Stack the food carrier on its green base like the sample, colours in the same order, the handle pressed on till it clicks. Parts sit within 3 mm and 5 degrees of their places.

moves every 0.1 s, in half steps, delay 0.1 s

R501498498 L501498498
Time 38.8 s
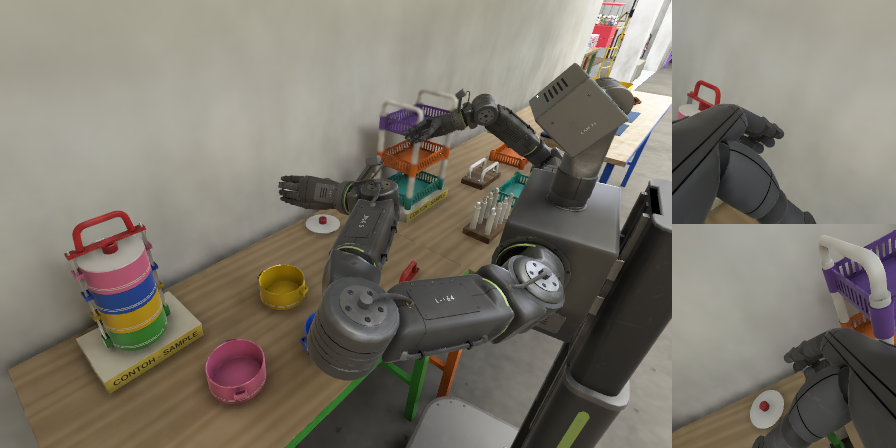C533 R562600529420544460467522592081t513490603i518589604m503590605r489590602l476588586e667618517 L485594437470542586594526520081t513510603i518411604m503410605r489410602l476412586e506587331

R499496490504494499500 L500498494496504501500
R495494476510486497500 L501496487490512501500
R491490463518476497500 L500496477482520503500
R487486449524466495500 L499496469476528503500
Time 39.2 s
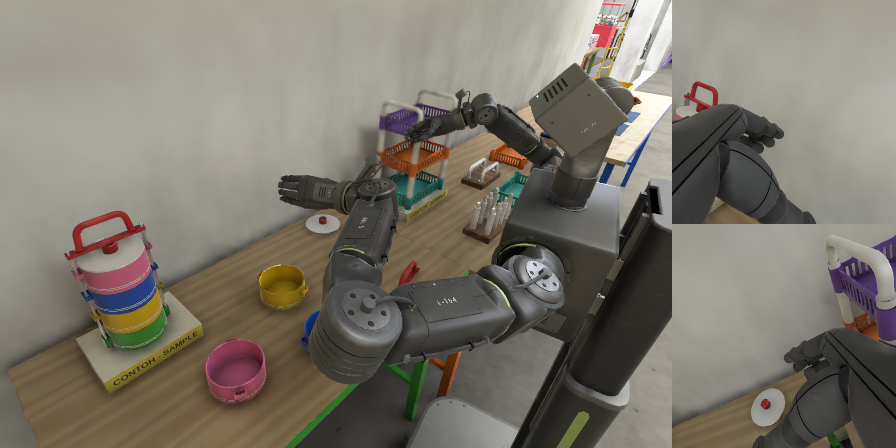C533 R561599526423547457462519590081t513490603i518589604m503590605r489590602l476588586e667616518 L485594436474546585595528514081t513510603i518411604m503410605r489410602l476412586e507588328

R485484442526462495500 L498496465474532503500
R485482440527458494500 L500494465472534504500
R485484440527458494500 L500494465472536504500
R485484440529458494500 L503494466470536505500
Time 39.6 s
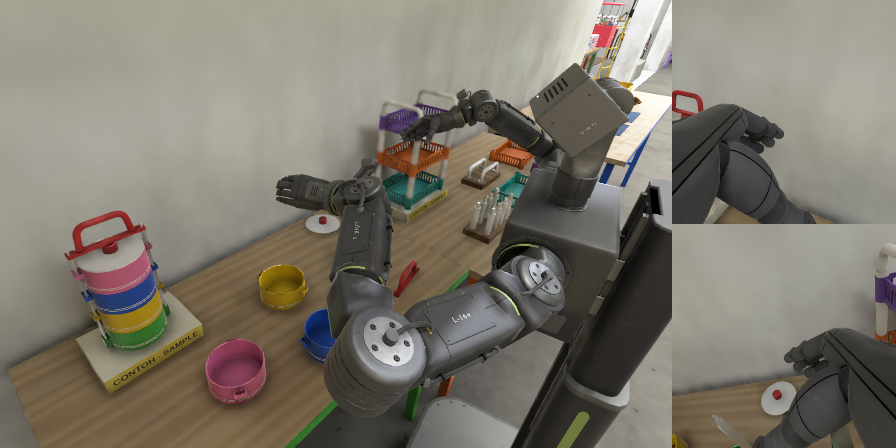C533 R558597516435557449442507581081t513490603i518589604m503590605r489590602l476588586e667607519 L486594430489559580595530491081t513510603i518411604m503410605r489410602l476412586e512589319

R484484438529458494500 L503494466470536505500
R484482438529458494500 L503492466470536505500
R484482438527458494500 L503494466470536505500
R484484438527458494500 L503494468470536505500
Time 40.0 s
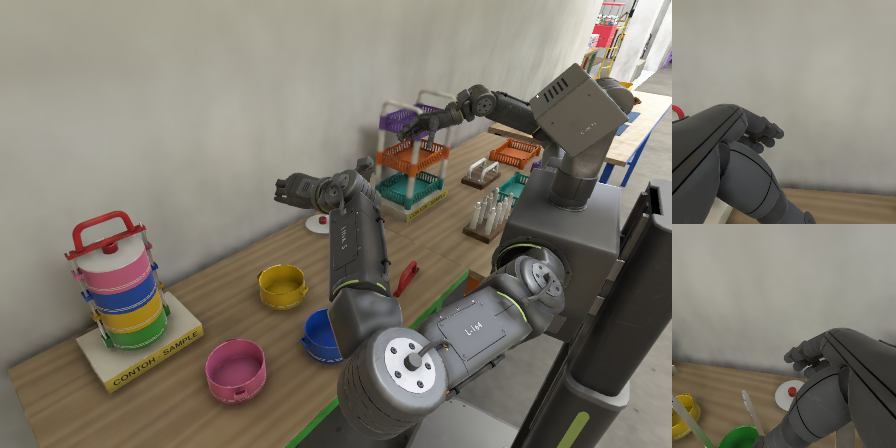C533 R556595506450568446425497566081t513490603i518589604m503590605r489590602l476588586e667591518 L486594424502572569590528467081t513510603i518411604m503410605r489410602l476412586e516590314

R484484436527458494500 L503494468470536505500
R484484436527458494500 L503494468470536505500
R483484434527458494500 L503496468470536505500
R483484434527458494500 L504496470470536505500
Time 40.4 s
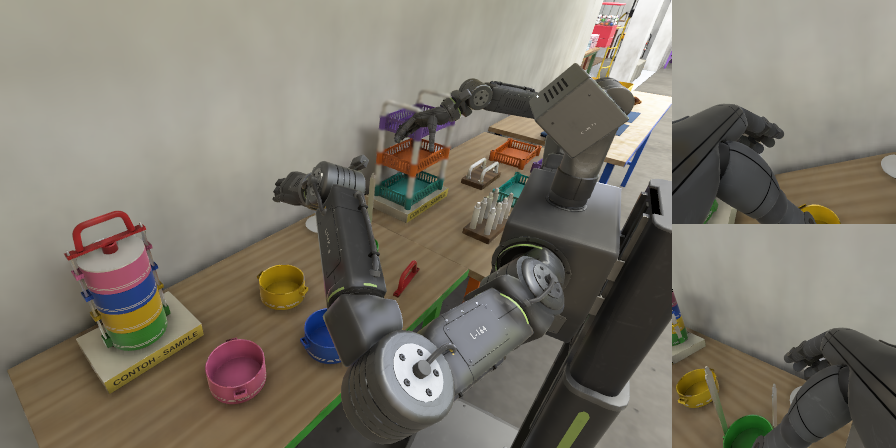C533 R554593496466578448411491545081t513490603i518589604m503590605r489590602l476588586e663577516 L487594419513583554581523446081t513510603i518411604m503410605r489410602l476412586e517590313

R483484434527456494500 L504494470470536505500
R484484436527456494500 L504494470470536505500e495480512
R484484436527458494500 L504496472472534504500
R485484435527458494500 L505496476476530503500
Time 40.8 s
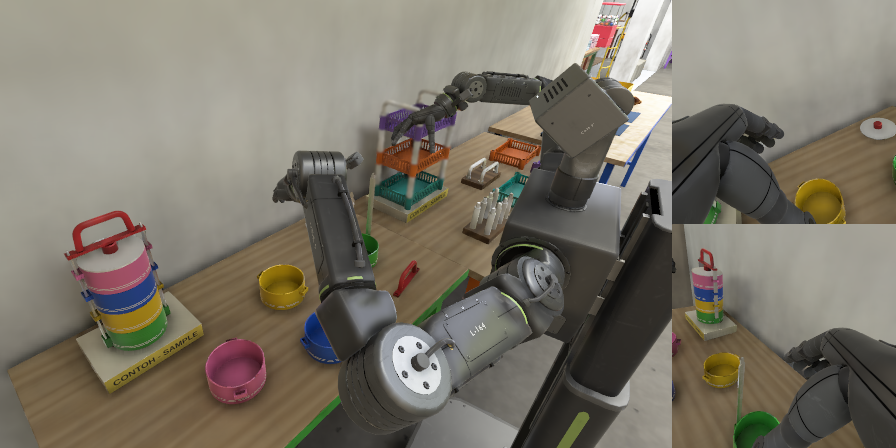C533 R551590486481587455403489520081t513490603i518589604m503590605r489590602l476588586e655567515 L487594413520591536567514427081t513510603i518411604m503410605r489410602l476412586e516587315

R486486437526460495500 L505496482484522503500
R488488445522466496500
R491490461516476497500 L503498495496504501500
R498494478
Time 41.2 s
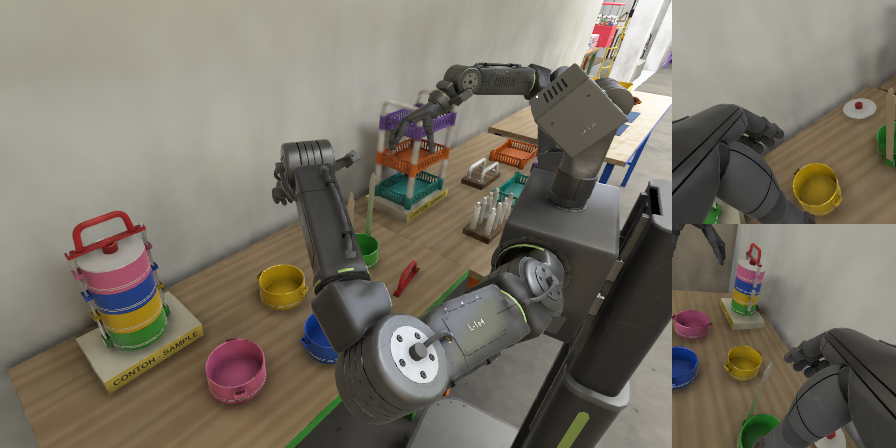C533 R549589478491593464400491501081t513490603i518589604m503590605r489590602l476588586e649561513 L488593411523593528560509421081t513510603i518411604m503410605r489410602l476412586e515586316

R502496491504494499500
hold
hold
R502500499
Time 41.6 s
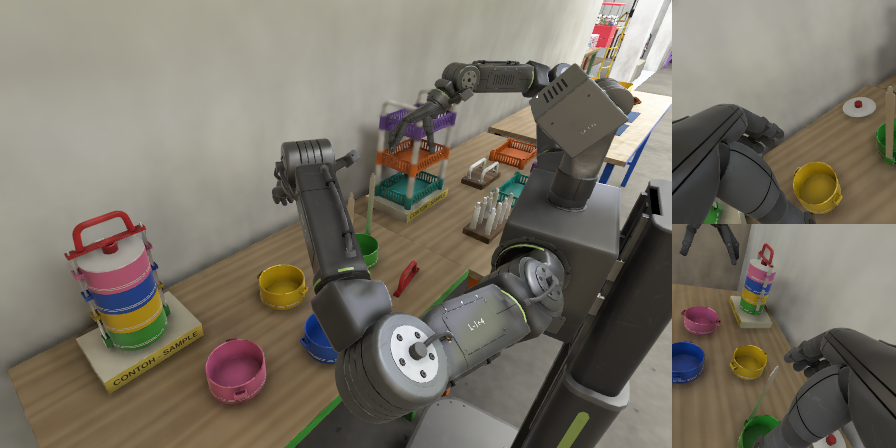C533 R549588476493594466400492496081t513490603i518589604m503590605r489590602l476588586e647559512 L488593411522594527560509421081t513510603i518411604m503410605r489410602l476412586e515586316

hold
hold
R504498499
L504498499
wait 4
Lr500502500
Li501500500m501500500r500521501l501508504
Li502500500r501546487l503534504
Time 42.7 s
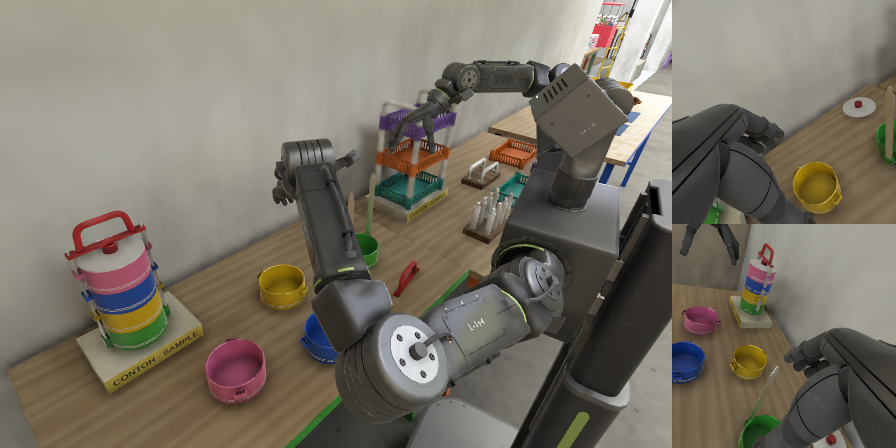C533 R549588476493594466400492496081t513490603i518589604m503590605r489590602l476588586e647559512 L488593411522594527560509421081t513510603i518411604m503410605r489410602l476412586e515586316

Lm502500500r502550465l506552486
Lr502532455l505543464
Ll503520464
hold
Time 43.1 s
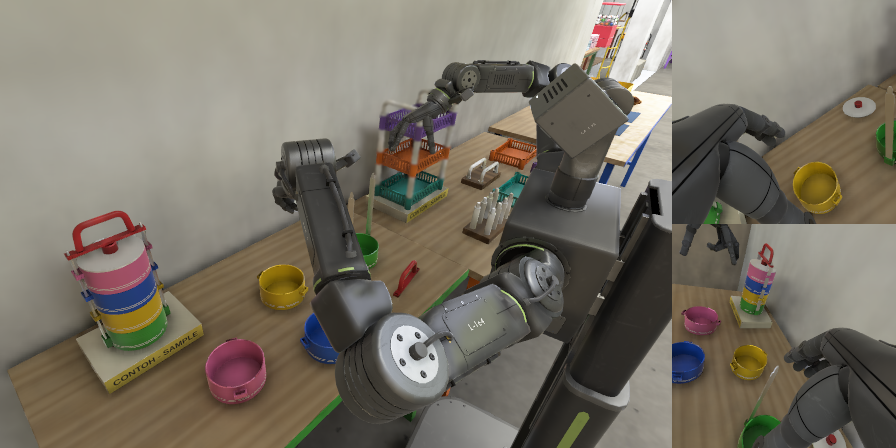C533 R549588476493594466400492496081t513490603i518589604m503590605r489590602l476588586e647559512 L488593411522594527560509421081t513510603i520411604m505410605r491466563l482468564e515586316

Lr500500496
R502496506501500502500 L501504502501502502500t500497501i500506501m500503500l500499496
R500484527506504505500 L494522508500510506500t500491501i500512501m500509500
R497470553511508509500 L485544515501518512500t500489501i500514501m500512500
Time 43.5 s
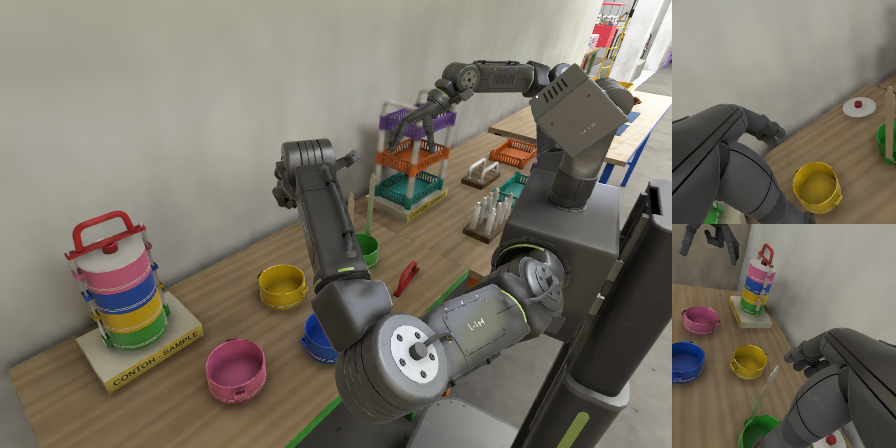C533 R549588476493594466400491496081t513490603i518589604m503590605r489590602l476588586e647559512 L488593411522594527560509421081t513510603i520413605m505411605r492466556l482468552e515586316

R492454581517512516500 L475568522504528520500t500488500i500512500m500512500
R490444601520516519500 L470582527505534524500t500489500i500511500m500512500
R487438612523516521500 L467592530506538527500t500488500i500511500m500512500
R488434616523518522500 L465596531504540528500t500486500i500511500m500512500
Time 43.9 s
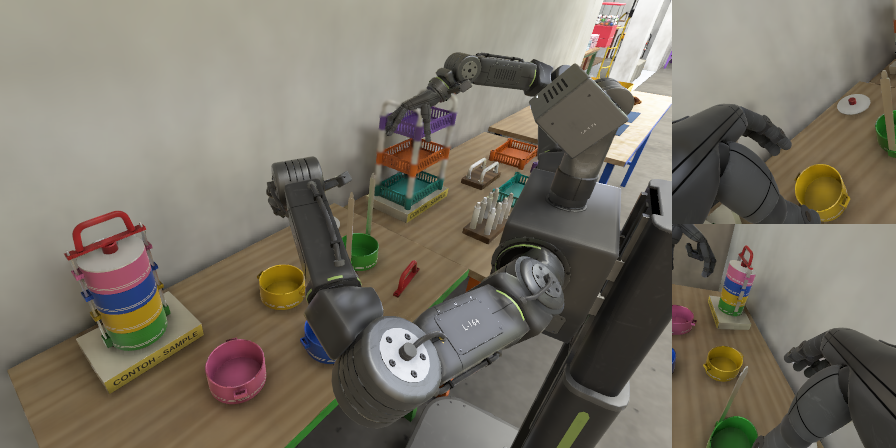C533 R547581490483595475402483502081t513490603i518589604m503590605r489590602l476588586e650560513 L483605415516595526545516412052t513494605i520431606m505428605r492466556l482467550e513590318

R488434616525518522500 L465598531504540528500t500488500i500511500m500512500
R488434616525518522500 L465598531504540528500t500490500i500506500m500510500e479520527
R486436618525518522500 L465596531506540527500t500497500i500504500m500505500
R487438614525518522500 L465596529506540529500t500496500m500503500
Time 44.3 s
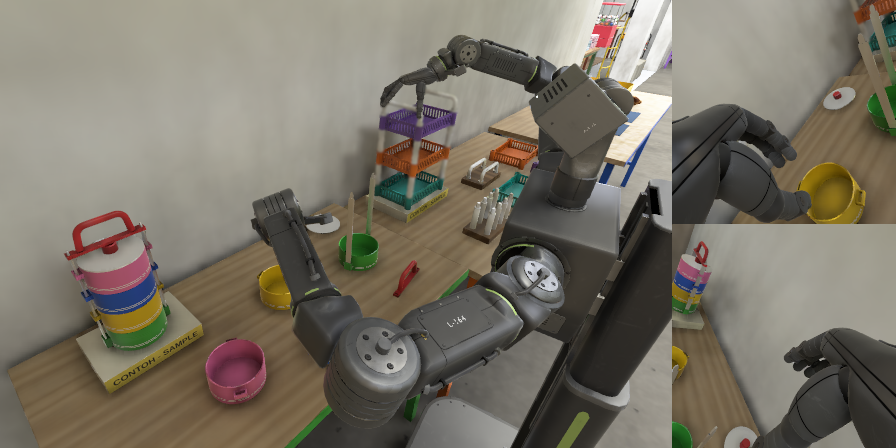C533 R544570510469595490405470508081t513490603i518589604m503590605r489590602l476588586e650560513 L477621420507597525520523405025t513480605i520443606m505442605r492466556l482467550e509594322

R488444601522516519500 L465596531506540529500t500496499i500504499m500503499
R490454582517514516500 L465598531505540530500t501484495i499509497m500508497r500500498l500500498
R494470550512508511500 L465598529505540530500t500496499i500502499m500502499r500500499l500500499
R499484525 L465598529505540530500t500503501i501497501m500498501r500500501
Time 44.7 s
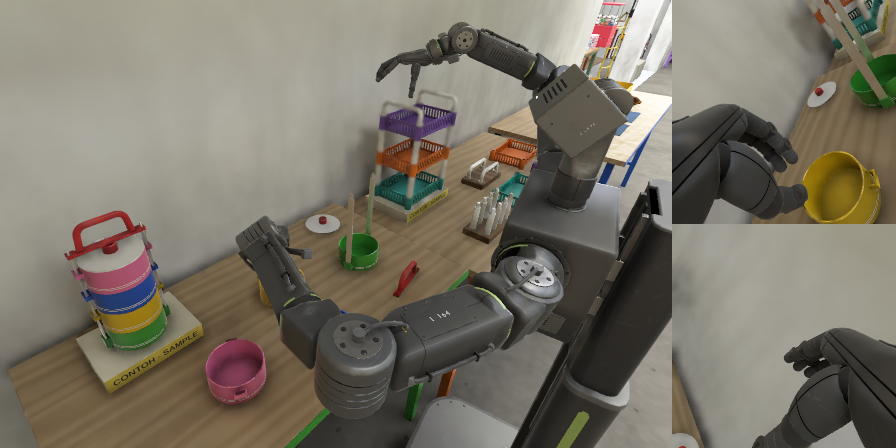C533 R541561526460591503409460512081t513490603i518589604m503590605r489590602l476588586e648560513 L470637425498596527494527404009t513471602i519449604m505448604r492466555l482467549e505600329

L465598529506540527500r500500501l501500501e475548559
L465594529506538527500
L470582525505534526500i500499500
L477568521504528522500
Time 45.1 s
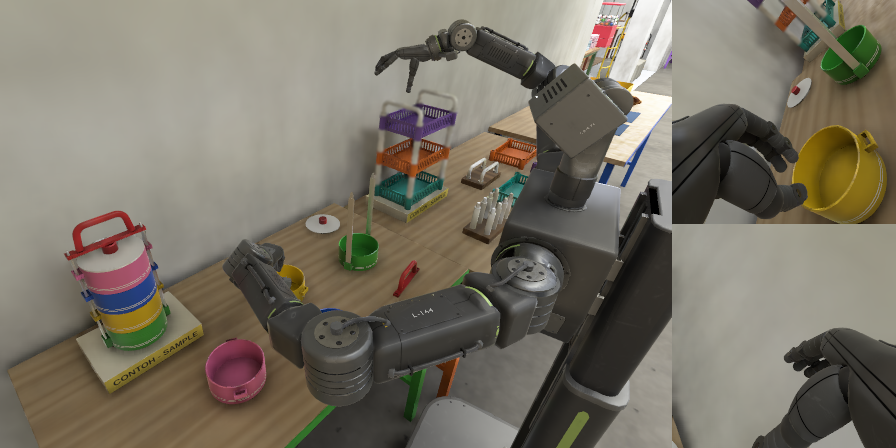C533 R541560529458591506410457512081t513490603i518589604m503590605r489590602l476588586e648560513 L464653430490594531468527409019t513477604i520445605m505445605r492466556l482467550e501608338

L487542512502518514500
L493520506
hold
hold
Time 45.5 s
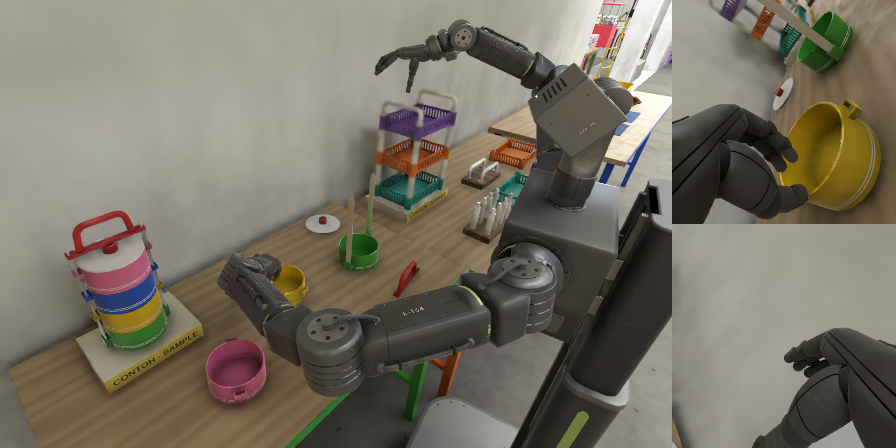C533 R541560529458591506410457512081t513490603i518589604m503590605r489590602l476588586e648560513 L461660433486593534458525413020t513477604i520445605m505445605r492466556l483467550e500612342

hold
R501500498 L502502499
L502518499t500495500i500505500m500505500
L500536500
L500548500i500505500m500505500
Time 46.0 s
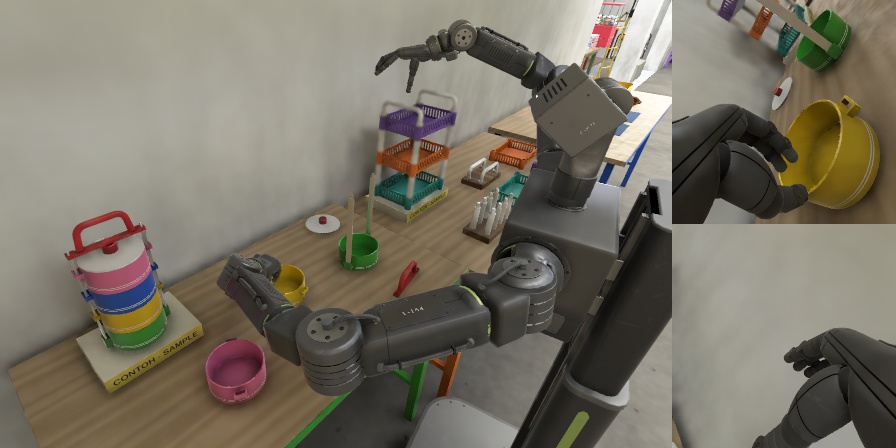C533 R541560528458591506410457512081t513490603i518589604m503590605r489590602l476588586e648560513 L461661433486593534457525413018t513476604i520445605m505445605r492466556l483467550e500612343

L500550500t500496500i500505500m500505500
L502542499t500496500i500505500m500505500
L502534499t500496500i500505500m500505500
L501520498501500502500t500496500i500506500m500505500
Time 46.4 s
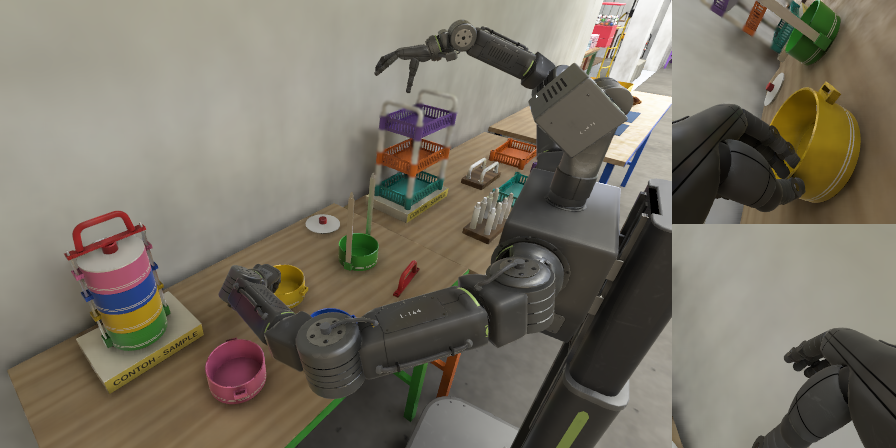C533 R541560528458591506410458512081t513490603i518589604m503590605r489590602l476588586e648560513 L460670433486593534457525413004t513470604i520453605m505453605r492466556l483467550e501617344

Lt500498500m500501500
Lt502480491i497509495m499510494r500500499l500500499
Lt506463476i495518489m498519487r500500497l500500498
Lt510455461i493524483m497524481
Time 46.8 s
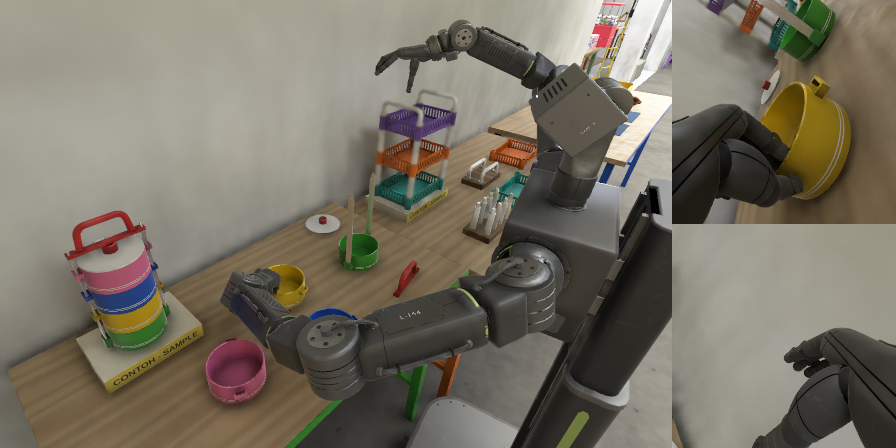C533 R541560528458590506410457512081t513490603i518589604m503590605r489590602l476588586e648560513 L461672433486593534457525413000t512467604i520457605m506455605r492466555l482467549e501618345

Lt510457463m497525481l500500498
Lt510458464i494526483r500500498l500500498
Lm497526481r500500498
Lr500500498l501499498
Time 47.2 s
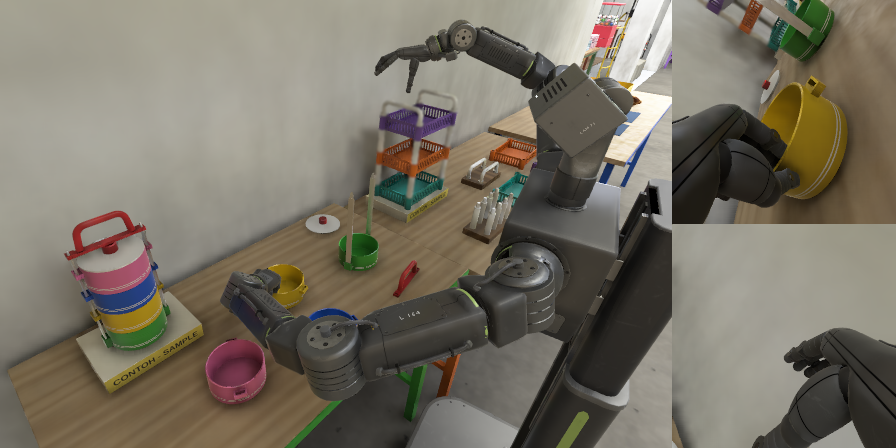C533 R541560528458591506410457512081t513490603i518589604m503590605r489590602l476588586e648560513 L460672433486593534457525413000t512464603i520456605m505455605r492467551l482467546e501618344

L502496499
L502480499m497526480r500500498l500500498e496484501
L503458503500496500500
L509436516502484499500
L517418530502470499500i493525484r500499498l500499499
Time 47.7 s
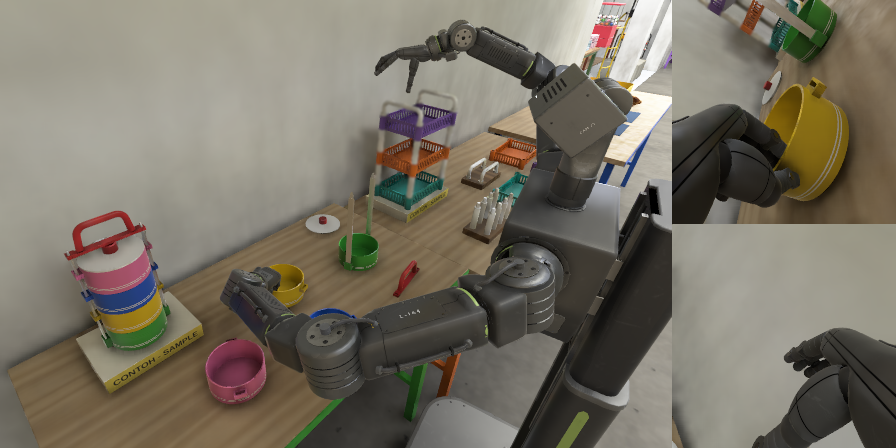C533 R541560528458591506410458513081t513490603i518589604m503590605r489590602l476588586e648560513 L460668433485593534458525413000t512464603i520456605m505455605r492467549l482466544e500614343

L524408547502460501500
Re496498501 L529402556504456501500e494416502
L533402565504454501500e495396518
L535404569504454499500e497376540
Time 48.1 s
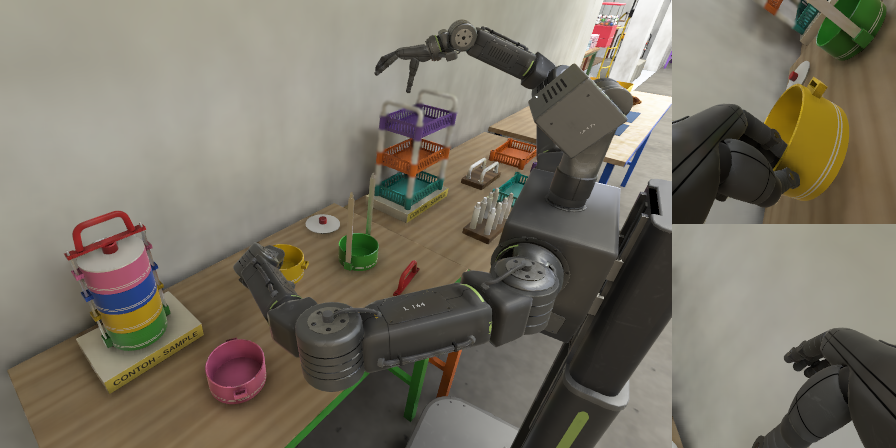C533 R541560528458591506410458512081t513490603i518589604m503590605r489590602l476588586e648560513 L464654441477593530478525406000t512464603i520456605m506455605r492466548l482465544e500602343

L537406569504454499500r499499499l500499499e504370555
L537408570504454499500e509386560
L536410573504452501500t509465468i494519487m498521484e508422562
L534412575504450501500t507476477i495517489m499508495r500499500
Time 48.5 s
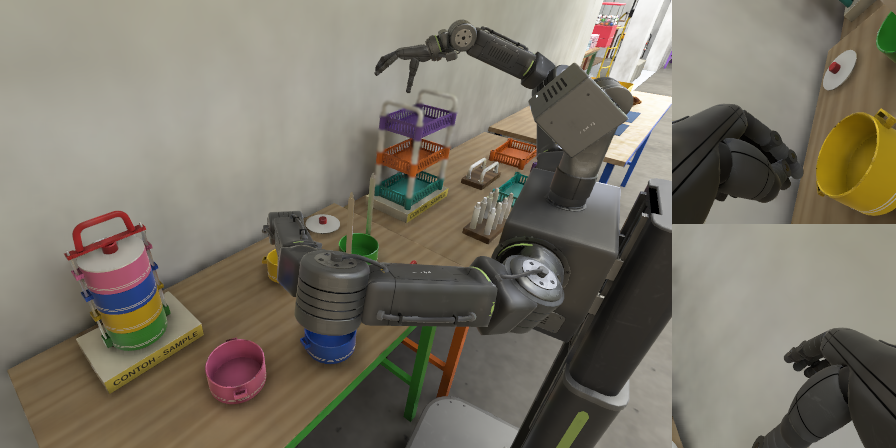C533 R541560529458591506410457513081t513490603i518589604m503590605r489590602l476588586e648560513 L468641451471593525500526403000t513449595i518464602m504470596r491465547l482465543e500586349

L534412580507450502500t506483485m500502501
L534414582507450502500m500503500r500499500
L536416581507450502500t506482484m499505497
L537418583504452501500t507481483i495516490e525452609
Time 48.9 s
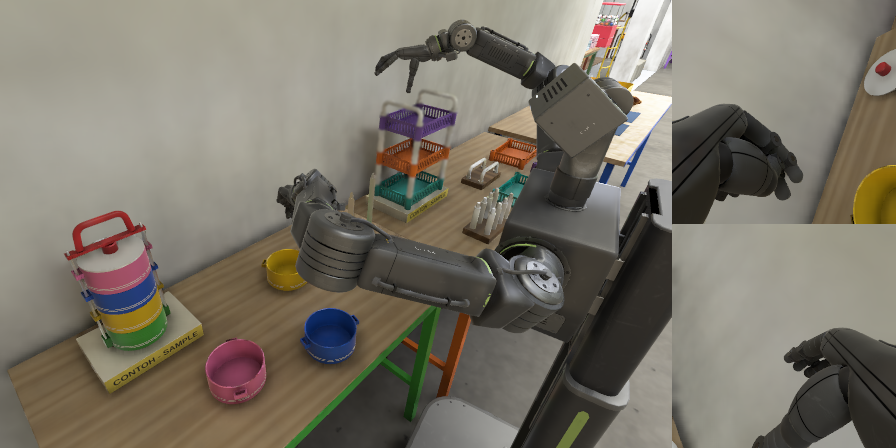C533 R541560528458591506410458513081t513490603i518589604m503590605r489590602l476588586e648560513 L474627464465592518526528408000t513444592i518465601m504472595r491464547l482464543e501579361

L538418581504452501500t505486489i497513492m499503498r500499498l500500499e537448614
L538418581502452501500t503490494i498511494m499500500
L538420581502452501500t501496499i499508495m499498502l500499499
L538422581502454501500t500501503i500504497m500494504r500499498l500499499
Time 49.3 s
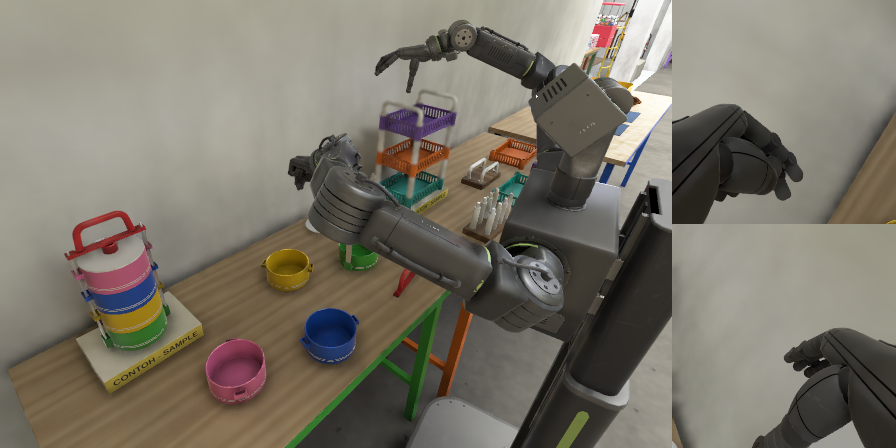C533 R541560529458591506410457513081t513490603i518589604m503590605r489590602l476588586e648560513 L479614478461592509550529419000t513444594i518464602m504472596r491463546l481464542e506571379

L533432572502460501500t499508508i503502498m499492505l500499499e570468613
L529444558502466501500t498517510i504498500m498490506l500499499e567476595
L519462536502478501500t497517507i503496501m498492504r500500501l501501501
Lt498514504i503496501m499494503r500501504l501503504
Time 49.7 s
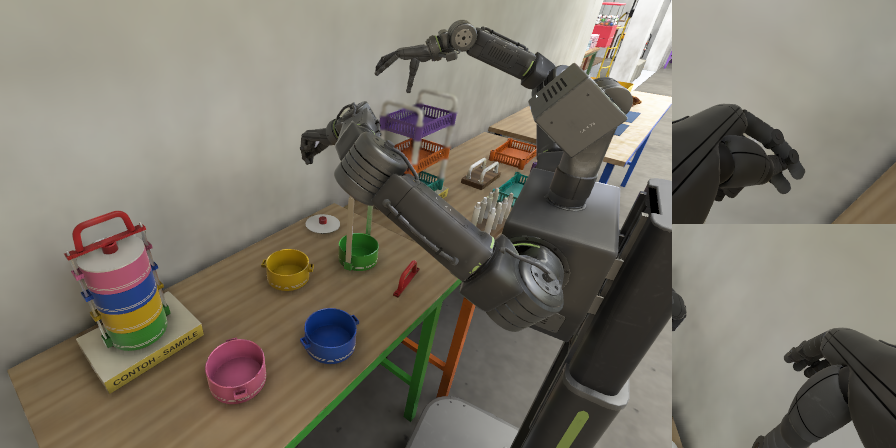C533 R541560529458591506410457513081t513490603i518589604m503590605r489590602l476588586e648560513 L485601491460592500569530435000t512451601i521462602m503464602r492463544l481463541e518565400

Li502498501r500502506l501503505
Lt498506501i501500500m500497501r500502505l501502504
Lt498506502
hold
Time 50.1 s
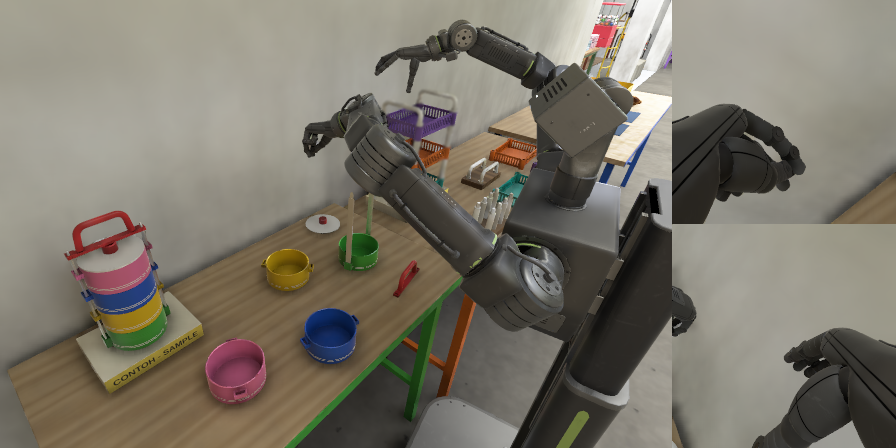C533 R541560529458591506410457512081t513490603i518589604m503590605r489590602l476588586e648560513 L485600493460591499571531437000t513454601i522460602m503463601r492465550l482466545e519564401

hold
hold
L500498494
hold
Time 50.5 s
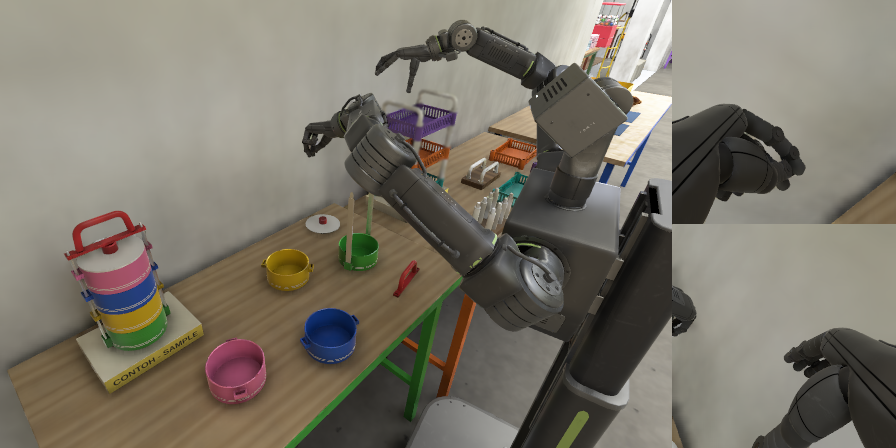C533 R541560529458590506410457513081t513490603i518589604m503590605r489590602l476588586e648560513 L485600493459591499571531437000t513454601i522460602m504463601r492466551l482467546e519564401

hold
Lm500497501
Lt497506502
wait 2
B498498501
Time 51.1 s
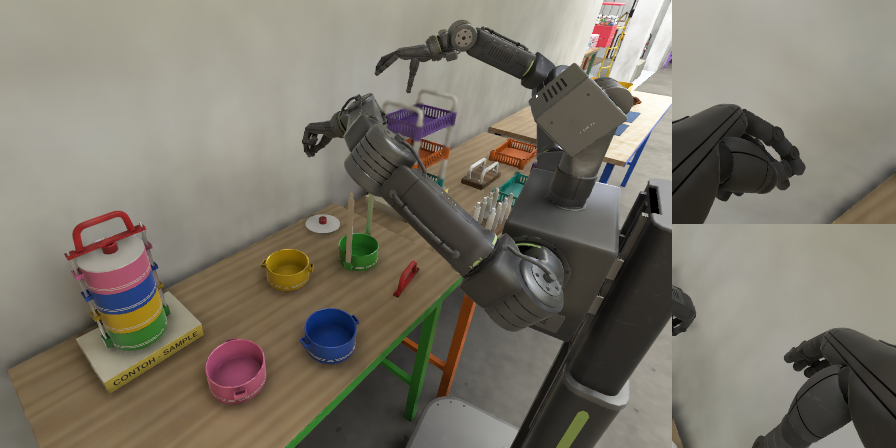C533 R541560529458590506410457513081t513490603i518589604m503590605r489590602l476588586e648560513 L485600492459591499571531437000t513454601i522460602m504463601r492466551l482467546e519564401

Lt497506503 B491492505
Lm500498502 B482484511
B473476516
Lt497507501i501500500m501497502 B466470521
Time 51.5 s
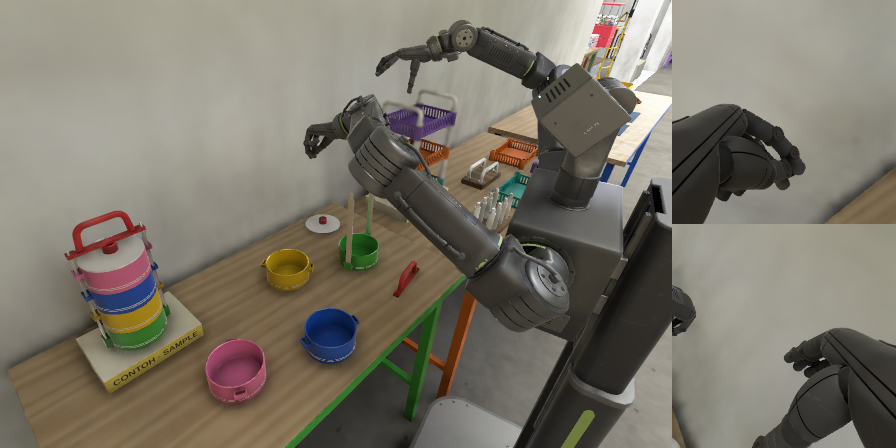C533 R542561528458591505410458511081t513490603i518589604m503590605r489590602l476588586e651560514 L488601491460592498572531438000t513454602i522460602m504463601r492466551l482467546e524564400

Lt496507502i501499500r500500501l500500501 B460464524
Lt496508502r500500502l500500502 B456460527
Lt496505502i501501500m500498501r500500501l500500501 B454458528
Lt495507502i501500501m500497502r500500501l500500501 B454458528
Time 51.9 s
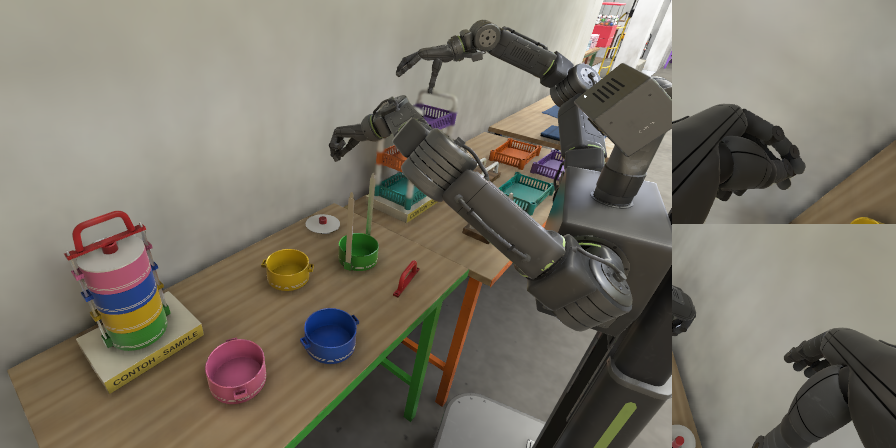C533 R557560526457590502410457505081t513490603i518589604m503590605r489590602l476588586e665560520 L505600485460591496576531444000t514455603i522459602m504463601r492466552l482467547e547564398

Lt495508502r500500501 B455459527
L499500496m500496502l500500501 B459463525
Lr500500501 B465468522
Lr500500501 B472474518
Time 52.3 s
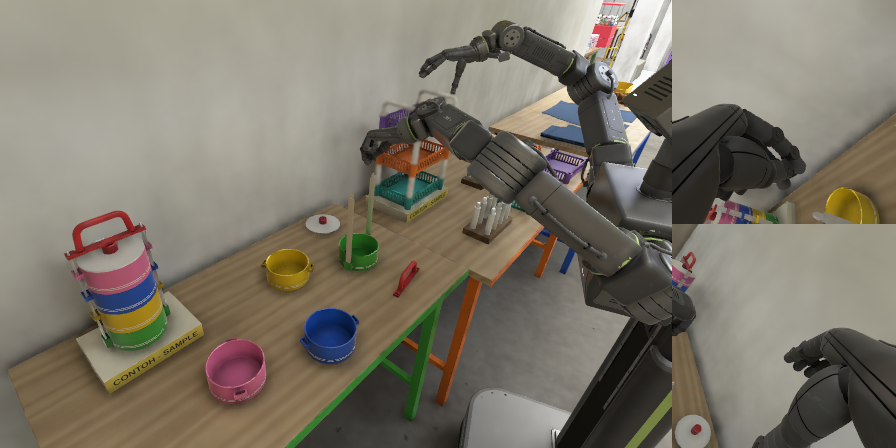C533 R575560526457590498410457496081t513490603i518589604m503590605r489590602l476588586e683560530 L527600480460591492581531451000t514455603i522459603m504463601r492466553l482467548e578564397

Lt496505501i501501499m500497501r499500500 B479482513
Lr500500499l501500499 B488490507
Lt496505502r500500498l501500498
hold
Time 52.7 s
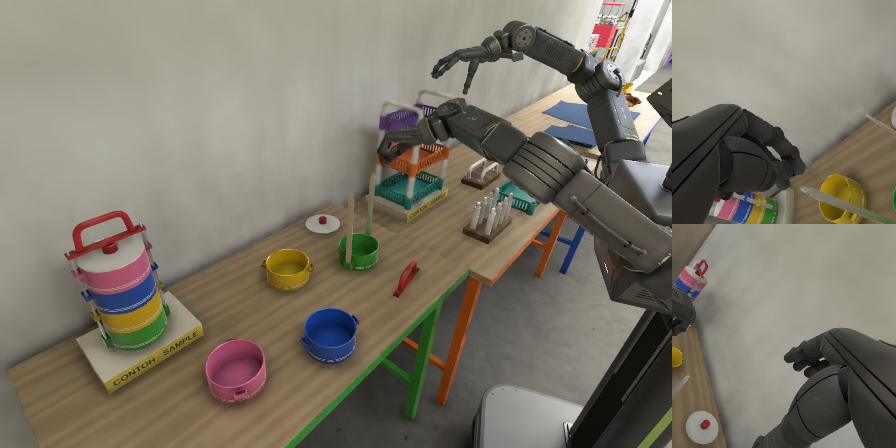C533 R581560526457590496410457493081t513490603i518589604m503590605r489590602l476588586e688559533 L534600479460591490583531454000t513455602i522460603m504463600r492466553l482467548e586565397

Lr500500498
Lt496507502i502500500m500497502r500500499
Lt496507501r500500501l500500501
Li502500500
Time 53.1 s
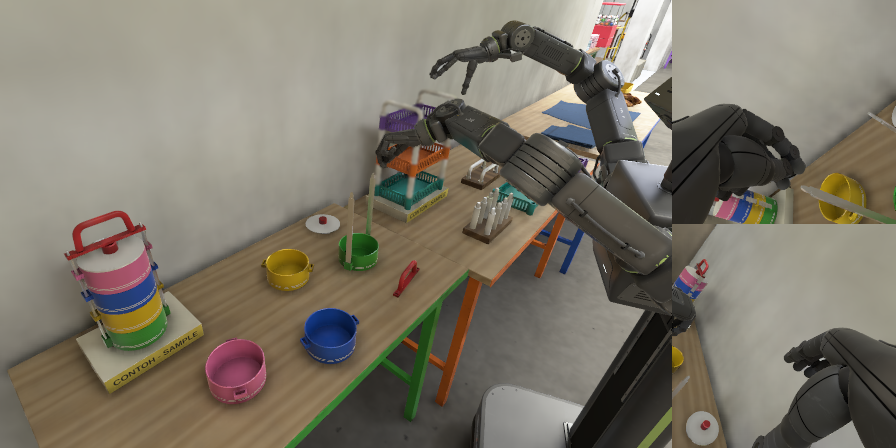C533 R579561526458591497410458493081t513490603i518589604m503590605r489590602l476588586e688560533 L533600478461591490583531454000t513455603i522459603m504463601r492466551l482467546e586564397

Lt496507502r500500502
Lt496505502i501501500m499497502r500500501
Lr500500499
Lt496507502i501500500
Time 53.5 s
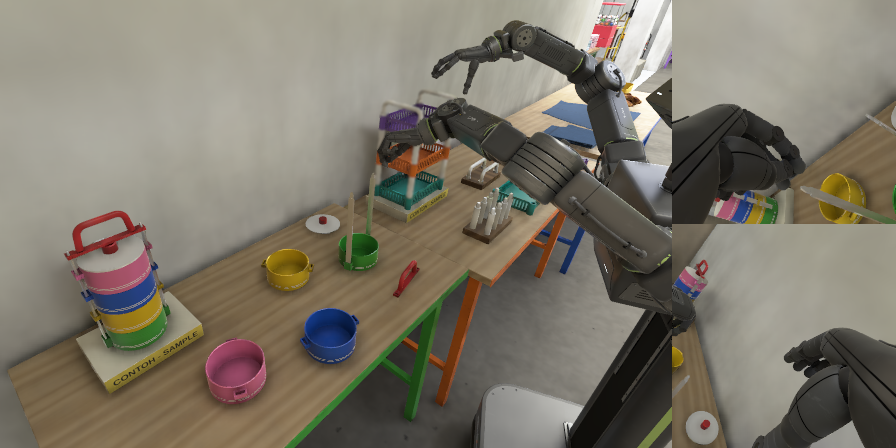C533 R580560526458590497410457493081t513490603i518589604m503590605r489590602l476588586e688560533 L534600479461591490583531453000t513455603i522459603m504463601r492466553l482467548e586564397

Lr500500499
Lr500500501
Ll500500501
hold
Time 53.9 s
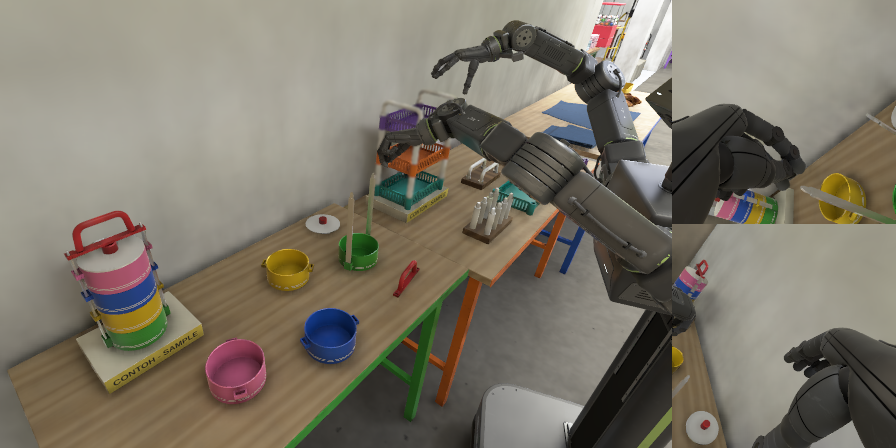C533 R580560526458590497410457493081t513490603i518589604m503590605r489590602l476588586e688560533 L533600479461591490583531453000t513455603i522459603m504463601r492466553l482467548e586564397

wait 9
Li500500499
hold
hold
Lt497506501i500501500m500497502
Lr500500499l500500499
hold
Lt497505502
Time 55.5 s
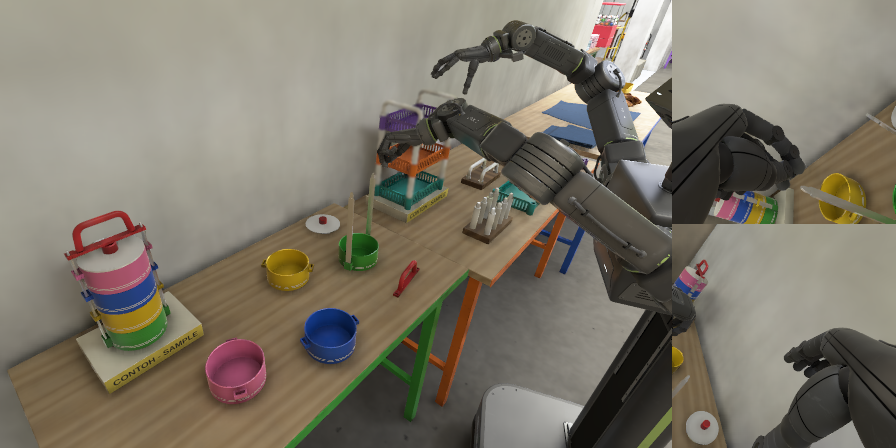C533 R580560526458590497410457493081t513490603i518589604m503590605r489590602l476588586e688560533 L533600479461591490583531453000t513455602i522460602m504463601r492466553l482467548e586564397

Lr500500499l501500499 B503505497
B508514491
B514524484
Lt496506501 B519533479
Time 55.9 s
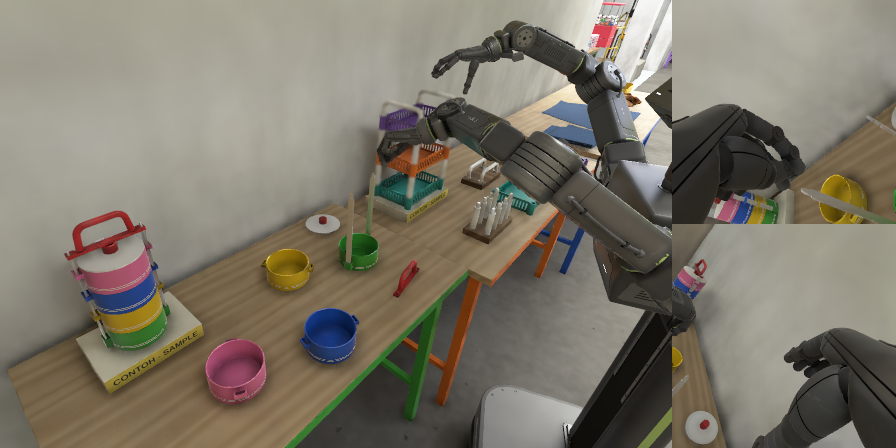C533 R580560526457590497410457495081t513490603i518589604m503590605r489590602l476588586e686559529 L532600479460591491582531452000t513455603i522460602m504463601r492466552l482467547e580564395

Li501500500 B524541474
Lt496505502i500501500r500500501 B528547469
Lr500499500 B531551466
B533554464
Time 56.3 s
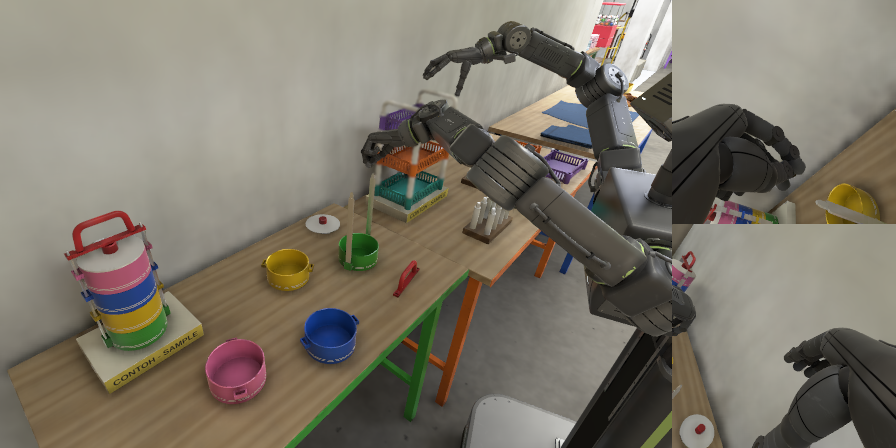C533 R571560520457591501410457503081t513490603i518589604m503590605r489590602l476588586e678559514 L520600478460591495578531445000t513455603i522460603m504463601r492466552l482467547e561564390

Lt496507501i501500499m500496502 B534556463
Lt496507502i501500500r500501501l500500501 B534555464
B532553465
Lt496505502i500501500m500497502 B530549468
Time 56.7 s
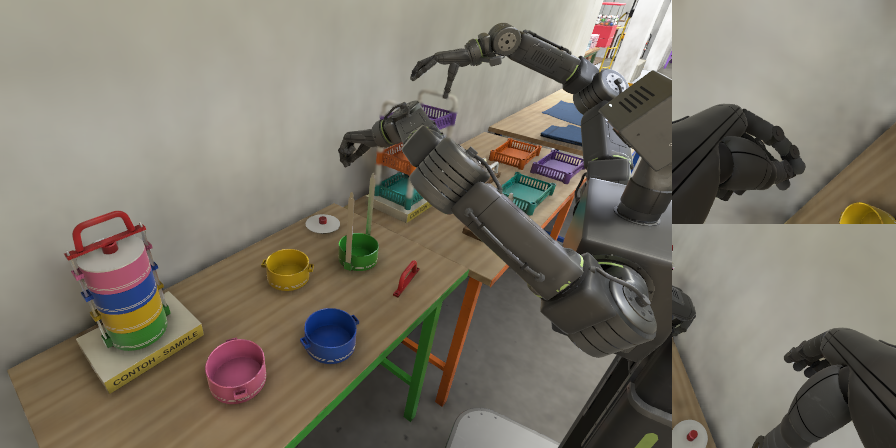C533 R560560514458591506410457513081t513490603i518589604m503590605r489590602l476588586e666560497 L505600478460591499571531437000t513455603i522459603m504463601r492466552l482467547e536564387

Lt496507501i500500499m500496502 B526543472
B522536476
Li501500500r500500501l500500501 B516528481
Lt496505502i500501500m500497502r499500500l501500500 B511519488
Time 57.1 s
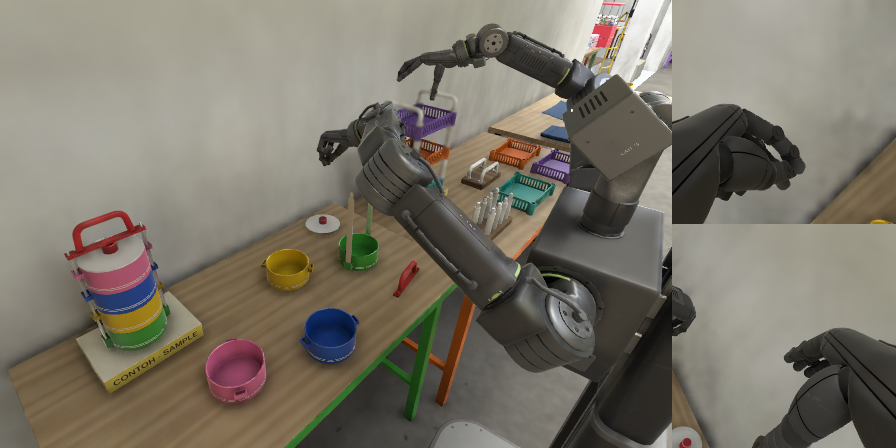C533 R552560511459591509412458520081t513490603i518589604m503590605r489590602l476588586e658560486 L494600480460591503566531431000t513456602i522459602m504463601r492466553l482467548e519564387

Lr499499499l500500499 B505509495
Lr500499498
Lt496506502i501500500
Lr501500500
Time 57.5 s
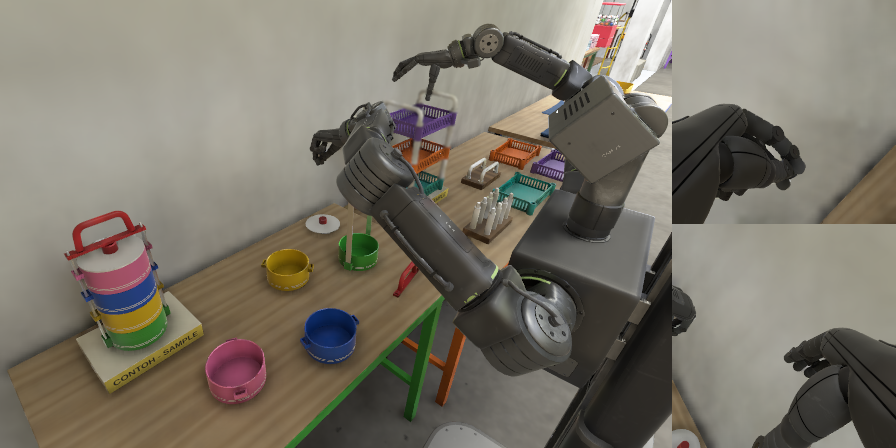C533 R551560511459590510412457521081t513490603i518589604m503590605r489590602l476588586e657560485 L492600480460591503565531430000t513455603i522459602m504463601r492466552l482467547e517564386

Lm499496502r500500501
Ll500500501
hold
Lr500500501
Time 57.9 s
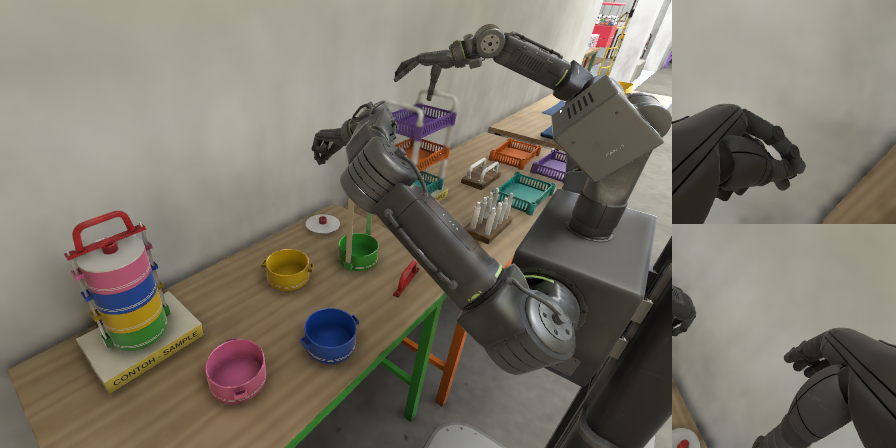C533 R551560511459591510412458521081t513490603i518589604m503590605r489590602l476588586e656560485 L492600481460591503565531430000t513455603i522459603m504463600r492466552l482467547e517564386

hold
hold
hold
Li500501500
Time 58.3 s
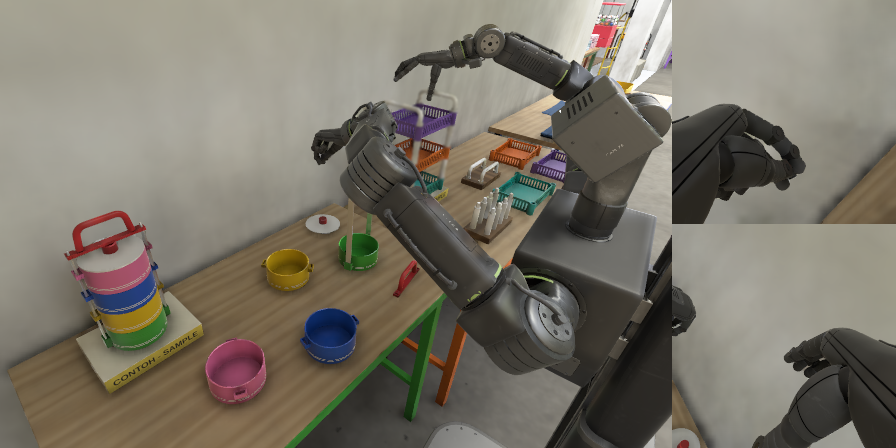C533 R551560511459590510412457521081t513490603i518589604m503590605r489590602l476588586e656560485 L493600481459591503565531430000t513455603i522459603m504463600r492466553l482467548e517564386

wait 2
Lm500496503
hold
Lt496507502
hold
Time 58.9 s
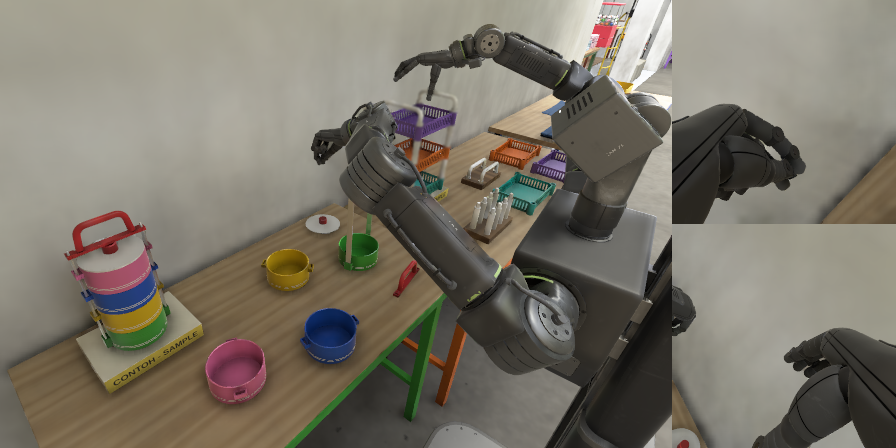C533 R551560511459590510412457521081t513490603i518589604m503590605r489590602l476588586e656560485 L492600481460591503565531430000t513456603i522459603m504463601r492466554l482467549e517564386

hold
Ll501500501
Lr500501501
Ll500500501
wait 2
Li500500499
hold
Li501501499
L493514490500508500500t495509502i500501499m500494502
L483534478500520500500t495516503i501492501m499488503r500500501
L472556467498534501500t495521503i501486501m499482503l500500501
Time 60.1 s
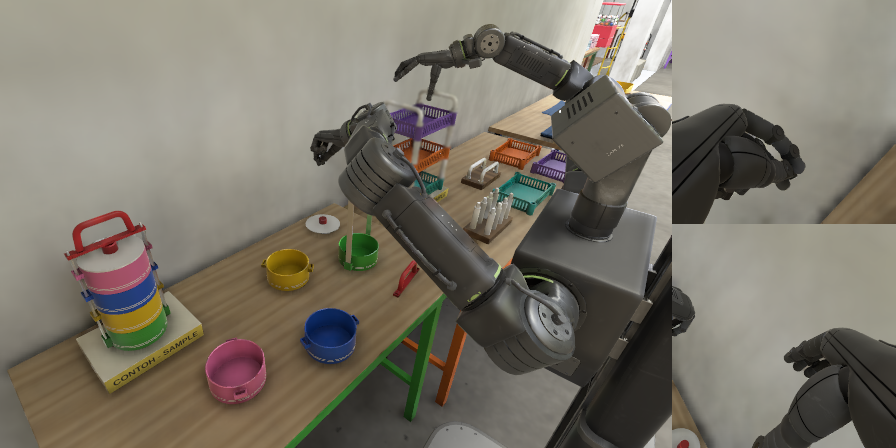C533 R551560511459590510412457521081t513490603i518589604m503590605r489590602l476588586e656560485 L492601480459591504563531429000t513456603i522459602m504463600r492466554l482467549e517564386

L461572457498542499500t495521503i501486501m499483503
L458582454498548499500t498513501m501490502e432540424
L459586452498550499500t501505500i499497501
L459586452498552499500t502502499
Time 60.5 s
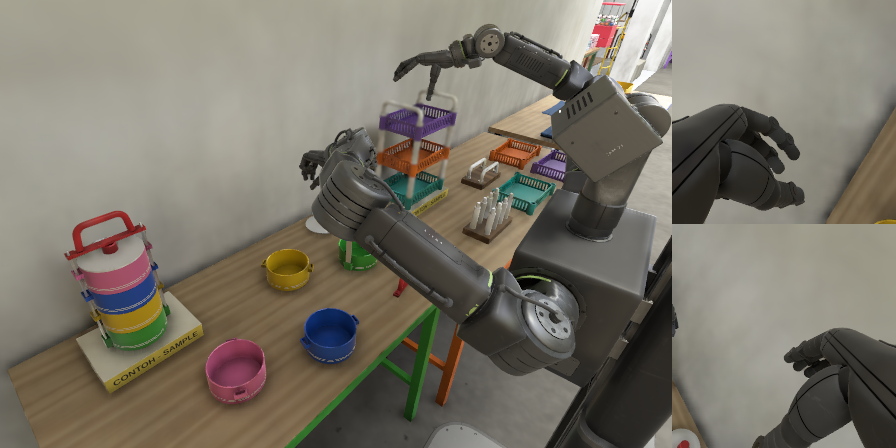C533 R551560511459591510412457521081t513490603i518589604m503590605r489590602l476588586e656560485 L485615473462591513541530414020t509477606i523444603m504445604r492466555l482467550e504571372

L458586450498552499500t502500499i498500501
L456586450498552499500
L456586450498550499500e469546442
L457588452498550499500t501500500i499500501
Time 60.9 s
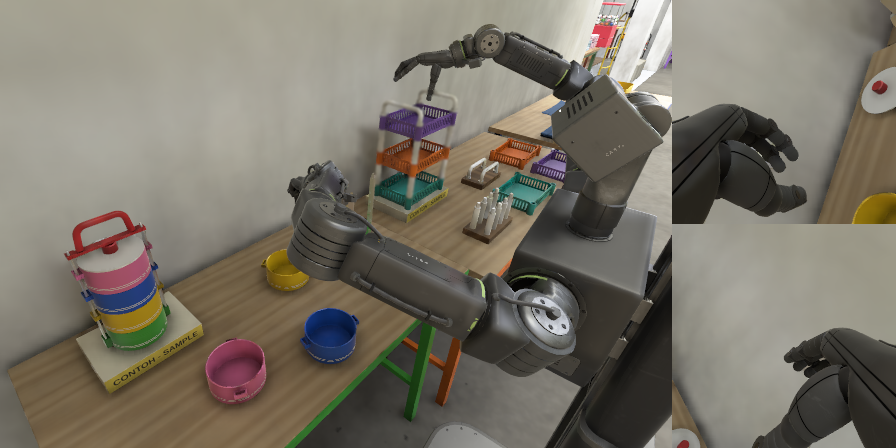C533 R551560511459590510412457521081t513490603i518589604m503590605r489590602l476588586e656560485 L478630466468592522514527405020t511477605i521444604m504444604r492466555l482467550e496580361

L455586453498550499500m501500501
L456584455499550498500
L454582455500550500500t501500499i499500500
L453584453500550500500
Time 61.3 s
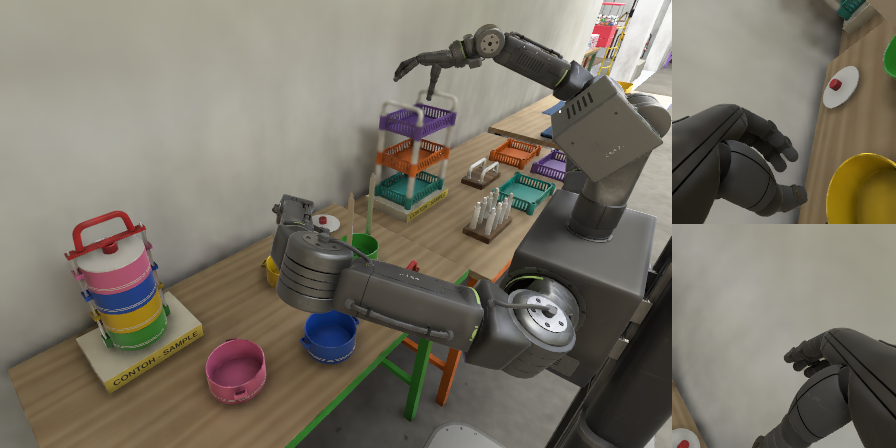C533 R551560511459590510412457521081t513490603i518589604m503590605r489590602l476588586e656560485 L471644459476593528487526404020t512477605i520444605m505444605r492466555l482467550e492592354

L455586453500552500500
L460578455500548500500
L468566461500542500500
L480544475501530502500
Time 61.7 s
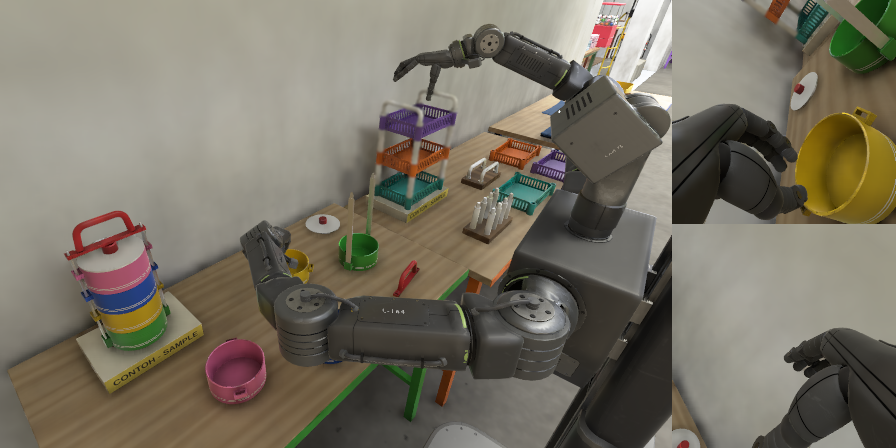C533 R551560511459591510412457521081t513490603i518589604m503590605r489590602l476588586e656560485 L464657452484593532462525411020t512477604i520444605m505444605r492466555l482467550e492611352

L492524486
hold
L501500498500502500500
hold
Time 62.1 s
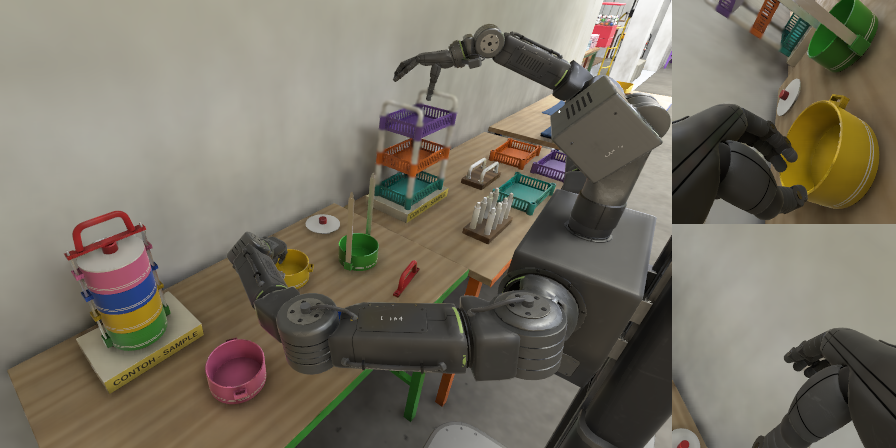C533 R551560511459590510412457521081t513490603i518589604m503590605r489590602l476588586e656560485 L463660451486593534456525414020t512477604i520444605m505444605r492466555l482467550e492615353

hold
hold
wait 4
L500520500t500496500i500503500m500505500
L501538502i500504500
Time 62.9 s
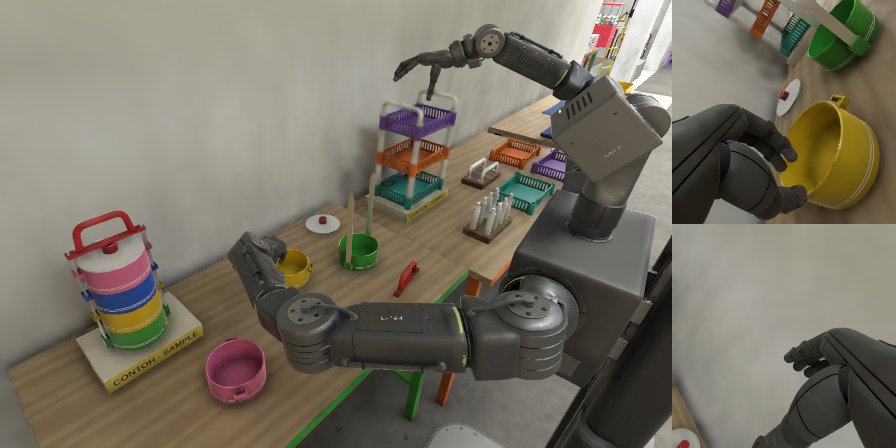C533 R551560511459591510412457521081t513490603i518589604m503590605r489590602l476588586e656560485 L463661451486593534456525414019t512476604i520445605m505445605r492466555l482467550e492615353

L501552502t500496500i500504500m500505500e507526519
L500552500t500496500i500504500m500506500e509528516
L499544498t500496500i500504500m500505500e508522512
L501534498t500496500i500504500m500506499e507520510
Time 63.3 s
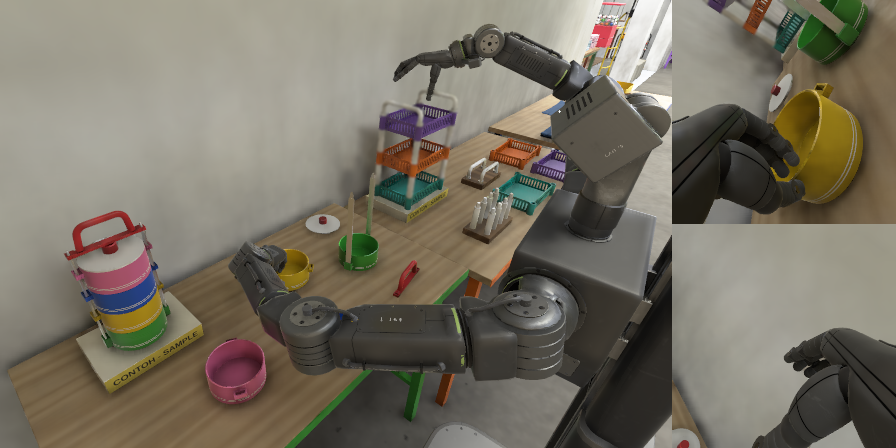C533 R551560511459591510412457521081t513490603i518589604m503590605r489590602l476588586e656560485 L462669451487593534456525414007t512471604i520450605m505453606r492466555l482467550e493619355

L501520498t500496500i500505500m500506499e505514509
L501510498t500496500i500505500e504506505
Lt500501500i500505500m500499500
Lt501491497i499504498m499505497
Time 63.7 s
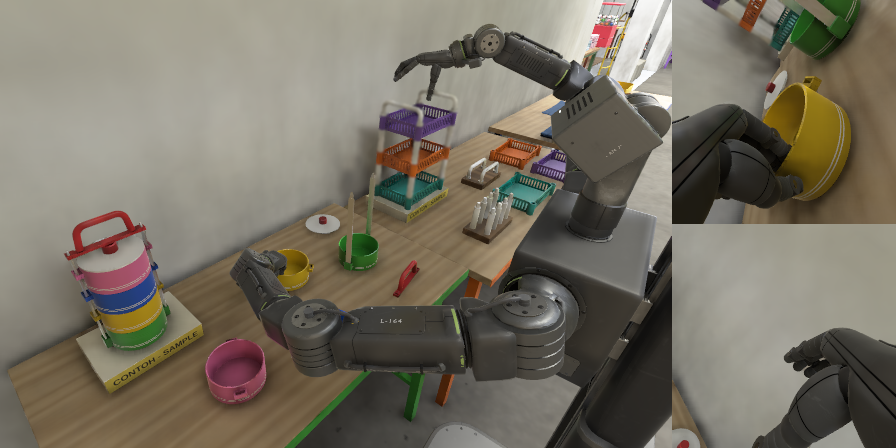C533 R551560511459590510412457521081t513490603i518589604m503590605r489590602l476588586e656560485 L462672451486593534456525414001t512469605i520455605m506455606r492466555l482467550e494621356

Lt505471485i497513493m498515491r500499498l501500498
Lt508457469i495520487m497524484r500500497
Lt510455462i493522486m497526481
Lr500500498l500500498
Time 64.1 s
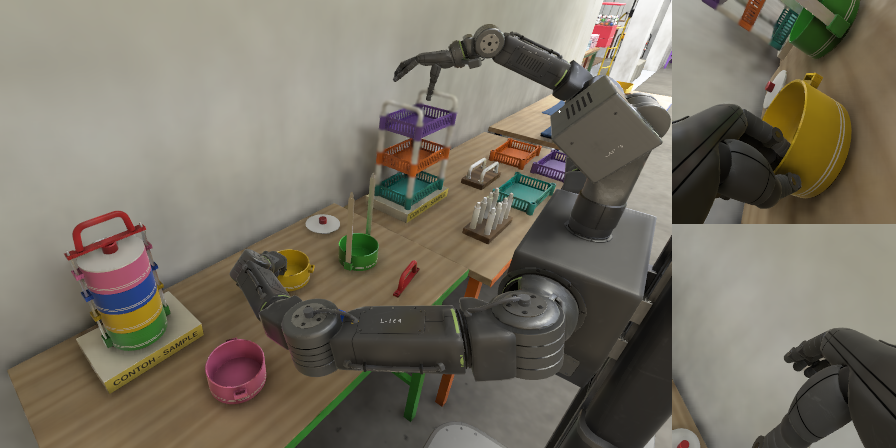C533 R551560511459591510412457521081t513490603i518589604m503590605r489590602l476588586e656560485 L462672451486593534456525414000t512465603i520457604m506456605r492466553l483467548e494621356

L501486498502500499500t510457464i494522486m496526480r500500498l500500498
L504468499i494523485r500500498
L512444507504494501500r500500498l500500498
L529422521506488500500
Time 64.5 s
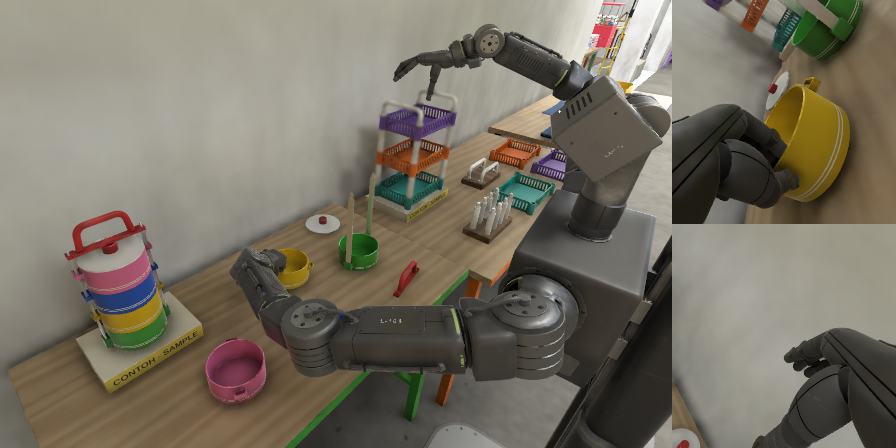C533 R551560511459591510412458521081t513490603i518589604m503590605r489590602l476588586e656560485 L463668452486593534457525414000t511465603i519457604m506455605r492466550l482467546e493619355

L546404537510482499500m496527479r500500498l500499498e489440482
L559394545512478499500e488426495
L567390551512478499500e492410502
L569390553512476497500r499499499l500499499e500396515
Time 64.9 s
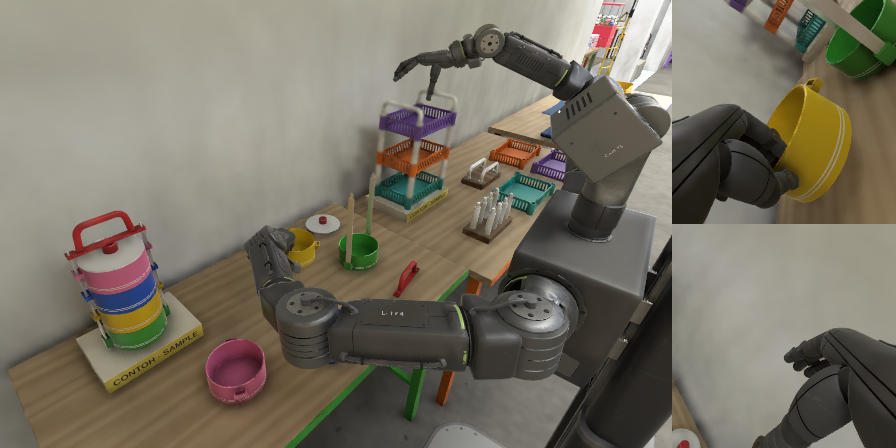C533 R551560511459591510412457521081t513490603i518589604m503590605r489590602l476588586e656560485 L471652459482591537467530411000t511465603i519457604m506456605r492466549l482466544e491607353

L572390554512476497500e510380526
L574390554511478495500e525358543
L573390552511478495500e543344554
L573390550509478495500r500499499l500500499e554356555
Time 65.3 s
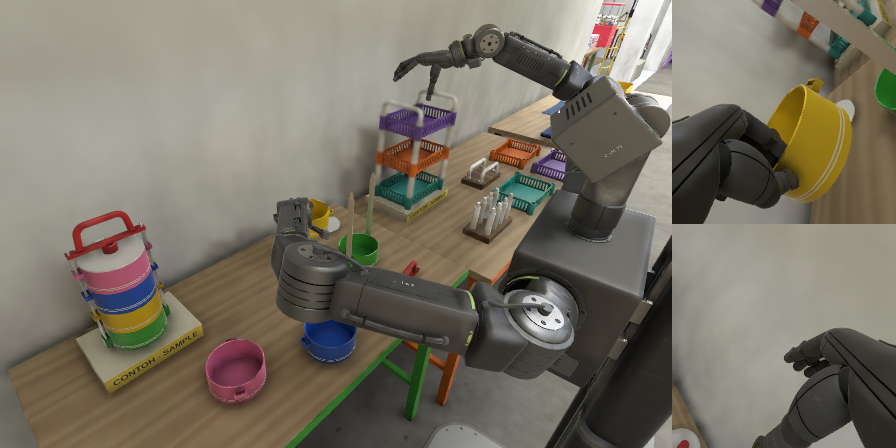C533 R551560511459591510412458521081t513490603i518589604m503590605r489590602l476588586e656560485 L482635469479589540479536409000t511465603i519457604m506456605r491466548l482465543e494585359

L572390548507478496500e551392546
L574388545505478496500
L575388543505478496500
L579388542503480497500
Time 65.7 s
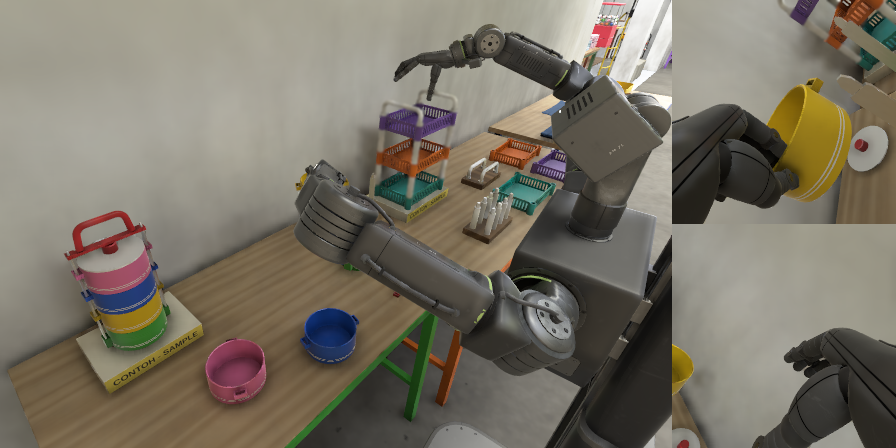C533 R551560511459591510412457521081t513490603i518589604m503590605r489590602l476588586e656560485 L494617477475588540491538408000t511465603i519457604m506456605r491465547l482465543e502569365

L584394540501480498500t511458465m496528478r500499500
L595402539499482498500e559442545
L607418538499482498500e568444553
L616436541498484499500e574450560
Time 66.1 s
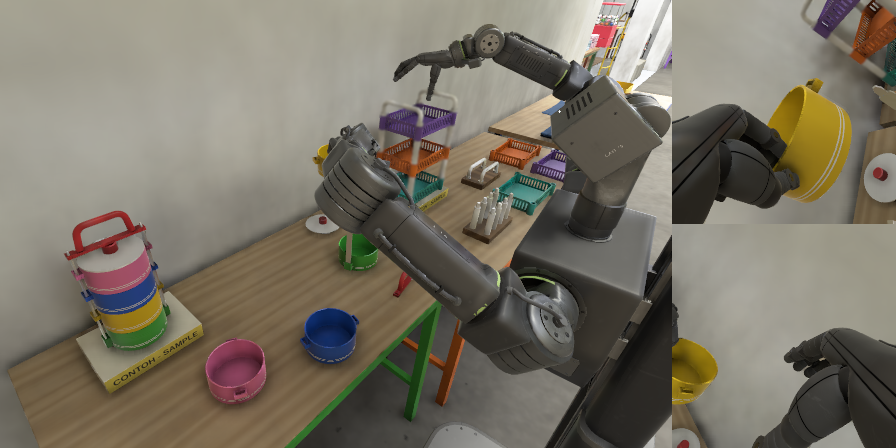C533 R551560511459591510412457521081t513490603i518589604m503590605r489590602l476588586e656560485 L509601484472589536501538408000t512465603i519457604m506456605r492464547l482465543e511560372

L623454543496484499500e578462569
L626472547496484499500e584472576
L630488548494484500500e582492580
L630506546494486500500e569518586
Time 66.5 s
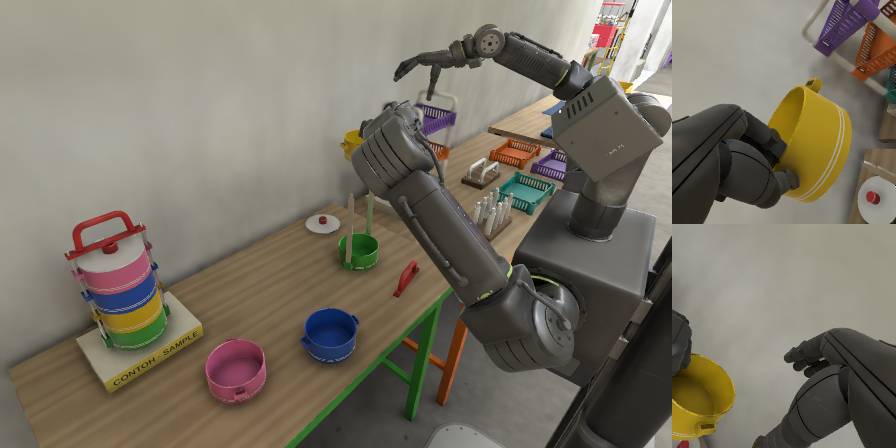C533 R551560511459591510412457521081t513490603i518589604m503590605r489590602l476588586e656560485 L526595491470590532509536407000t512465603i519457604m506456605r492464547l482465543e521555381

L621520536494486500500e551538583
L601530525496488499500e536548573
L573528514498492501500e522546554
L541518505498496501500m497528476
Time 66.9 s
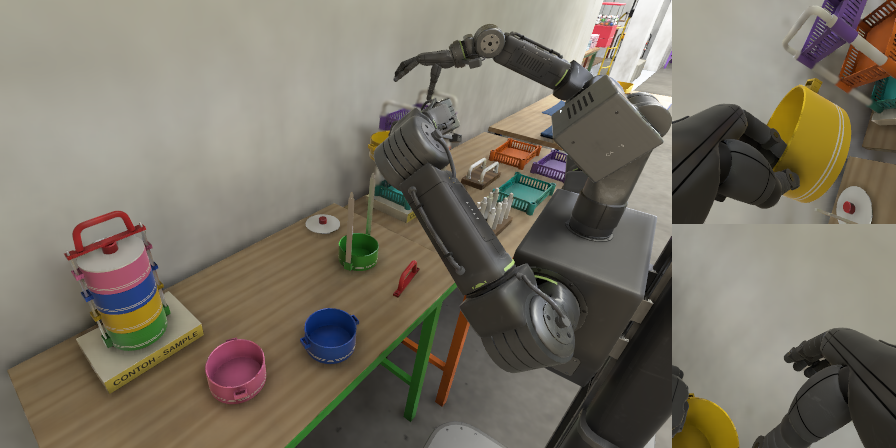C533 R551560511459591510412457521081t513490603i518589604m503590605r489590602l476588586e656560485 L547599498468591525517532407000t512465603i519457604m506456605r492464547l482465543e531560396

hold
hold
hold
hold
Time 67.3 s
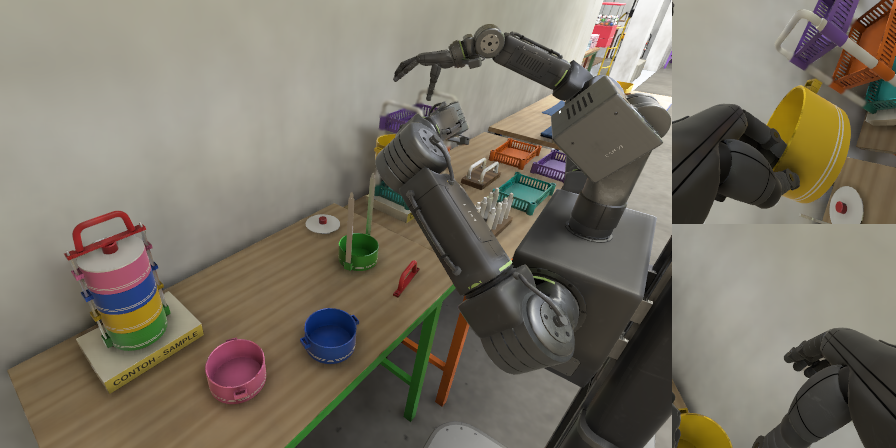C533 R551560511459590510412457521081t513490603i518589604m503590605r489590602l476588586e656560484 L549600498467591524517531407000t512465603i519457604m505456605r492464547l482465543e532562398

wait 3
L499498496
hold
hold
B499498503
B496493513
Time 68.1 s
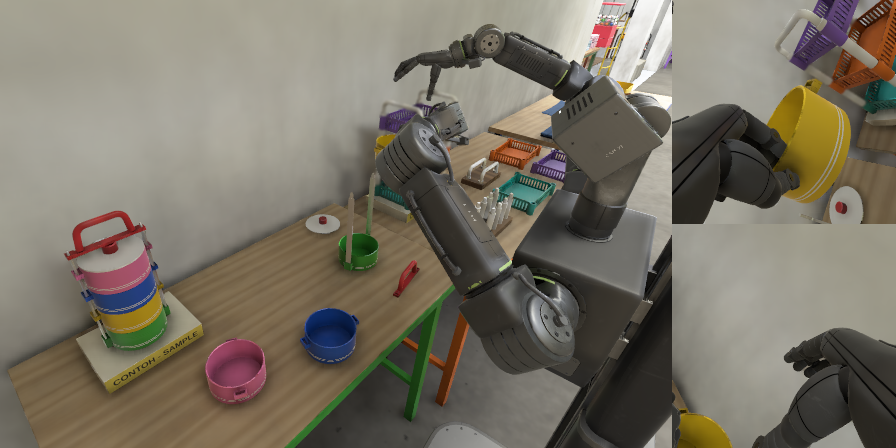C533 R551560511459591510412457521081t513490603i518589604m503590605r489590602l476588586e656560484 L548600498467591524517531407000t512465603i519457604m505456605r492464547l482465543e532562398

B493486528
B489478542
B486472553
B484467562
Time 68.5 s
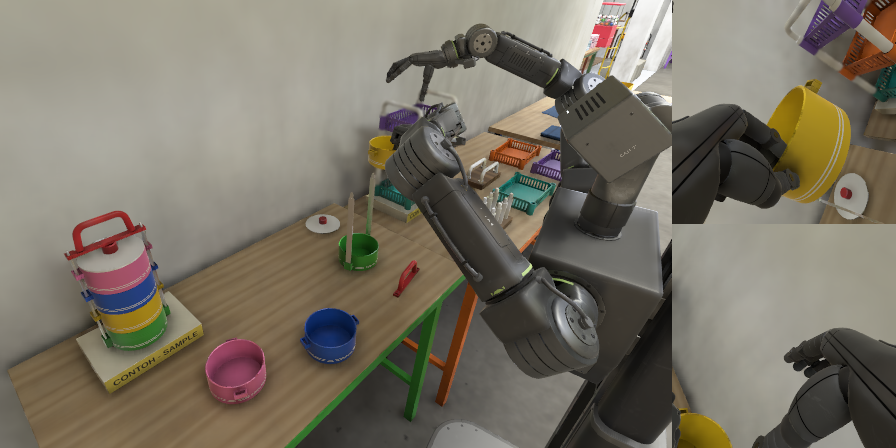C533 R544560507458591505410457511081t513490603i518589604m503590605r489590602l476588586e652560493 L543600493465591520529531409000t512465603i519457604m505456605r492464547l482465543e539562392

B483463569
B482462572
B482462571
B483464568
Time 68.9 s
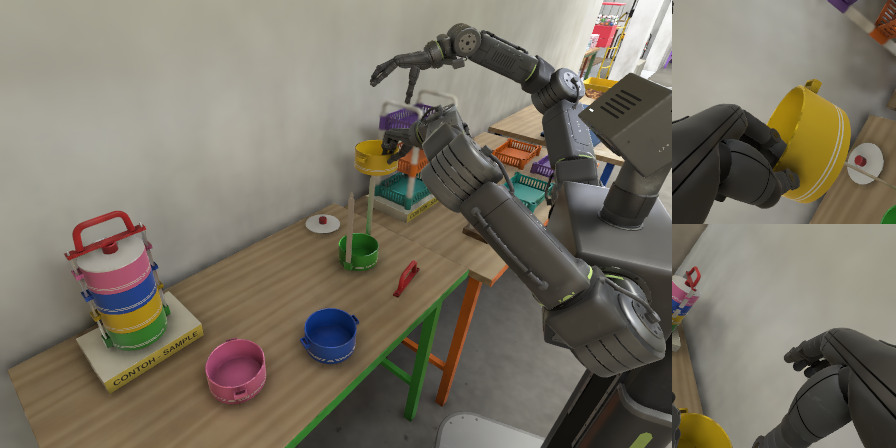C533 R534560499458591497410457494081t513490603i518589604m503590605r489590602l476588586e644560504 L536600486461591513545531416000t512465603i519457604m505456605r492464547l482465543e549562386

Lt511458466i494523486m497529475 B484467562
L501498496 B486472553
B489479541
B493486528
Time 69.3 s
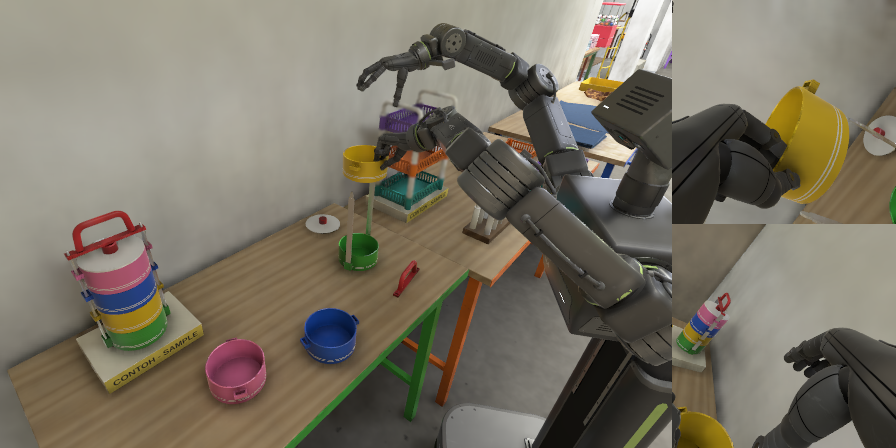C533 R526560489459590489413457476081t513490603i518589604m503590605r489590602l476588586e631560516 L530600476460591505560531426000t512465603i520457605m505456605r492464547l482465543e564562380

B497493514
hold
hold
hold
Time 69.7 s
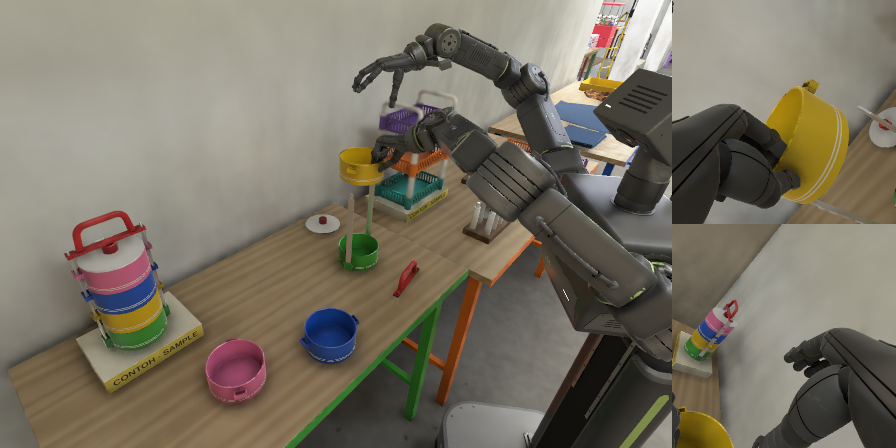C533 R525560487459591488413458474081t513490603i518589604m503590605r489590602l476588586e629560517 L529600474460591505562531428000t512465603i520457605m505456605r492464547l482465543e565562379

hold
hold
hold
hold
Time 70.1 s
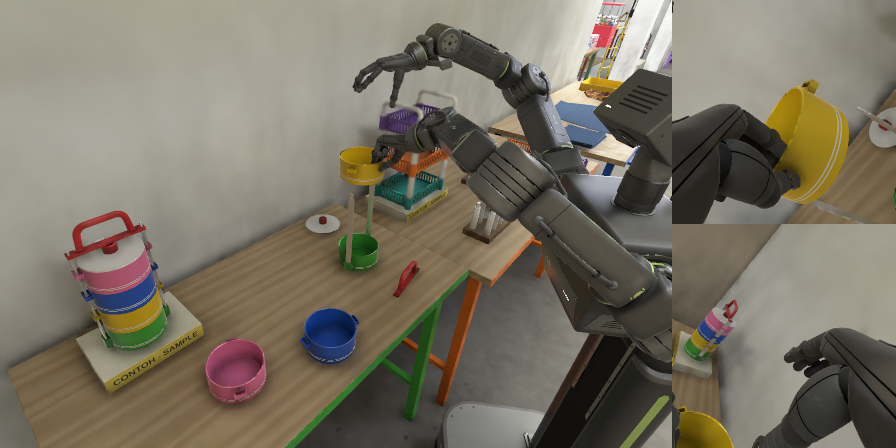C533 R525560488459590488413457474081t513490603i518589604m503590605r489590602l476588586e629560517 L529600475460591504562531428000t512465603i520457605m505456605r492464547l482465543e565562379

L503512497501506502500e487518498
L508526500501510502500e476534495
L508542500501510502500e467548493
L506550498502508501500e465556494
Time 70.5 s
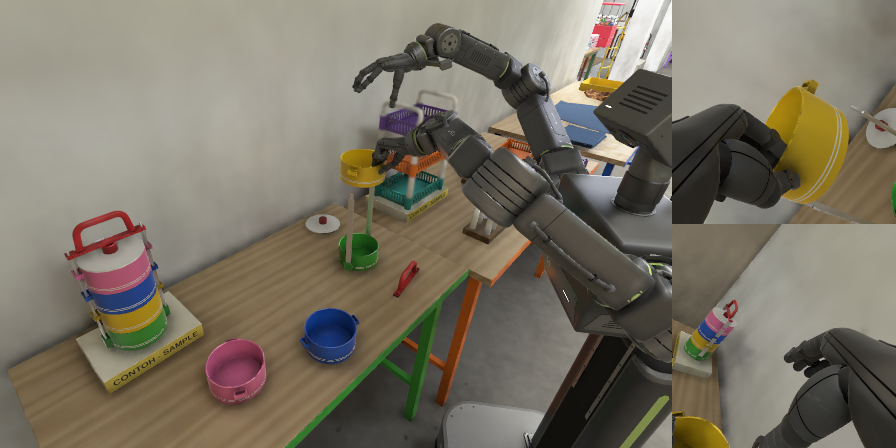C533 R525560487459590488413457474081t513490603i518589604m503590605r489590602l476588586e629560517 L530603475459591506560531426000t512465603i520457605m505456605r492464547l482465543e564564379

L504558499e466562497
L503558497t509458467i494523485e471562500
L503542497e480546502
L503522497
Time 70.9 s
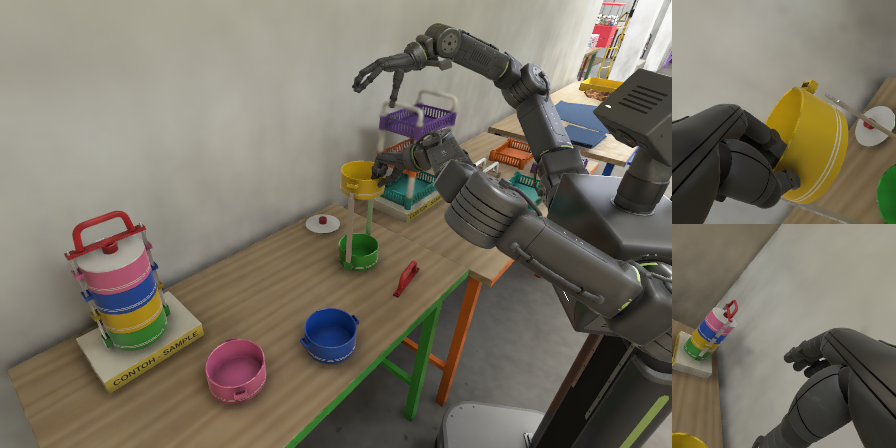C533 R525560487459591488413457474081t513490603i518589604m503590605r489590602l476588586e629560517 L530613475459591507557532425000t512465603i519457604m505456605r492464547l482465543e557575378

hold
hold
hold
L501500498500502500500
L499504498500504500500e494518500
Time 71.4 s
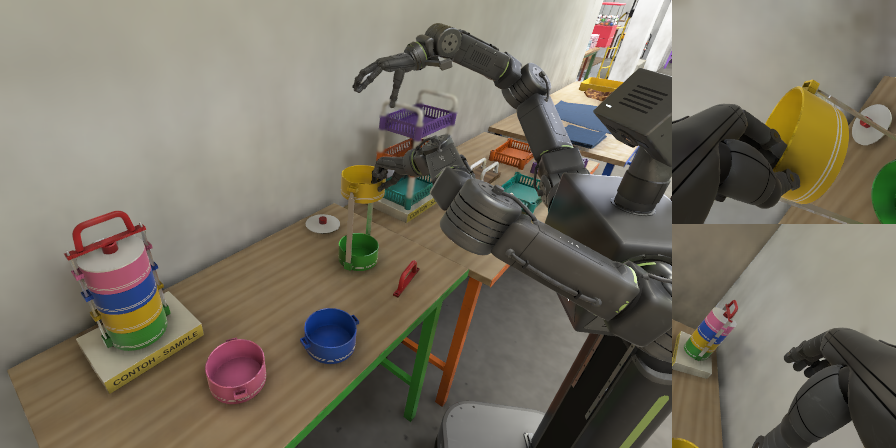C533 R525560487459590488413457474081t513490603i518589604m503590605r489590602l476588586e629560517 L530614475459591508557532425000t512465603i519457604m505456605r492464547l482465543e557576378

L501512498e489528499
L501516498e490532501
Le492524502
L501506498
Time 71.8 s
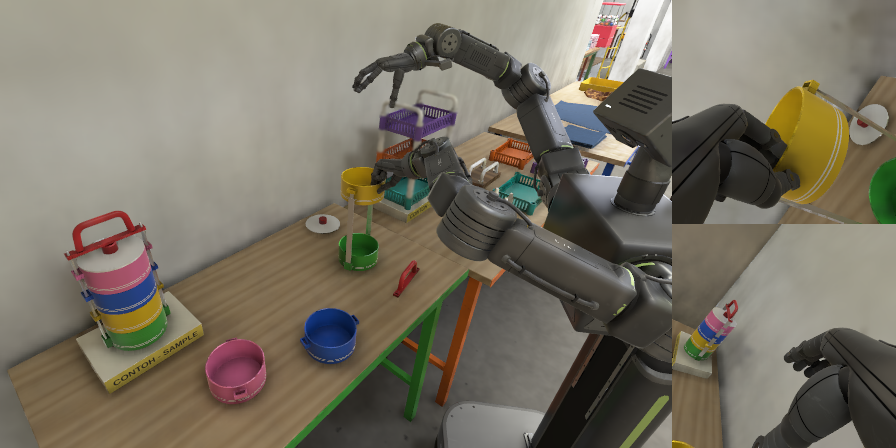C533 R525560487459591488413457474081t513490603i518589604m503590605r489590602l476588586e629560517 L530617475459591508556532424000t512465603i519457604m505456605r492464547l482465543e555581377

hold
hold
L503498497m497529474
hold
L503512497e496516501
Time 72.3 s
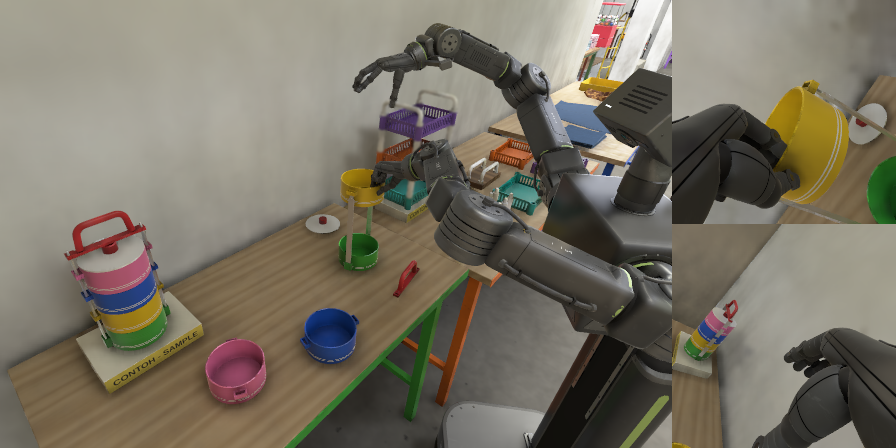C533 R525560487459590488413457474081t513490603i518589604m503590605r489590602l476588586e629560517 L530617475459591508556532424000t512465603i519457604m505456605r492464547l482465543e555581377

L504534499e491540505
L502562499e487560506
L501582498e485580506
L501594498e487588506
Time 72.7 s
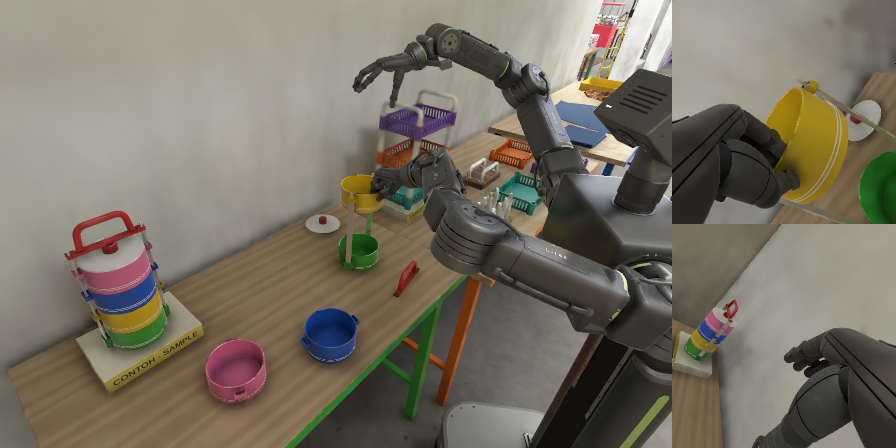C533 R525560487459590488413457474081t513490603i518589604m503590605r489590602l476588586e629560517 L530624475459591508556532424000t512465603i519457604m505456605r492464547l482465543e554586378

L503600497e490598503
R503498497 L503600497e496598501
L503602497e501600504
L503598497e506598500
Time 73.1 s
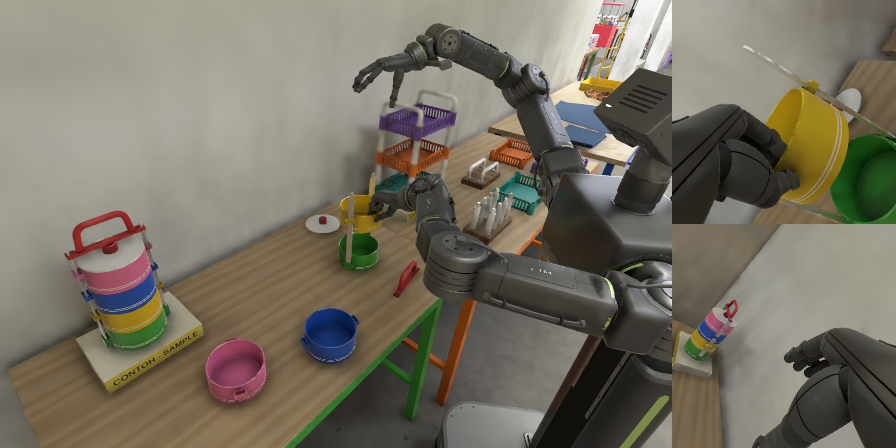C533 R525560487459590488413457474081t513490603i518589604m503590605r489590602l476588586e629560517 L530641475459591508556532424000t512465603i519457604m505456605r492464547l482465543e552601378

L503592497e511594501
L503576497e513580501
L503556497e512562499
L501534498e509536502
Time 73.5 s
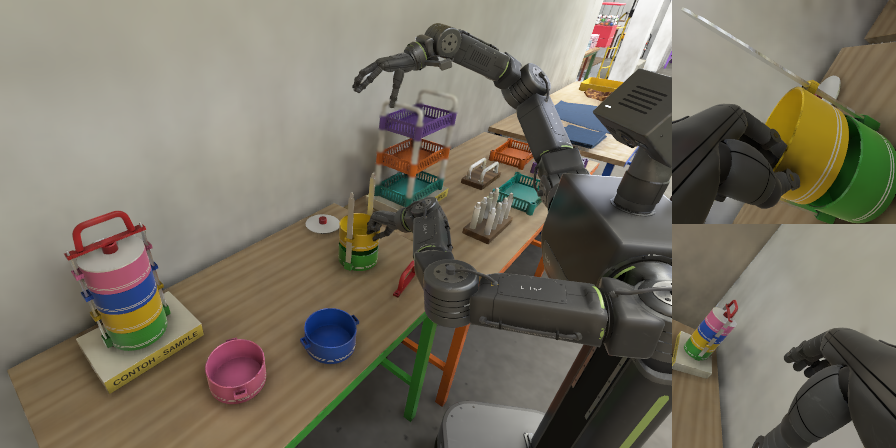C533 R525560487459591488413457474081t513490603i518589604m503590605r489590602l476588586e629560517 L530656475459591508556532424000t512465603i519457604m505456605r492464547l482465543e554619378

L501516498e505516503
hold
hold
hold
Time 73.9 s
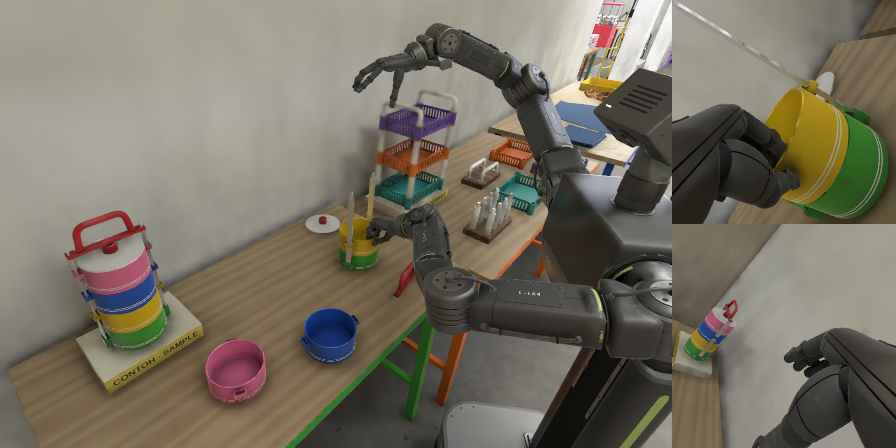C533 R525560487459590488413457474081t513490603i518589604m503590605r489590602l476588586e629560517 L530659475459591508556532424000t512465603i519457604m505456605r492464547l482465543e554621378

Lt504476488i497512494m498517489
L501496498t501500500i500501500m500501500
Lt500501500i500499500m500499500
Lt500501500i500499500m500499500
Lt500501499i500498499m500498499
Lt500501499i500498499m500498499
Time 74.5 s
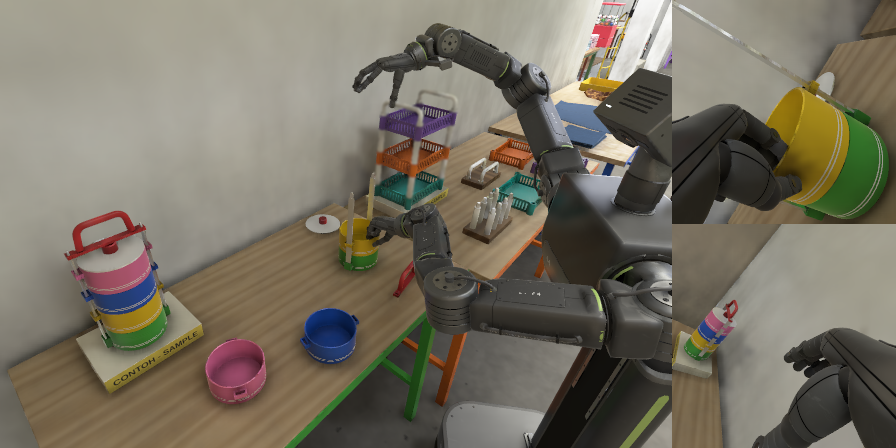C533 R525560487459590488413457474081t513490603i518589604m503590605r489590602l476588586e629560517 L530658475459591508556532424001t512468604i519455605m505454606r492464547l482465543e554621378

Lt501508500i500491500m500490499r500502502l500501503
L501494498t501509501i500491501m500491500r500503503
L501472498t501506501r500501505l501501505
L501450496r500500504l500500503
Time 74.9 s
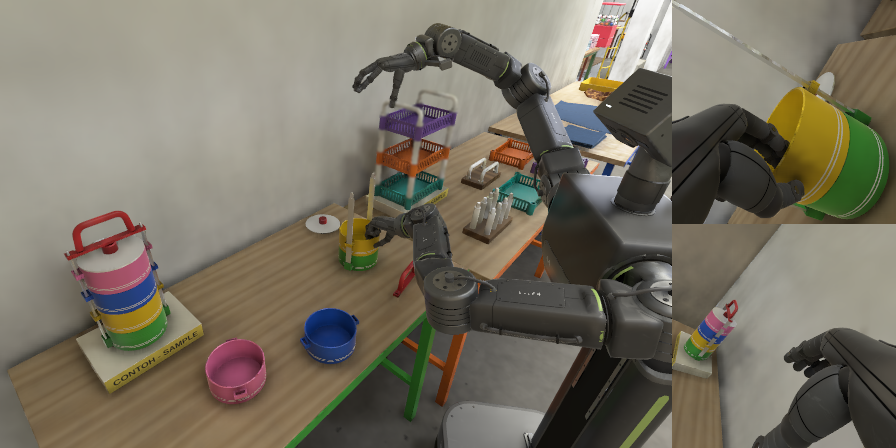C533 R525560487459590488413457474081t513490603i518589604m503590605r489590602l476588586e629560517 L530658475459591508556532424017t512476604i519446605m506445605r492466550l481466545e554620378

L498444486500502500500r500500502l500500502
L493452469498506501500r500500502l500500501
L481466435498512501500l500500501e474478431
L469480401499518502500r500500502e468482391
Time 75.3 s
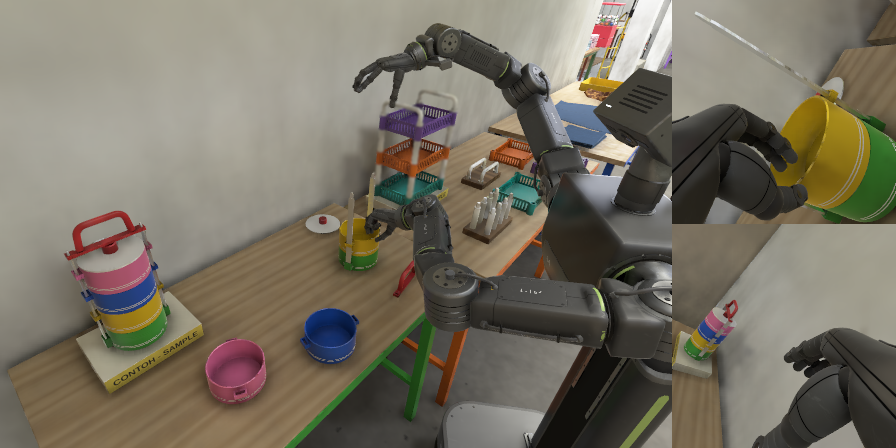C533 R525560488459590488413457474081t513490603i518589604m503590605r489590602l476588586e629560517 L529650472459591508555532422019t513477604i519445605m506444605r492466553l482466548e551616373

L460490376499524502500r500500502e471482363
L457498367496526501500l501501502
L458502362496526501500
L458504362496526501500l501500501
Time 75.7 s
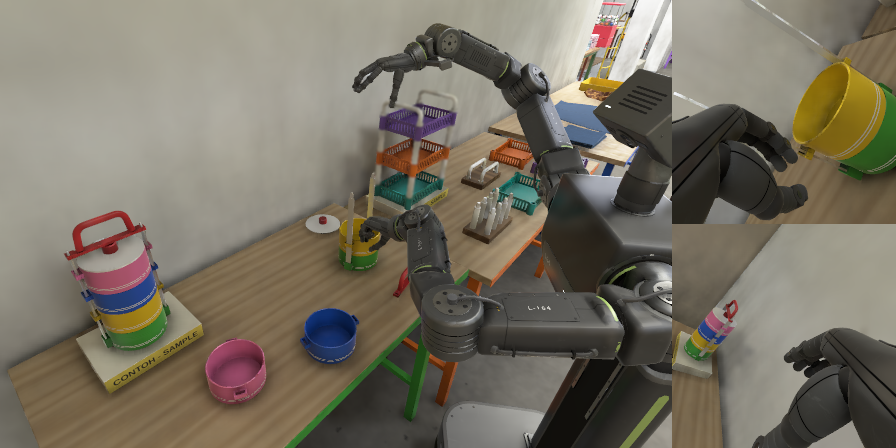C533 R525560487459591488413457474081t513490603i518589604m503590605r489590602l476588586e629560517 L522648453459591513544531416020t513477604i519445605m506444605r492466555l482467550e548613349

L458506362496526499500
L456506363496526499500e524464366
L456508361495528497500l500501500
L456508361497528497500
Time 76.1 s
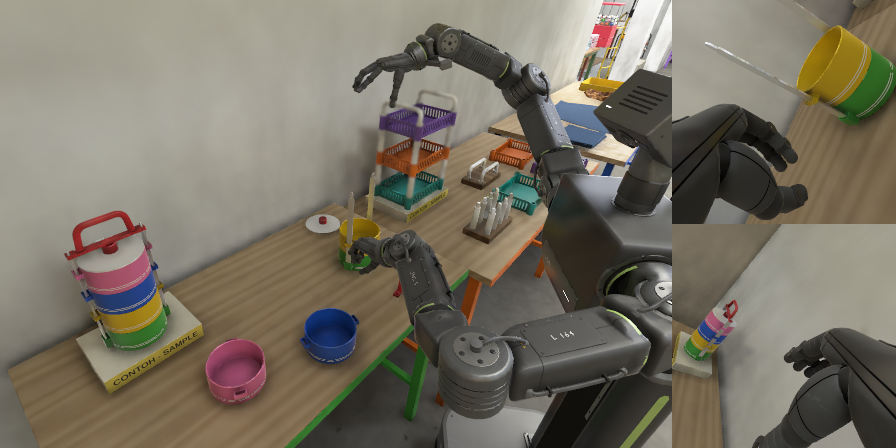C533 R525560487459590488413457474081t513490603i518589604m503590605r489590602l476588586e629560517 L515650431461591516530529409020t513477604i519445605m506444605r492466555l482467550e551609326

L454514363496528495500
L452518364497526497500
L450528369497524497500
L449536375499524496500
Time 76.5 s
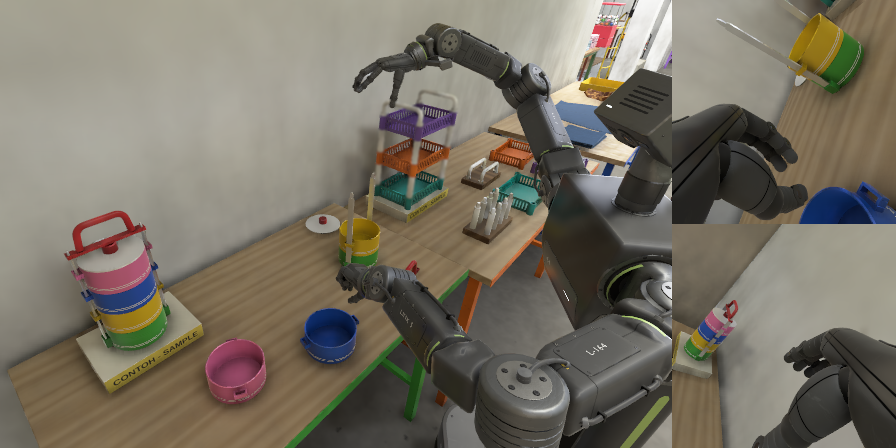C533 R525560487459590488413457474081t513490603i518589604m503590605r489590602l476588586e629560517 L509652412466592519517526405020t513477604i519445605m506444605r492466555l482468550e556602314

L456542392499522496500
L465540414501520496500
L480528445499514498500
L492514473500508500500
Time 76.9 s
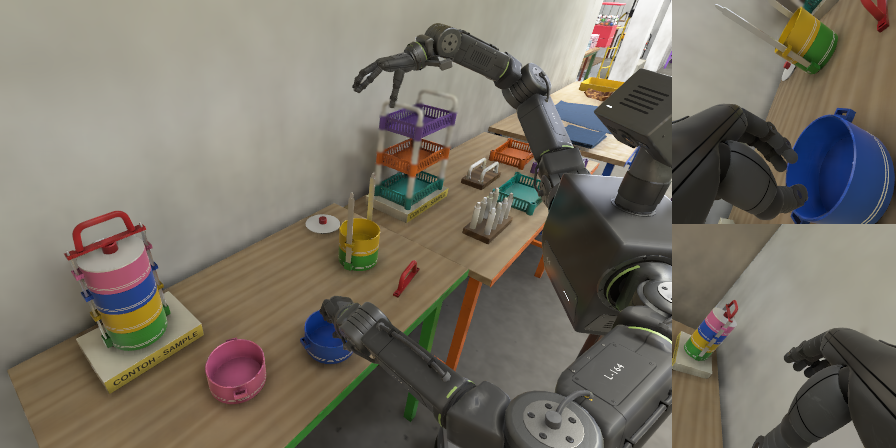C533 R525560487459591488413457474081t513490603i518589604m503590605r489590602l476588586e629560517 L501659392471593523505525403020t513477604i519445605m506444605r492466555l482468550e562611305

hold
hold
hold
hold
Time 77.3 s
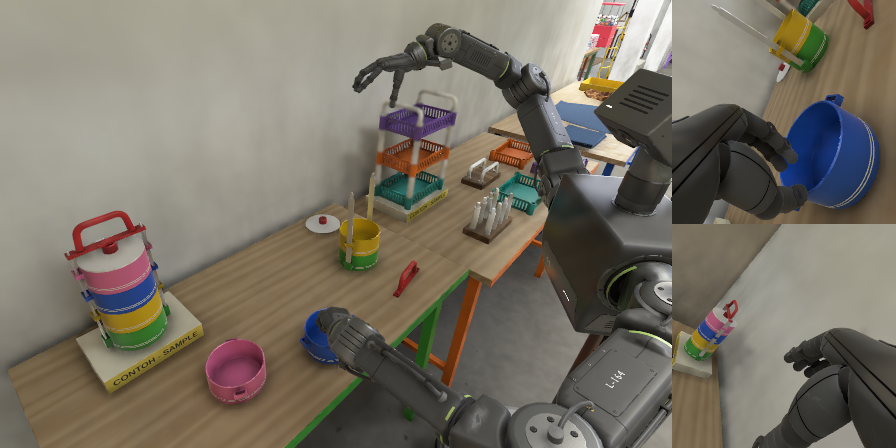C533 R525560487459591488413457474081t513490603i518589604m503590605r489590602l476588586e629560517 L500660390472593523503525403020t513477604i519445605m506444605r492466555l482468550e562612305

hold
hold
L501498502
hold
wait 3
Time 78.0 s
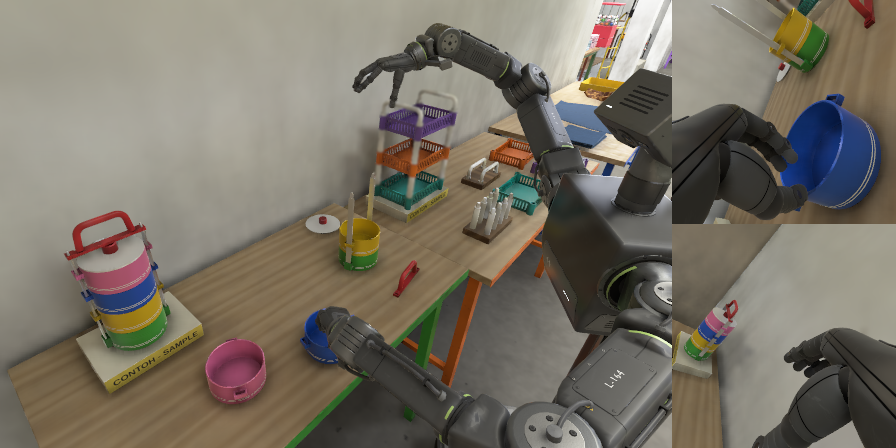C533 R525560487459591488413457474081t513490603i518589604m503590605r489590602l476588586e629560517 L500660390472593523503525403020t513477604i519445605m506444605r492466555l482468550e562612305

L502518499t500496500i500504500m500505500
L502538499
L502552499i500505500m500505500
L502552501t500497500i500505500m500505500
L502544499t500497500i500505500m500505500
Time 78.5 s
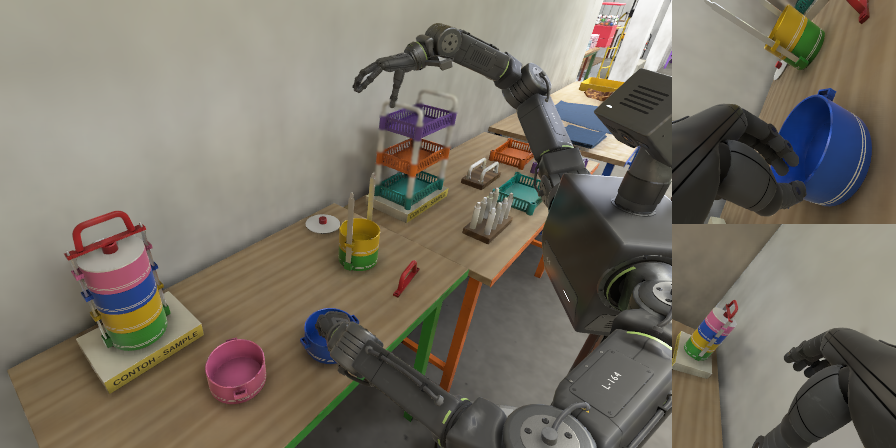C533 R525560487459591488413457474081t513490603i518589604m503590605r489590602l476588586e629560517 L500665390472593523503525403012t513473604i519449605m506449605r492466555l482468550e562614306

L502534499t500497500i500505500m500505500
L502520499t500497500i500505500m500505500
L502510499t500497500i500505500m500505500
Lt500496501m500501500e497496503
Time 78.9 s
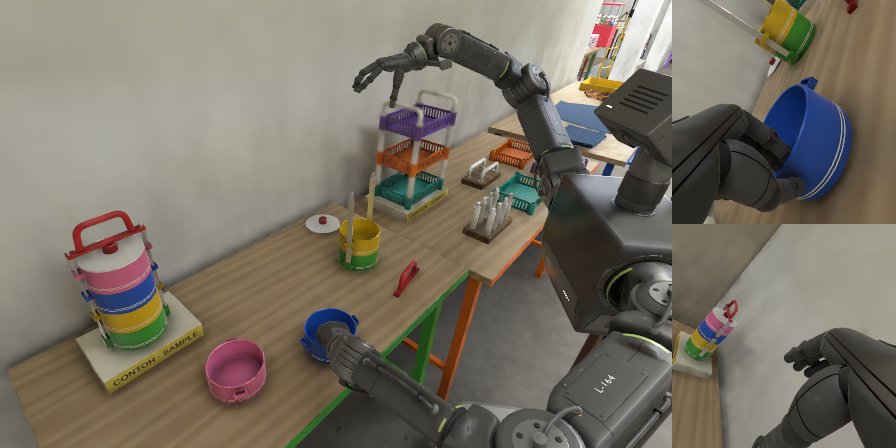C533 R525560487459591488413457474081t513490603i518589604m503590605r489590602l476588586e629560517 L500672391472593523503525403003t513470604i520455606m506455606r492466555l482468550e562618307

Lt501490497i499505498m499505497
Lt504471484i496515492m498515490r500500498l500499498
Lt508457466i493523485m497523483l501500498
Lt509456462i493525483m497525481r500500497l501500498
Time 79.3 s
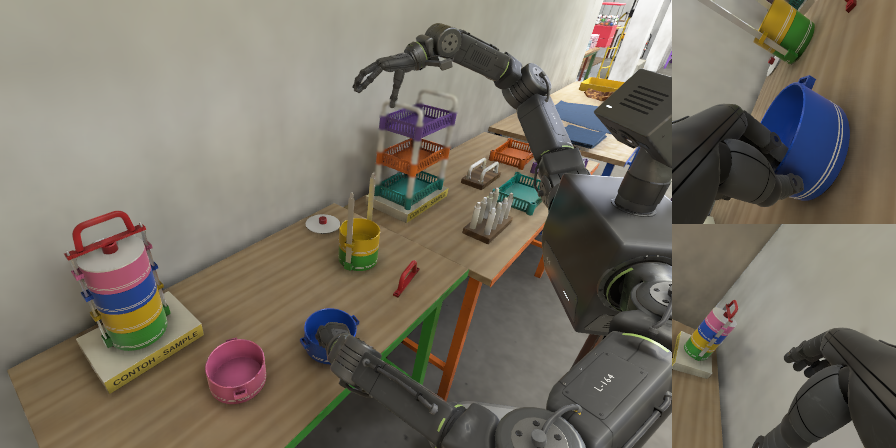C533 R525560487459591488413457474081t513490603i518589604m503590605r489590602l476588586e629560517 L500672391472593523503525403000t512467604i519458605m505456605r492466554l482467549e561617307

Li492526483m497526481l501500498
L504486499t509458464m497526480r500500498
L504468501r500500498l500500498
L510444512504496501500r500500498l500500498
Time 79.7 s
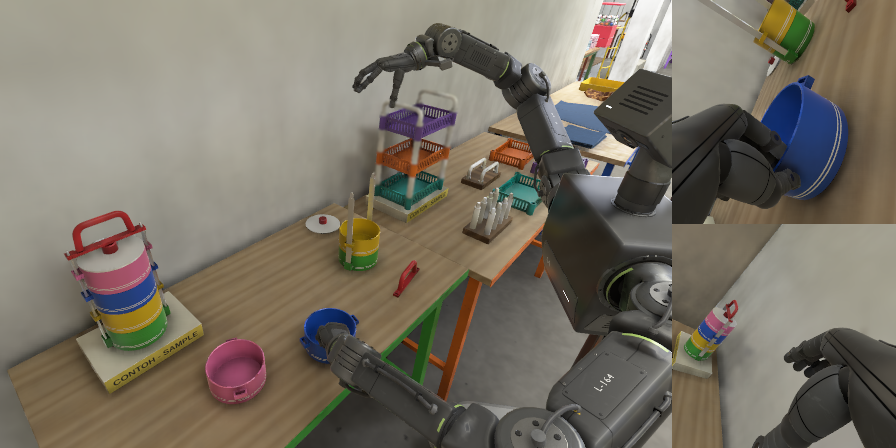C533 R525560487459591488413457474081t513490603i518589604m503590605r489590602l476588586e629560517 L500671391472593523503525403000t512465603i520457605m505456605r492466552l483467547e562617307

L519420528509492504500
L528402546514490506500r500500498l500500498
L536390560517488508500e492428500
L540386567517486508500e492410507
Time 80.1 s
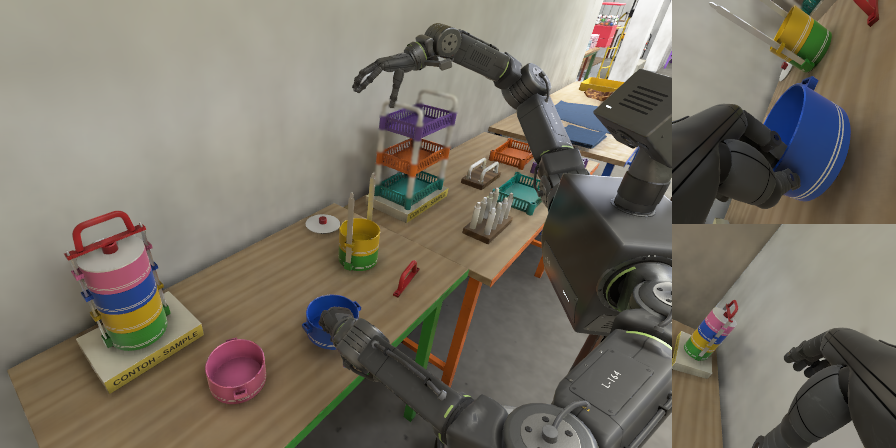C533 R525560487459591488413458474081t513490603i518589604m503590605r489590602l476588586e629560517 L502661394469592526506529404000t512465603i520458605m505456605r492466550l482467545e562612305

L543386571516486506500r500499498l500499499
L546386572516486504500
L546388574515486502500
L547388576513486502500
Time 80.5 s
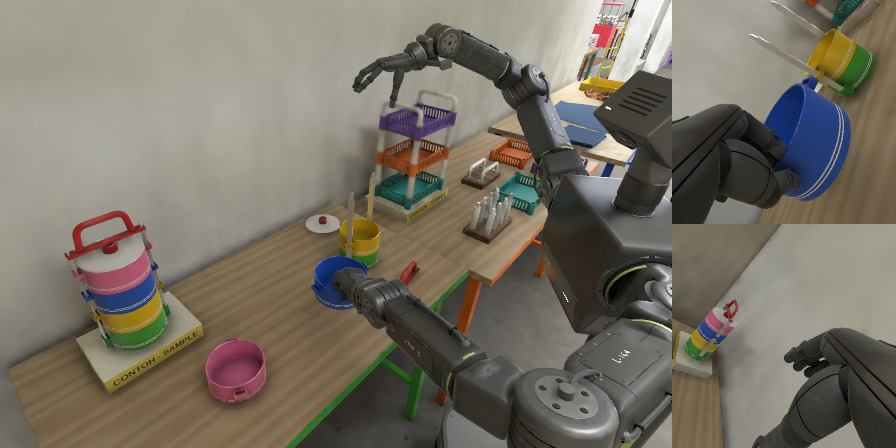C533 R525560487459591488413458474081t513490603i518589604m503590605r489590602l476588586e629560517 L509640408463588531513538408000t512465603i520458605m505456605r492466548l482466543e560593308

L545388576511484501500t510458464r499499499l500499500
L543388577511482501500
L543388577508482500500
L544388579506482498500
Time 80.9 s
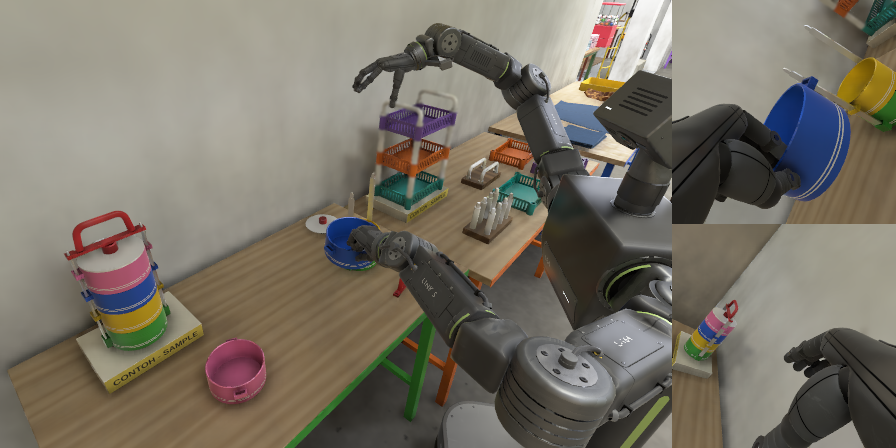C533 R525560487459591488413458474081t513490603i518589604m503590605r489590602l476588586e629560517 L516622421460586532521543412000t512465603i520458605m505456605r491465547l482465543e557589315

L544390581501484498500
L543400590499484496500
L540414601496484495500
L537432614496482495500e490436632
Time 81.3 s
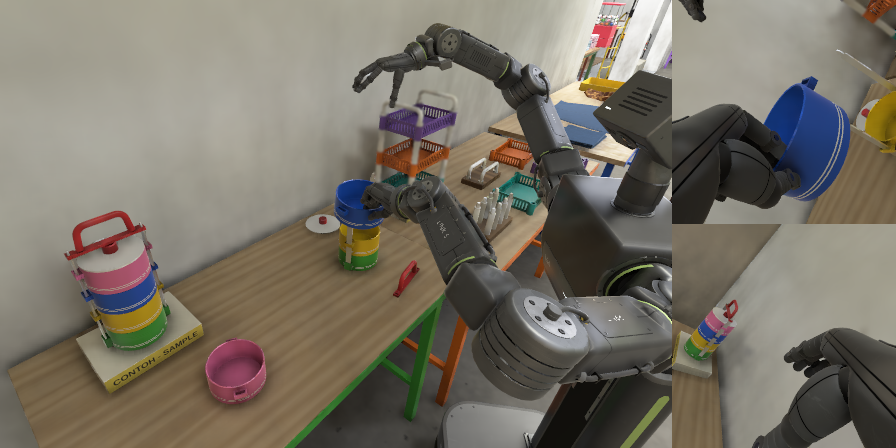C533 R525560487459591488413458474081t513490603i518589604m503590605r489590602l476588586e629560517 L522605435458586528530542414000t512465603i520458605m505456605r491465547l482465543e553580330

L532450624494482493500e499442646
L528468631492482494500e508452656
L521486636490482495500
L516500627490482495500t510458465i492527482m497527479r500499500
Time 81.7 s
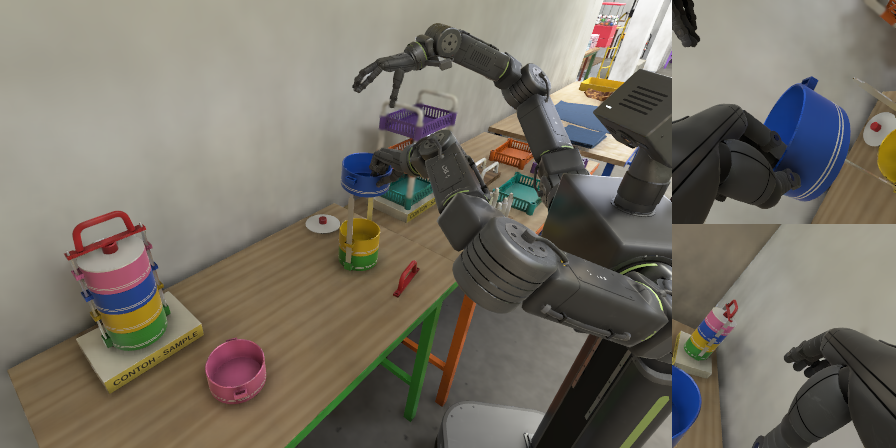C533 R525560487459591488413457474081t513490603i518589604m503590605r489590602l476588586e629560517 L527597455460589520540537416000t512465603i520458605m505456605r491465547l482465543e554571355

L511512609493484496500
L506516579495490497500
L502518543498494499500
L501514516
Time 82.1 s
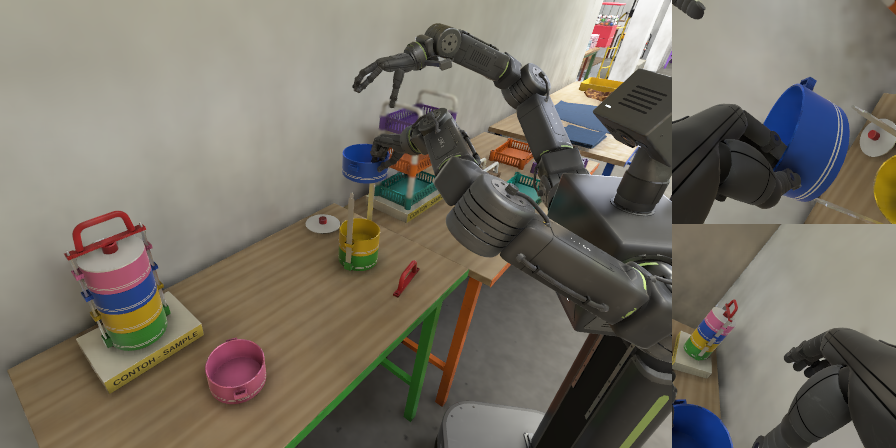C533 R525560488459590488413457474081t513490603i518589604m503590605r489590602l476588586e629560517 L528599473462592512548531418000t513466603i520458605m505457605r491464547l482465543e557571373

hold
hold
hold
hold
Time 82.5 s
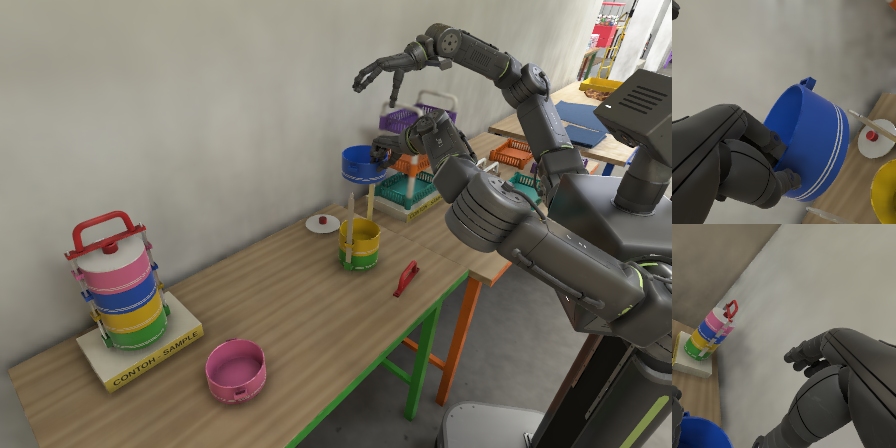C533 R525560487459591488413457474081t513490603i518589604m503590605r489590602l476588586e629560517 L528600474462592512549531418000t513466603i520458605m505457605r491464547l482465543e557572374

hold
hold
L503498495
L502498493
hold
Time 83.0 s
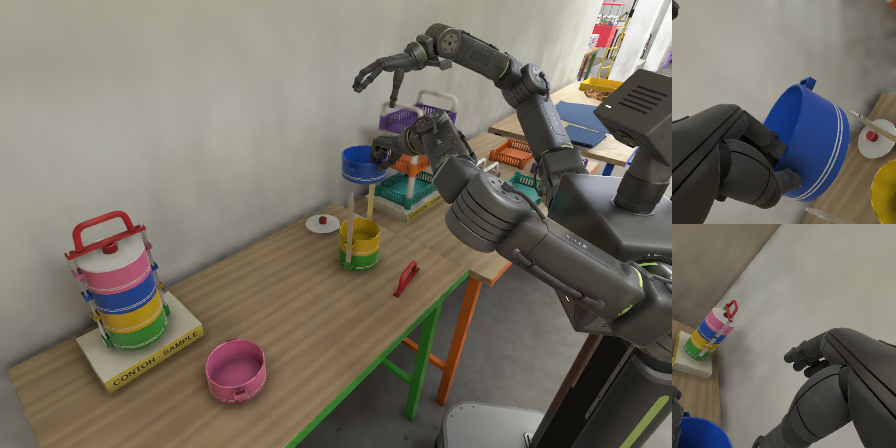C533 R525560487459590488413457474081t513490603i518589604m503590605r489590602l476588586e629560517 L528601474461592512549531418000t513466603i520458605m505457605r491464547l482465543e557572374

hold
hold
L501522498499500502500
L502548499497498503500e496514507
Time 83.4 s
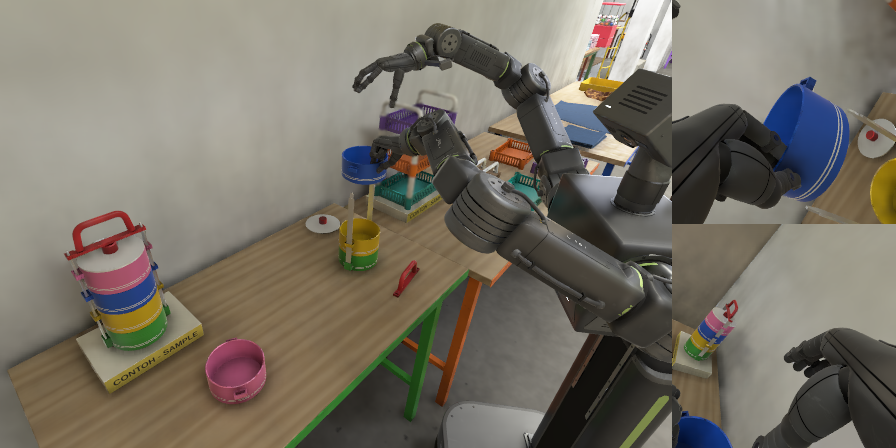C533 R525560487459590488413457474081t513490603i518589604m503590605r489590602l476588586e629560517 L528601474461592512549531418000t513466603i520458605m505457605r491464547l482465543e557572374

L504570499e490530507
L504576499e483550505
L504568499500500500500e482554503
L503550497
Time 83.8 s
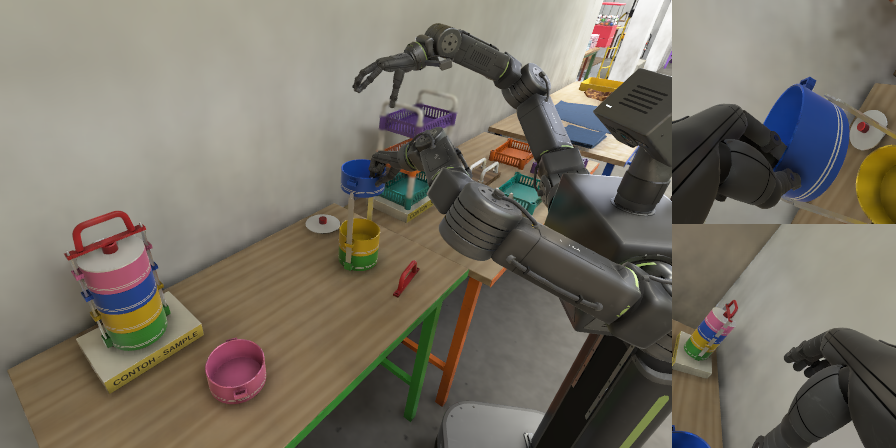C533 R525560488459590488413457474081t513490603i518589604m503590605r489590602l476588586e629560517 L528613474460591510549530418000t513466603i520458605m505457605r491464547l482465543e555579374

L503528497
hold
hold
hold
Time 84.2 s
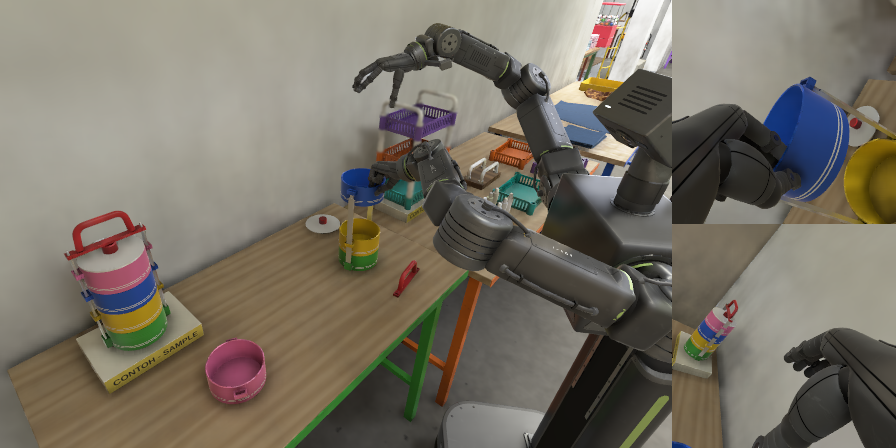C533 R525560487459590488413457474081t513490603i518589604m503590605r489590602l476588586e629560517 L528617474461591510549530418000t513466603i520458605m505457605r491464547l482465543e554581374

hold
L501526498e490538501
L501556498i492527482m497527478
L501586498e483582499
L501600498502502499500e485590500
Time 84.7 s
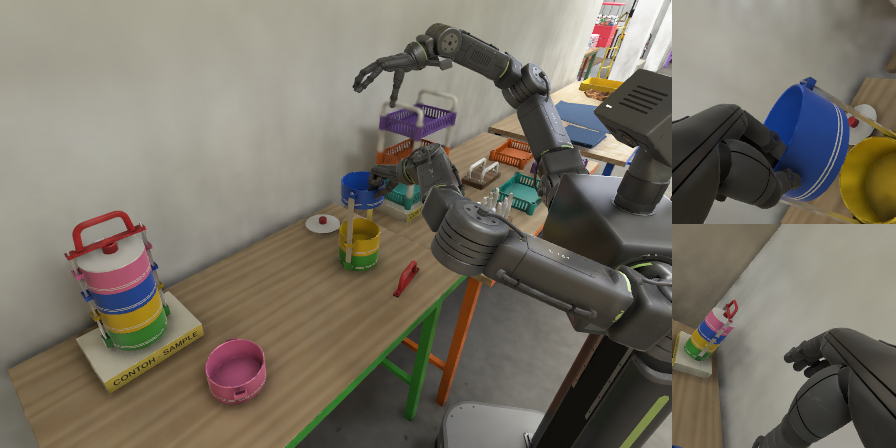C533 R525560487459590488413457474081t513490603i518589604m503590605r489590602l476588586e629560517 L528621474461591510549530418000t513466603i520458605m505457605r491464547l482465543e553585374

L501604498e489594499
Re496506499 L501598498e494596502
L503578497500500500500e499580504
L503554497e501552504
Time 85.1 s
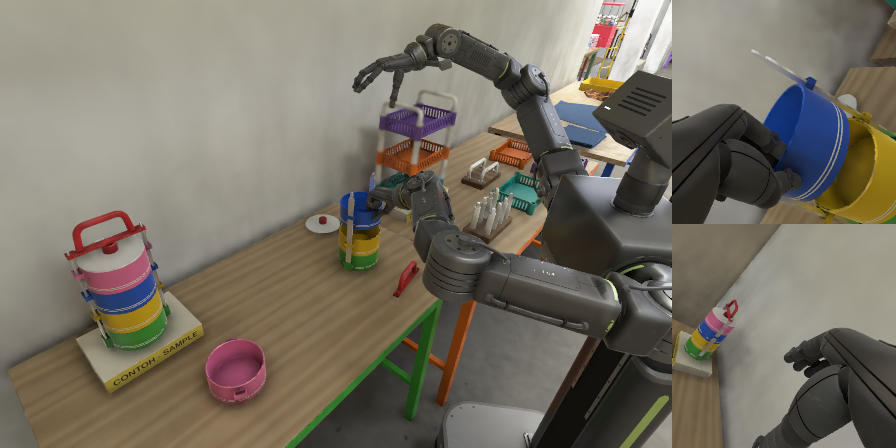C533 R525560487459591488413458474081t513490603i518589604m503590605r489590602l476588586e629560517 L528640474461592510549530418000t513466603i520458605m505457605r491464547l482465543e551604374

L503530497
hold
hold
hold
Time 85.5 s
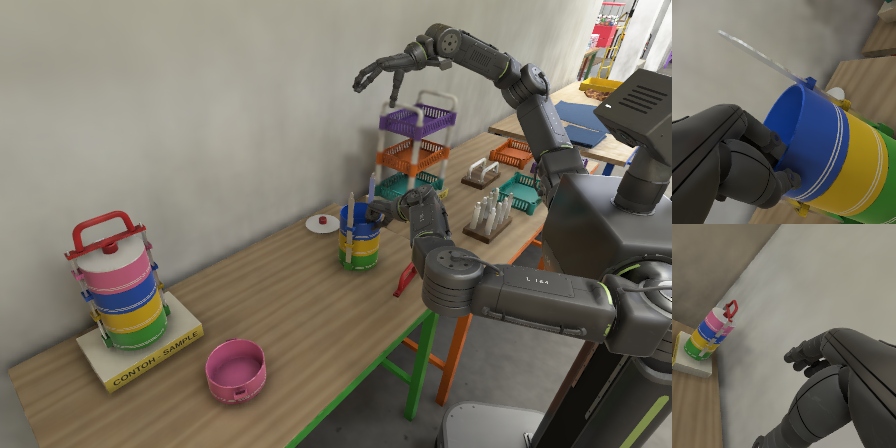C533 R525560488459590488413457474081t513490603i518589604m503590605r489590602l476588586e629560517 L528645474461592510549530418000t513466603i520458605m505457605r491464547l482465543e551607375

Lt508464476i494521488m497522484
L501496498t502487495i498508497m499508496
Lt500501500i500499500m500499500
Lt500501500
Lt500501499i500498499m500498499
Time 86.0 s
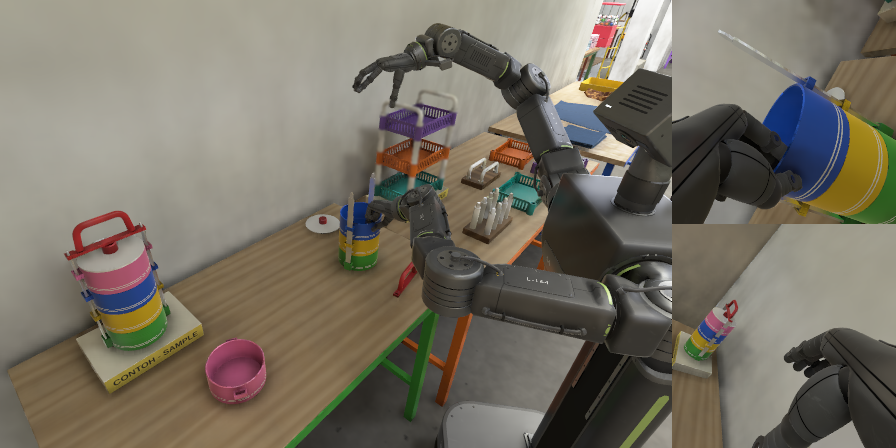C533 R525560487459591488413457474081t513490603i518589604m503590605r489590602l476588586e629560517 L528645474461592510549530418000t512468604i520456606m505455606r491464547l482465543e551607374

Lt500501499i500498499m500498499
Lt500504500i500493500m500494500r500501501l500500501
L501494498t500510500i500489500m500490500r500500503l500501503
L501472498t500507501m500492500r500501503
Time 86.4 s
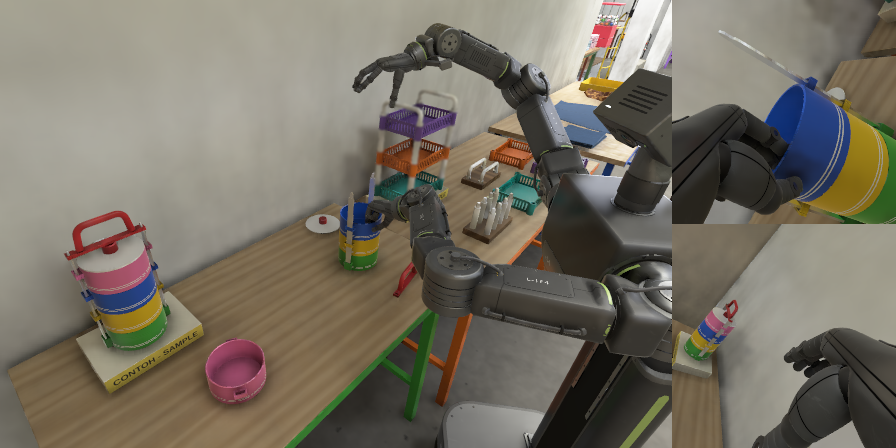C533 R525560487459591488413457474081t513490603i518589604m503590605r489590602l476588586e629560517 L528645474461592510549530418008t512471603i520452605m505451605r491465548l482465544e551607374

L501450496i500495500r500503504l501502503
L496442485502496499500r500502503l501501503
L489452468505490496500r500501503l501501503
L473466435509482495500
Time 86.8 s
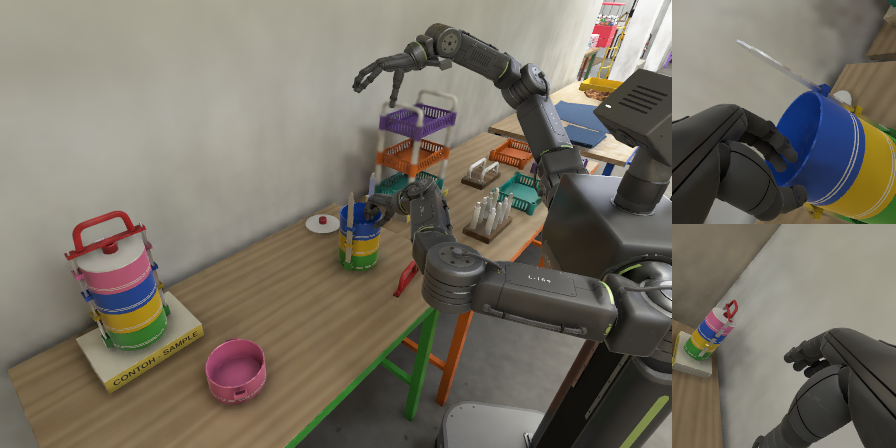C533 R525560488459590488413457474081t513490603i518589604m503590605r489590602l476588586e629560517 L528638473461592510550530419020t512477604i520445605m505444605r491467552l482467548e550603373

L460480403514474492500r500500502e480500418
L447490382516470491500l500500501
L442498371518468491500
L439504370518466489500r500499501
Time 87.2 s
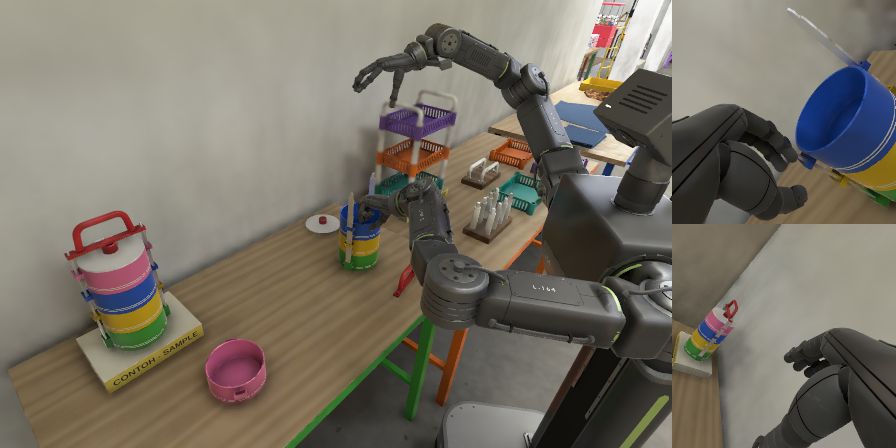C533 R525560487459590488413457474081t513490603i518589604m503590605r489590602l476588586e629560517 L522635461463592512560533427020t512477604i520444605m505444605r492467554l482468549e548603362

L439508370518464489500e500522392
L437510370518464489500e506520398
L436514371516464489500e511520403
L432520374516466489500e516522406
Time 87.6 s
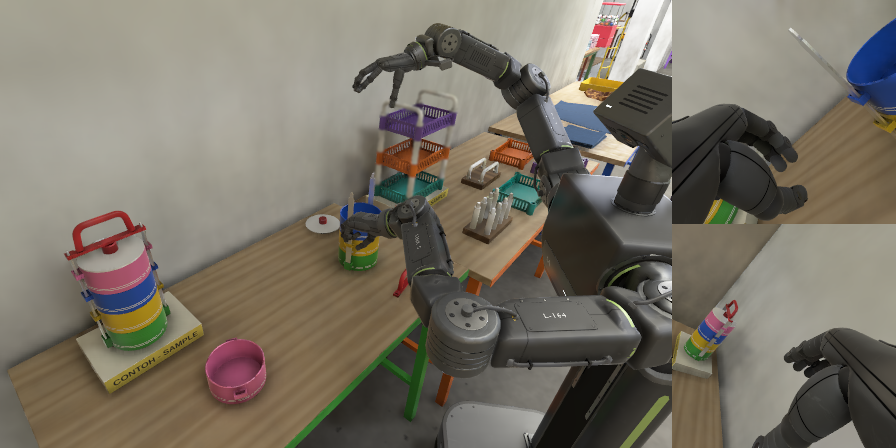C533 R525560487459590488413457474081t513490603i518589604m503590605r489590602l476588586e629560517 L510636437467593515576536446020t512477604i520444605m505444605r492466555l482467550e548608339

L429524377516466489500e519520415
L425532384516466489500
L418540390516464491500
L415550400516464491500
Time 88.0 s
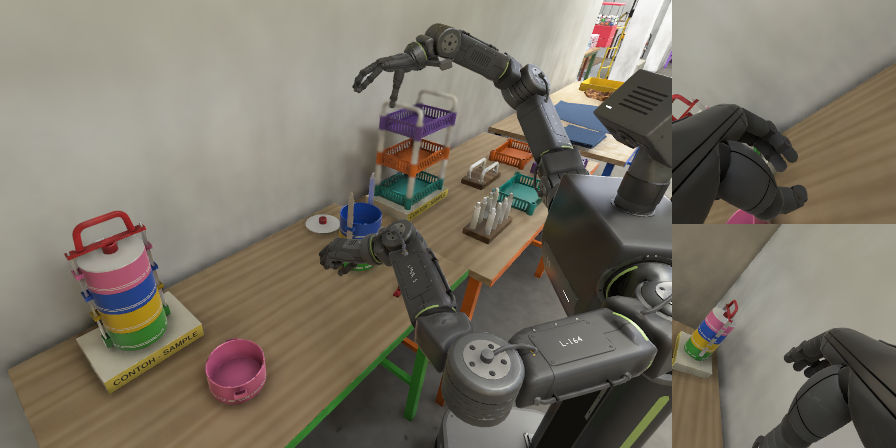C533 R525560487459590488413457474081t513490603i518589604m503590605r489590602l476588586e629560517 L498640417470594517587535466020t512477604i520444605m505444605r492466555l482467550e551612326

L410558405516464491500
L409560408516464489500e513528480
L410558405516464489500e511524486
L411552403516464491500e508520491
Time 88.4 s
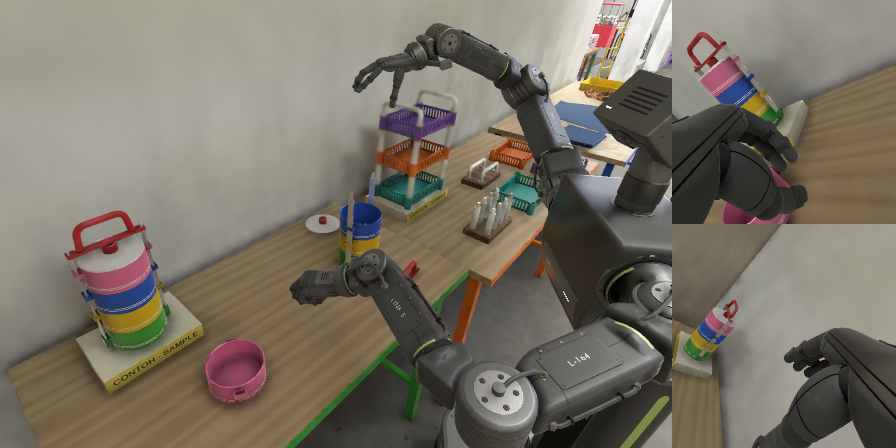C533 R525560487459590488413457474081t513490603i518589604m503590605r489590602l476588586e629560517 L483650402472594520594531487020t512477604i520444605m505444605r492466555l482467550e554617322

L413550402516464491500e507522496
L422544412515468494500e501516504
L438538429511474495500e500516508
L459524453507482496500
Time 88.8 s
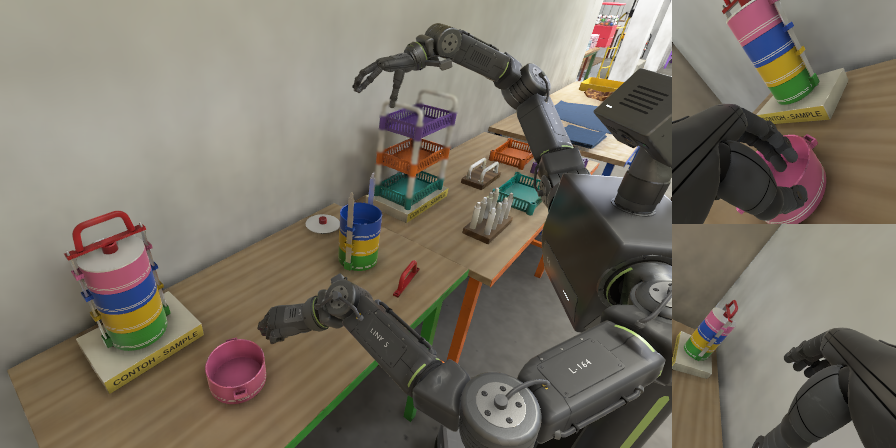C533 R525560487459590488413457474081t513490603i518589604m503590605r489590602l476588586e629560517 L469658387473593523596526508020t512477604i520444605m505444605r492466555l482467550e554620321

L481512476
hold
hold
hold
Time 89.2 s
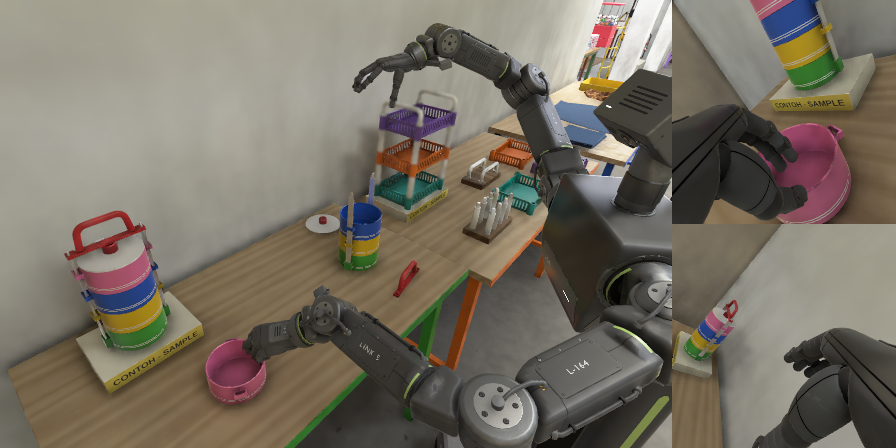C533 R525560487459590488413457474081t513490603i518589604m503590605r489590602l476588586e629560517 L465661382473593524596524515020t512477604i520444605m505444605r492466555l482467550e554621322

hold
hold
L502498501
hold
L502498501
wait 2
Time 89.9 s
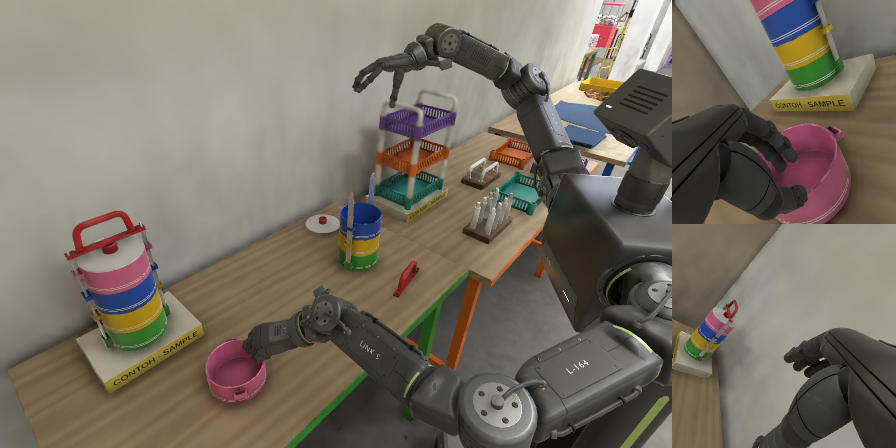C533 R525560487459591488413457474081t513490603i518589604m503590605r489590602l476588586e629560517 L465660383473593524596525515020t512477604i520444605m505444605r492466555l482467550e554621322

L500518500501498502500t500498500i500502500m500502500
L499538502t500496500i500504500m500505500
L499550502
L501552502t500496500i500504500m500505500
L501544498t500497500i500504500m500505500
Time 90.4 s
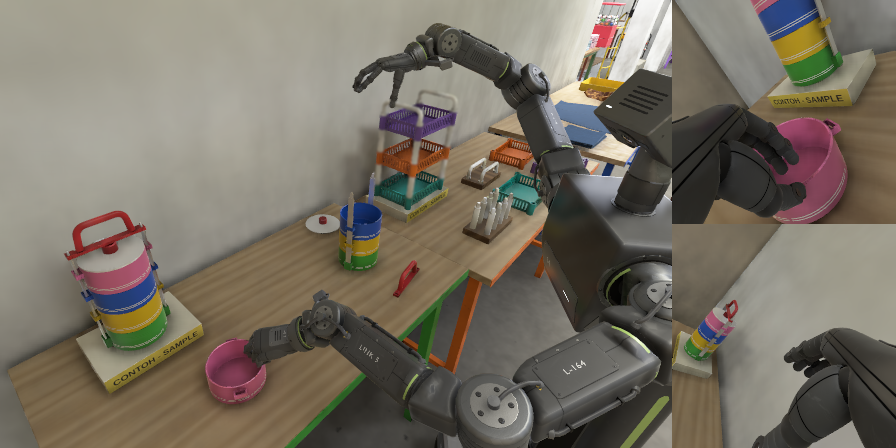C533 R525560487459591488413457474081t513490603i518589604m503590605r489590602l476588586e629560517 L465666383472593524596525516013t512474604i520448605m505449605r492466555l482467550e555624324

L503534497t500497500i500504500m500505500
L503520497t500497500i500504500m500505500
Lt500496500i500504500m500505500
Li500504500m500504500
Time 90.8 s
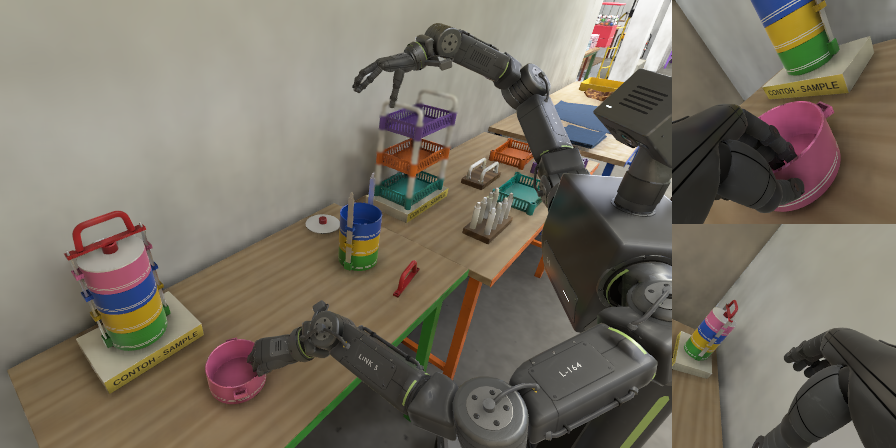C533 R525560487459591488413457474081t513490603i518589604m503590605r489590602l476588586e629560517 L465672383472593524595525516004t513470604i520453605m506455605r492466555l482467550e555627325

Lt500496500i500505500
Lt501491497i499504498m499505497
L502500499t504471485i496513493m498514491r500500498l500499498
Lt508458467i494522486m497522483l501500498
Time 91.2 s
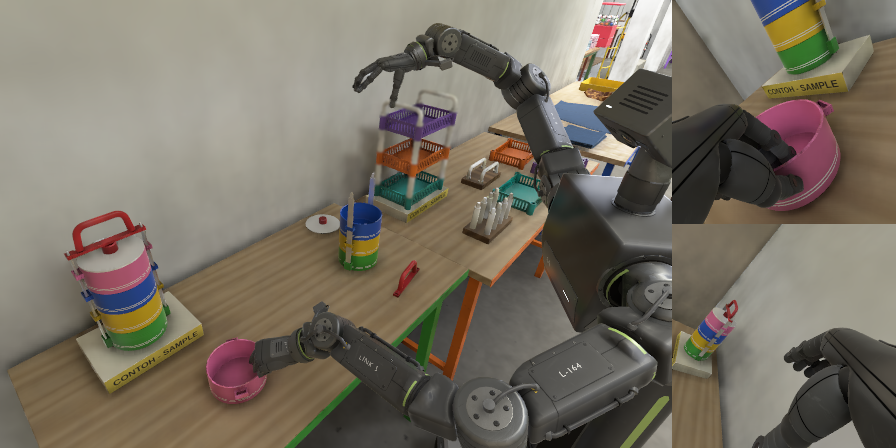C533 R525560487459590488413457474081t513490603i518589604m503590605r489590602l476588586e629560517 L465672383472593524595525516000t513467604i520456605m505457605r492466555l482467550e555627325

Lt509456462i494524484m497524481r500500498l501500498
L502488501t509458464i495526484m497525481r500500498l501500498
L505468503r500500498
L513446515501504502500t507459465r500500498l500500498e495472491
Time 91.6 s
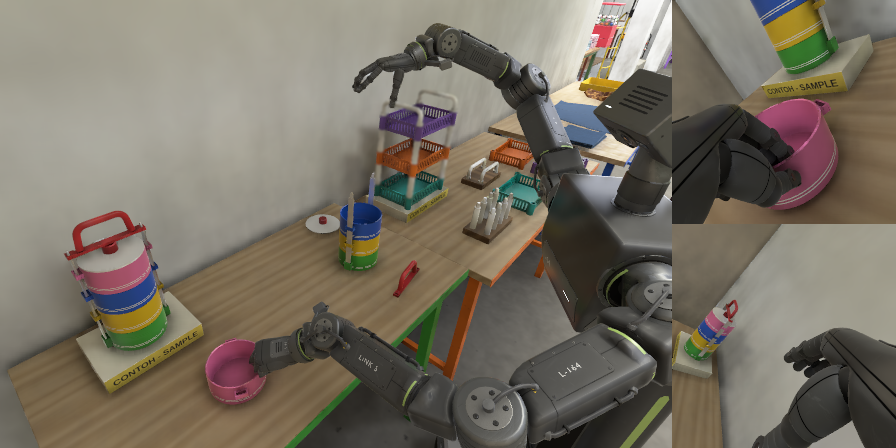C533 R525560487459591488413457474081t513490603i518589604m503590605r489590602l476588586e629560517 L465672383472593524595525516000t514464603i520455605m505457605r492466553l483467547e555626325

L529426535501512504500i493526483m497525480r500500498l500500498
L545410556502518506500
L559404573502522506500r500500498l500499498
L565400581504524505500
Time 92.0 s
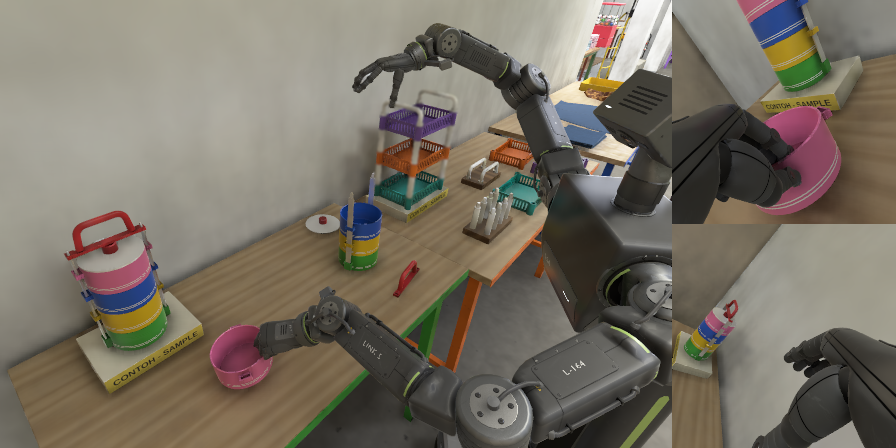C533 R525560487459591488413458474081t513490603i518589604m503590605r489590602l476588586e629560517 L470660390471592526596527510000t514464603i520455605m505457605r492466550l482467545e554621322

L567400587504524505500r500499498
L569400588504524505500e487462514
L570400590502526506500e485458521
L570402590502526506500e484456525
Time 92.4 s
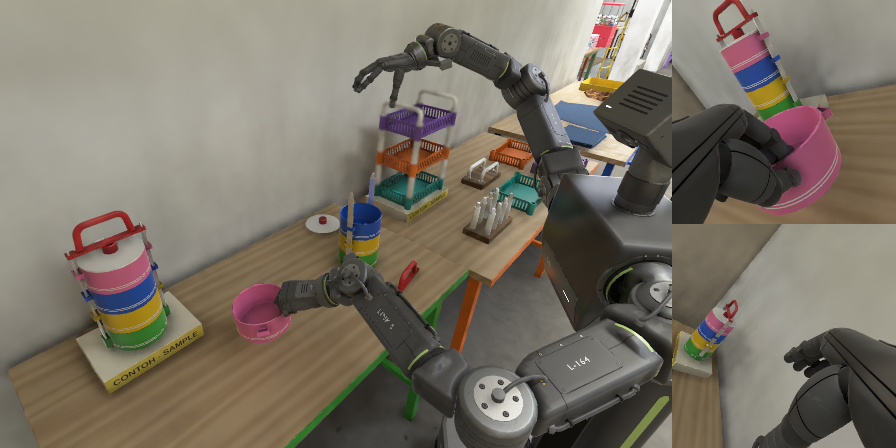C533 R525560487459591488413458474081t513490603i518589604m503590605r489590602l476588586e629560517 L480644404472591531595530497000t514464603i520455605m505457605r492465548l482466544e552615324

L570402590502526506500t506460466r500499499l500499499
L570402590502526506500
L569402588502526506500
L569402588501526504500
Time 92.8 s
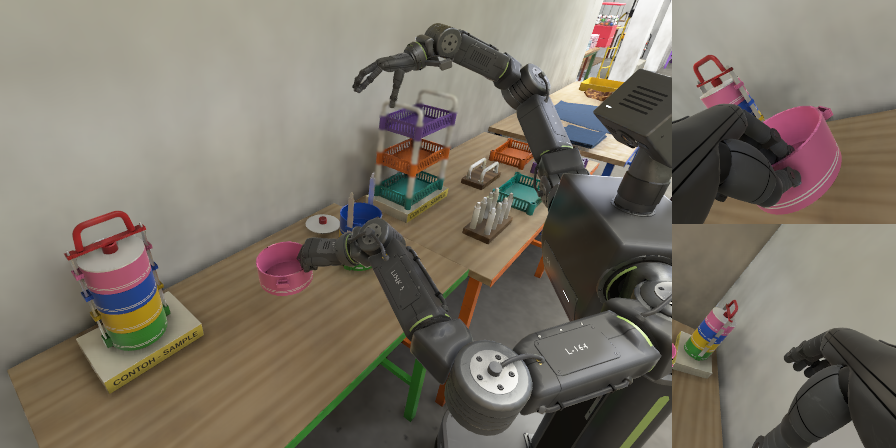C533 R525560487459591488413458474081t513490603i518589604m503590605r489590602l476588586e629560517 L491628420474590536593533484000t514464603i520455605m505457605r492465548l482465543e550608330

Re498498499 L571402588501526504500e486450554
L569402588501526504500e489444557
L569404588501526504500
L570406590501526504500
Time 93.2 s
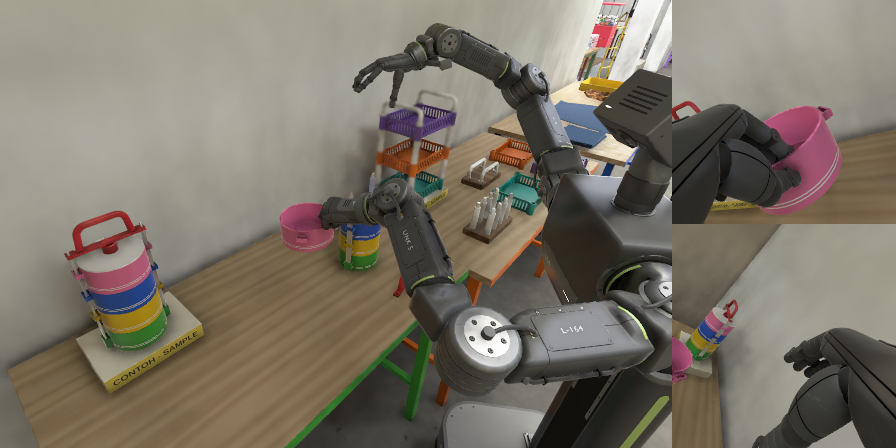C533 R525560487459591488413457474081t513490603i518589604m503590605r489590602l476588586e629560517 L501614433477589539589535472000t514464603i520455605m505457605r492464547l482465543e548602337

L573412593499526502500
L576424599499526502500
L579444608499526502500t505460467m497525480r499499499
L581466614499526502500e511472595
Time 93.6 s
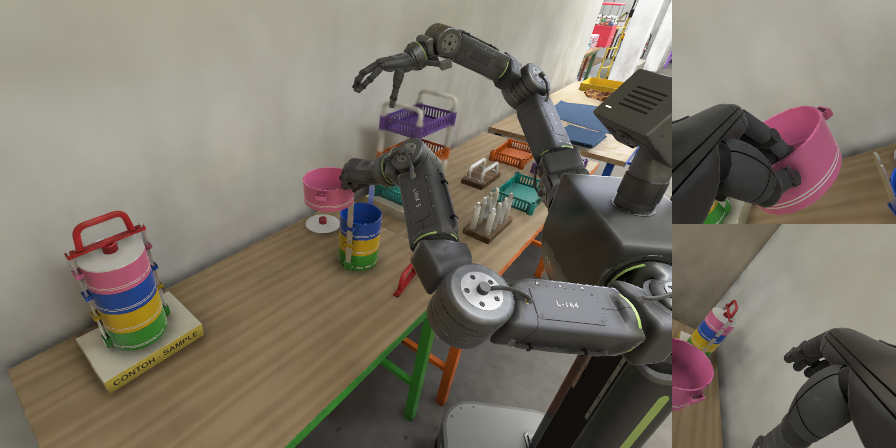C533 R525560487459591488413457474081t513490603i518589604m503590605r489590602l476588586e629560517 L513599449482589541584536459000t514464603i520455605m505457605r492464547l482465543e547593349

L581490616499526502500e514482592
L577510609501524502500e515494589
L569522595501522502500e515500575
L551524568501516502500e514496554
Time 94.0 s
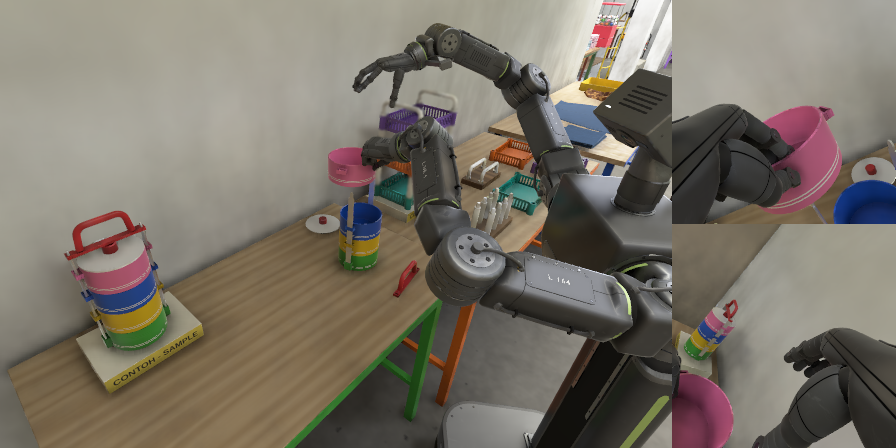C533 R525560488459591488413457474081t513490603i518589604m503590605r489590602l476588586e629560517 L527597470488590542576536445000t513464603i520455605m505457605r491464547l482465543e550589368

L530520537e508494529
L512514513e504492507
L504508501502502499500
hold
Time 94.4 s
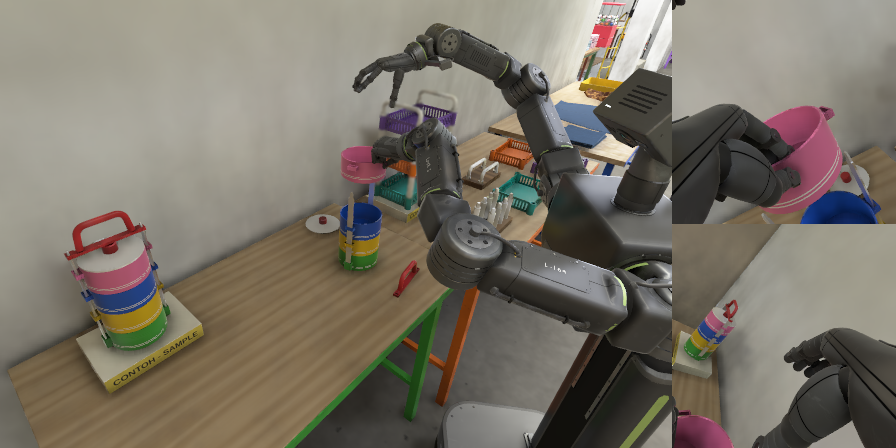C533 R525560487459590488413457474081t513490603i518589604m503590605r489590602l476588586e629560517 L532600478490590543573536441000t513464603i520455605m505457605r491464547l482465543e551588371

hold
hold
hold
Lt505460468i493527482
L503496495
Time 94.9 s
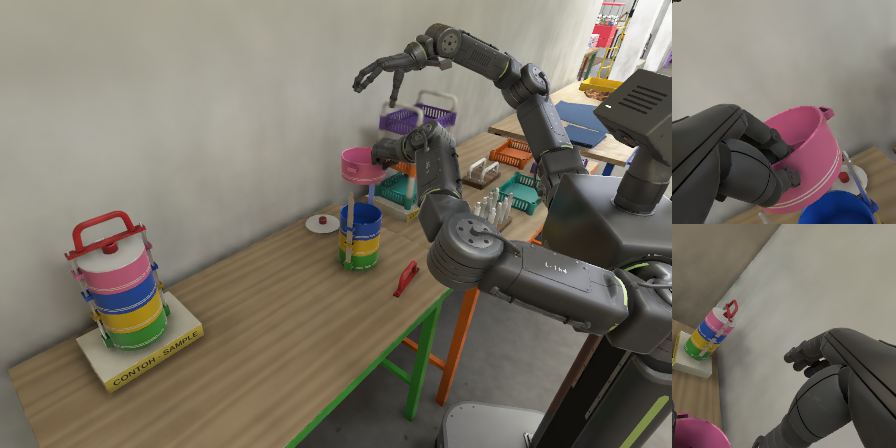C533 R525560487459590488413457474081t513490603i518589604m503590605r489590602l476588586e629560517 L532601478491590543572536441000t513464603i520455605m505457605r491464547l482465543e551588371

hold
L503498495
L503498495
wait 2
L503512495503502503500
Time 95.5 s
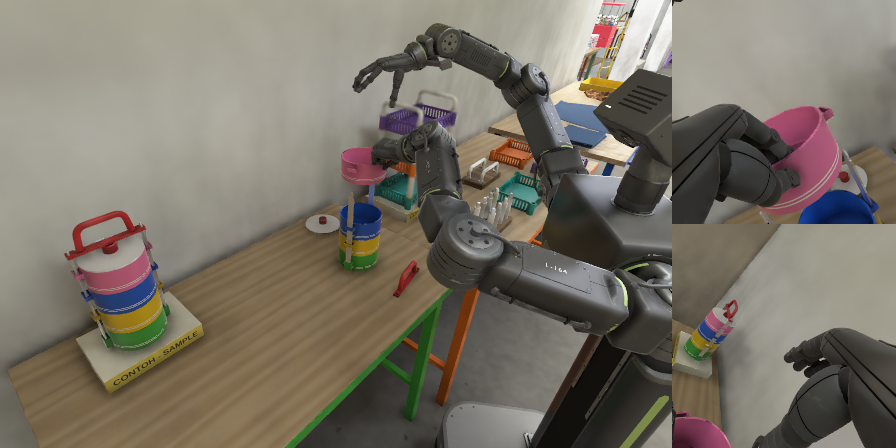C533 R525560487459590488413457474081t513490603i518589604m503590605r489590602l476588586e629560517 L532601477491590543572536441000t513464603i520455605m505457605r491464547l482465543e551588370

L505526494
L505542494505504503500
L503550495
L503558495t505461469m497526479
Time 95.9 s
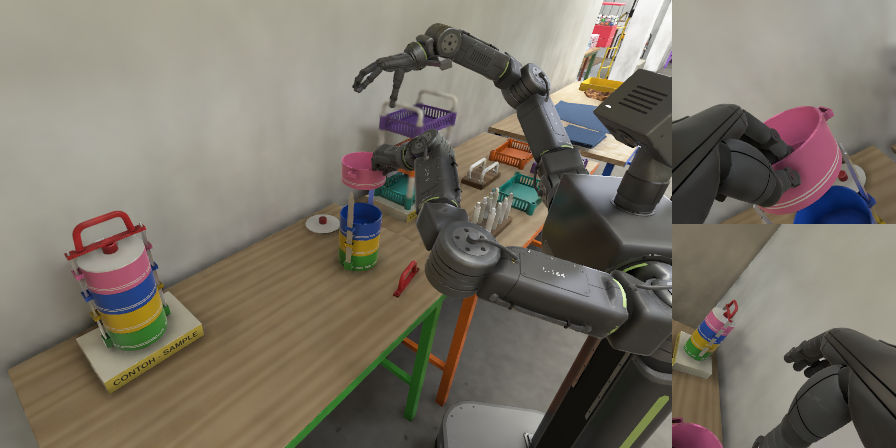C533 R525560487459590488413457474081t513490603i518589604m503590605r489590602l476588586e629560517 L532605477490589545571538441000t513464603i520455605m505457605r491464547l482465543e550591369

L503560497
L503554497501500502500e496526495
L501540498e498520501
hold
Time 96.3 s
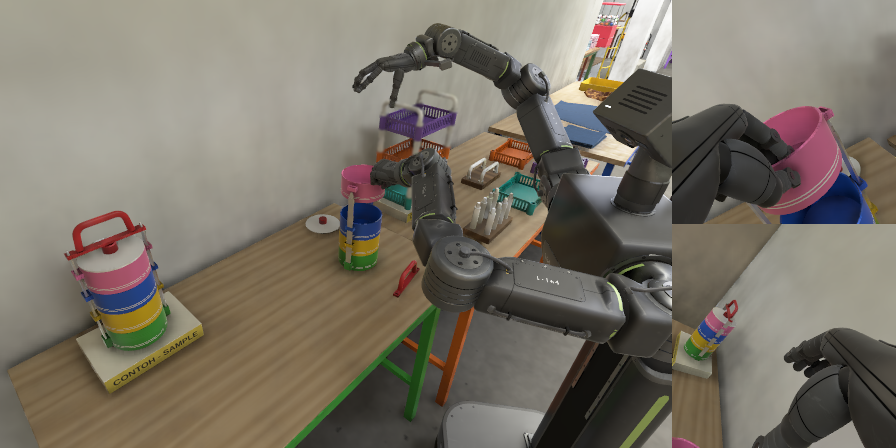C533 R525560487459591488413457474081t513490603i518589604m503590605r489590602l476588586e629560517 L532616477490589545571538441000t513464603i520455605m505457605r491464547l482465543e549597368

L503508497
hold
hold
hold
L501520498
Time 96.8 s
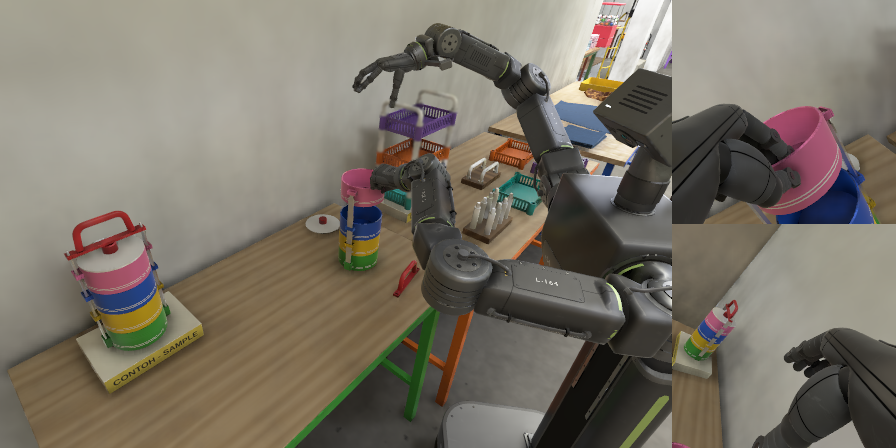C533 R525560487459590488413457474081t513490603i518589604m503590605r489590602l476588586e629560517 L532617477490589545571539441000t513464603i520455605m505457605r491464547l482465543e549598367

L499544498t504461470i493527482
L499562498
L501566498500502500500
L501556498
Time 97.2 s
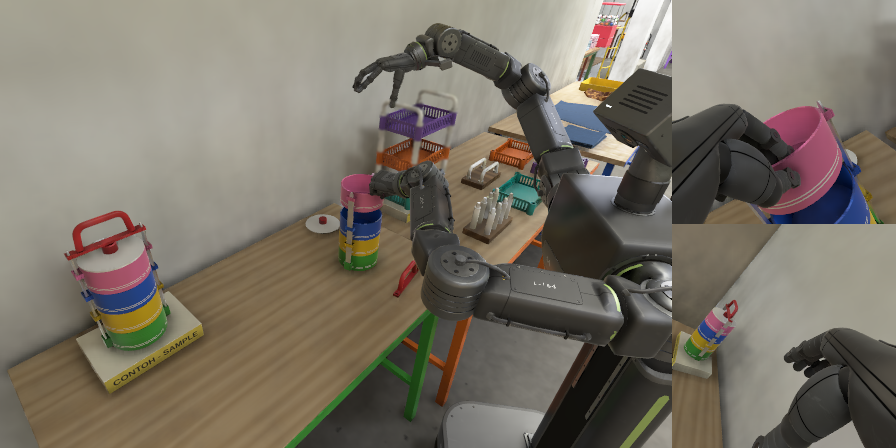C533 R525560487459591488413457474081t513490603i518589604m503590605r489590602l476588586e629560517 L532625477490589545571538441000t513464603i520455605m505457605r491464547l482465543e549604367

L503540497e501522502
L501522498e501510502
Le501504502
hold
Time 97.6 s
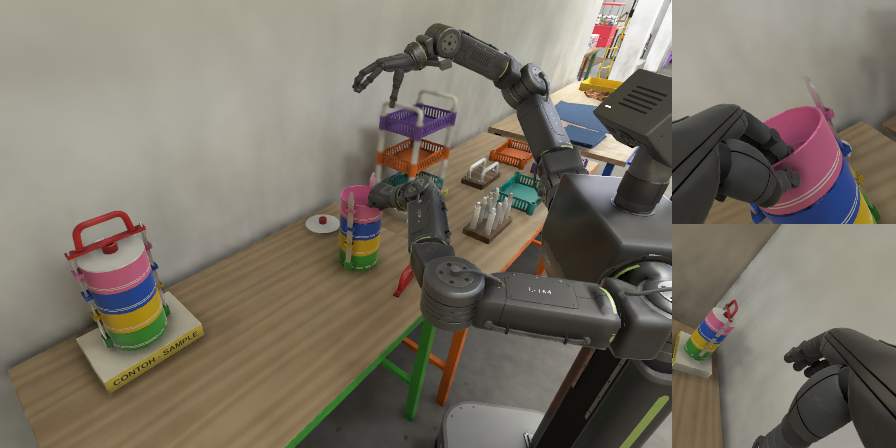C533 R525560487459591488413457474081t513490603i518589604m503590605r489590602l476588586e629560517 L532631477490589545570538440000t513464603i520455605m505457605r491464547l482465543e549607367

hold
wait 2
Rr500499500
Ri501500500m501500500r500483501l501493503
Ri502500500r501456489l503469505
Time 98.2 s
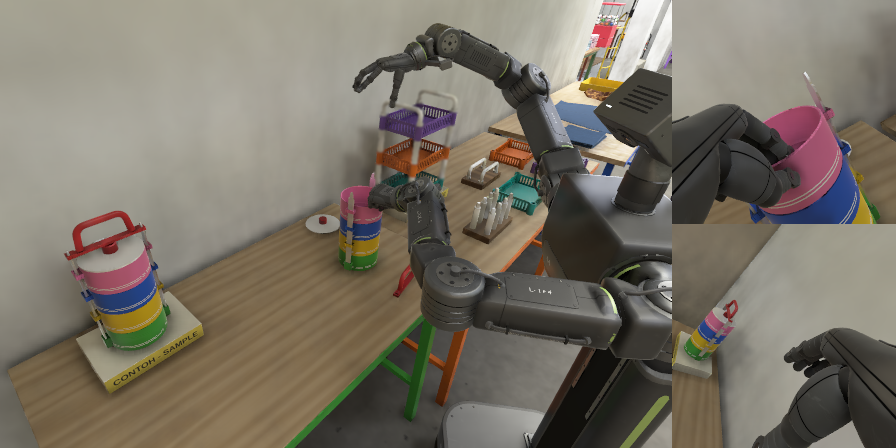C533 R525560487459590488413457474081t513490603i518589604m503590605r489589602l476588586e629560517 L532631477490589545570538440000t513464603i520455605m505457605r491464547l482465543e549607367

Rm502500500r502448464l506449488
Rr502465456l505455464
Rr501488467l505479461
Rl501497477
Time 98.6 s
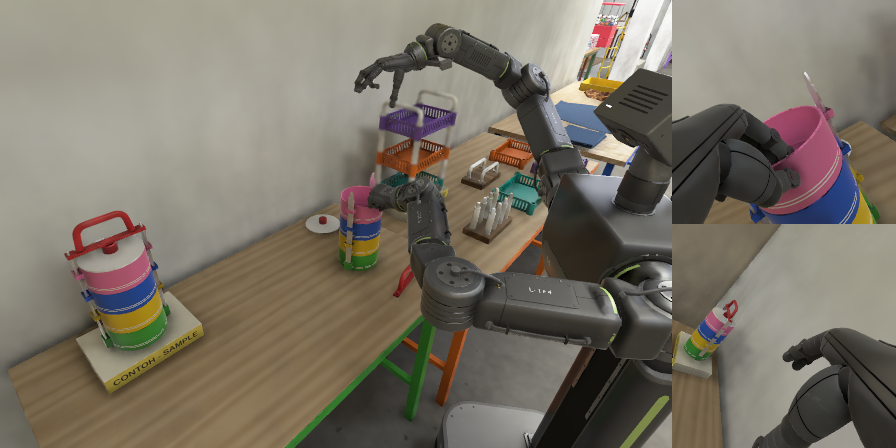C533 R525560487459590488413457474081t513490603i520589604m505590605r491534564l483532565e629560517 L532631477490589545570538440000t513464603i520455605m505457605r491464547l482465543e549607367

Rr500500496l499501493
Rr500500498l500500498
Re505486490
Rl500500499e513470480
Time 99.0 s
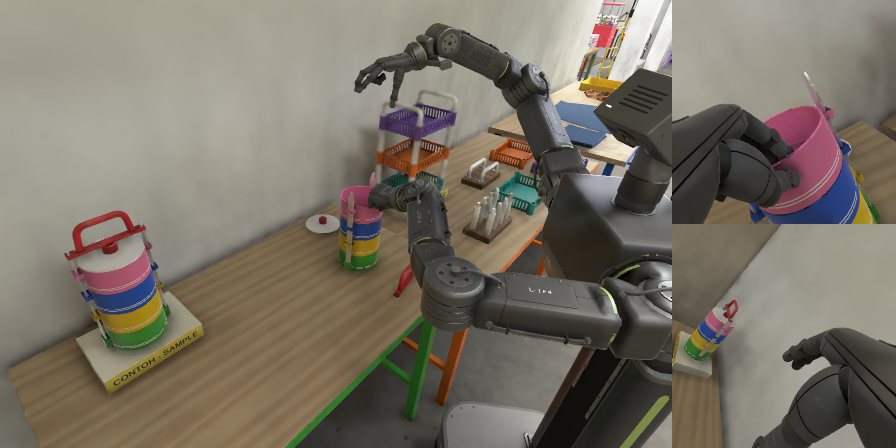C533 R525560487459590488413457474081t513489603i520589604m505590605r491533556l482533551e629559517 L532631477490589545570538440000t513464603i520455605m505457605r491464547l482465543e549607367

Re519460472
Re520456467
R510502499t500504501i500493501m500496500e523464472 Lt501472483i495519489m498518487
R535512505504500499500t500509501i500488501m500491500e538490495 L501498498t499493497i499505498m500505497
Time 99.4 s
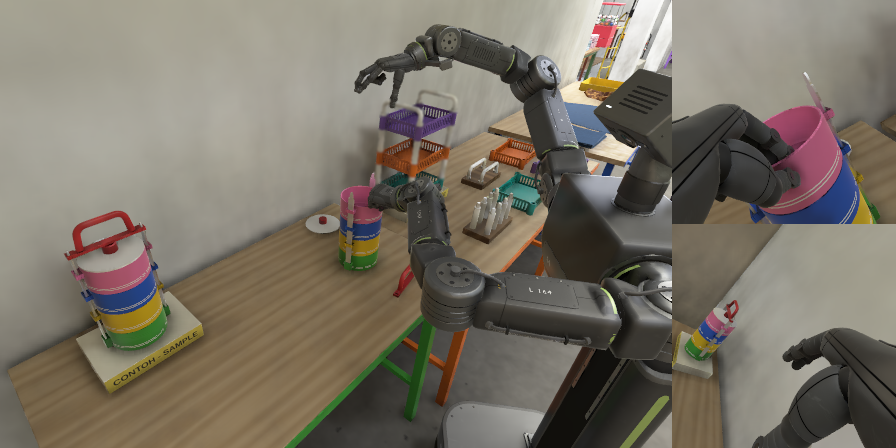C533 R525560487459590487413457474081t513490603i520589604m505590605r492533555l482533550e632554514 L532631477490589545570538440000t513464603i520455605m505457605r491464547l482465543e549607367

R562528513506500498500t500511501i500486501m500488500e557516517 Lt500501500i500499500m500499500
R588548524510500497500t500513500i500488500m500488500e576542534 Li500498500m500499500
R603564531511498495500t500512500i500489500m500488500e585564542 L504498499t500501500i500498500m500498500
R602580537513498494500t500511500i500496500m500488500e582584547 Lt500501500i500498500m500498500
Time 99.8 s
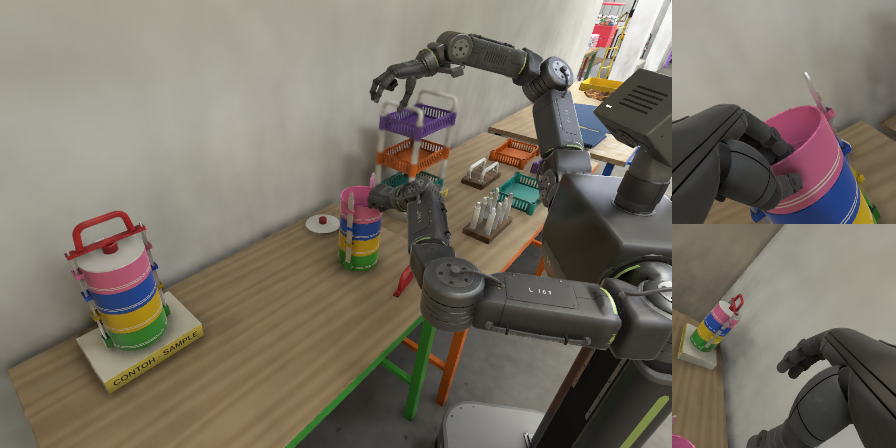C533 R537567491460591491413459472054t513505605i520570606m505574605r492533555l482533550e645558517 L532631477490589545570538440001t513467603i520453605m506455606r491464547l482465543e549607367

R593592542513498494500t500506500i500496500m500495500e572600548 Lt500507500i500494499m500492499r500500501l500500501
R580602546513498494500t500501500i500499500m500498500e561612545 Lt499511501i500491500m499490500r501503503l501502502
R564610550513496494500t501515498i500491499m500493499r500501499l501500499e550608536 L501490498t499508501i500494500r500501504l500502504
R547618553514496492500t500502500i500499500m500498500r500501500e545582520 L501466498m500496500r500502504l500501503
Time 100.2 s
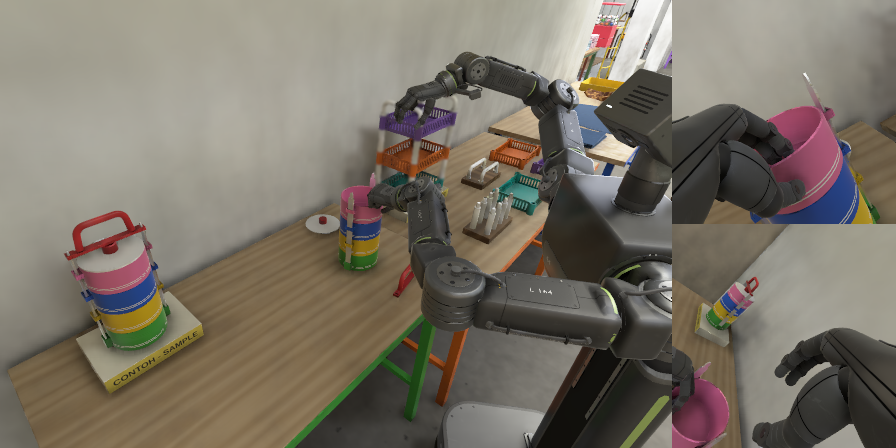C533 R551583500462592497412463469040t513513604i520565605m505566605r492534555l482533550e656576524 L532631477490589545570538440018t513476604i520445605m505445605r492466550l482467545e549607367

R530622554514496492500 L504444493r500500505l500500502
R516624556514498492500i500503500 L510434478l500499503
R502624558513498494500 L524444460
R486624558513498494500l500500501 L542474436r500500502l500500501e491486446
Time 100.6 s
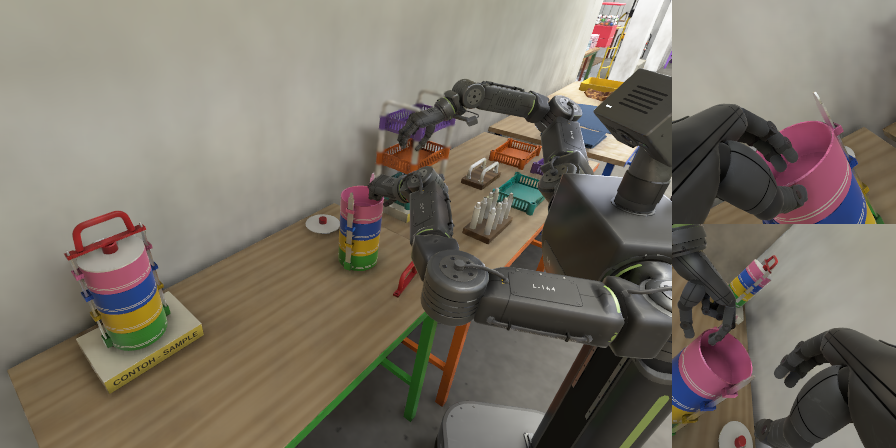C533 R554604510465594503412468465040t513513605i520566605m505566605r492534555l483533550e662583525 L533622474490589545570539440020t512477604i520445605m505444605r492466554l481466548e548602365

R471622558515498494500 L551514418l500500501e489508432
R457620554515498494500e473520516 L553558418e492534429
R446616551515500496500e439554526 L548590428l501501501e496560437
R435612548513500496500e427574527 L539608441l501501501e502572449
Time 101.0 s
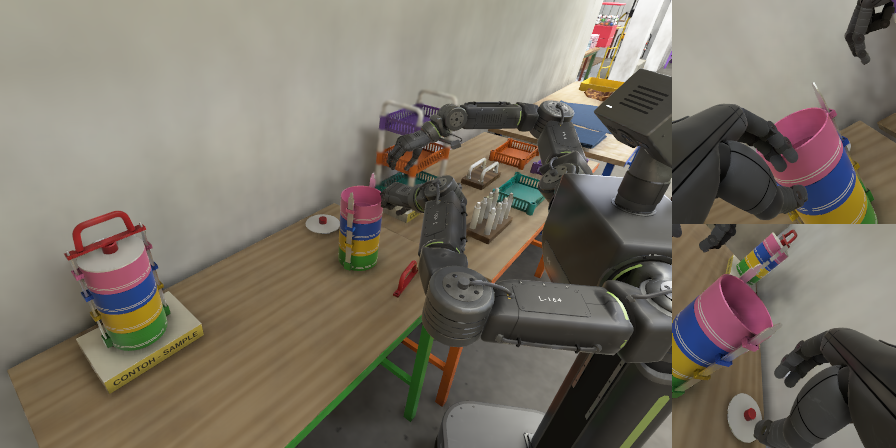C533 R548624519468594509412474461040t513513605i520566605m505566605r492534555l482533550e656587528 L541628462489588546570539440020t512477604i520445605m505444605r492466556l482466549e547606354

R424606545513498496500 L534614451499500498500e507574460
R416604541513498496500 L526604461
R409600537513500496500 L520582469
R401592531513500496500 L513550482
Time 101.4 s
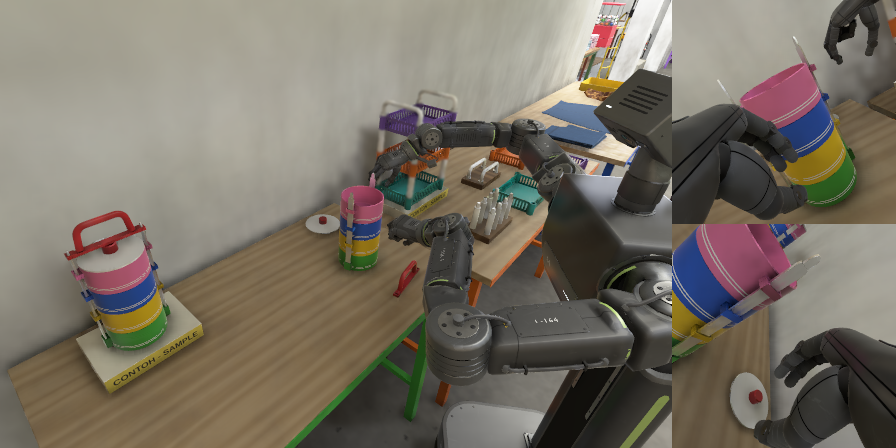C533 R535642527470594515412478458040t513513605i520566605m505566605r492534555l482533550e642605531 L546645456490588546570539441020t512477604i520445605m505444605r492466556l482467550e548617347

R393586527513500496500 L507526490
R385580521513500496500
R382574516515500496500
R376566509515500496500
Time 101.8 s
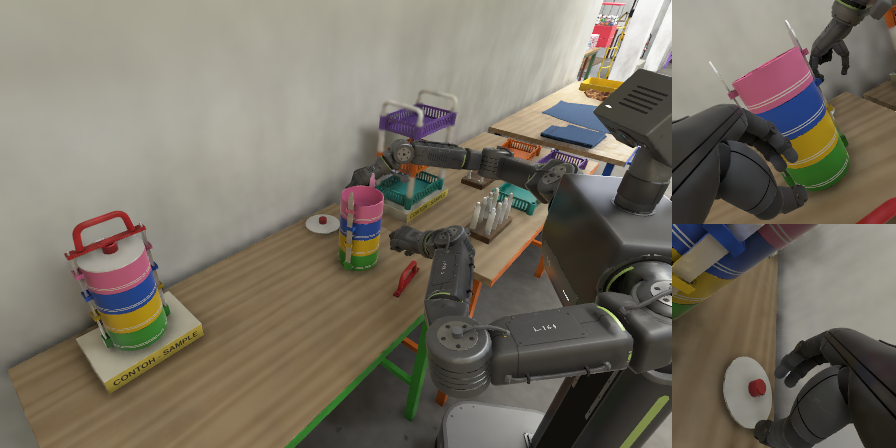C533 R516656532472594522412484456040t513513605i520566605m505566605r492534555l482533550e622624526 L546649455490589545571538440020t512477604i520445605m505444605r492466556l482467550e549620346

R378558502513500496500
R389546497512500497500
R411534495510500497500
R446518495
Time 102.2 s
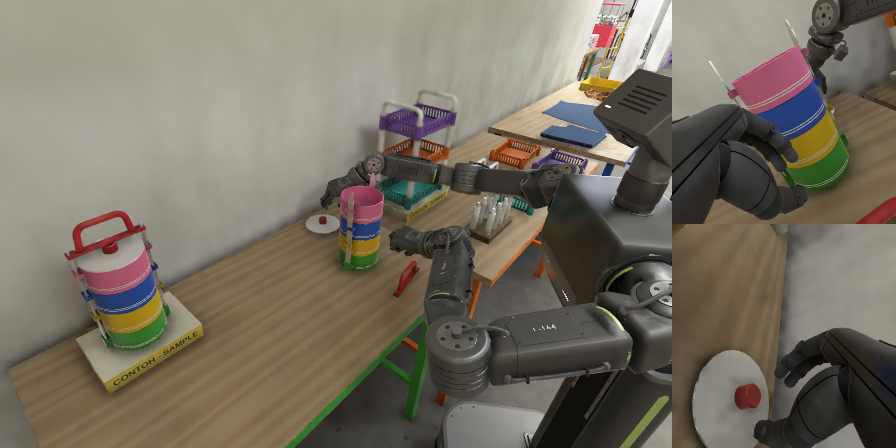C533 R499664533474593527412488455040t513513605i520566605m505566605r492534555l482533550e605629518 L546649454490589545571538440020t512477604i520445605m505444605r492466556l482467550e549620346

R476506497504500501500
hold
hold
hold
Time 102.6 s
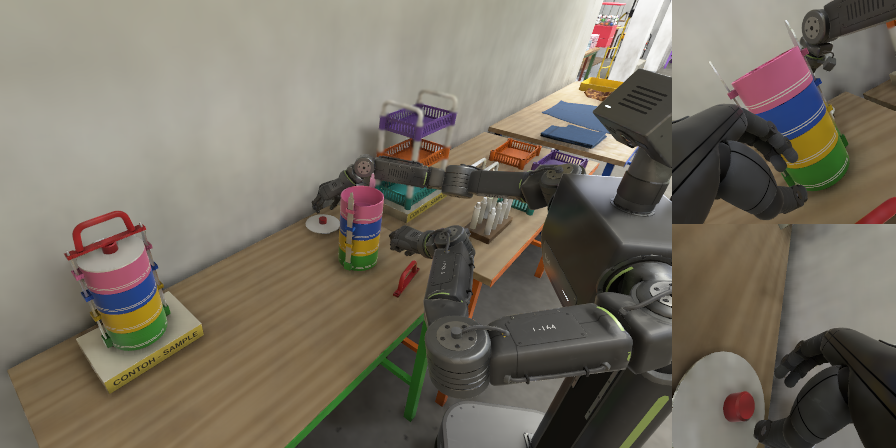C533 R494666532474592529412490454040t513513605i520566605m505566605r492534555l482533550e597629513 L546648455490589545570538440020t512477604i520445605m505444605r492466556l482467550e549620347

hold
L501498498
hold
R503494495
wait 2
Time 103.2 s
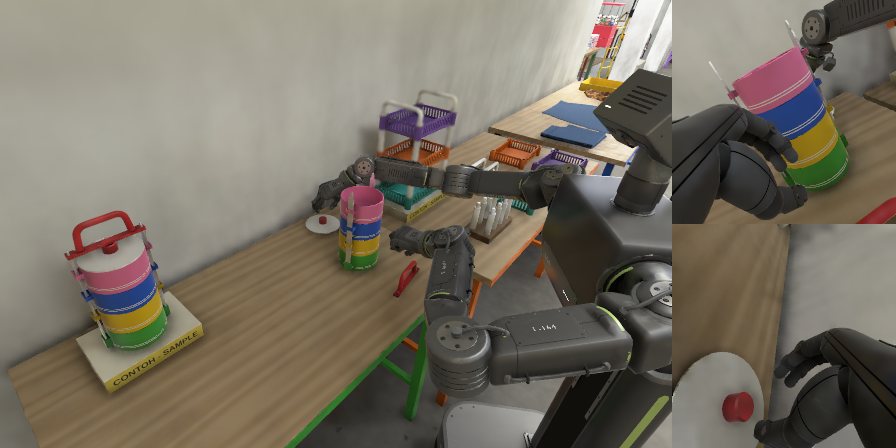C533 R494666532474592529412489455040t513513605i520566605m505566605r492534555l482533550e597629513 L546648455490589545571538440020t512477604i520445605m505444605r492466556l482467550e549620347

hold
R498514501
R497532503
R495548504
R493554506t500503500i500497500m500497500
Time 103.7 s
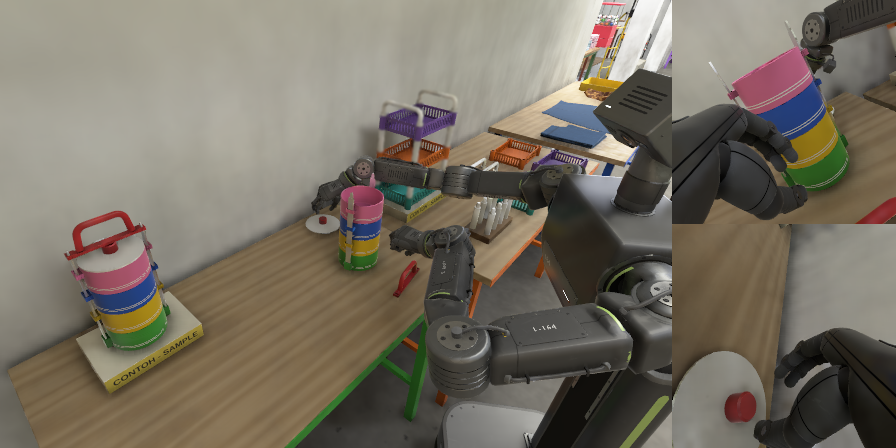C533 R494669533474592529412489455040t513513605i520566605m505566605r492534555l482533550e596630511 L546648454490589545571538440020t512477604i520445605m505444605r492466556l482467550e549620347

R495548504t500505500i500495500m500495500
R497536503t500505500m500495500
R500520500t500505500i500495500m500495500
Rt500504500i500495500m500495500
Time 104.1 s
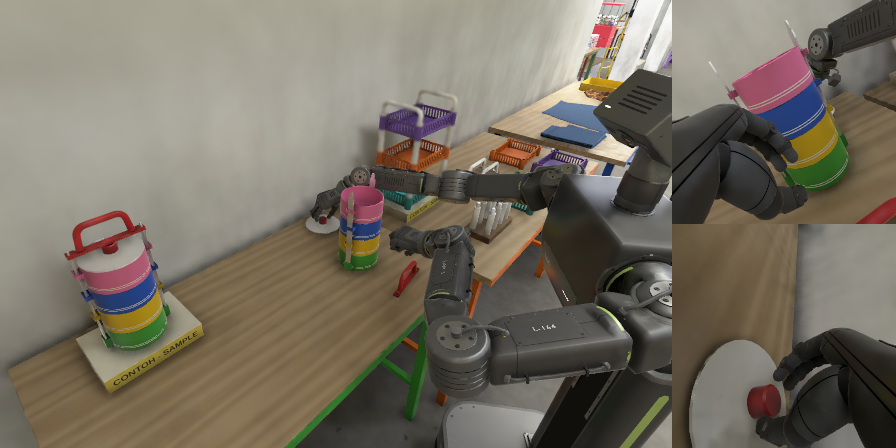C533 R492676534474592529412489455031t513517605i520561605m505561605r492534555l482533550e593632508 L546648455490589545571538440020t512477604i520445605m505444605r492466556l482467550e549620347

Rt500504500i500495500m500495500
Rt500504500i500495500m500495500
Rt499500500i501500500m500495500
Rt500505499i500498499m500498499l500500499
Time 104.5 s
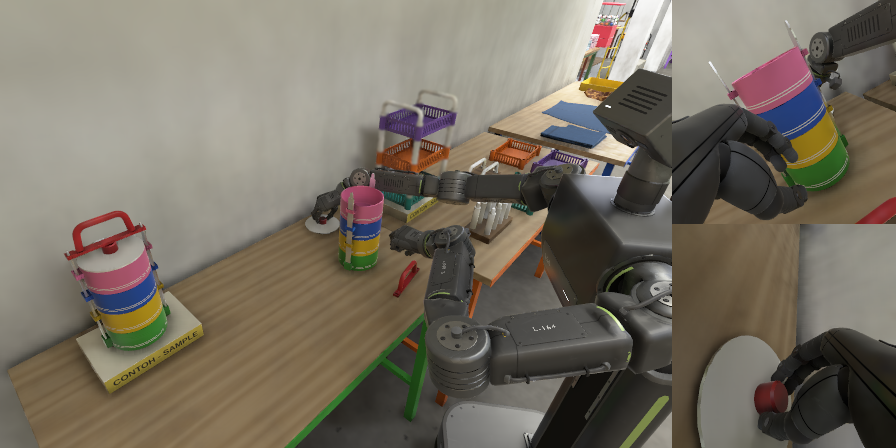C533 R492677534474592529412489455024t513520605i520557606m505556606r492534555l482533550e593632508 L546648454490589545570538440020t512477604i520445605m505444605r492466556l482467550e549620347

R503486497t501515496i499494498m500495497r500500498l500500498
R503462497499500498500t502523493i498490497m499492496
R507428494497500497500t502517495i499492498m499493497r500500498l501500498e506468519
R511394488492498494500t502517495i499491498r500500498l501500498
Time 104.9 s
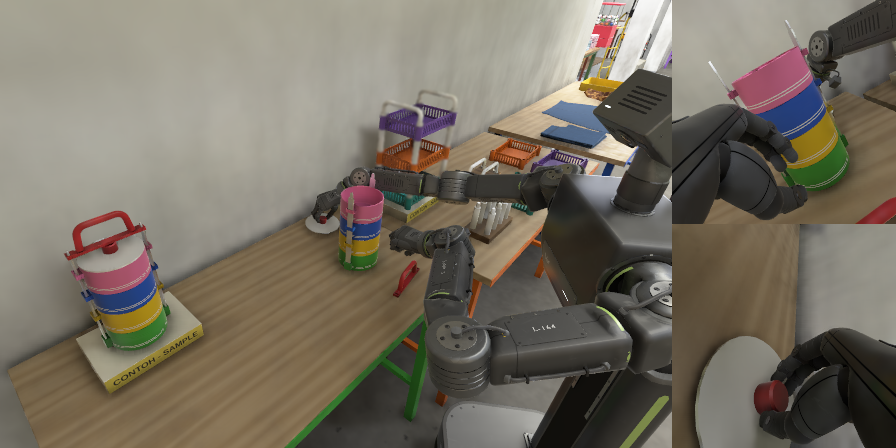C533 R492674534475592529411490455021t513522604i520557605m505555605r492534554l482533549e593630510 L546648455490589545571538440020t512477604i520445605m505444605r492466556l482467550e549620347

R518372484490498493500t502518494i499490497m500492497r500500498
R522362477490496493500t502520494i498488497m500491497r500500498l500500498
R525358472490498493500t502522492i498487496m500490496r500500498l500500498
R528358469490500493500t502523492r500500498
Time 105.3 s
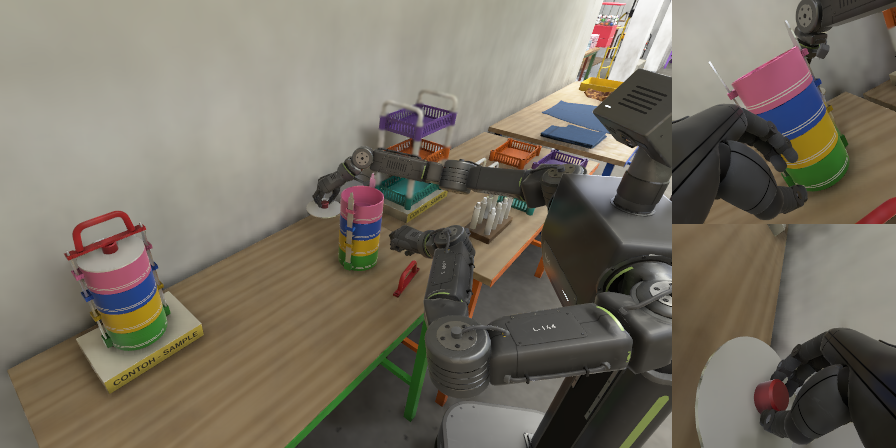C533 R495654531478595524412491454020t513522604i520557605m505554605r492534551l482533546e595622515 L546648455490589545571538440020t512477604i520445605m505444605r492466556l482467550e549620347

R530358466r500500498l500501498
R533360461494502495500r500500498
R533362455497504497500e509438516
R536364450499506498500e512424519
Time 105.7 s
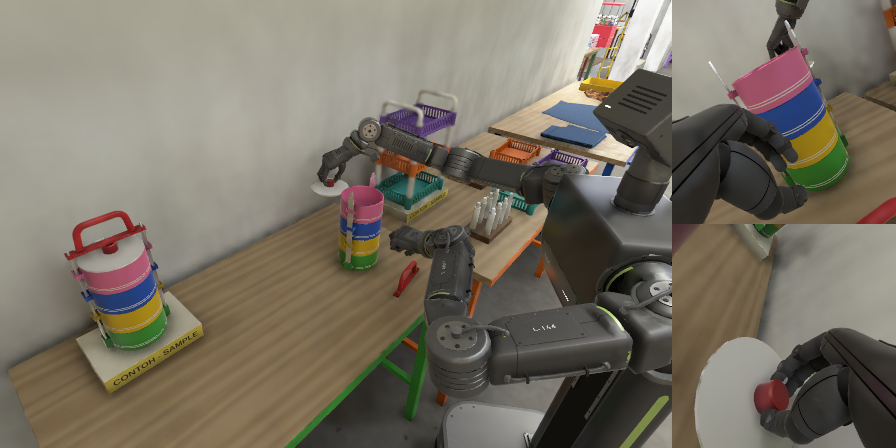C533 R499635527480596520411492455020t512523604i520556605m505554605r492534549l482534544e596616517 L546648455490589545571538440020t512477604i520445605m505444605r492466556l482467550e549620347

R537370439500508500500t503523492r500501499l500501499e519416522
R540378428502510501500e523416516
R543394412505512503500e527422515
R547414397507514504500e526428511
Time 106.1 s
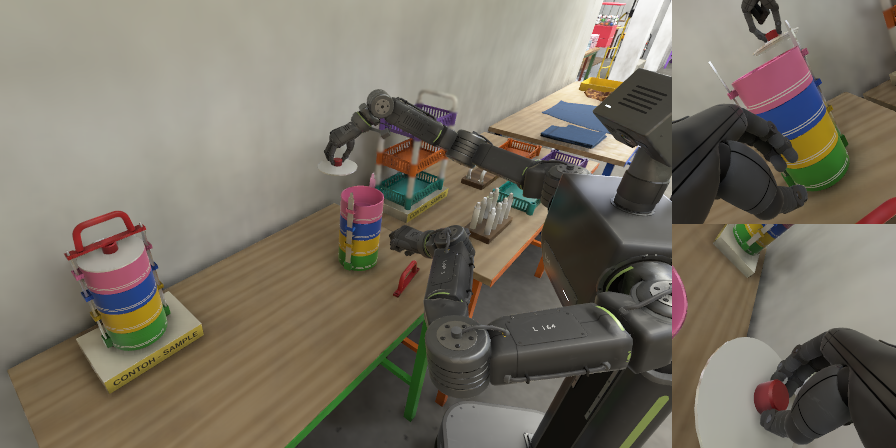C533 R505611516482596522409492459020t512523604i520556605m505554605r492535548l482535543e601600521 L546648455490589545571538440020t512477604i520445605m505444605r492466556l482467550e549619347

R554442384508516506500r500501499e530438510
R560474376510518505500e532448509
R564502384510518507500e529452506
R558518398508514506500e524458503
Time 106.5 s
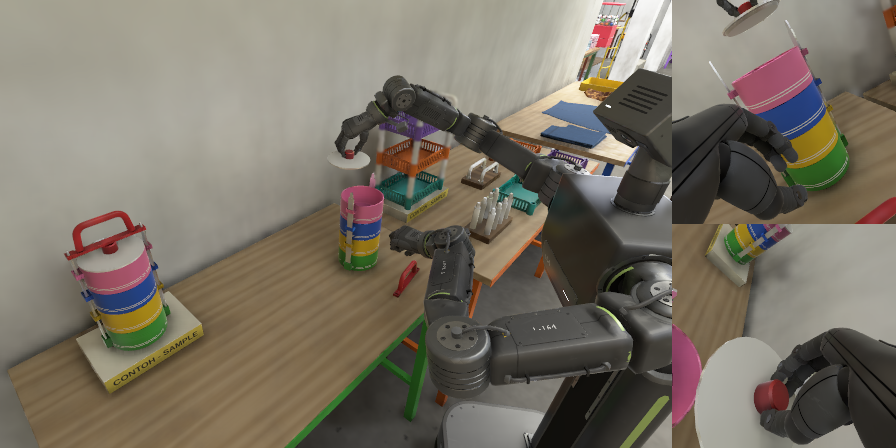C533 R512602500481594528406491466020t512523604i520556605m505554605r492535547l482535543e605593522 L546648454490589545571538440020t512477604i520445605m505444605r492466556l482467550e549620347

R545524425506510505500e515468500
R526522455
R512516478
hold
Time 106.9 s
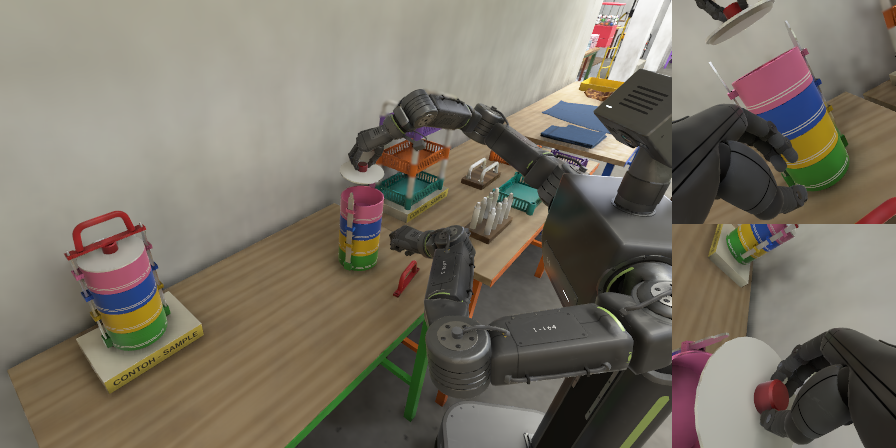C533 R520606487480592534404490473020t512523604i520556605m505554605r492536547l482535543e608587523 L546648454490589545570538440020t512477604i520445605m505444605r492466556l482467550e549619347

hold
hold
hold
R504510501491500496500
R505526503483498492500
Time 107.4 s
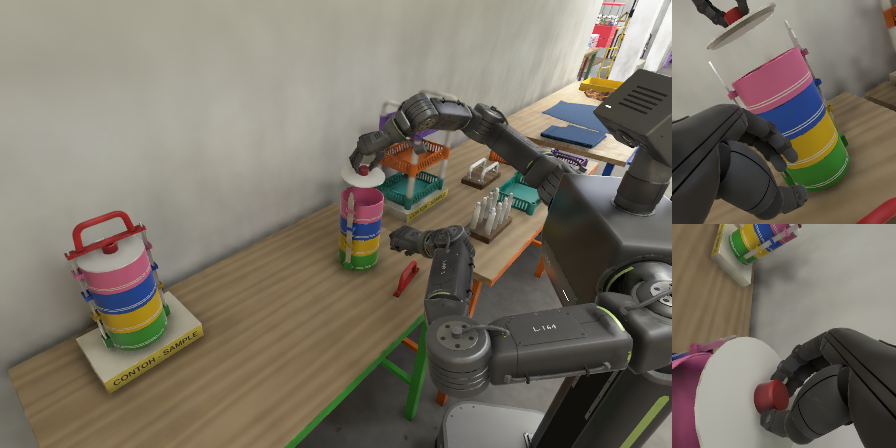C533 R520607486481592533404490473020t512523604i520556605m505554605r492536547l482535543e609587523 L546648455490589545570538440020t512477604i520445605m505444605r492466556l482467550e549620347

R505540503
R502550501491500496500
R502552499
R501552498
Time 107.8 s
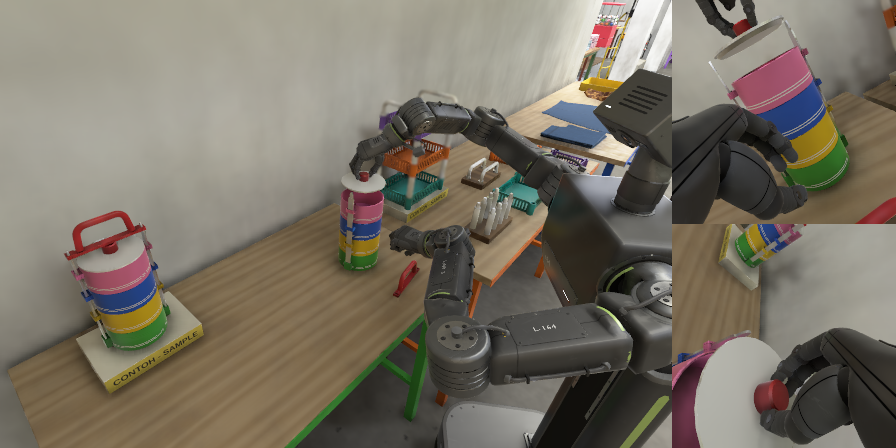C533 R521614487484595526404491473020t512523604i520556605m505554605r492536547l482535543e610591525 L546648455490589545571538440020t512477604i520445605m505444605r492466556l482467550e549620347

R503544497
R503534497
R503520497
hold
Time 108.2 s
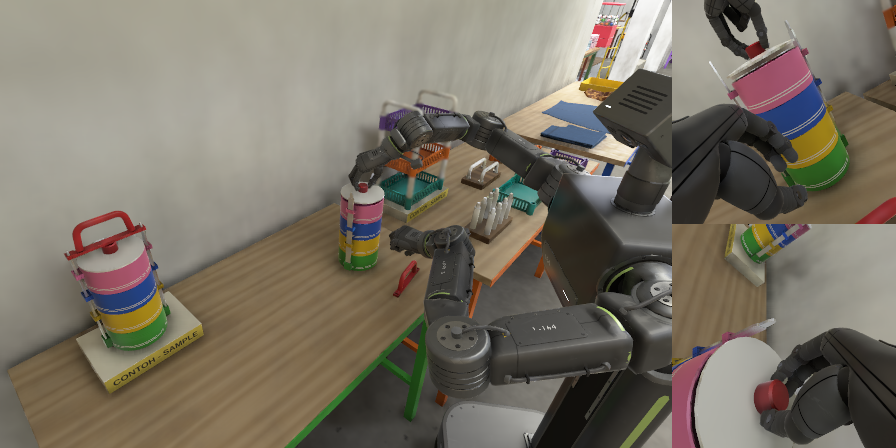C533 R521621487484595526404491473020t512523604i520556605m505554605r492536547l482535543e611593525 L546648454490589545571538440020t512477604i520445605m505444605r492466556l482467550e549620347

hold
R501498498
hold
hold
R501500498t501512497i499493499m500495499 L513510502497494505500t500503500i500496500m500497500
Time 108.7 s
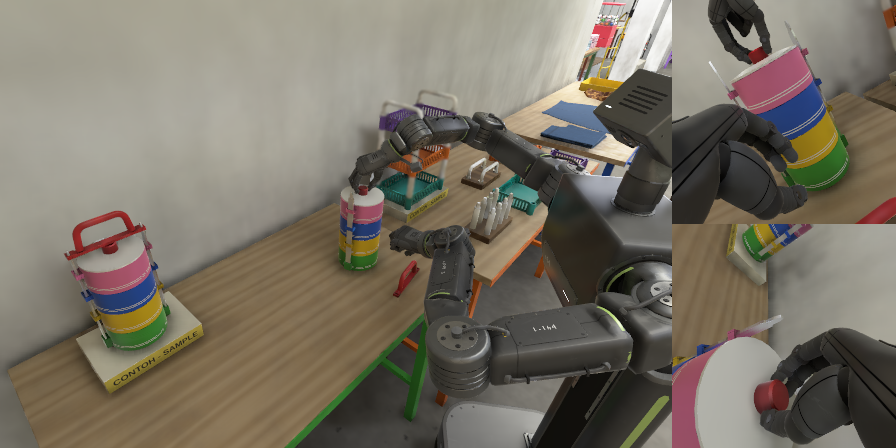C533 R521622487484595526404491473020t512523604i520556605m505554605r492536547l482535543e611594525 L546648455490589545571538440020t512477604i520445605m505444605r492466556l482467550e549620347

Rt501500500i500499500m500499500 L525522507494488508500
Rt500499500i500501500m500501500 L540536516491482513500t500503500
Rt500499500i500502500m500502500 L550544521490478515500
Rt500499500i500502500 L550542521490478515500e512522578
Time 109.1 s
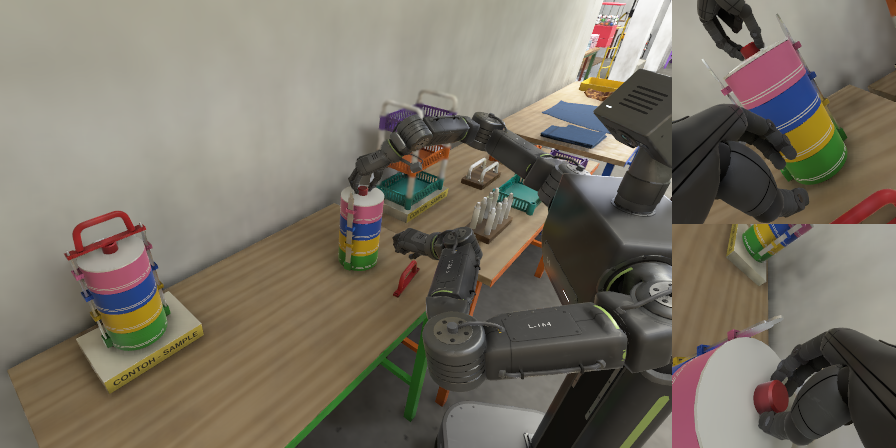C533 R521622487484595526404491473024t512520605i520558606m505556605r492536547l482535543e611594525 L551654457481590540573540445026t512480604i520441605m505441605r492466556l482467550e550624354

R501496498t500498500i500503500m500503500 L542534517491482513500e505484574
R503478497t500492500i500508500m500509500r500500501l500500501 L526520509e500470552
R504458501t500493500i500506500r500498505l500498504 L513510501497494505500e498472528
R499438525l500499503
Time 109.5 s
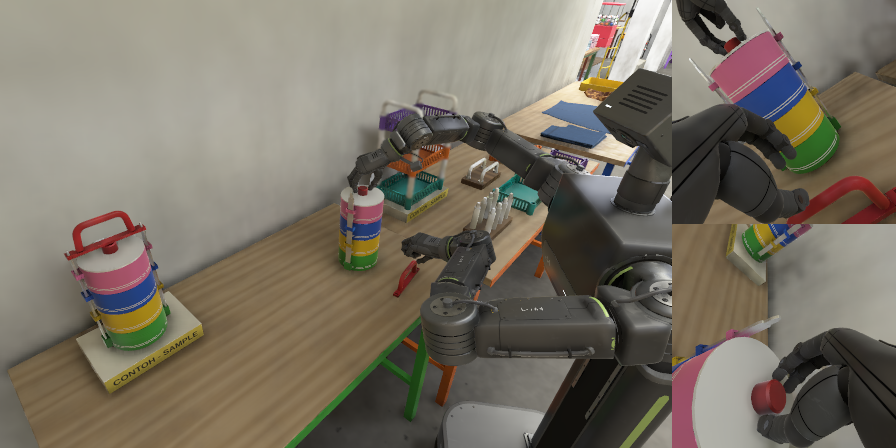C533 R521620487484595526404491473037t512515605i520565606m505563605r492535549l482534544e611593525 L556658459473590535575542449027t512480604i520441605m505441605r492466556l482467550e550622364

R491428555r500499503
R481424587r500500502l500500501
R477426607l500500502e506480498
R475426615r500500502
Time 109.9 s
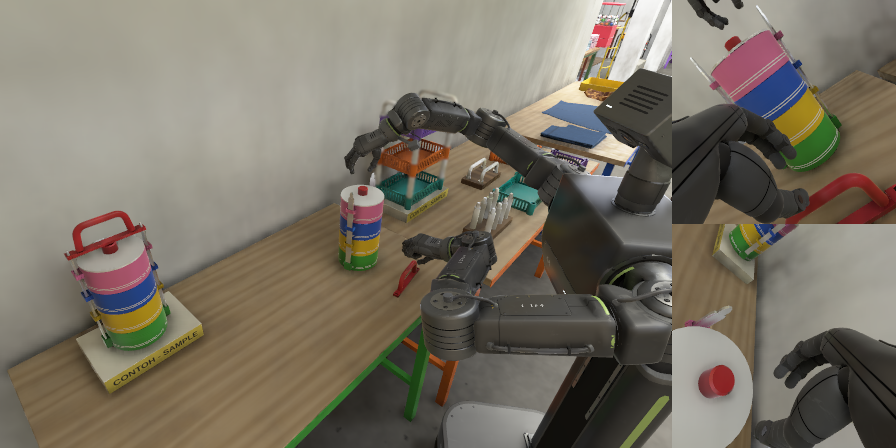C533 R518608499484595525404491473040t512513605i520566606m505565605r492534553l482534547e612590525 L556658459473590535575542449027t512480604i520441605m505441605r492466556l482467550e550621364

R474428620m501501500r500500503l501499503
R474428618 L501498498
R475432615
R476440605
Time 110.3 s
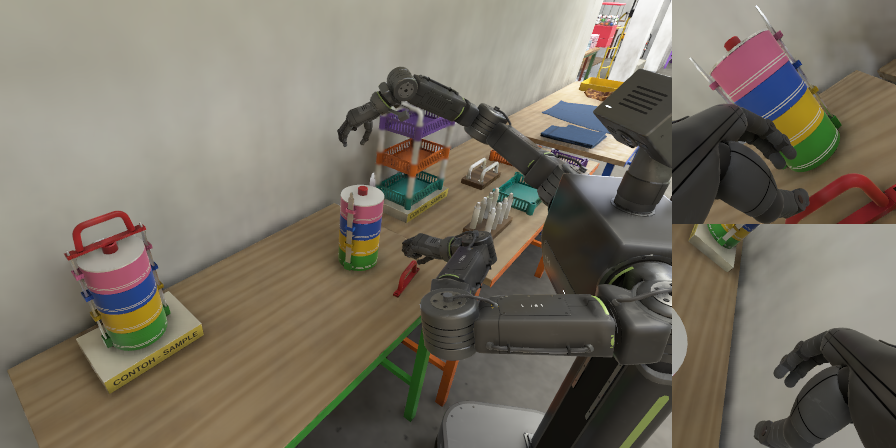C533 R513597519484595525404491473040t512513605i520566606m506566605r492534556l482533550e609587523 L556658459473590535575542449027t512480604i520441605m505441605r492466556l482467550e550621364

R481452587
R487468556
hold
hold
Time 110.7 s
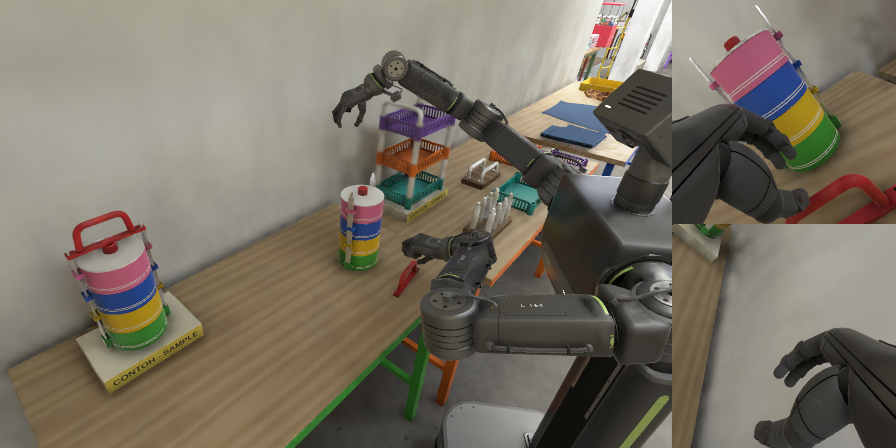C533 R511591530484595525404491473040t512513605i520566606m506566605r492534556l482533550e605584521 L556658459473590535575542449027t512480604i520441605m505441605r492466556l482467550e550621364

R502496499502500499500
hold
hold
hold
L499524502
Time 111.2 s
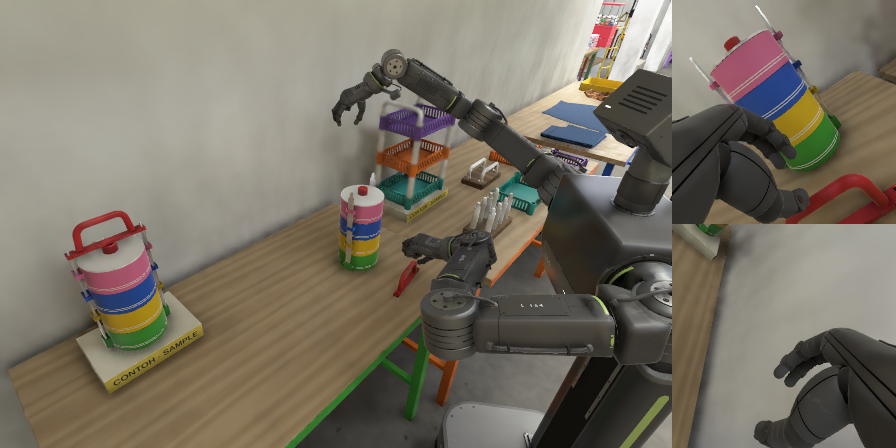C533 R510590531484595526404491473040t512513605i520566606m506566605r492534556l482533550e605584520 L556658459473590535575542449027t512480604i520441605m505441605r492466556l482467550e550621364

L495546506t500498500i500502500m500503500
L494560508t500495500i500505500m500505500
L494558508e510528507
L495540506t500496500i500505500m500505500
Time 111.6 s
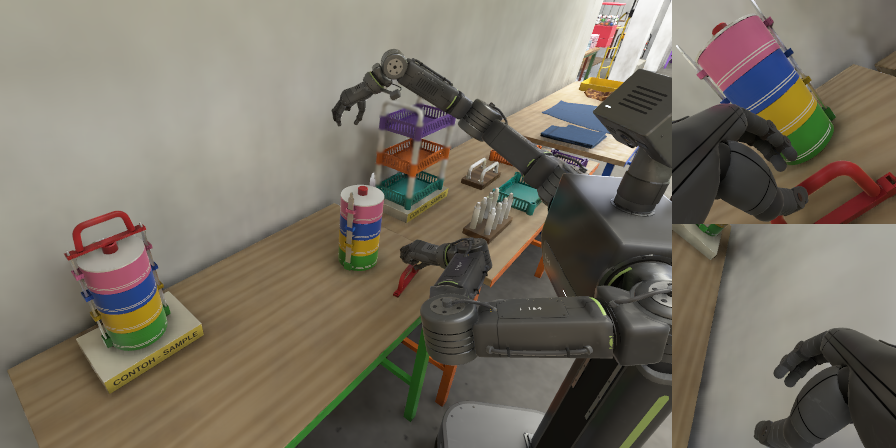C533 R510590531484595526404491473040t512513605i520566606m506566605r492534556l482533550e605584520 L555667460473590535575542449019t512477604i520445605m505445605r492466556l482467550e552626365

Lt500497500i500505500m500505500
Lt500497500i500505500m500505500
Lt500496500i500505500m500505500
Lt500496500i500505500m500505500
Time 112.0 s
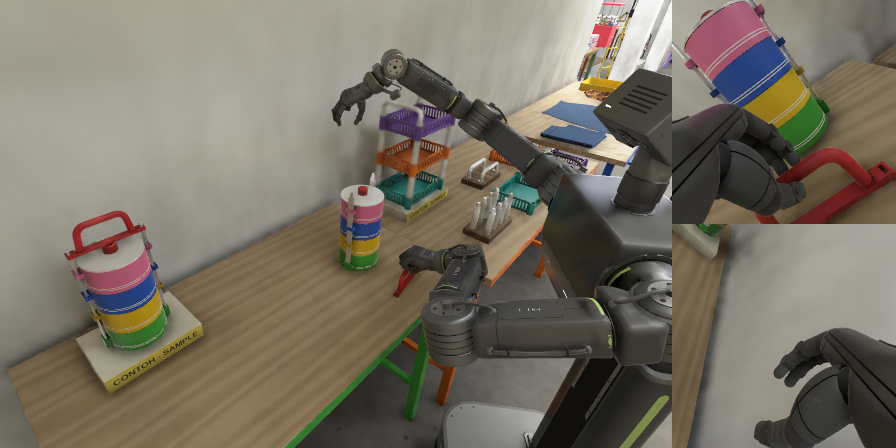C533 R510590531484595526404491473040t512513605i520566606m506566605r492534556l482533550e605584520 L554669461473590535575542449011t512474604i520450605m506450606r492466556l482467550e552627365

Lt500499500i499501500m500501500
Lt501493498i499503499m499503498r500500499l500500499
L502498499t501487496i499505498m499505497r500500497l500500498
L502486499t502485494i499507497m499507496
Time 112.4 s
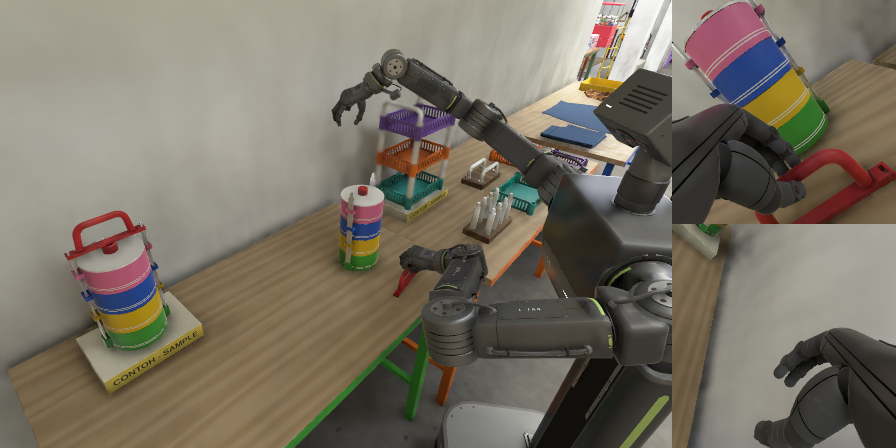C533 R510590531484595526404491473040t512513605i520566606m506566605r492534556l482533550e605584520 L554669461473590535575542449009t512473604i520451606m505451605r492466555l482467549e552627365

L501464498t502486495l501500498
L500432500t502485495i498508497m500508496r500500498l501499498e490466501
L498402501499498498500t501485495m500508497r500500498e487446506
L493380506498498499500r500500498l500500498e484424509
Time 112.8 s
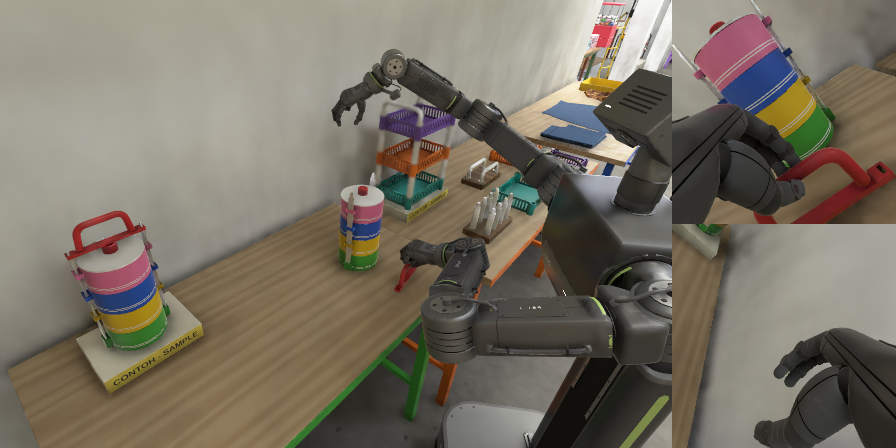C533 R510590531484595526404491473040t512513605i520566606m506566605r492534556l482533550e605584520 L554660461473590535575542450008t513473604i520452605m505452605r492466552l483466547e551622365

L491368511497498497500e485402513
L484364517r500500498l500500498e489374520
L478364523498498499500e499352519
L473366529e514334521
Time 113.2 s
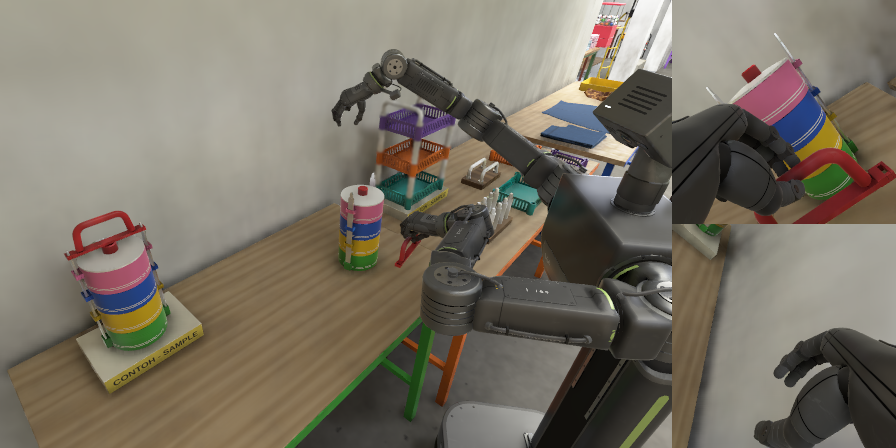C533 R510590531484595526404491473040t512513605i520566606m506566605r492534556l482533550e605584520 L551639464474591533576540450008t512473604i520452605m505452605r492466550l482466545e549603368

L470368532r500499498l500499499e526340519
L466368535500496500500e532370518
L462370536e530408518
L453376541502496501500e528438523
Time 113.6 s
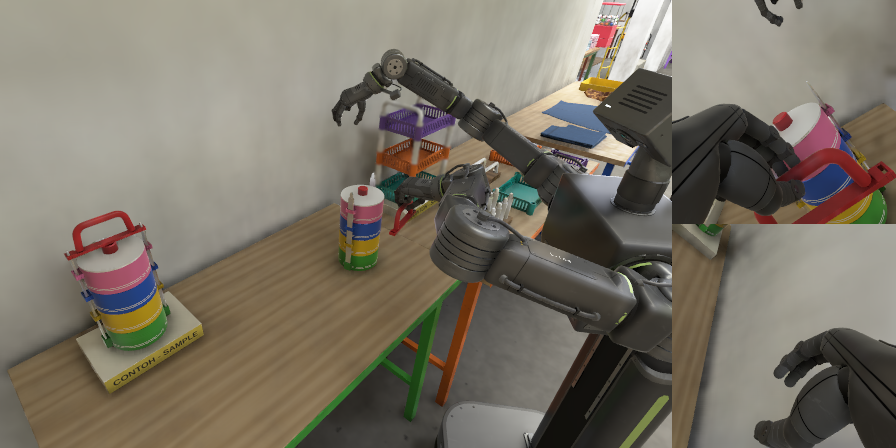C533 R510590531484595526404491473040t512513605i520566606m506566605r492534556l482533550e605584520 L546620469474591532577540450008t512473604i520452605m505452605r492465548l482466544e552584370

L438388545502496501500e525460530
L421406552503494503500r499499499l500499499e524478541
L408428558503494503500e524496553
L406452556505494503500e522510560
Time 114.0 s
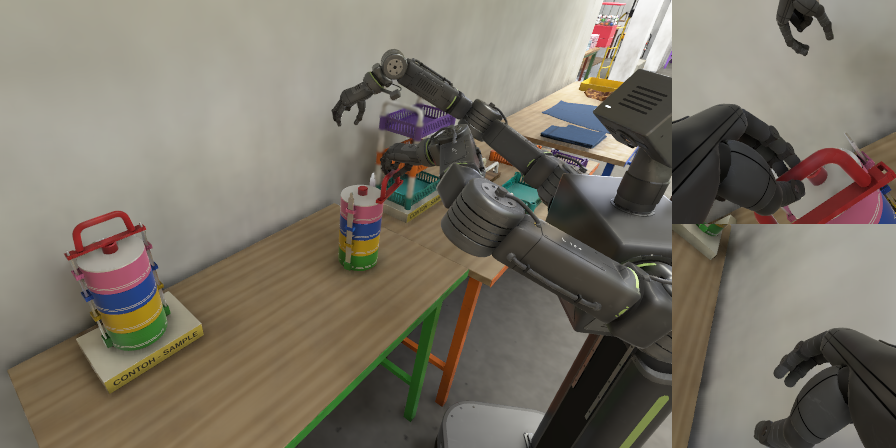C533 R510590531484595526404491473040t512513605i520566606m506566605r492534556l482533550e605584520 L533601478472591531579540453008t512473604i520452605m505452605r491465547l482465543e558575377

L413478550e519522559
L433498536503496503500
L459510518
L483512505
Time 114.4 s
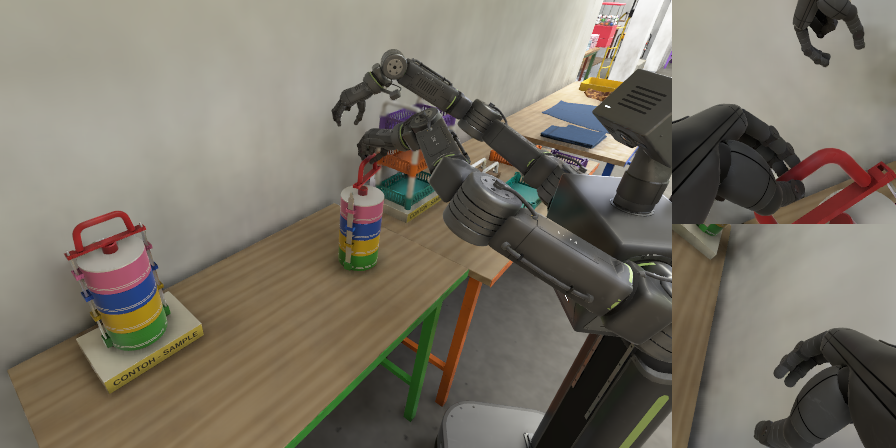C533 R510590531484595526404491473040t512513605i520566606m506566605r492534556l482533550e605584520 L521599486471590532579541455008t512473604i520452605m505452605r491464547l482465543e560577385

hold
L501504498502500501500
hold
hold
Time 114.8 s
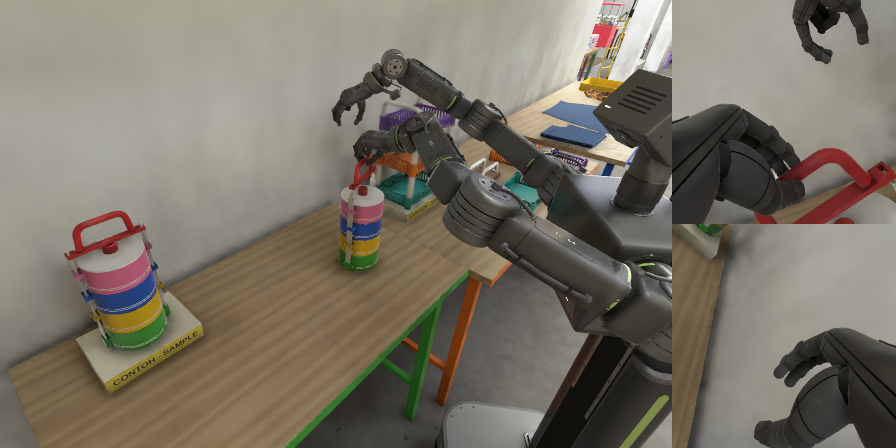C533 R510590531484595526404491473040t512513605i520566606m506566605r492534556l482533550e605584520 L520600486471590533579542456008t512473604i520452605m505452605r491464547l482465543e560578385

hold
L501502498501502502500
L502504499
L502508499501504502500
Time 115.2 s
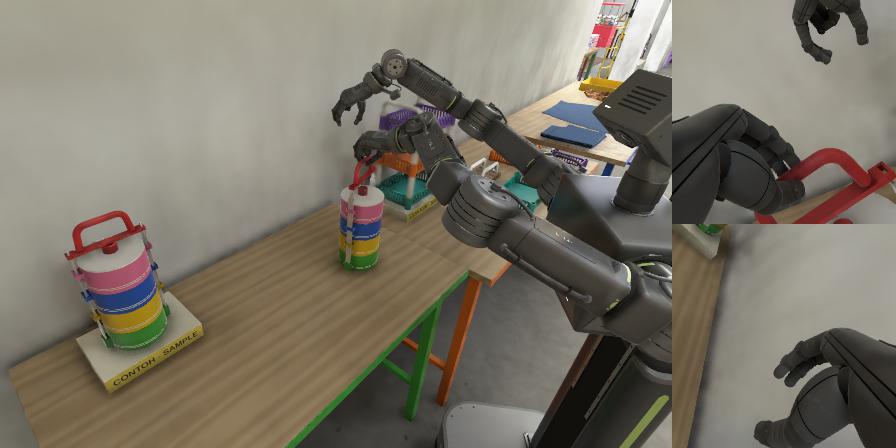C533 R510590531484595526404491473040t512513605i520566606m506566605r492534556l482533550e605584520 L520600486470590533579543455008t512473604i520452605m505452605r491464547l482465543e560578385

L503512497
L503516497
L503516497
L501512498
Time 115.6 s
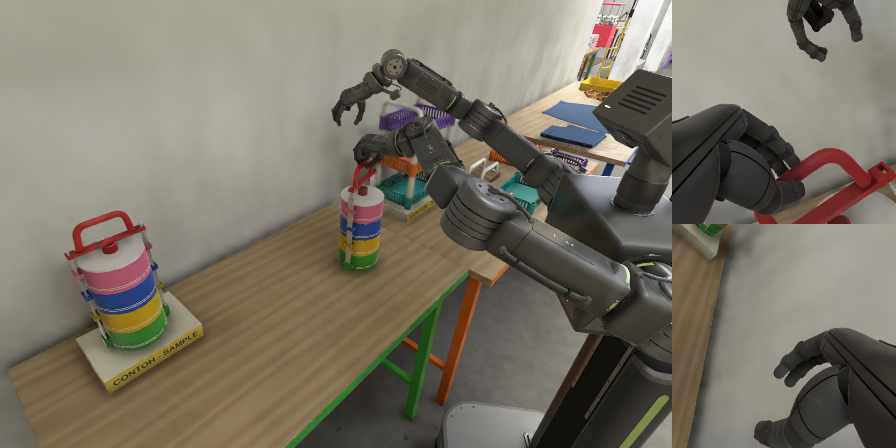C533 R510590531484595526404491473040t512513605i520566606m506566605r492534556l482533550e605584520 L520603486470589534578543454008t512473604i520452605m505452605r491464547l482465543e559580385

hold
hold
hold
Lt500485495i499507498
hold
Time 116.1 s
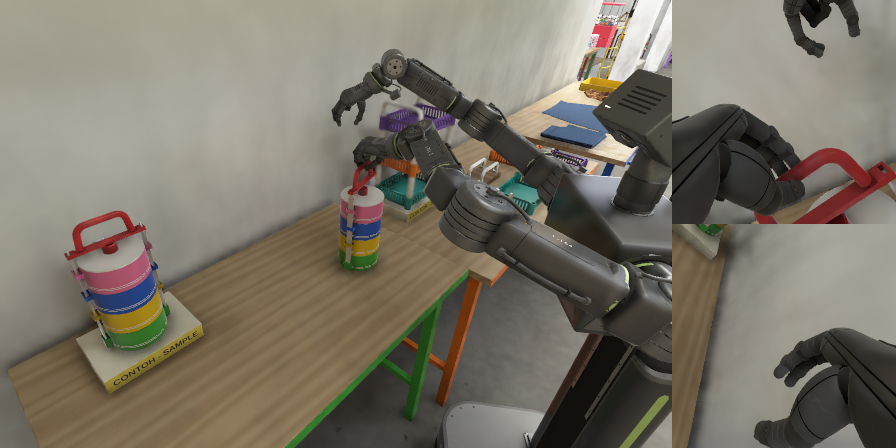C533 R510590531484595526404491473040t512513605i520566606m506566605r492534556l482533550e605584520 L520604486470589534578543454008t512473604i520452605m505452605r491464547l482465543e559580385

L503502497t501478491i498511496m499511494
L503510495t503472487i498513494m499514492
L503514495t501485495i499507497m500507496
L501512496t500501500i500499500m501500500
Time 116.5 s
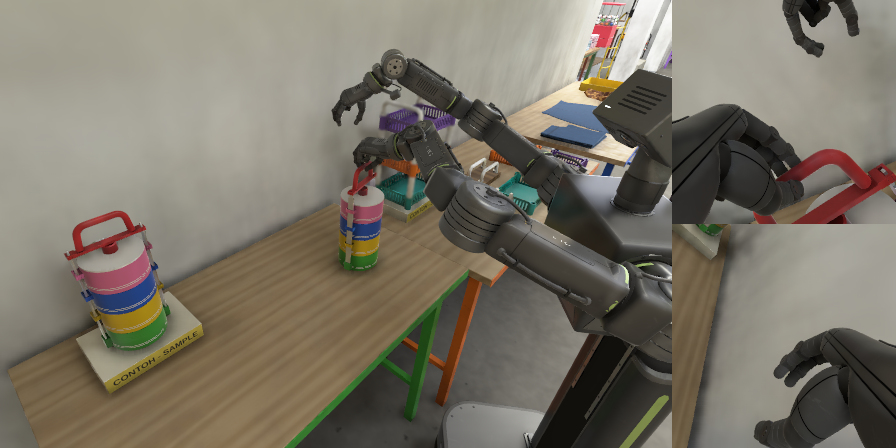C533 R510590531484595526404491473040t512513605i520566606m506566605r492534556l482533550e605584520 L520605486470589534578543454007t512472604i520452605m504452605r491464547l482465543e558581384

Lt500501500i499498500m501499500
L503502497t500502500i499498500m500498500
Lt500502500i500498500m500498500
Lt500502500i500497500m500497500
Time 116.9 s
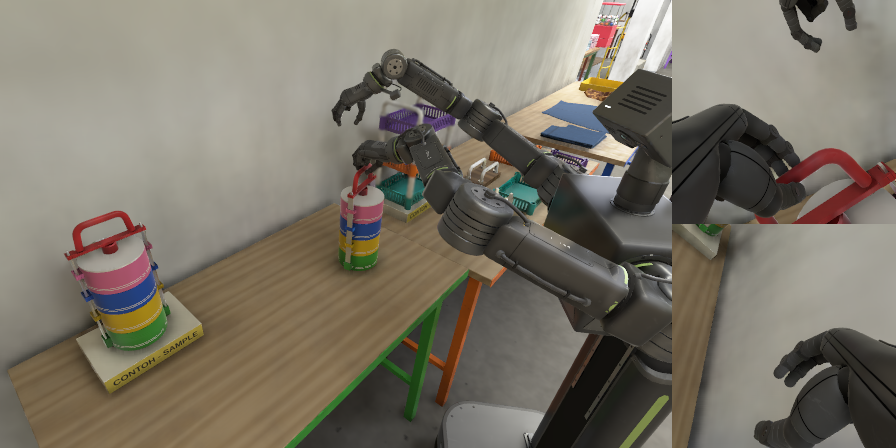C533 R510590531484595526404491473040t512513605i520566606m506566605r492534556l482533550e605584520 L520606486470589534578543454013t512475604i520449605m505449605r491464547l482465543e558582384

L505496496t500502500i500497500m500497500
L508488493t500501500i500496500m500496500r500502502l500500502
L510484491t501495500i500505500m500505500r501502508l501503507
L507488494i500505500m500505500
Lt501495500i500505500m500505500
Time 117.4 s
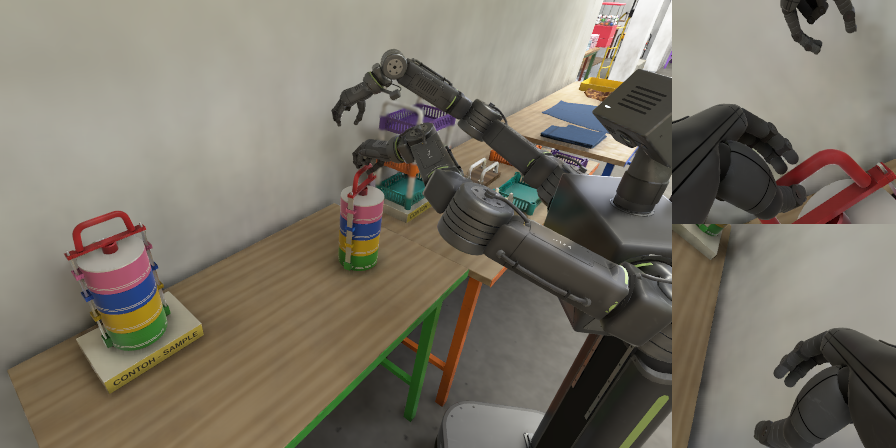C533 R510590531484595526404491473040t512513605i520566606m506566605r492534556l482533550e605584520 L521605486470589534578543454013t512474604i520449606m505449606r492467552l482467547e558581384

L501500498t500496500i500506500m500506500l500500502
L501504498t500496500
L503510497t500501500i500506500m500500499
L503516497t501492498i499504498m500505497l500500499
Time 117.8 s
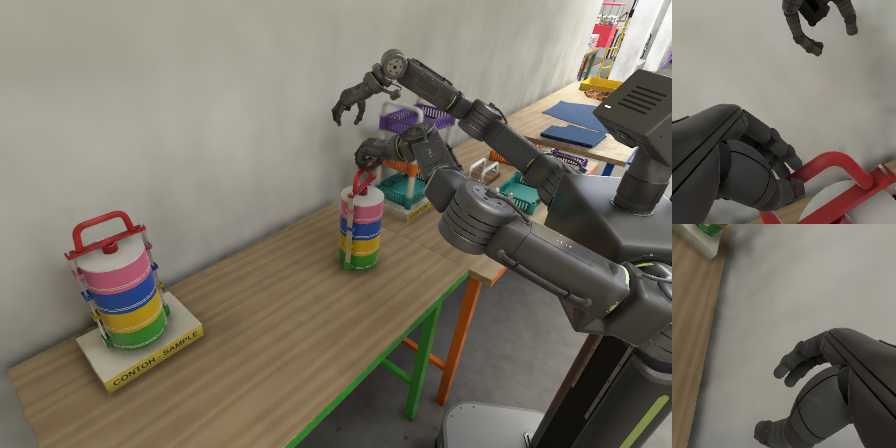C533 R510590531484595526404491473040t512513605i520566606m506566605r492534556l482533550e605584520 L521605486470589534578543454005t513471605i520454606m505452607r492466555l482467550e558581384

L501522498m500506497r500500499
L501526498t500494498i498505497r500500498l500500498
L502530499i498507497
L500532500i498506498r499499498
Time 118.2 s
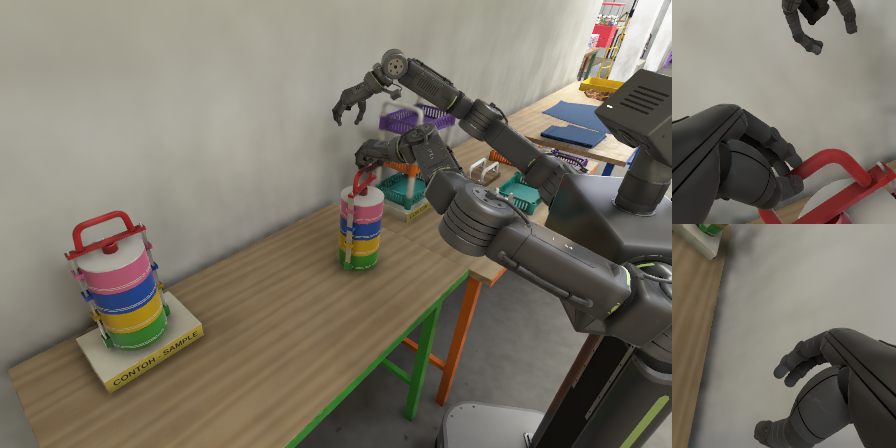C533 R511590531484595526404491473040t512513605i520566606m506566605r492534556l482533550e605584520 L521606485470589534578544455005t513468604i521451606m506450606r492466554l482467549e558581383

Le500506506
hold
Lt500496499i498509498l500499499
Lt500495498i498510497m499510496
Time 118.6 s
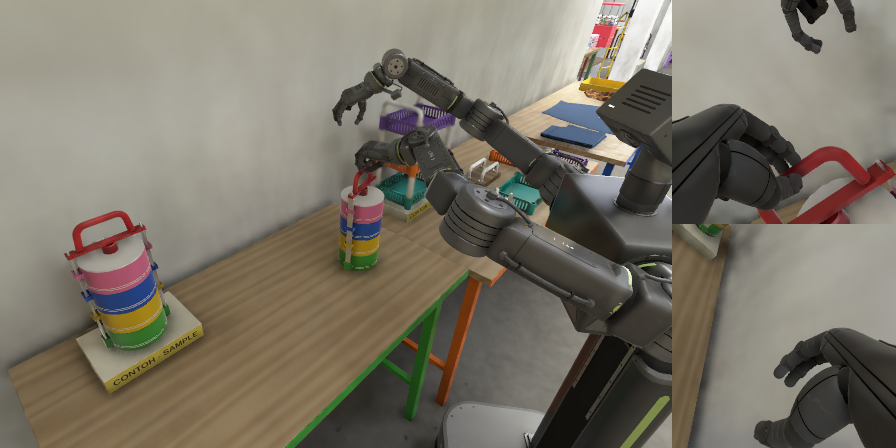C533 R511590531484595526404491473040t512513605i520566606m506566605r492534556l482533550e604584520 L522606485469588535577545455006t513467603i521449606m506448606r491466552l482467548e558581383

Lt500494498m499511496r500500499
L500522500t500495498i498509497m499509497
L500512500t500498500i499503499m499503499
L500500500t500501500i499500500m499500500r500500501
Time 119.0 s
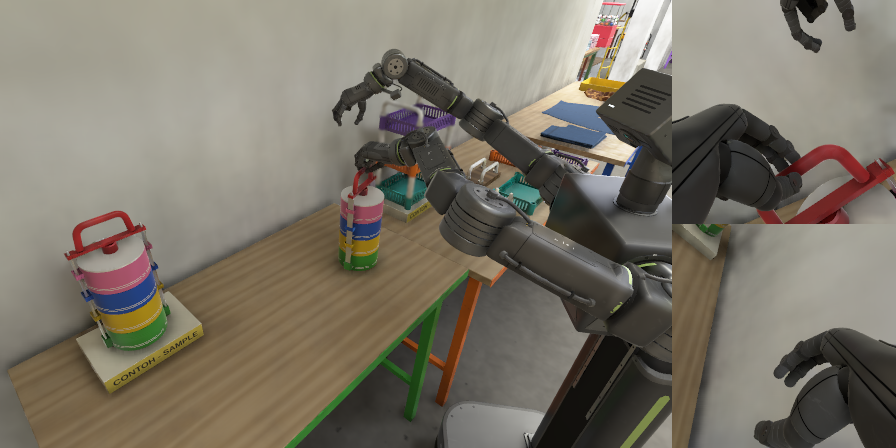C533 R511590531484595526404491473040t512513605i520566606m506566605r492534556l482533550e604584520 L522607485469589534577544455007t514466603i521446607m506446607r491466552l482466547e558581383

L498492501t500502501i499500500m500500499
L500484500t500502500i500499500m500499500
L503484497t500502500i500498500m501498500
Lt500504500i500495499m500496500l500500501
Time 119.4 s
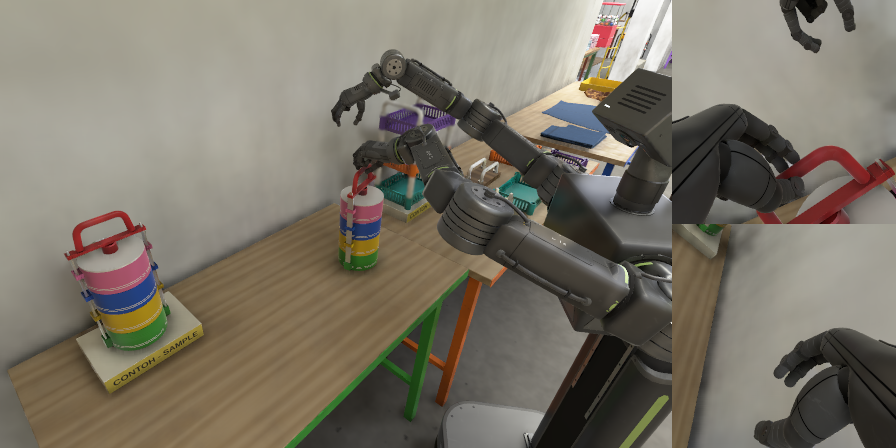C533 R510590531484595526404491473040t512513605i520566606m506566605r492534556l482533550e605584520 L521606486470589534578543454014t513471604i520445607m506445607r491466552l482466547e558581384

Lt500506500i500497499m500498499r500500501
L501500498i500500499m499500499r500500502l500501502
L500506500t499502500l501501502
L500510500t499498500i500506499m499504499r500501502
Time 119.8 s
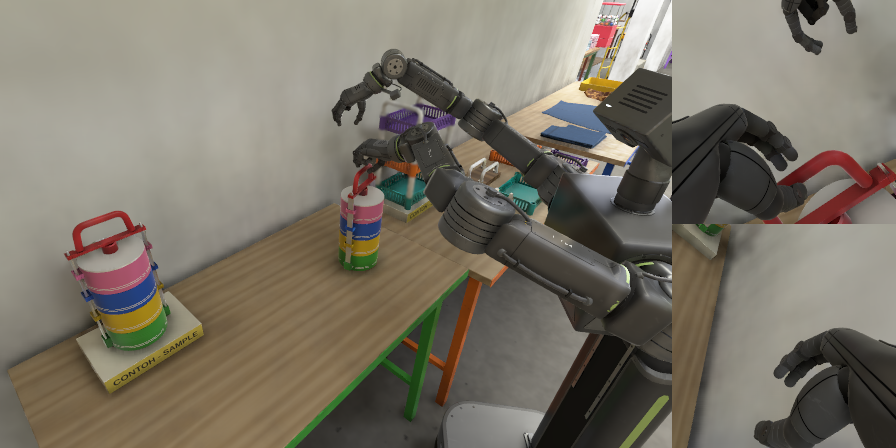C533 R510590531484595526404491473040t512513605i520566606m506566605r492534556l482533550e605584520 L521605486470589534578543454021t513476604i520443606m506444606r491466554l482467549e558580384

L500510500t500497500i500507499m500506499
L500508500t500497501i500507500m500506500r500500501
Lt500498501i500505500m500505500
Lt500497500i499500500m500505500
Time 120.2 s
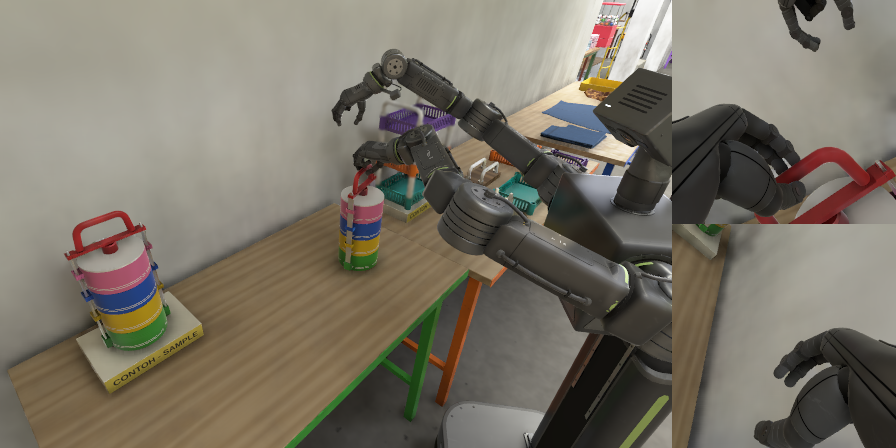C533 R510590531484595526404491473040t512513605i520566606m506566605r492534556l482533550e605584520 L521607486470589534578543454011t513474605i521450606m505450606r491466555l482467550e558581384

Lt500495500m500500499
Lt500496499i499504499m500502499
L503496497t501491497i499508498m500505498r500500498l500500499
L501492498t502487495i499511497m499509497l500500498
Lt502486495m499508496r500500497l501500498
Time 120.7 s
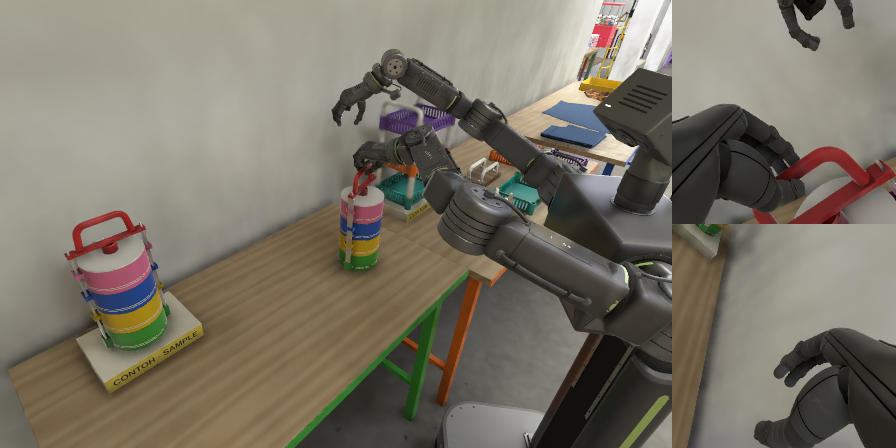C533 R510590531484595526404491473040t512513605i520566606m506566605r492534556l482533550e605584520 L521607486470589534578543454008t513472604i520451606m505451605r491466554l482467549e558581384

Lt501485495l501500498
Lt502484494m500506497r500500498l501500498
Lr500500498l500500498
Lr500500498l500500498
hold
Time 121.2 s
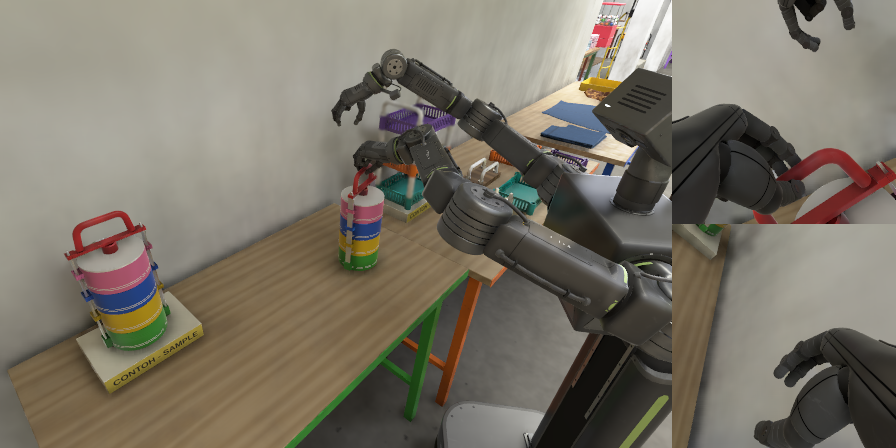C533 R510590531484595526404491473040t512513605i520566606m506566605r492534556l482533550e605584520 L521607487470589534578543454008t513473604i520452606m505452605r492466551l482467546e558581384

Lt501484495r500500498l500499498
Lt501487496i499506498m500505498l500500499
L503498495t500495499i499502499m500502499r500499500
L503500495t500501500i500499500m500499500r500500501l500500501
L503502495i500499500l500500501
L505500494t500502500i500498500m500498500
L508488491t500502500i500498500m500498500
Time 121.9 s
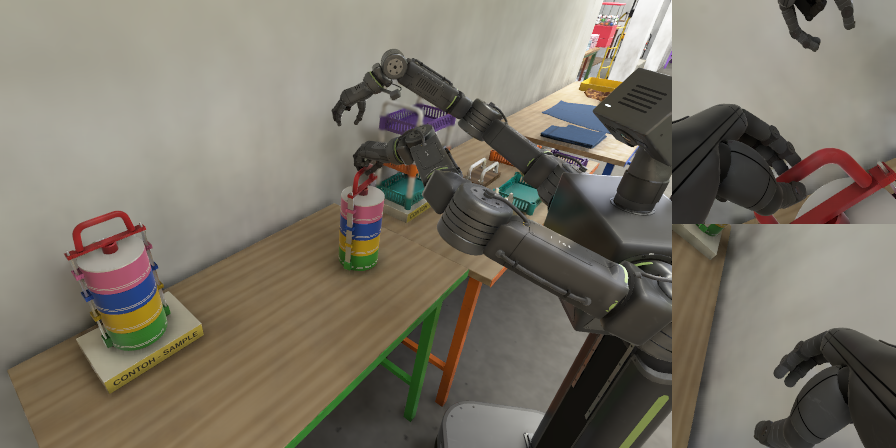C533 R510590531484595526404491473040t512513605i520566606m506566605r492534556l482533550e605584520 L521607486470589534578543454012t512475605i521450606m506450606r492466550l482467545e558582384

L515472485t500505500i500494500m500494500r500500501
L533458472i500491499m500492499r500500503l500500501
L555450459i499494500m500494500l500500503e498460465
L572454448r500499503e497456455
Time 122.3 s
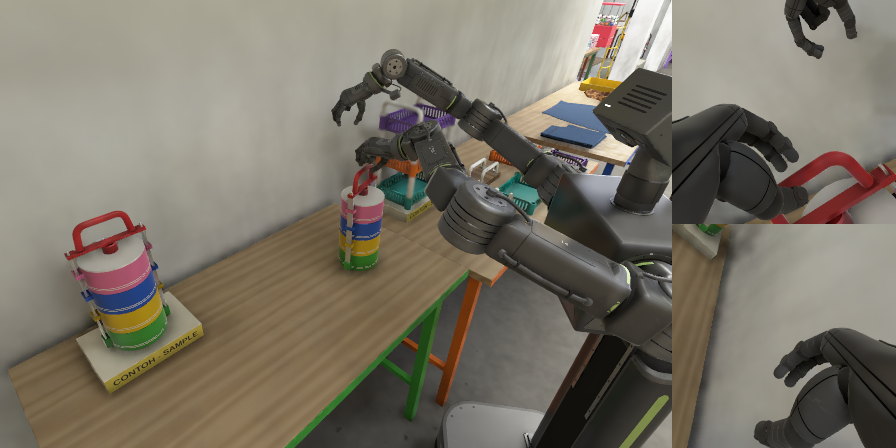C533 R510590531484595526404491473040t512513605i520566606m506566605r492534556l482533550e605584520 L524603484470589534578543454023t512479605i521443605m506443605r492466552l482467546e558580382

L585462442r500500502l500500502e503448453
L582474445r500500502l500500501e511444457
L570484453l501500501e511452468
L547492468l501500501
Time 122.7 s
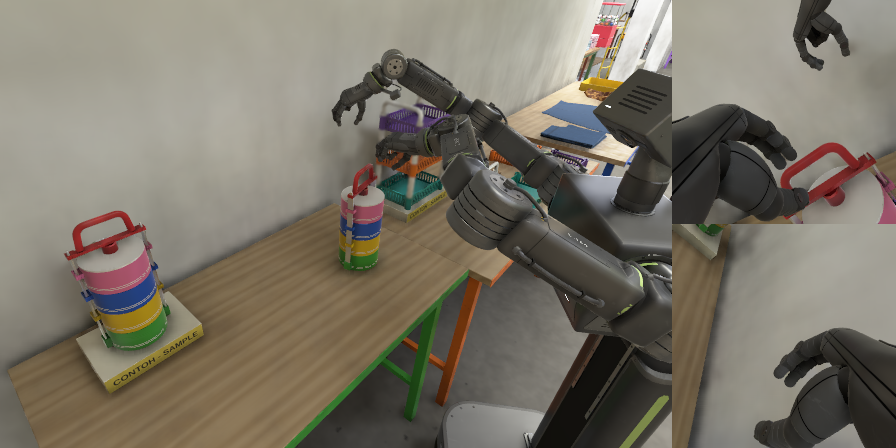C533 R510590531484595526404491473040t512513605i520566606m506566605r492534556l482533550e605584520 L536597475470589534578544455025t512480605i520442606m506442606r492466555l482467549e558571374

hold
Ll500500501
hold
hold
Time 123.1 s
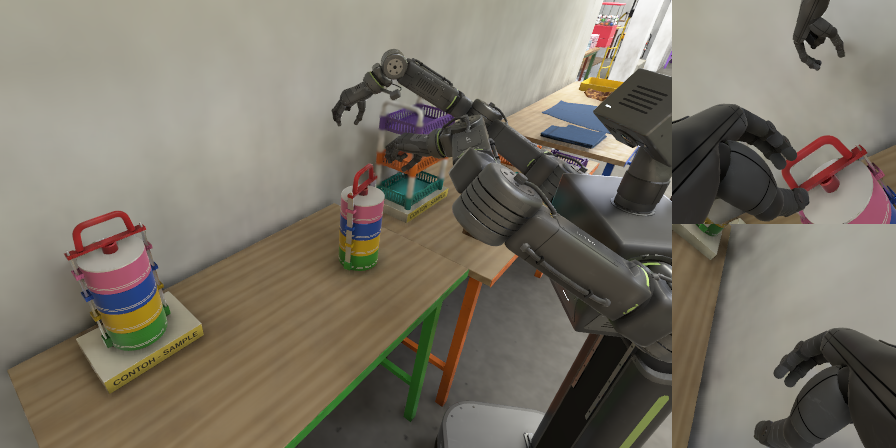C533 R510590531484595526404491473040t512513605i520566606m506566605r492534556l482533550e605584520 L540596473470589534578543454025t512480605i520442606m506442606r492466555l482467550e559567371

hold
L503498497
hold
hold
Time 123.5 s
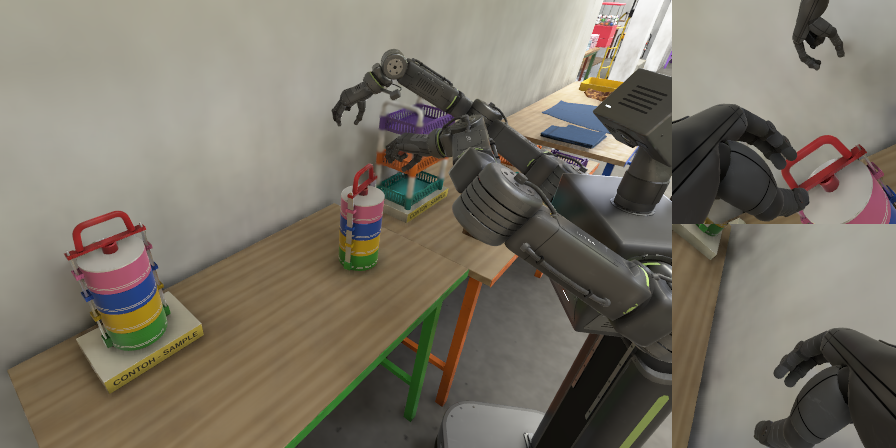C533 R510590531484595526404491473040t512513605i520566606m506566605r492534556l482533550e605584520 L541596473470589534578543454025t512480605i520442606m506442606r492466555l482467550e559567371

hold
hold
hold
hold
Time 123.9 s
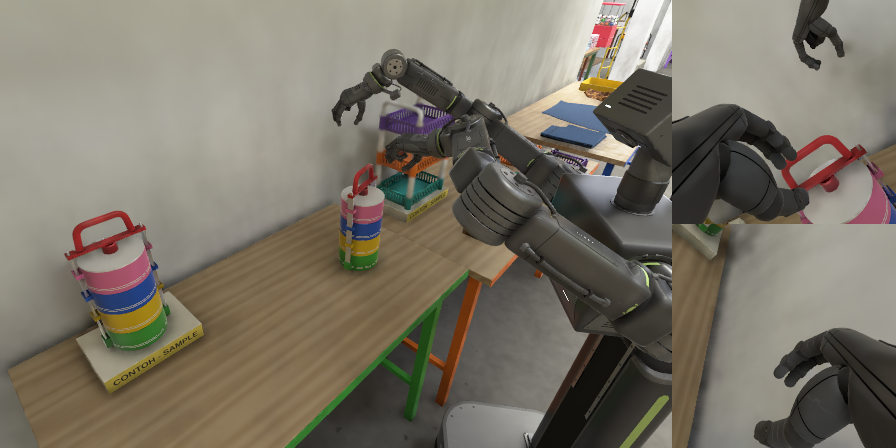C533 R510590531484595526404491473040t512513605i520566606m506566605r492534556l482533550e605584520 L540596473470589534578543454025t512480605i520442606m506442606r492466555l482467550e559567371

done
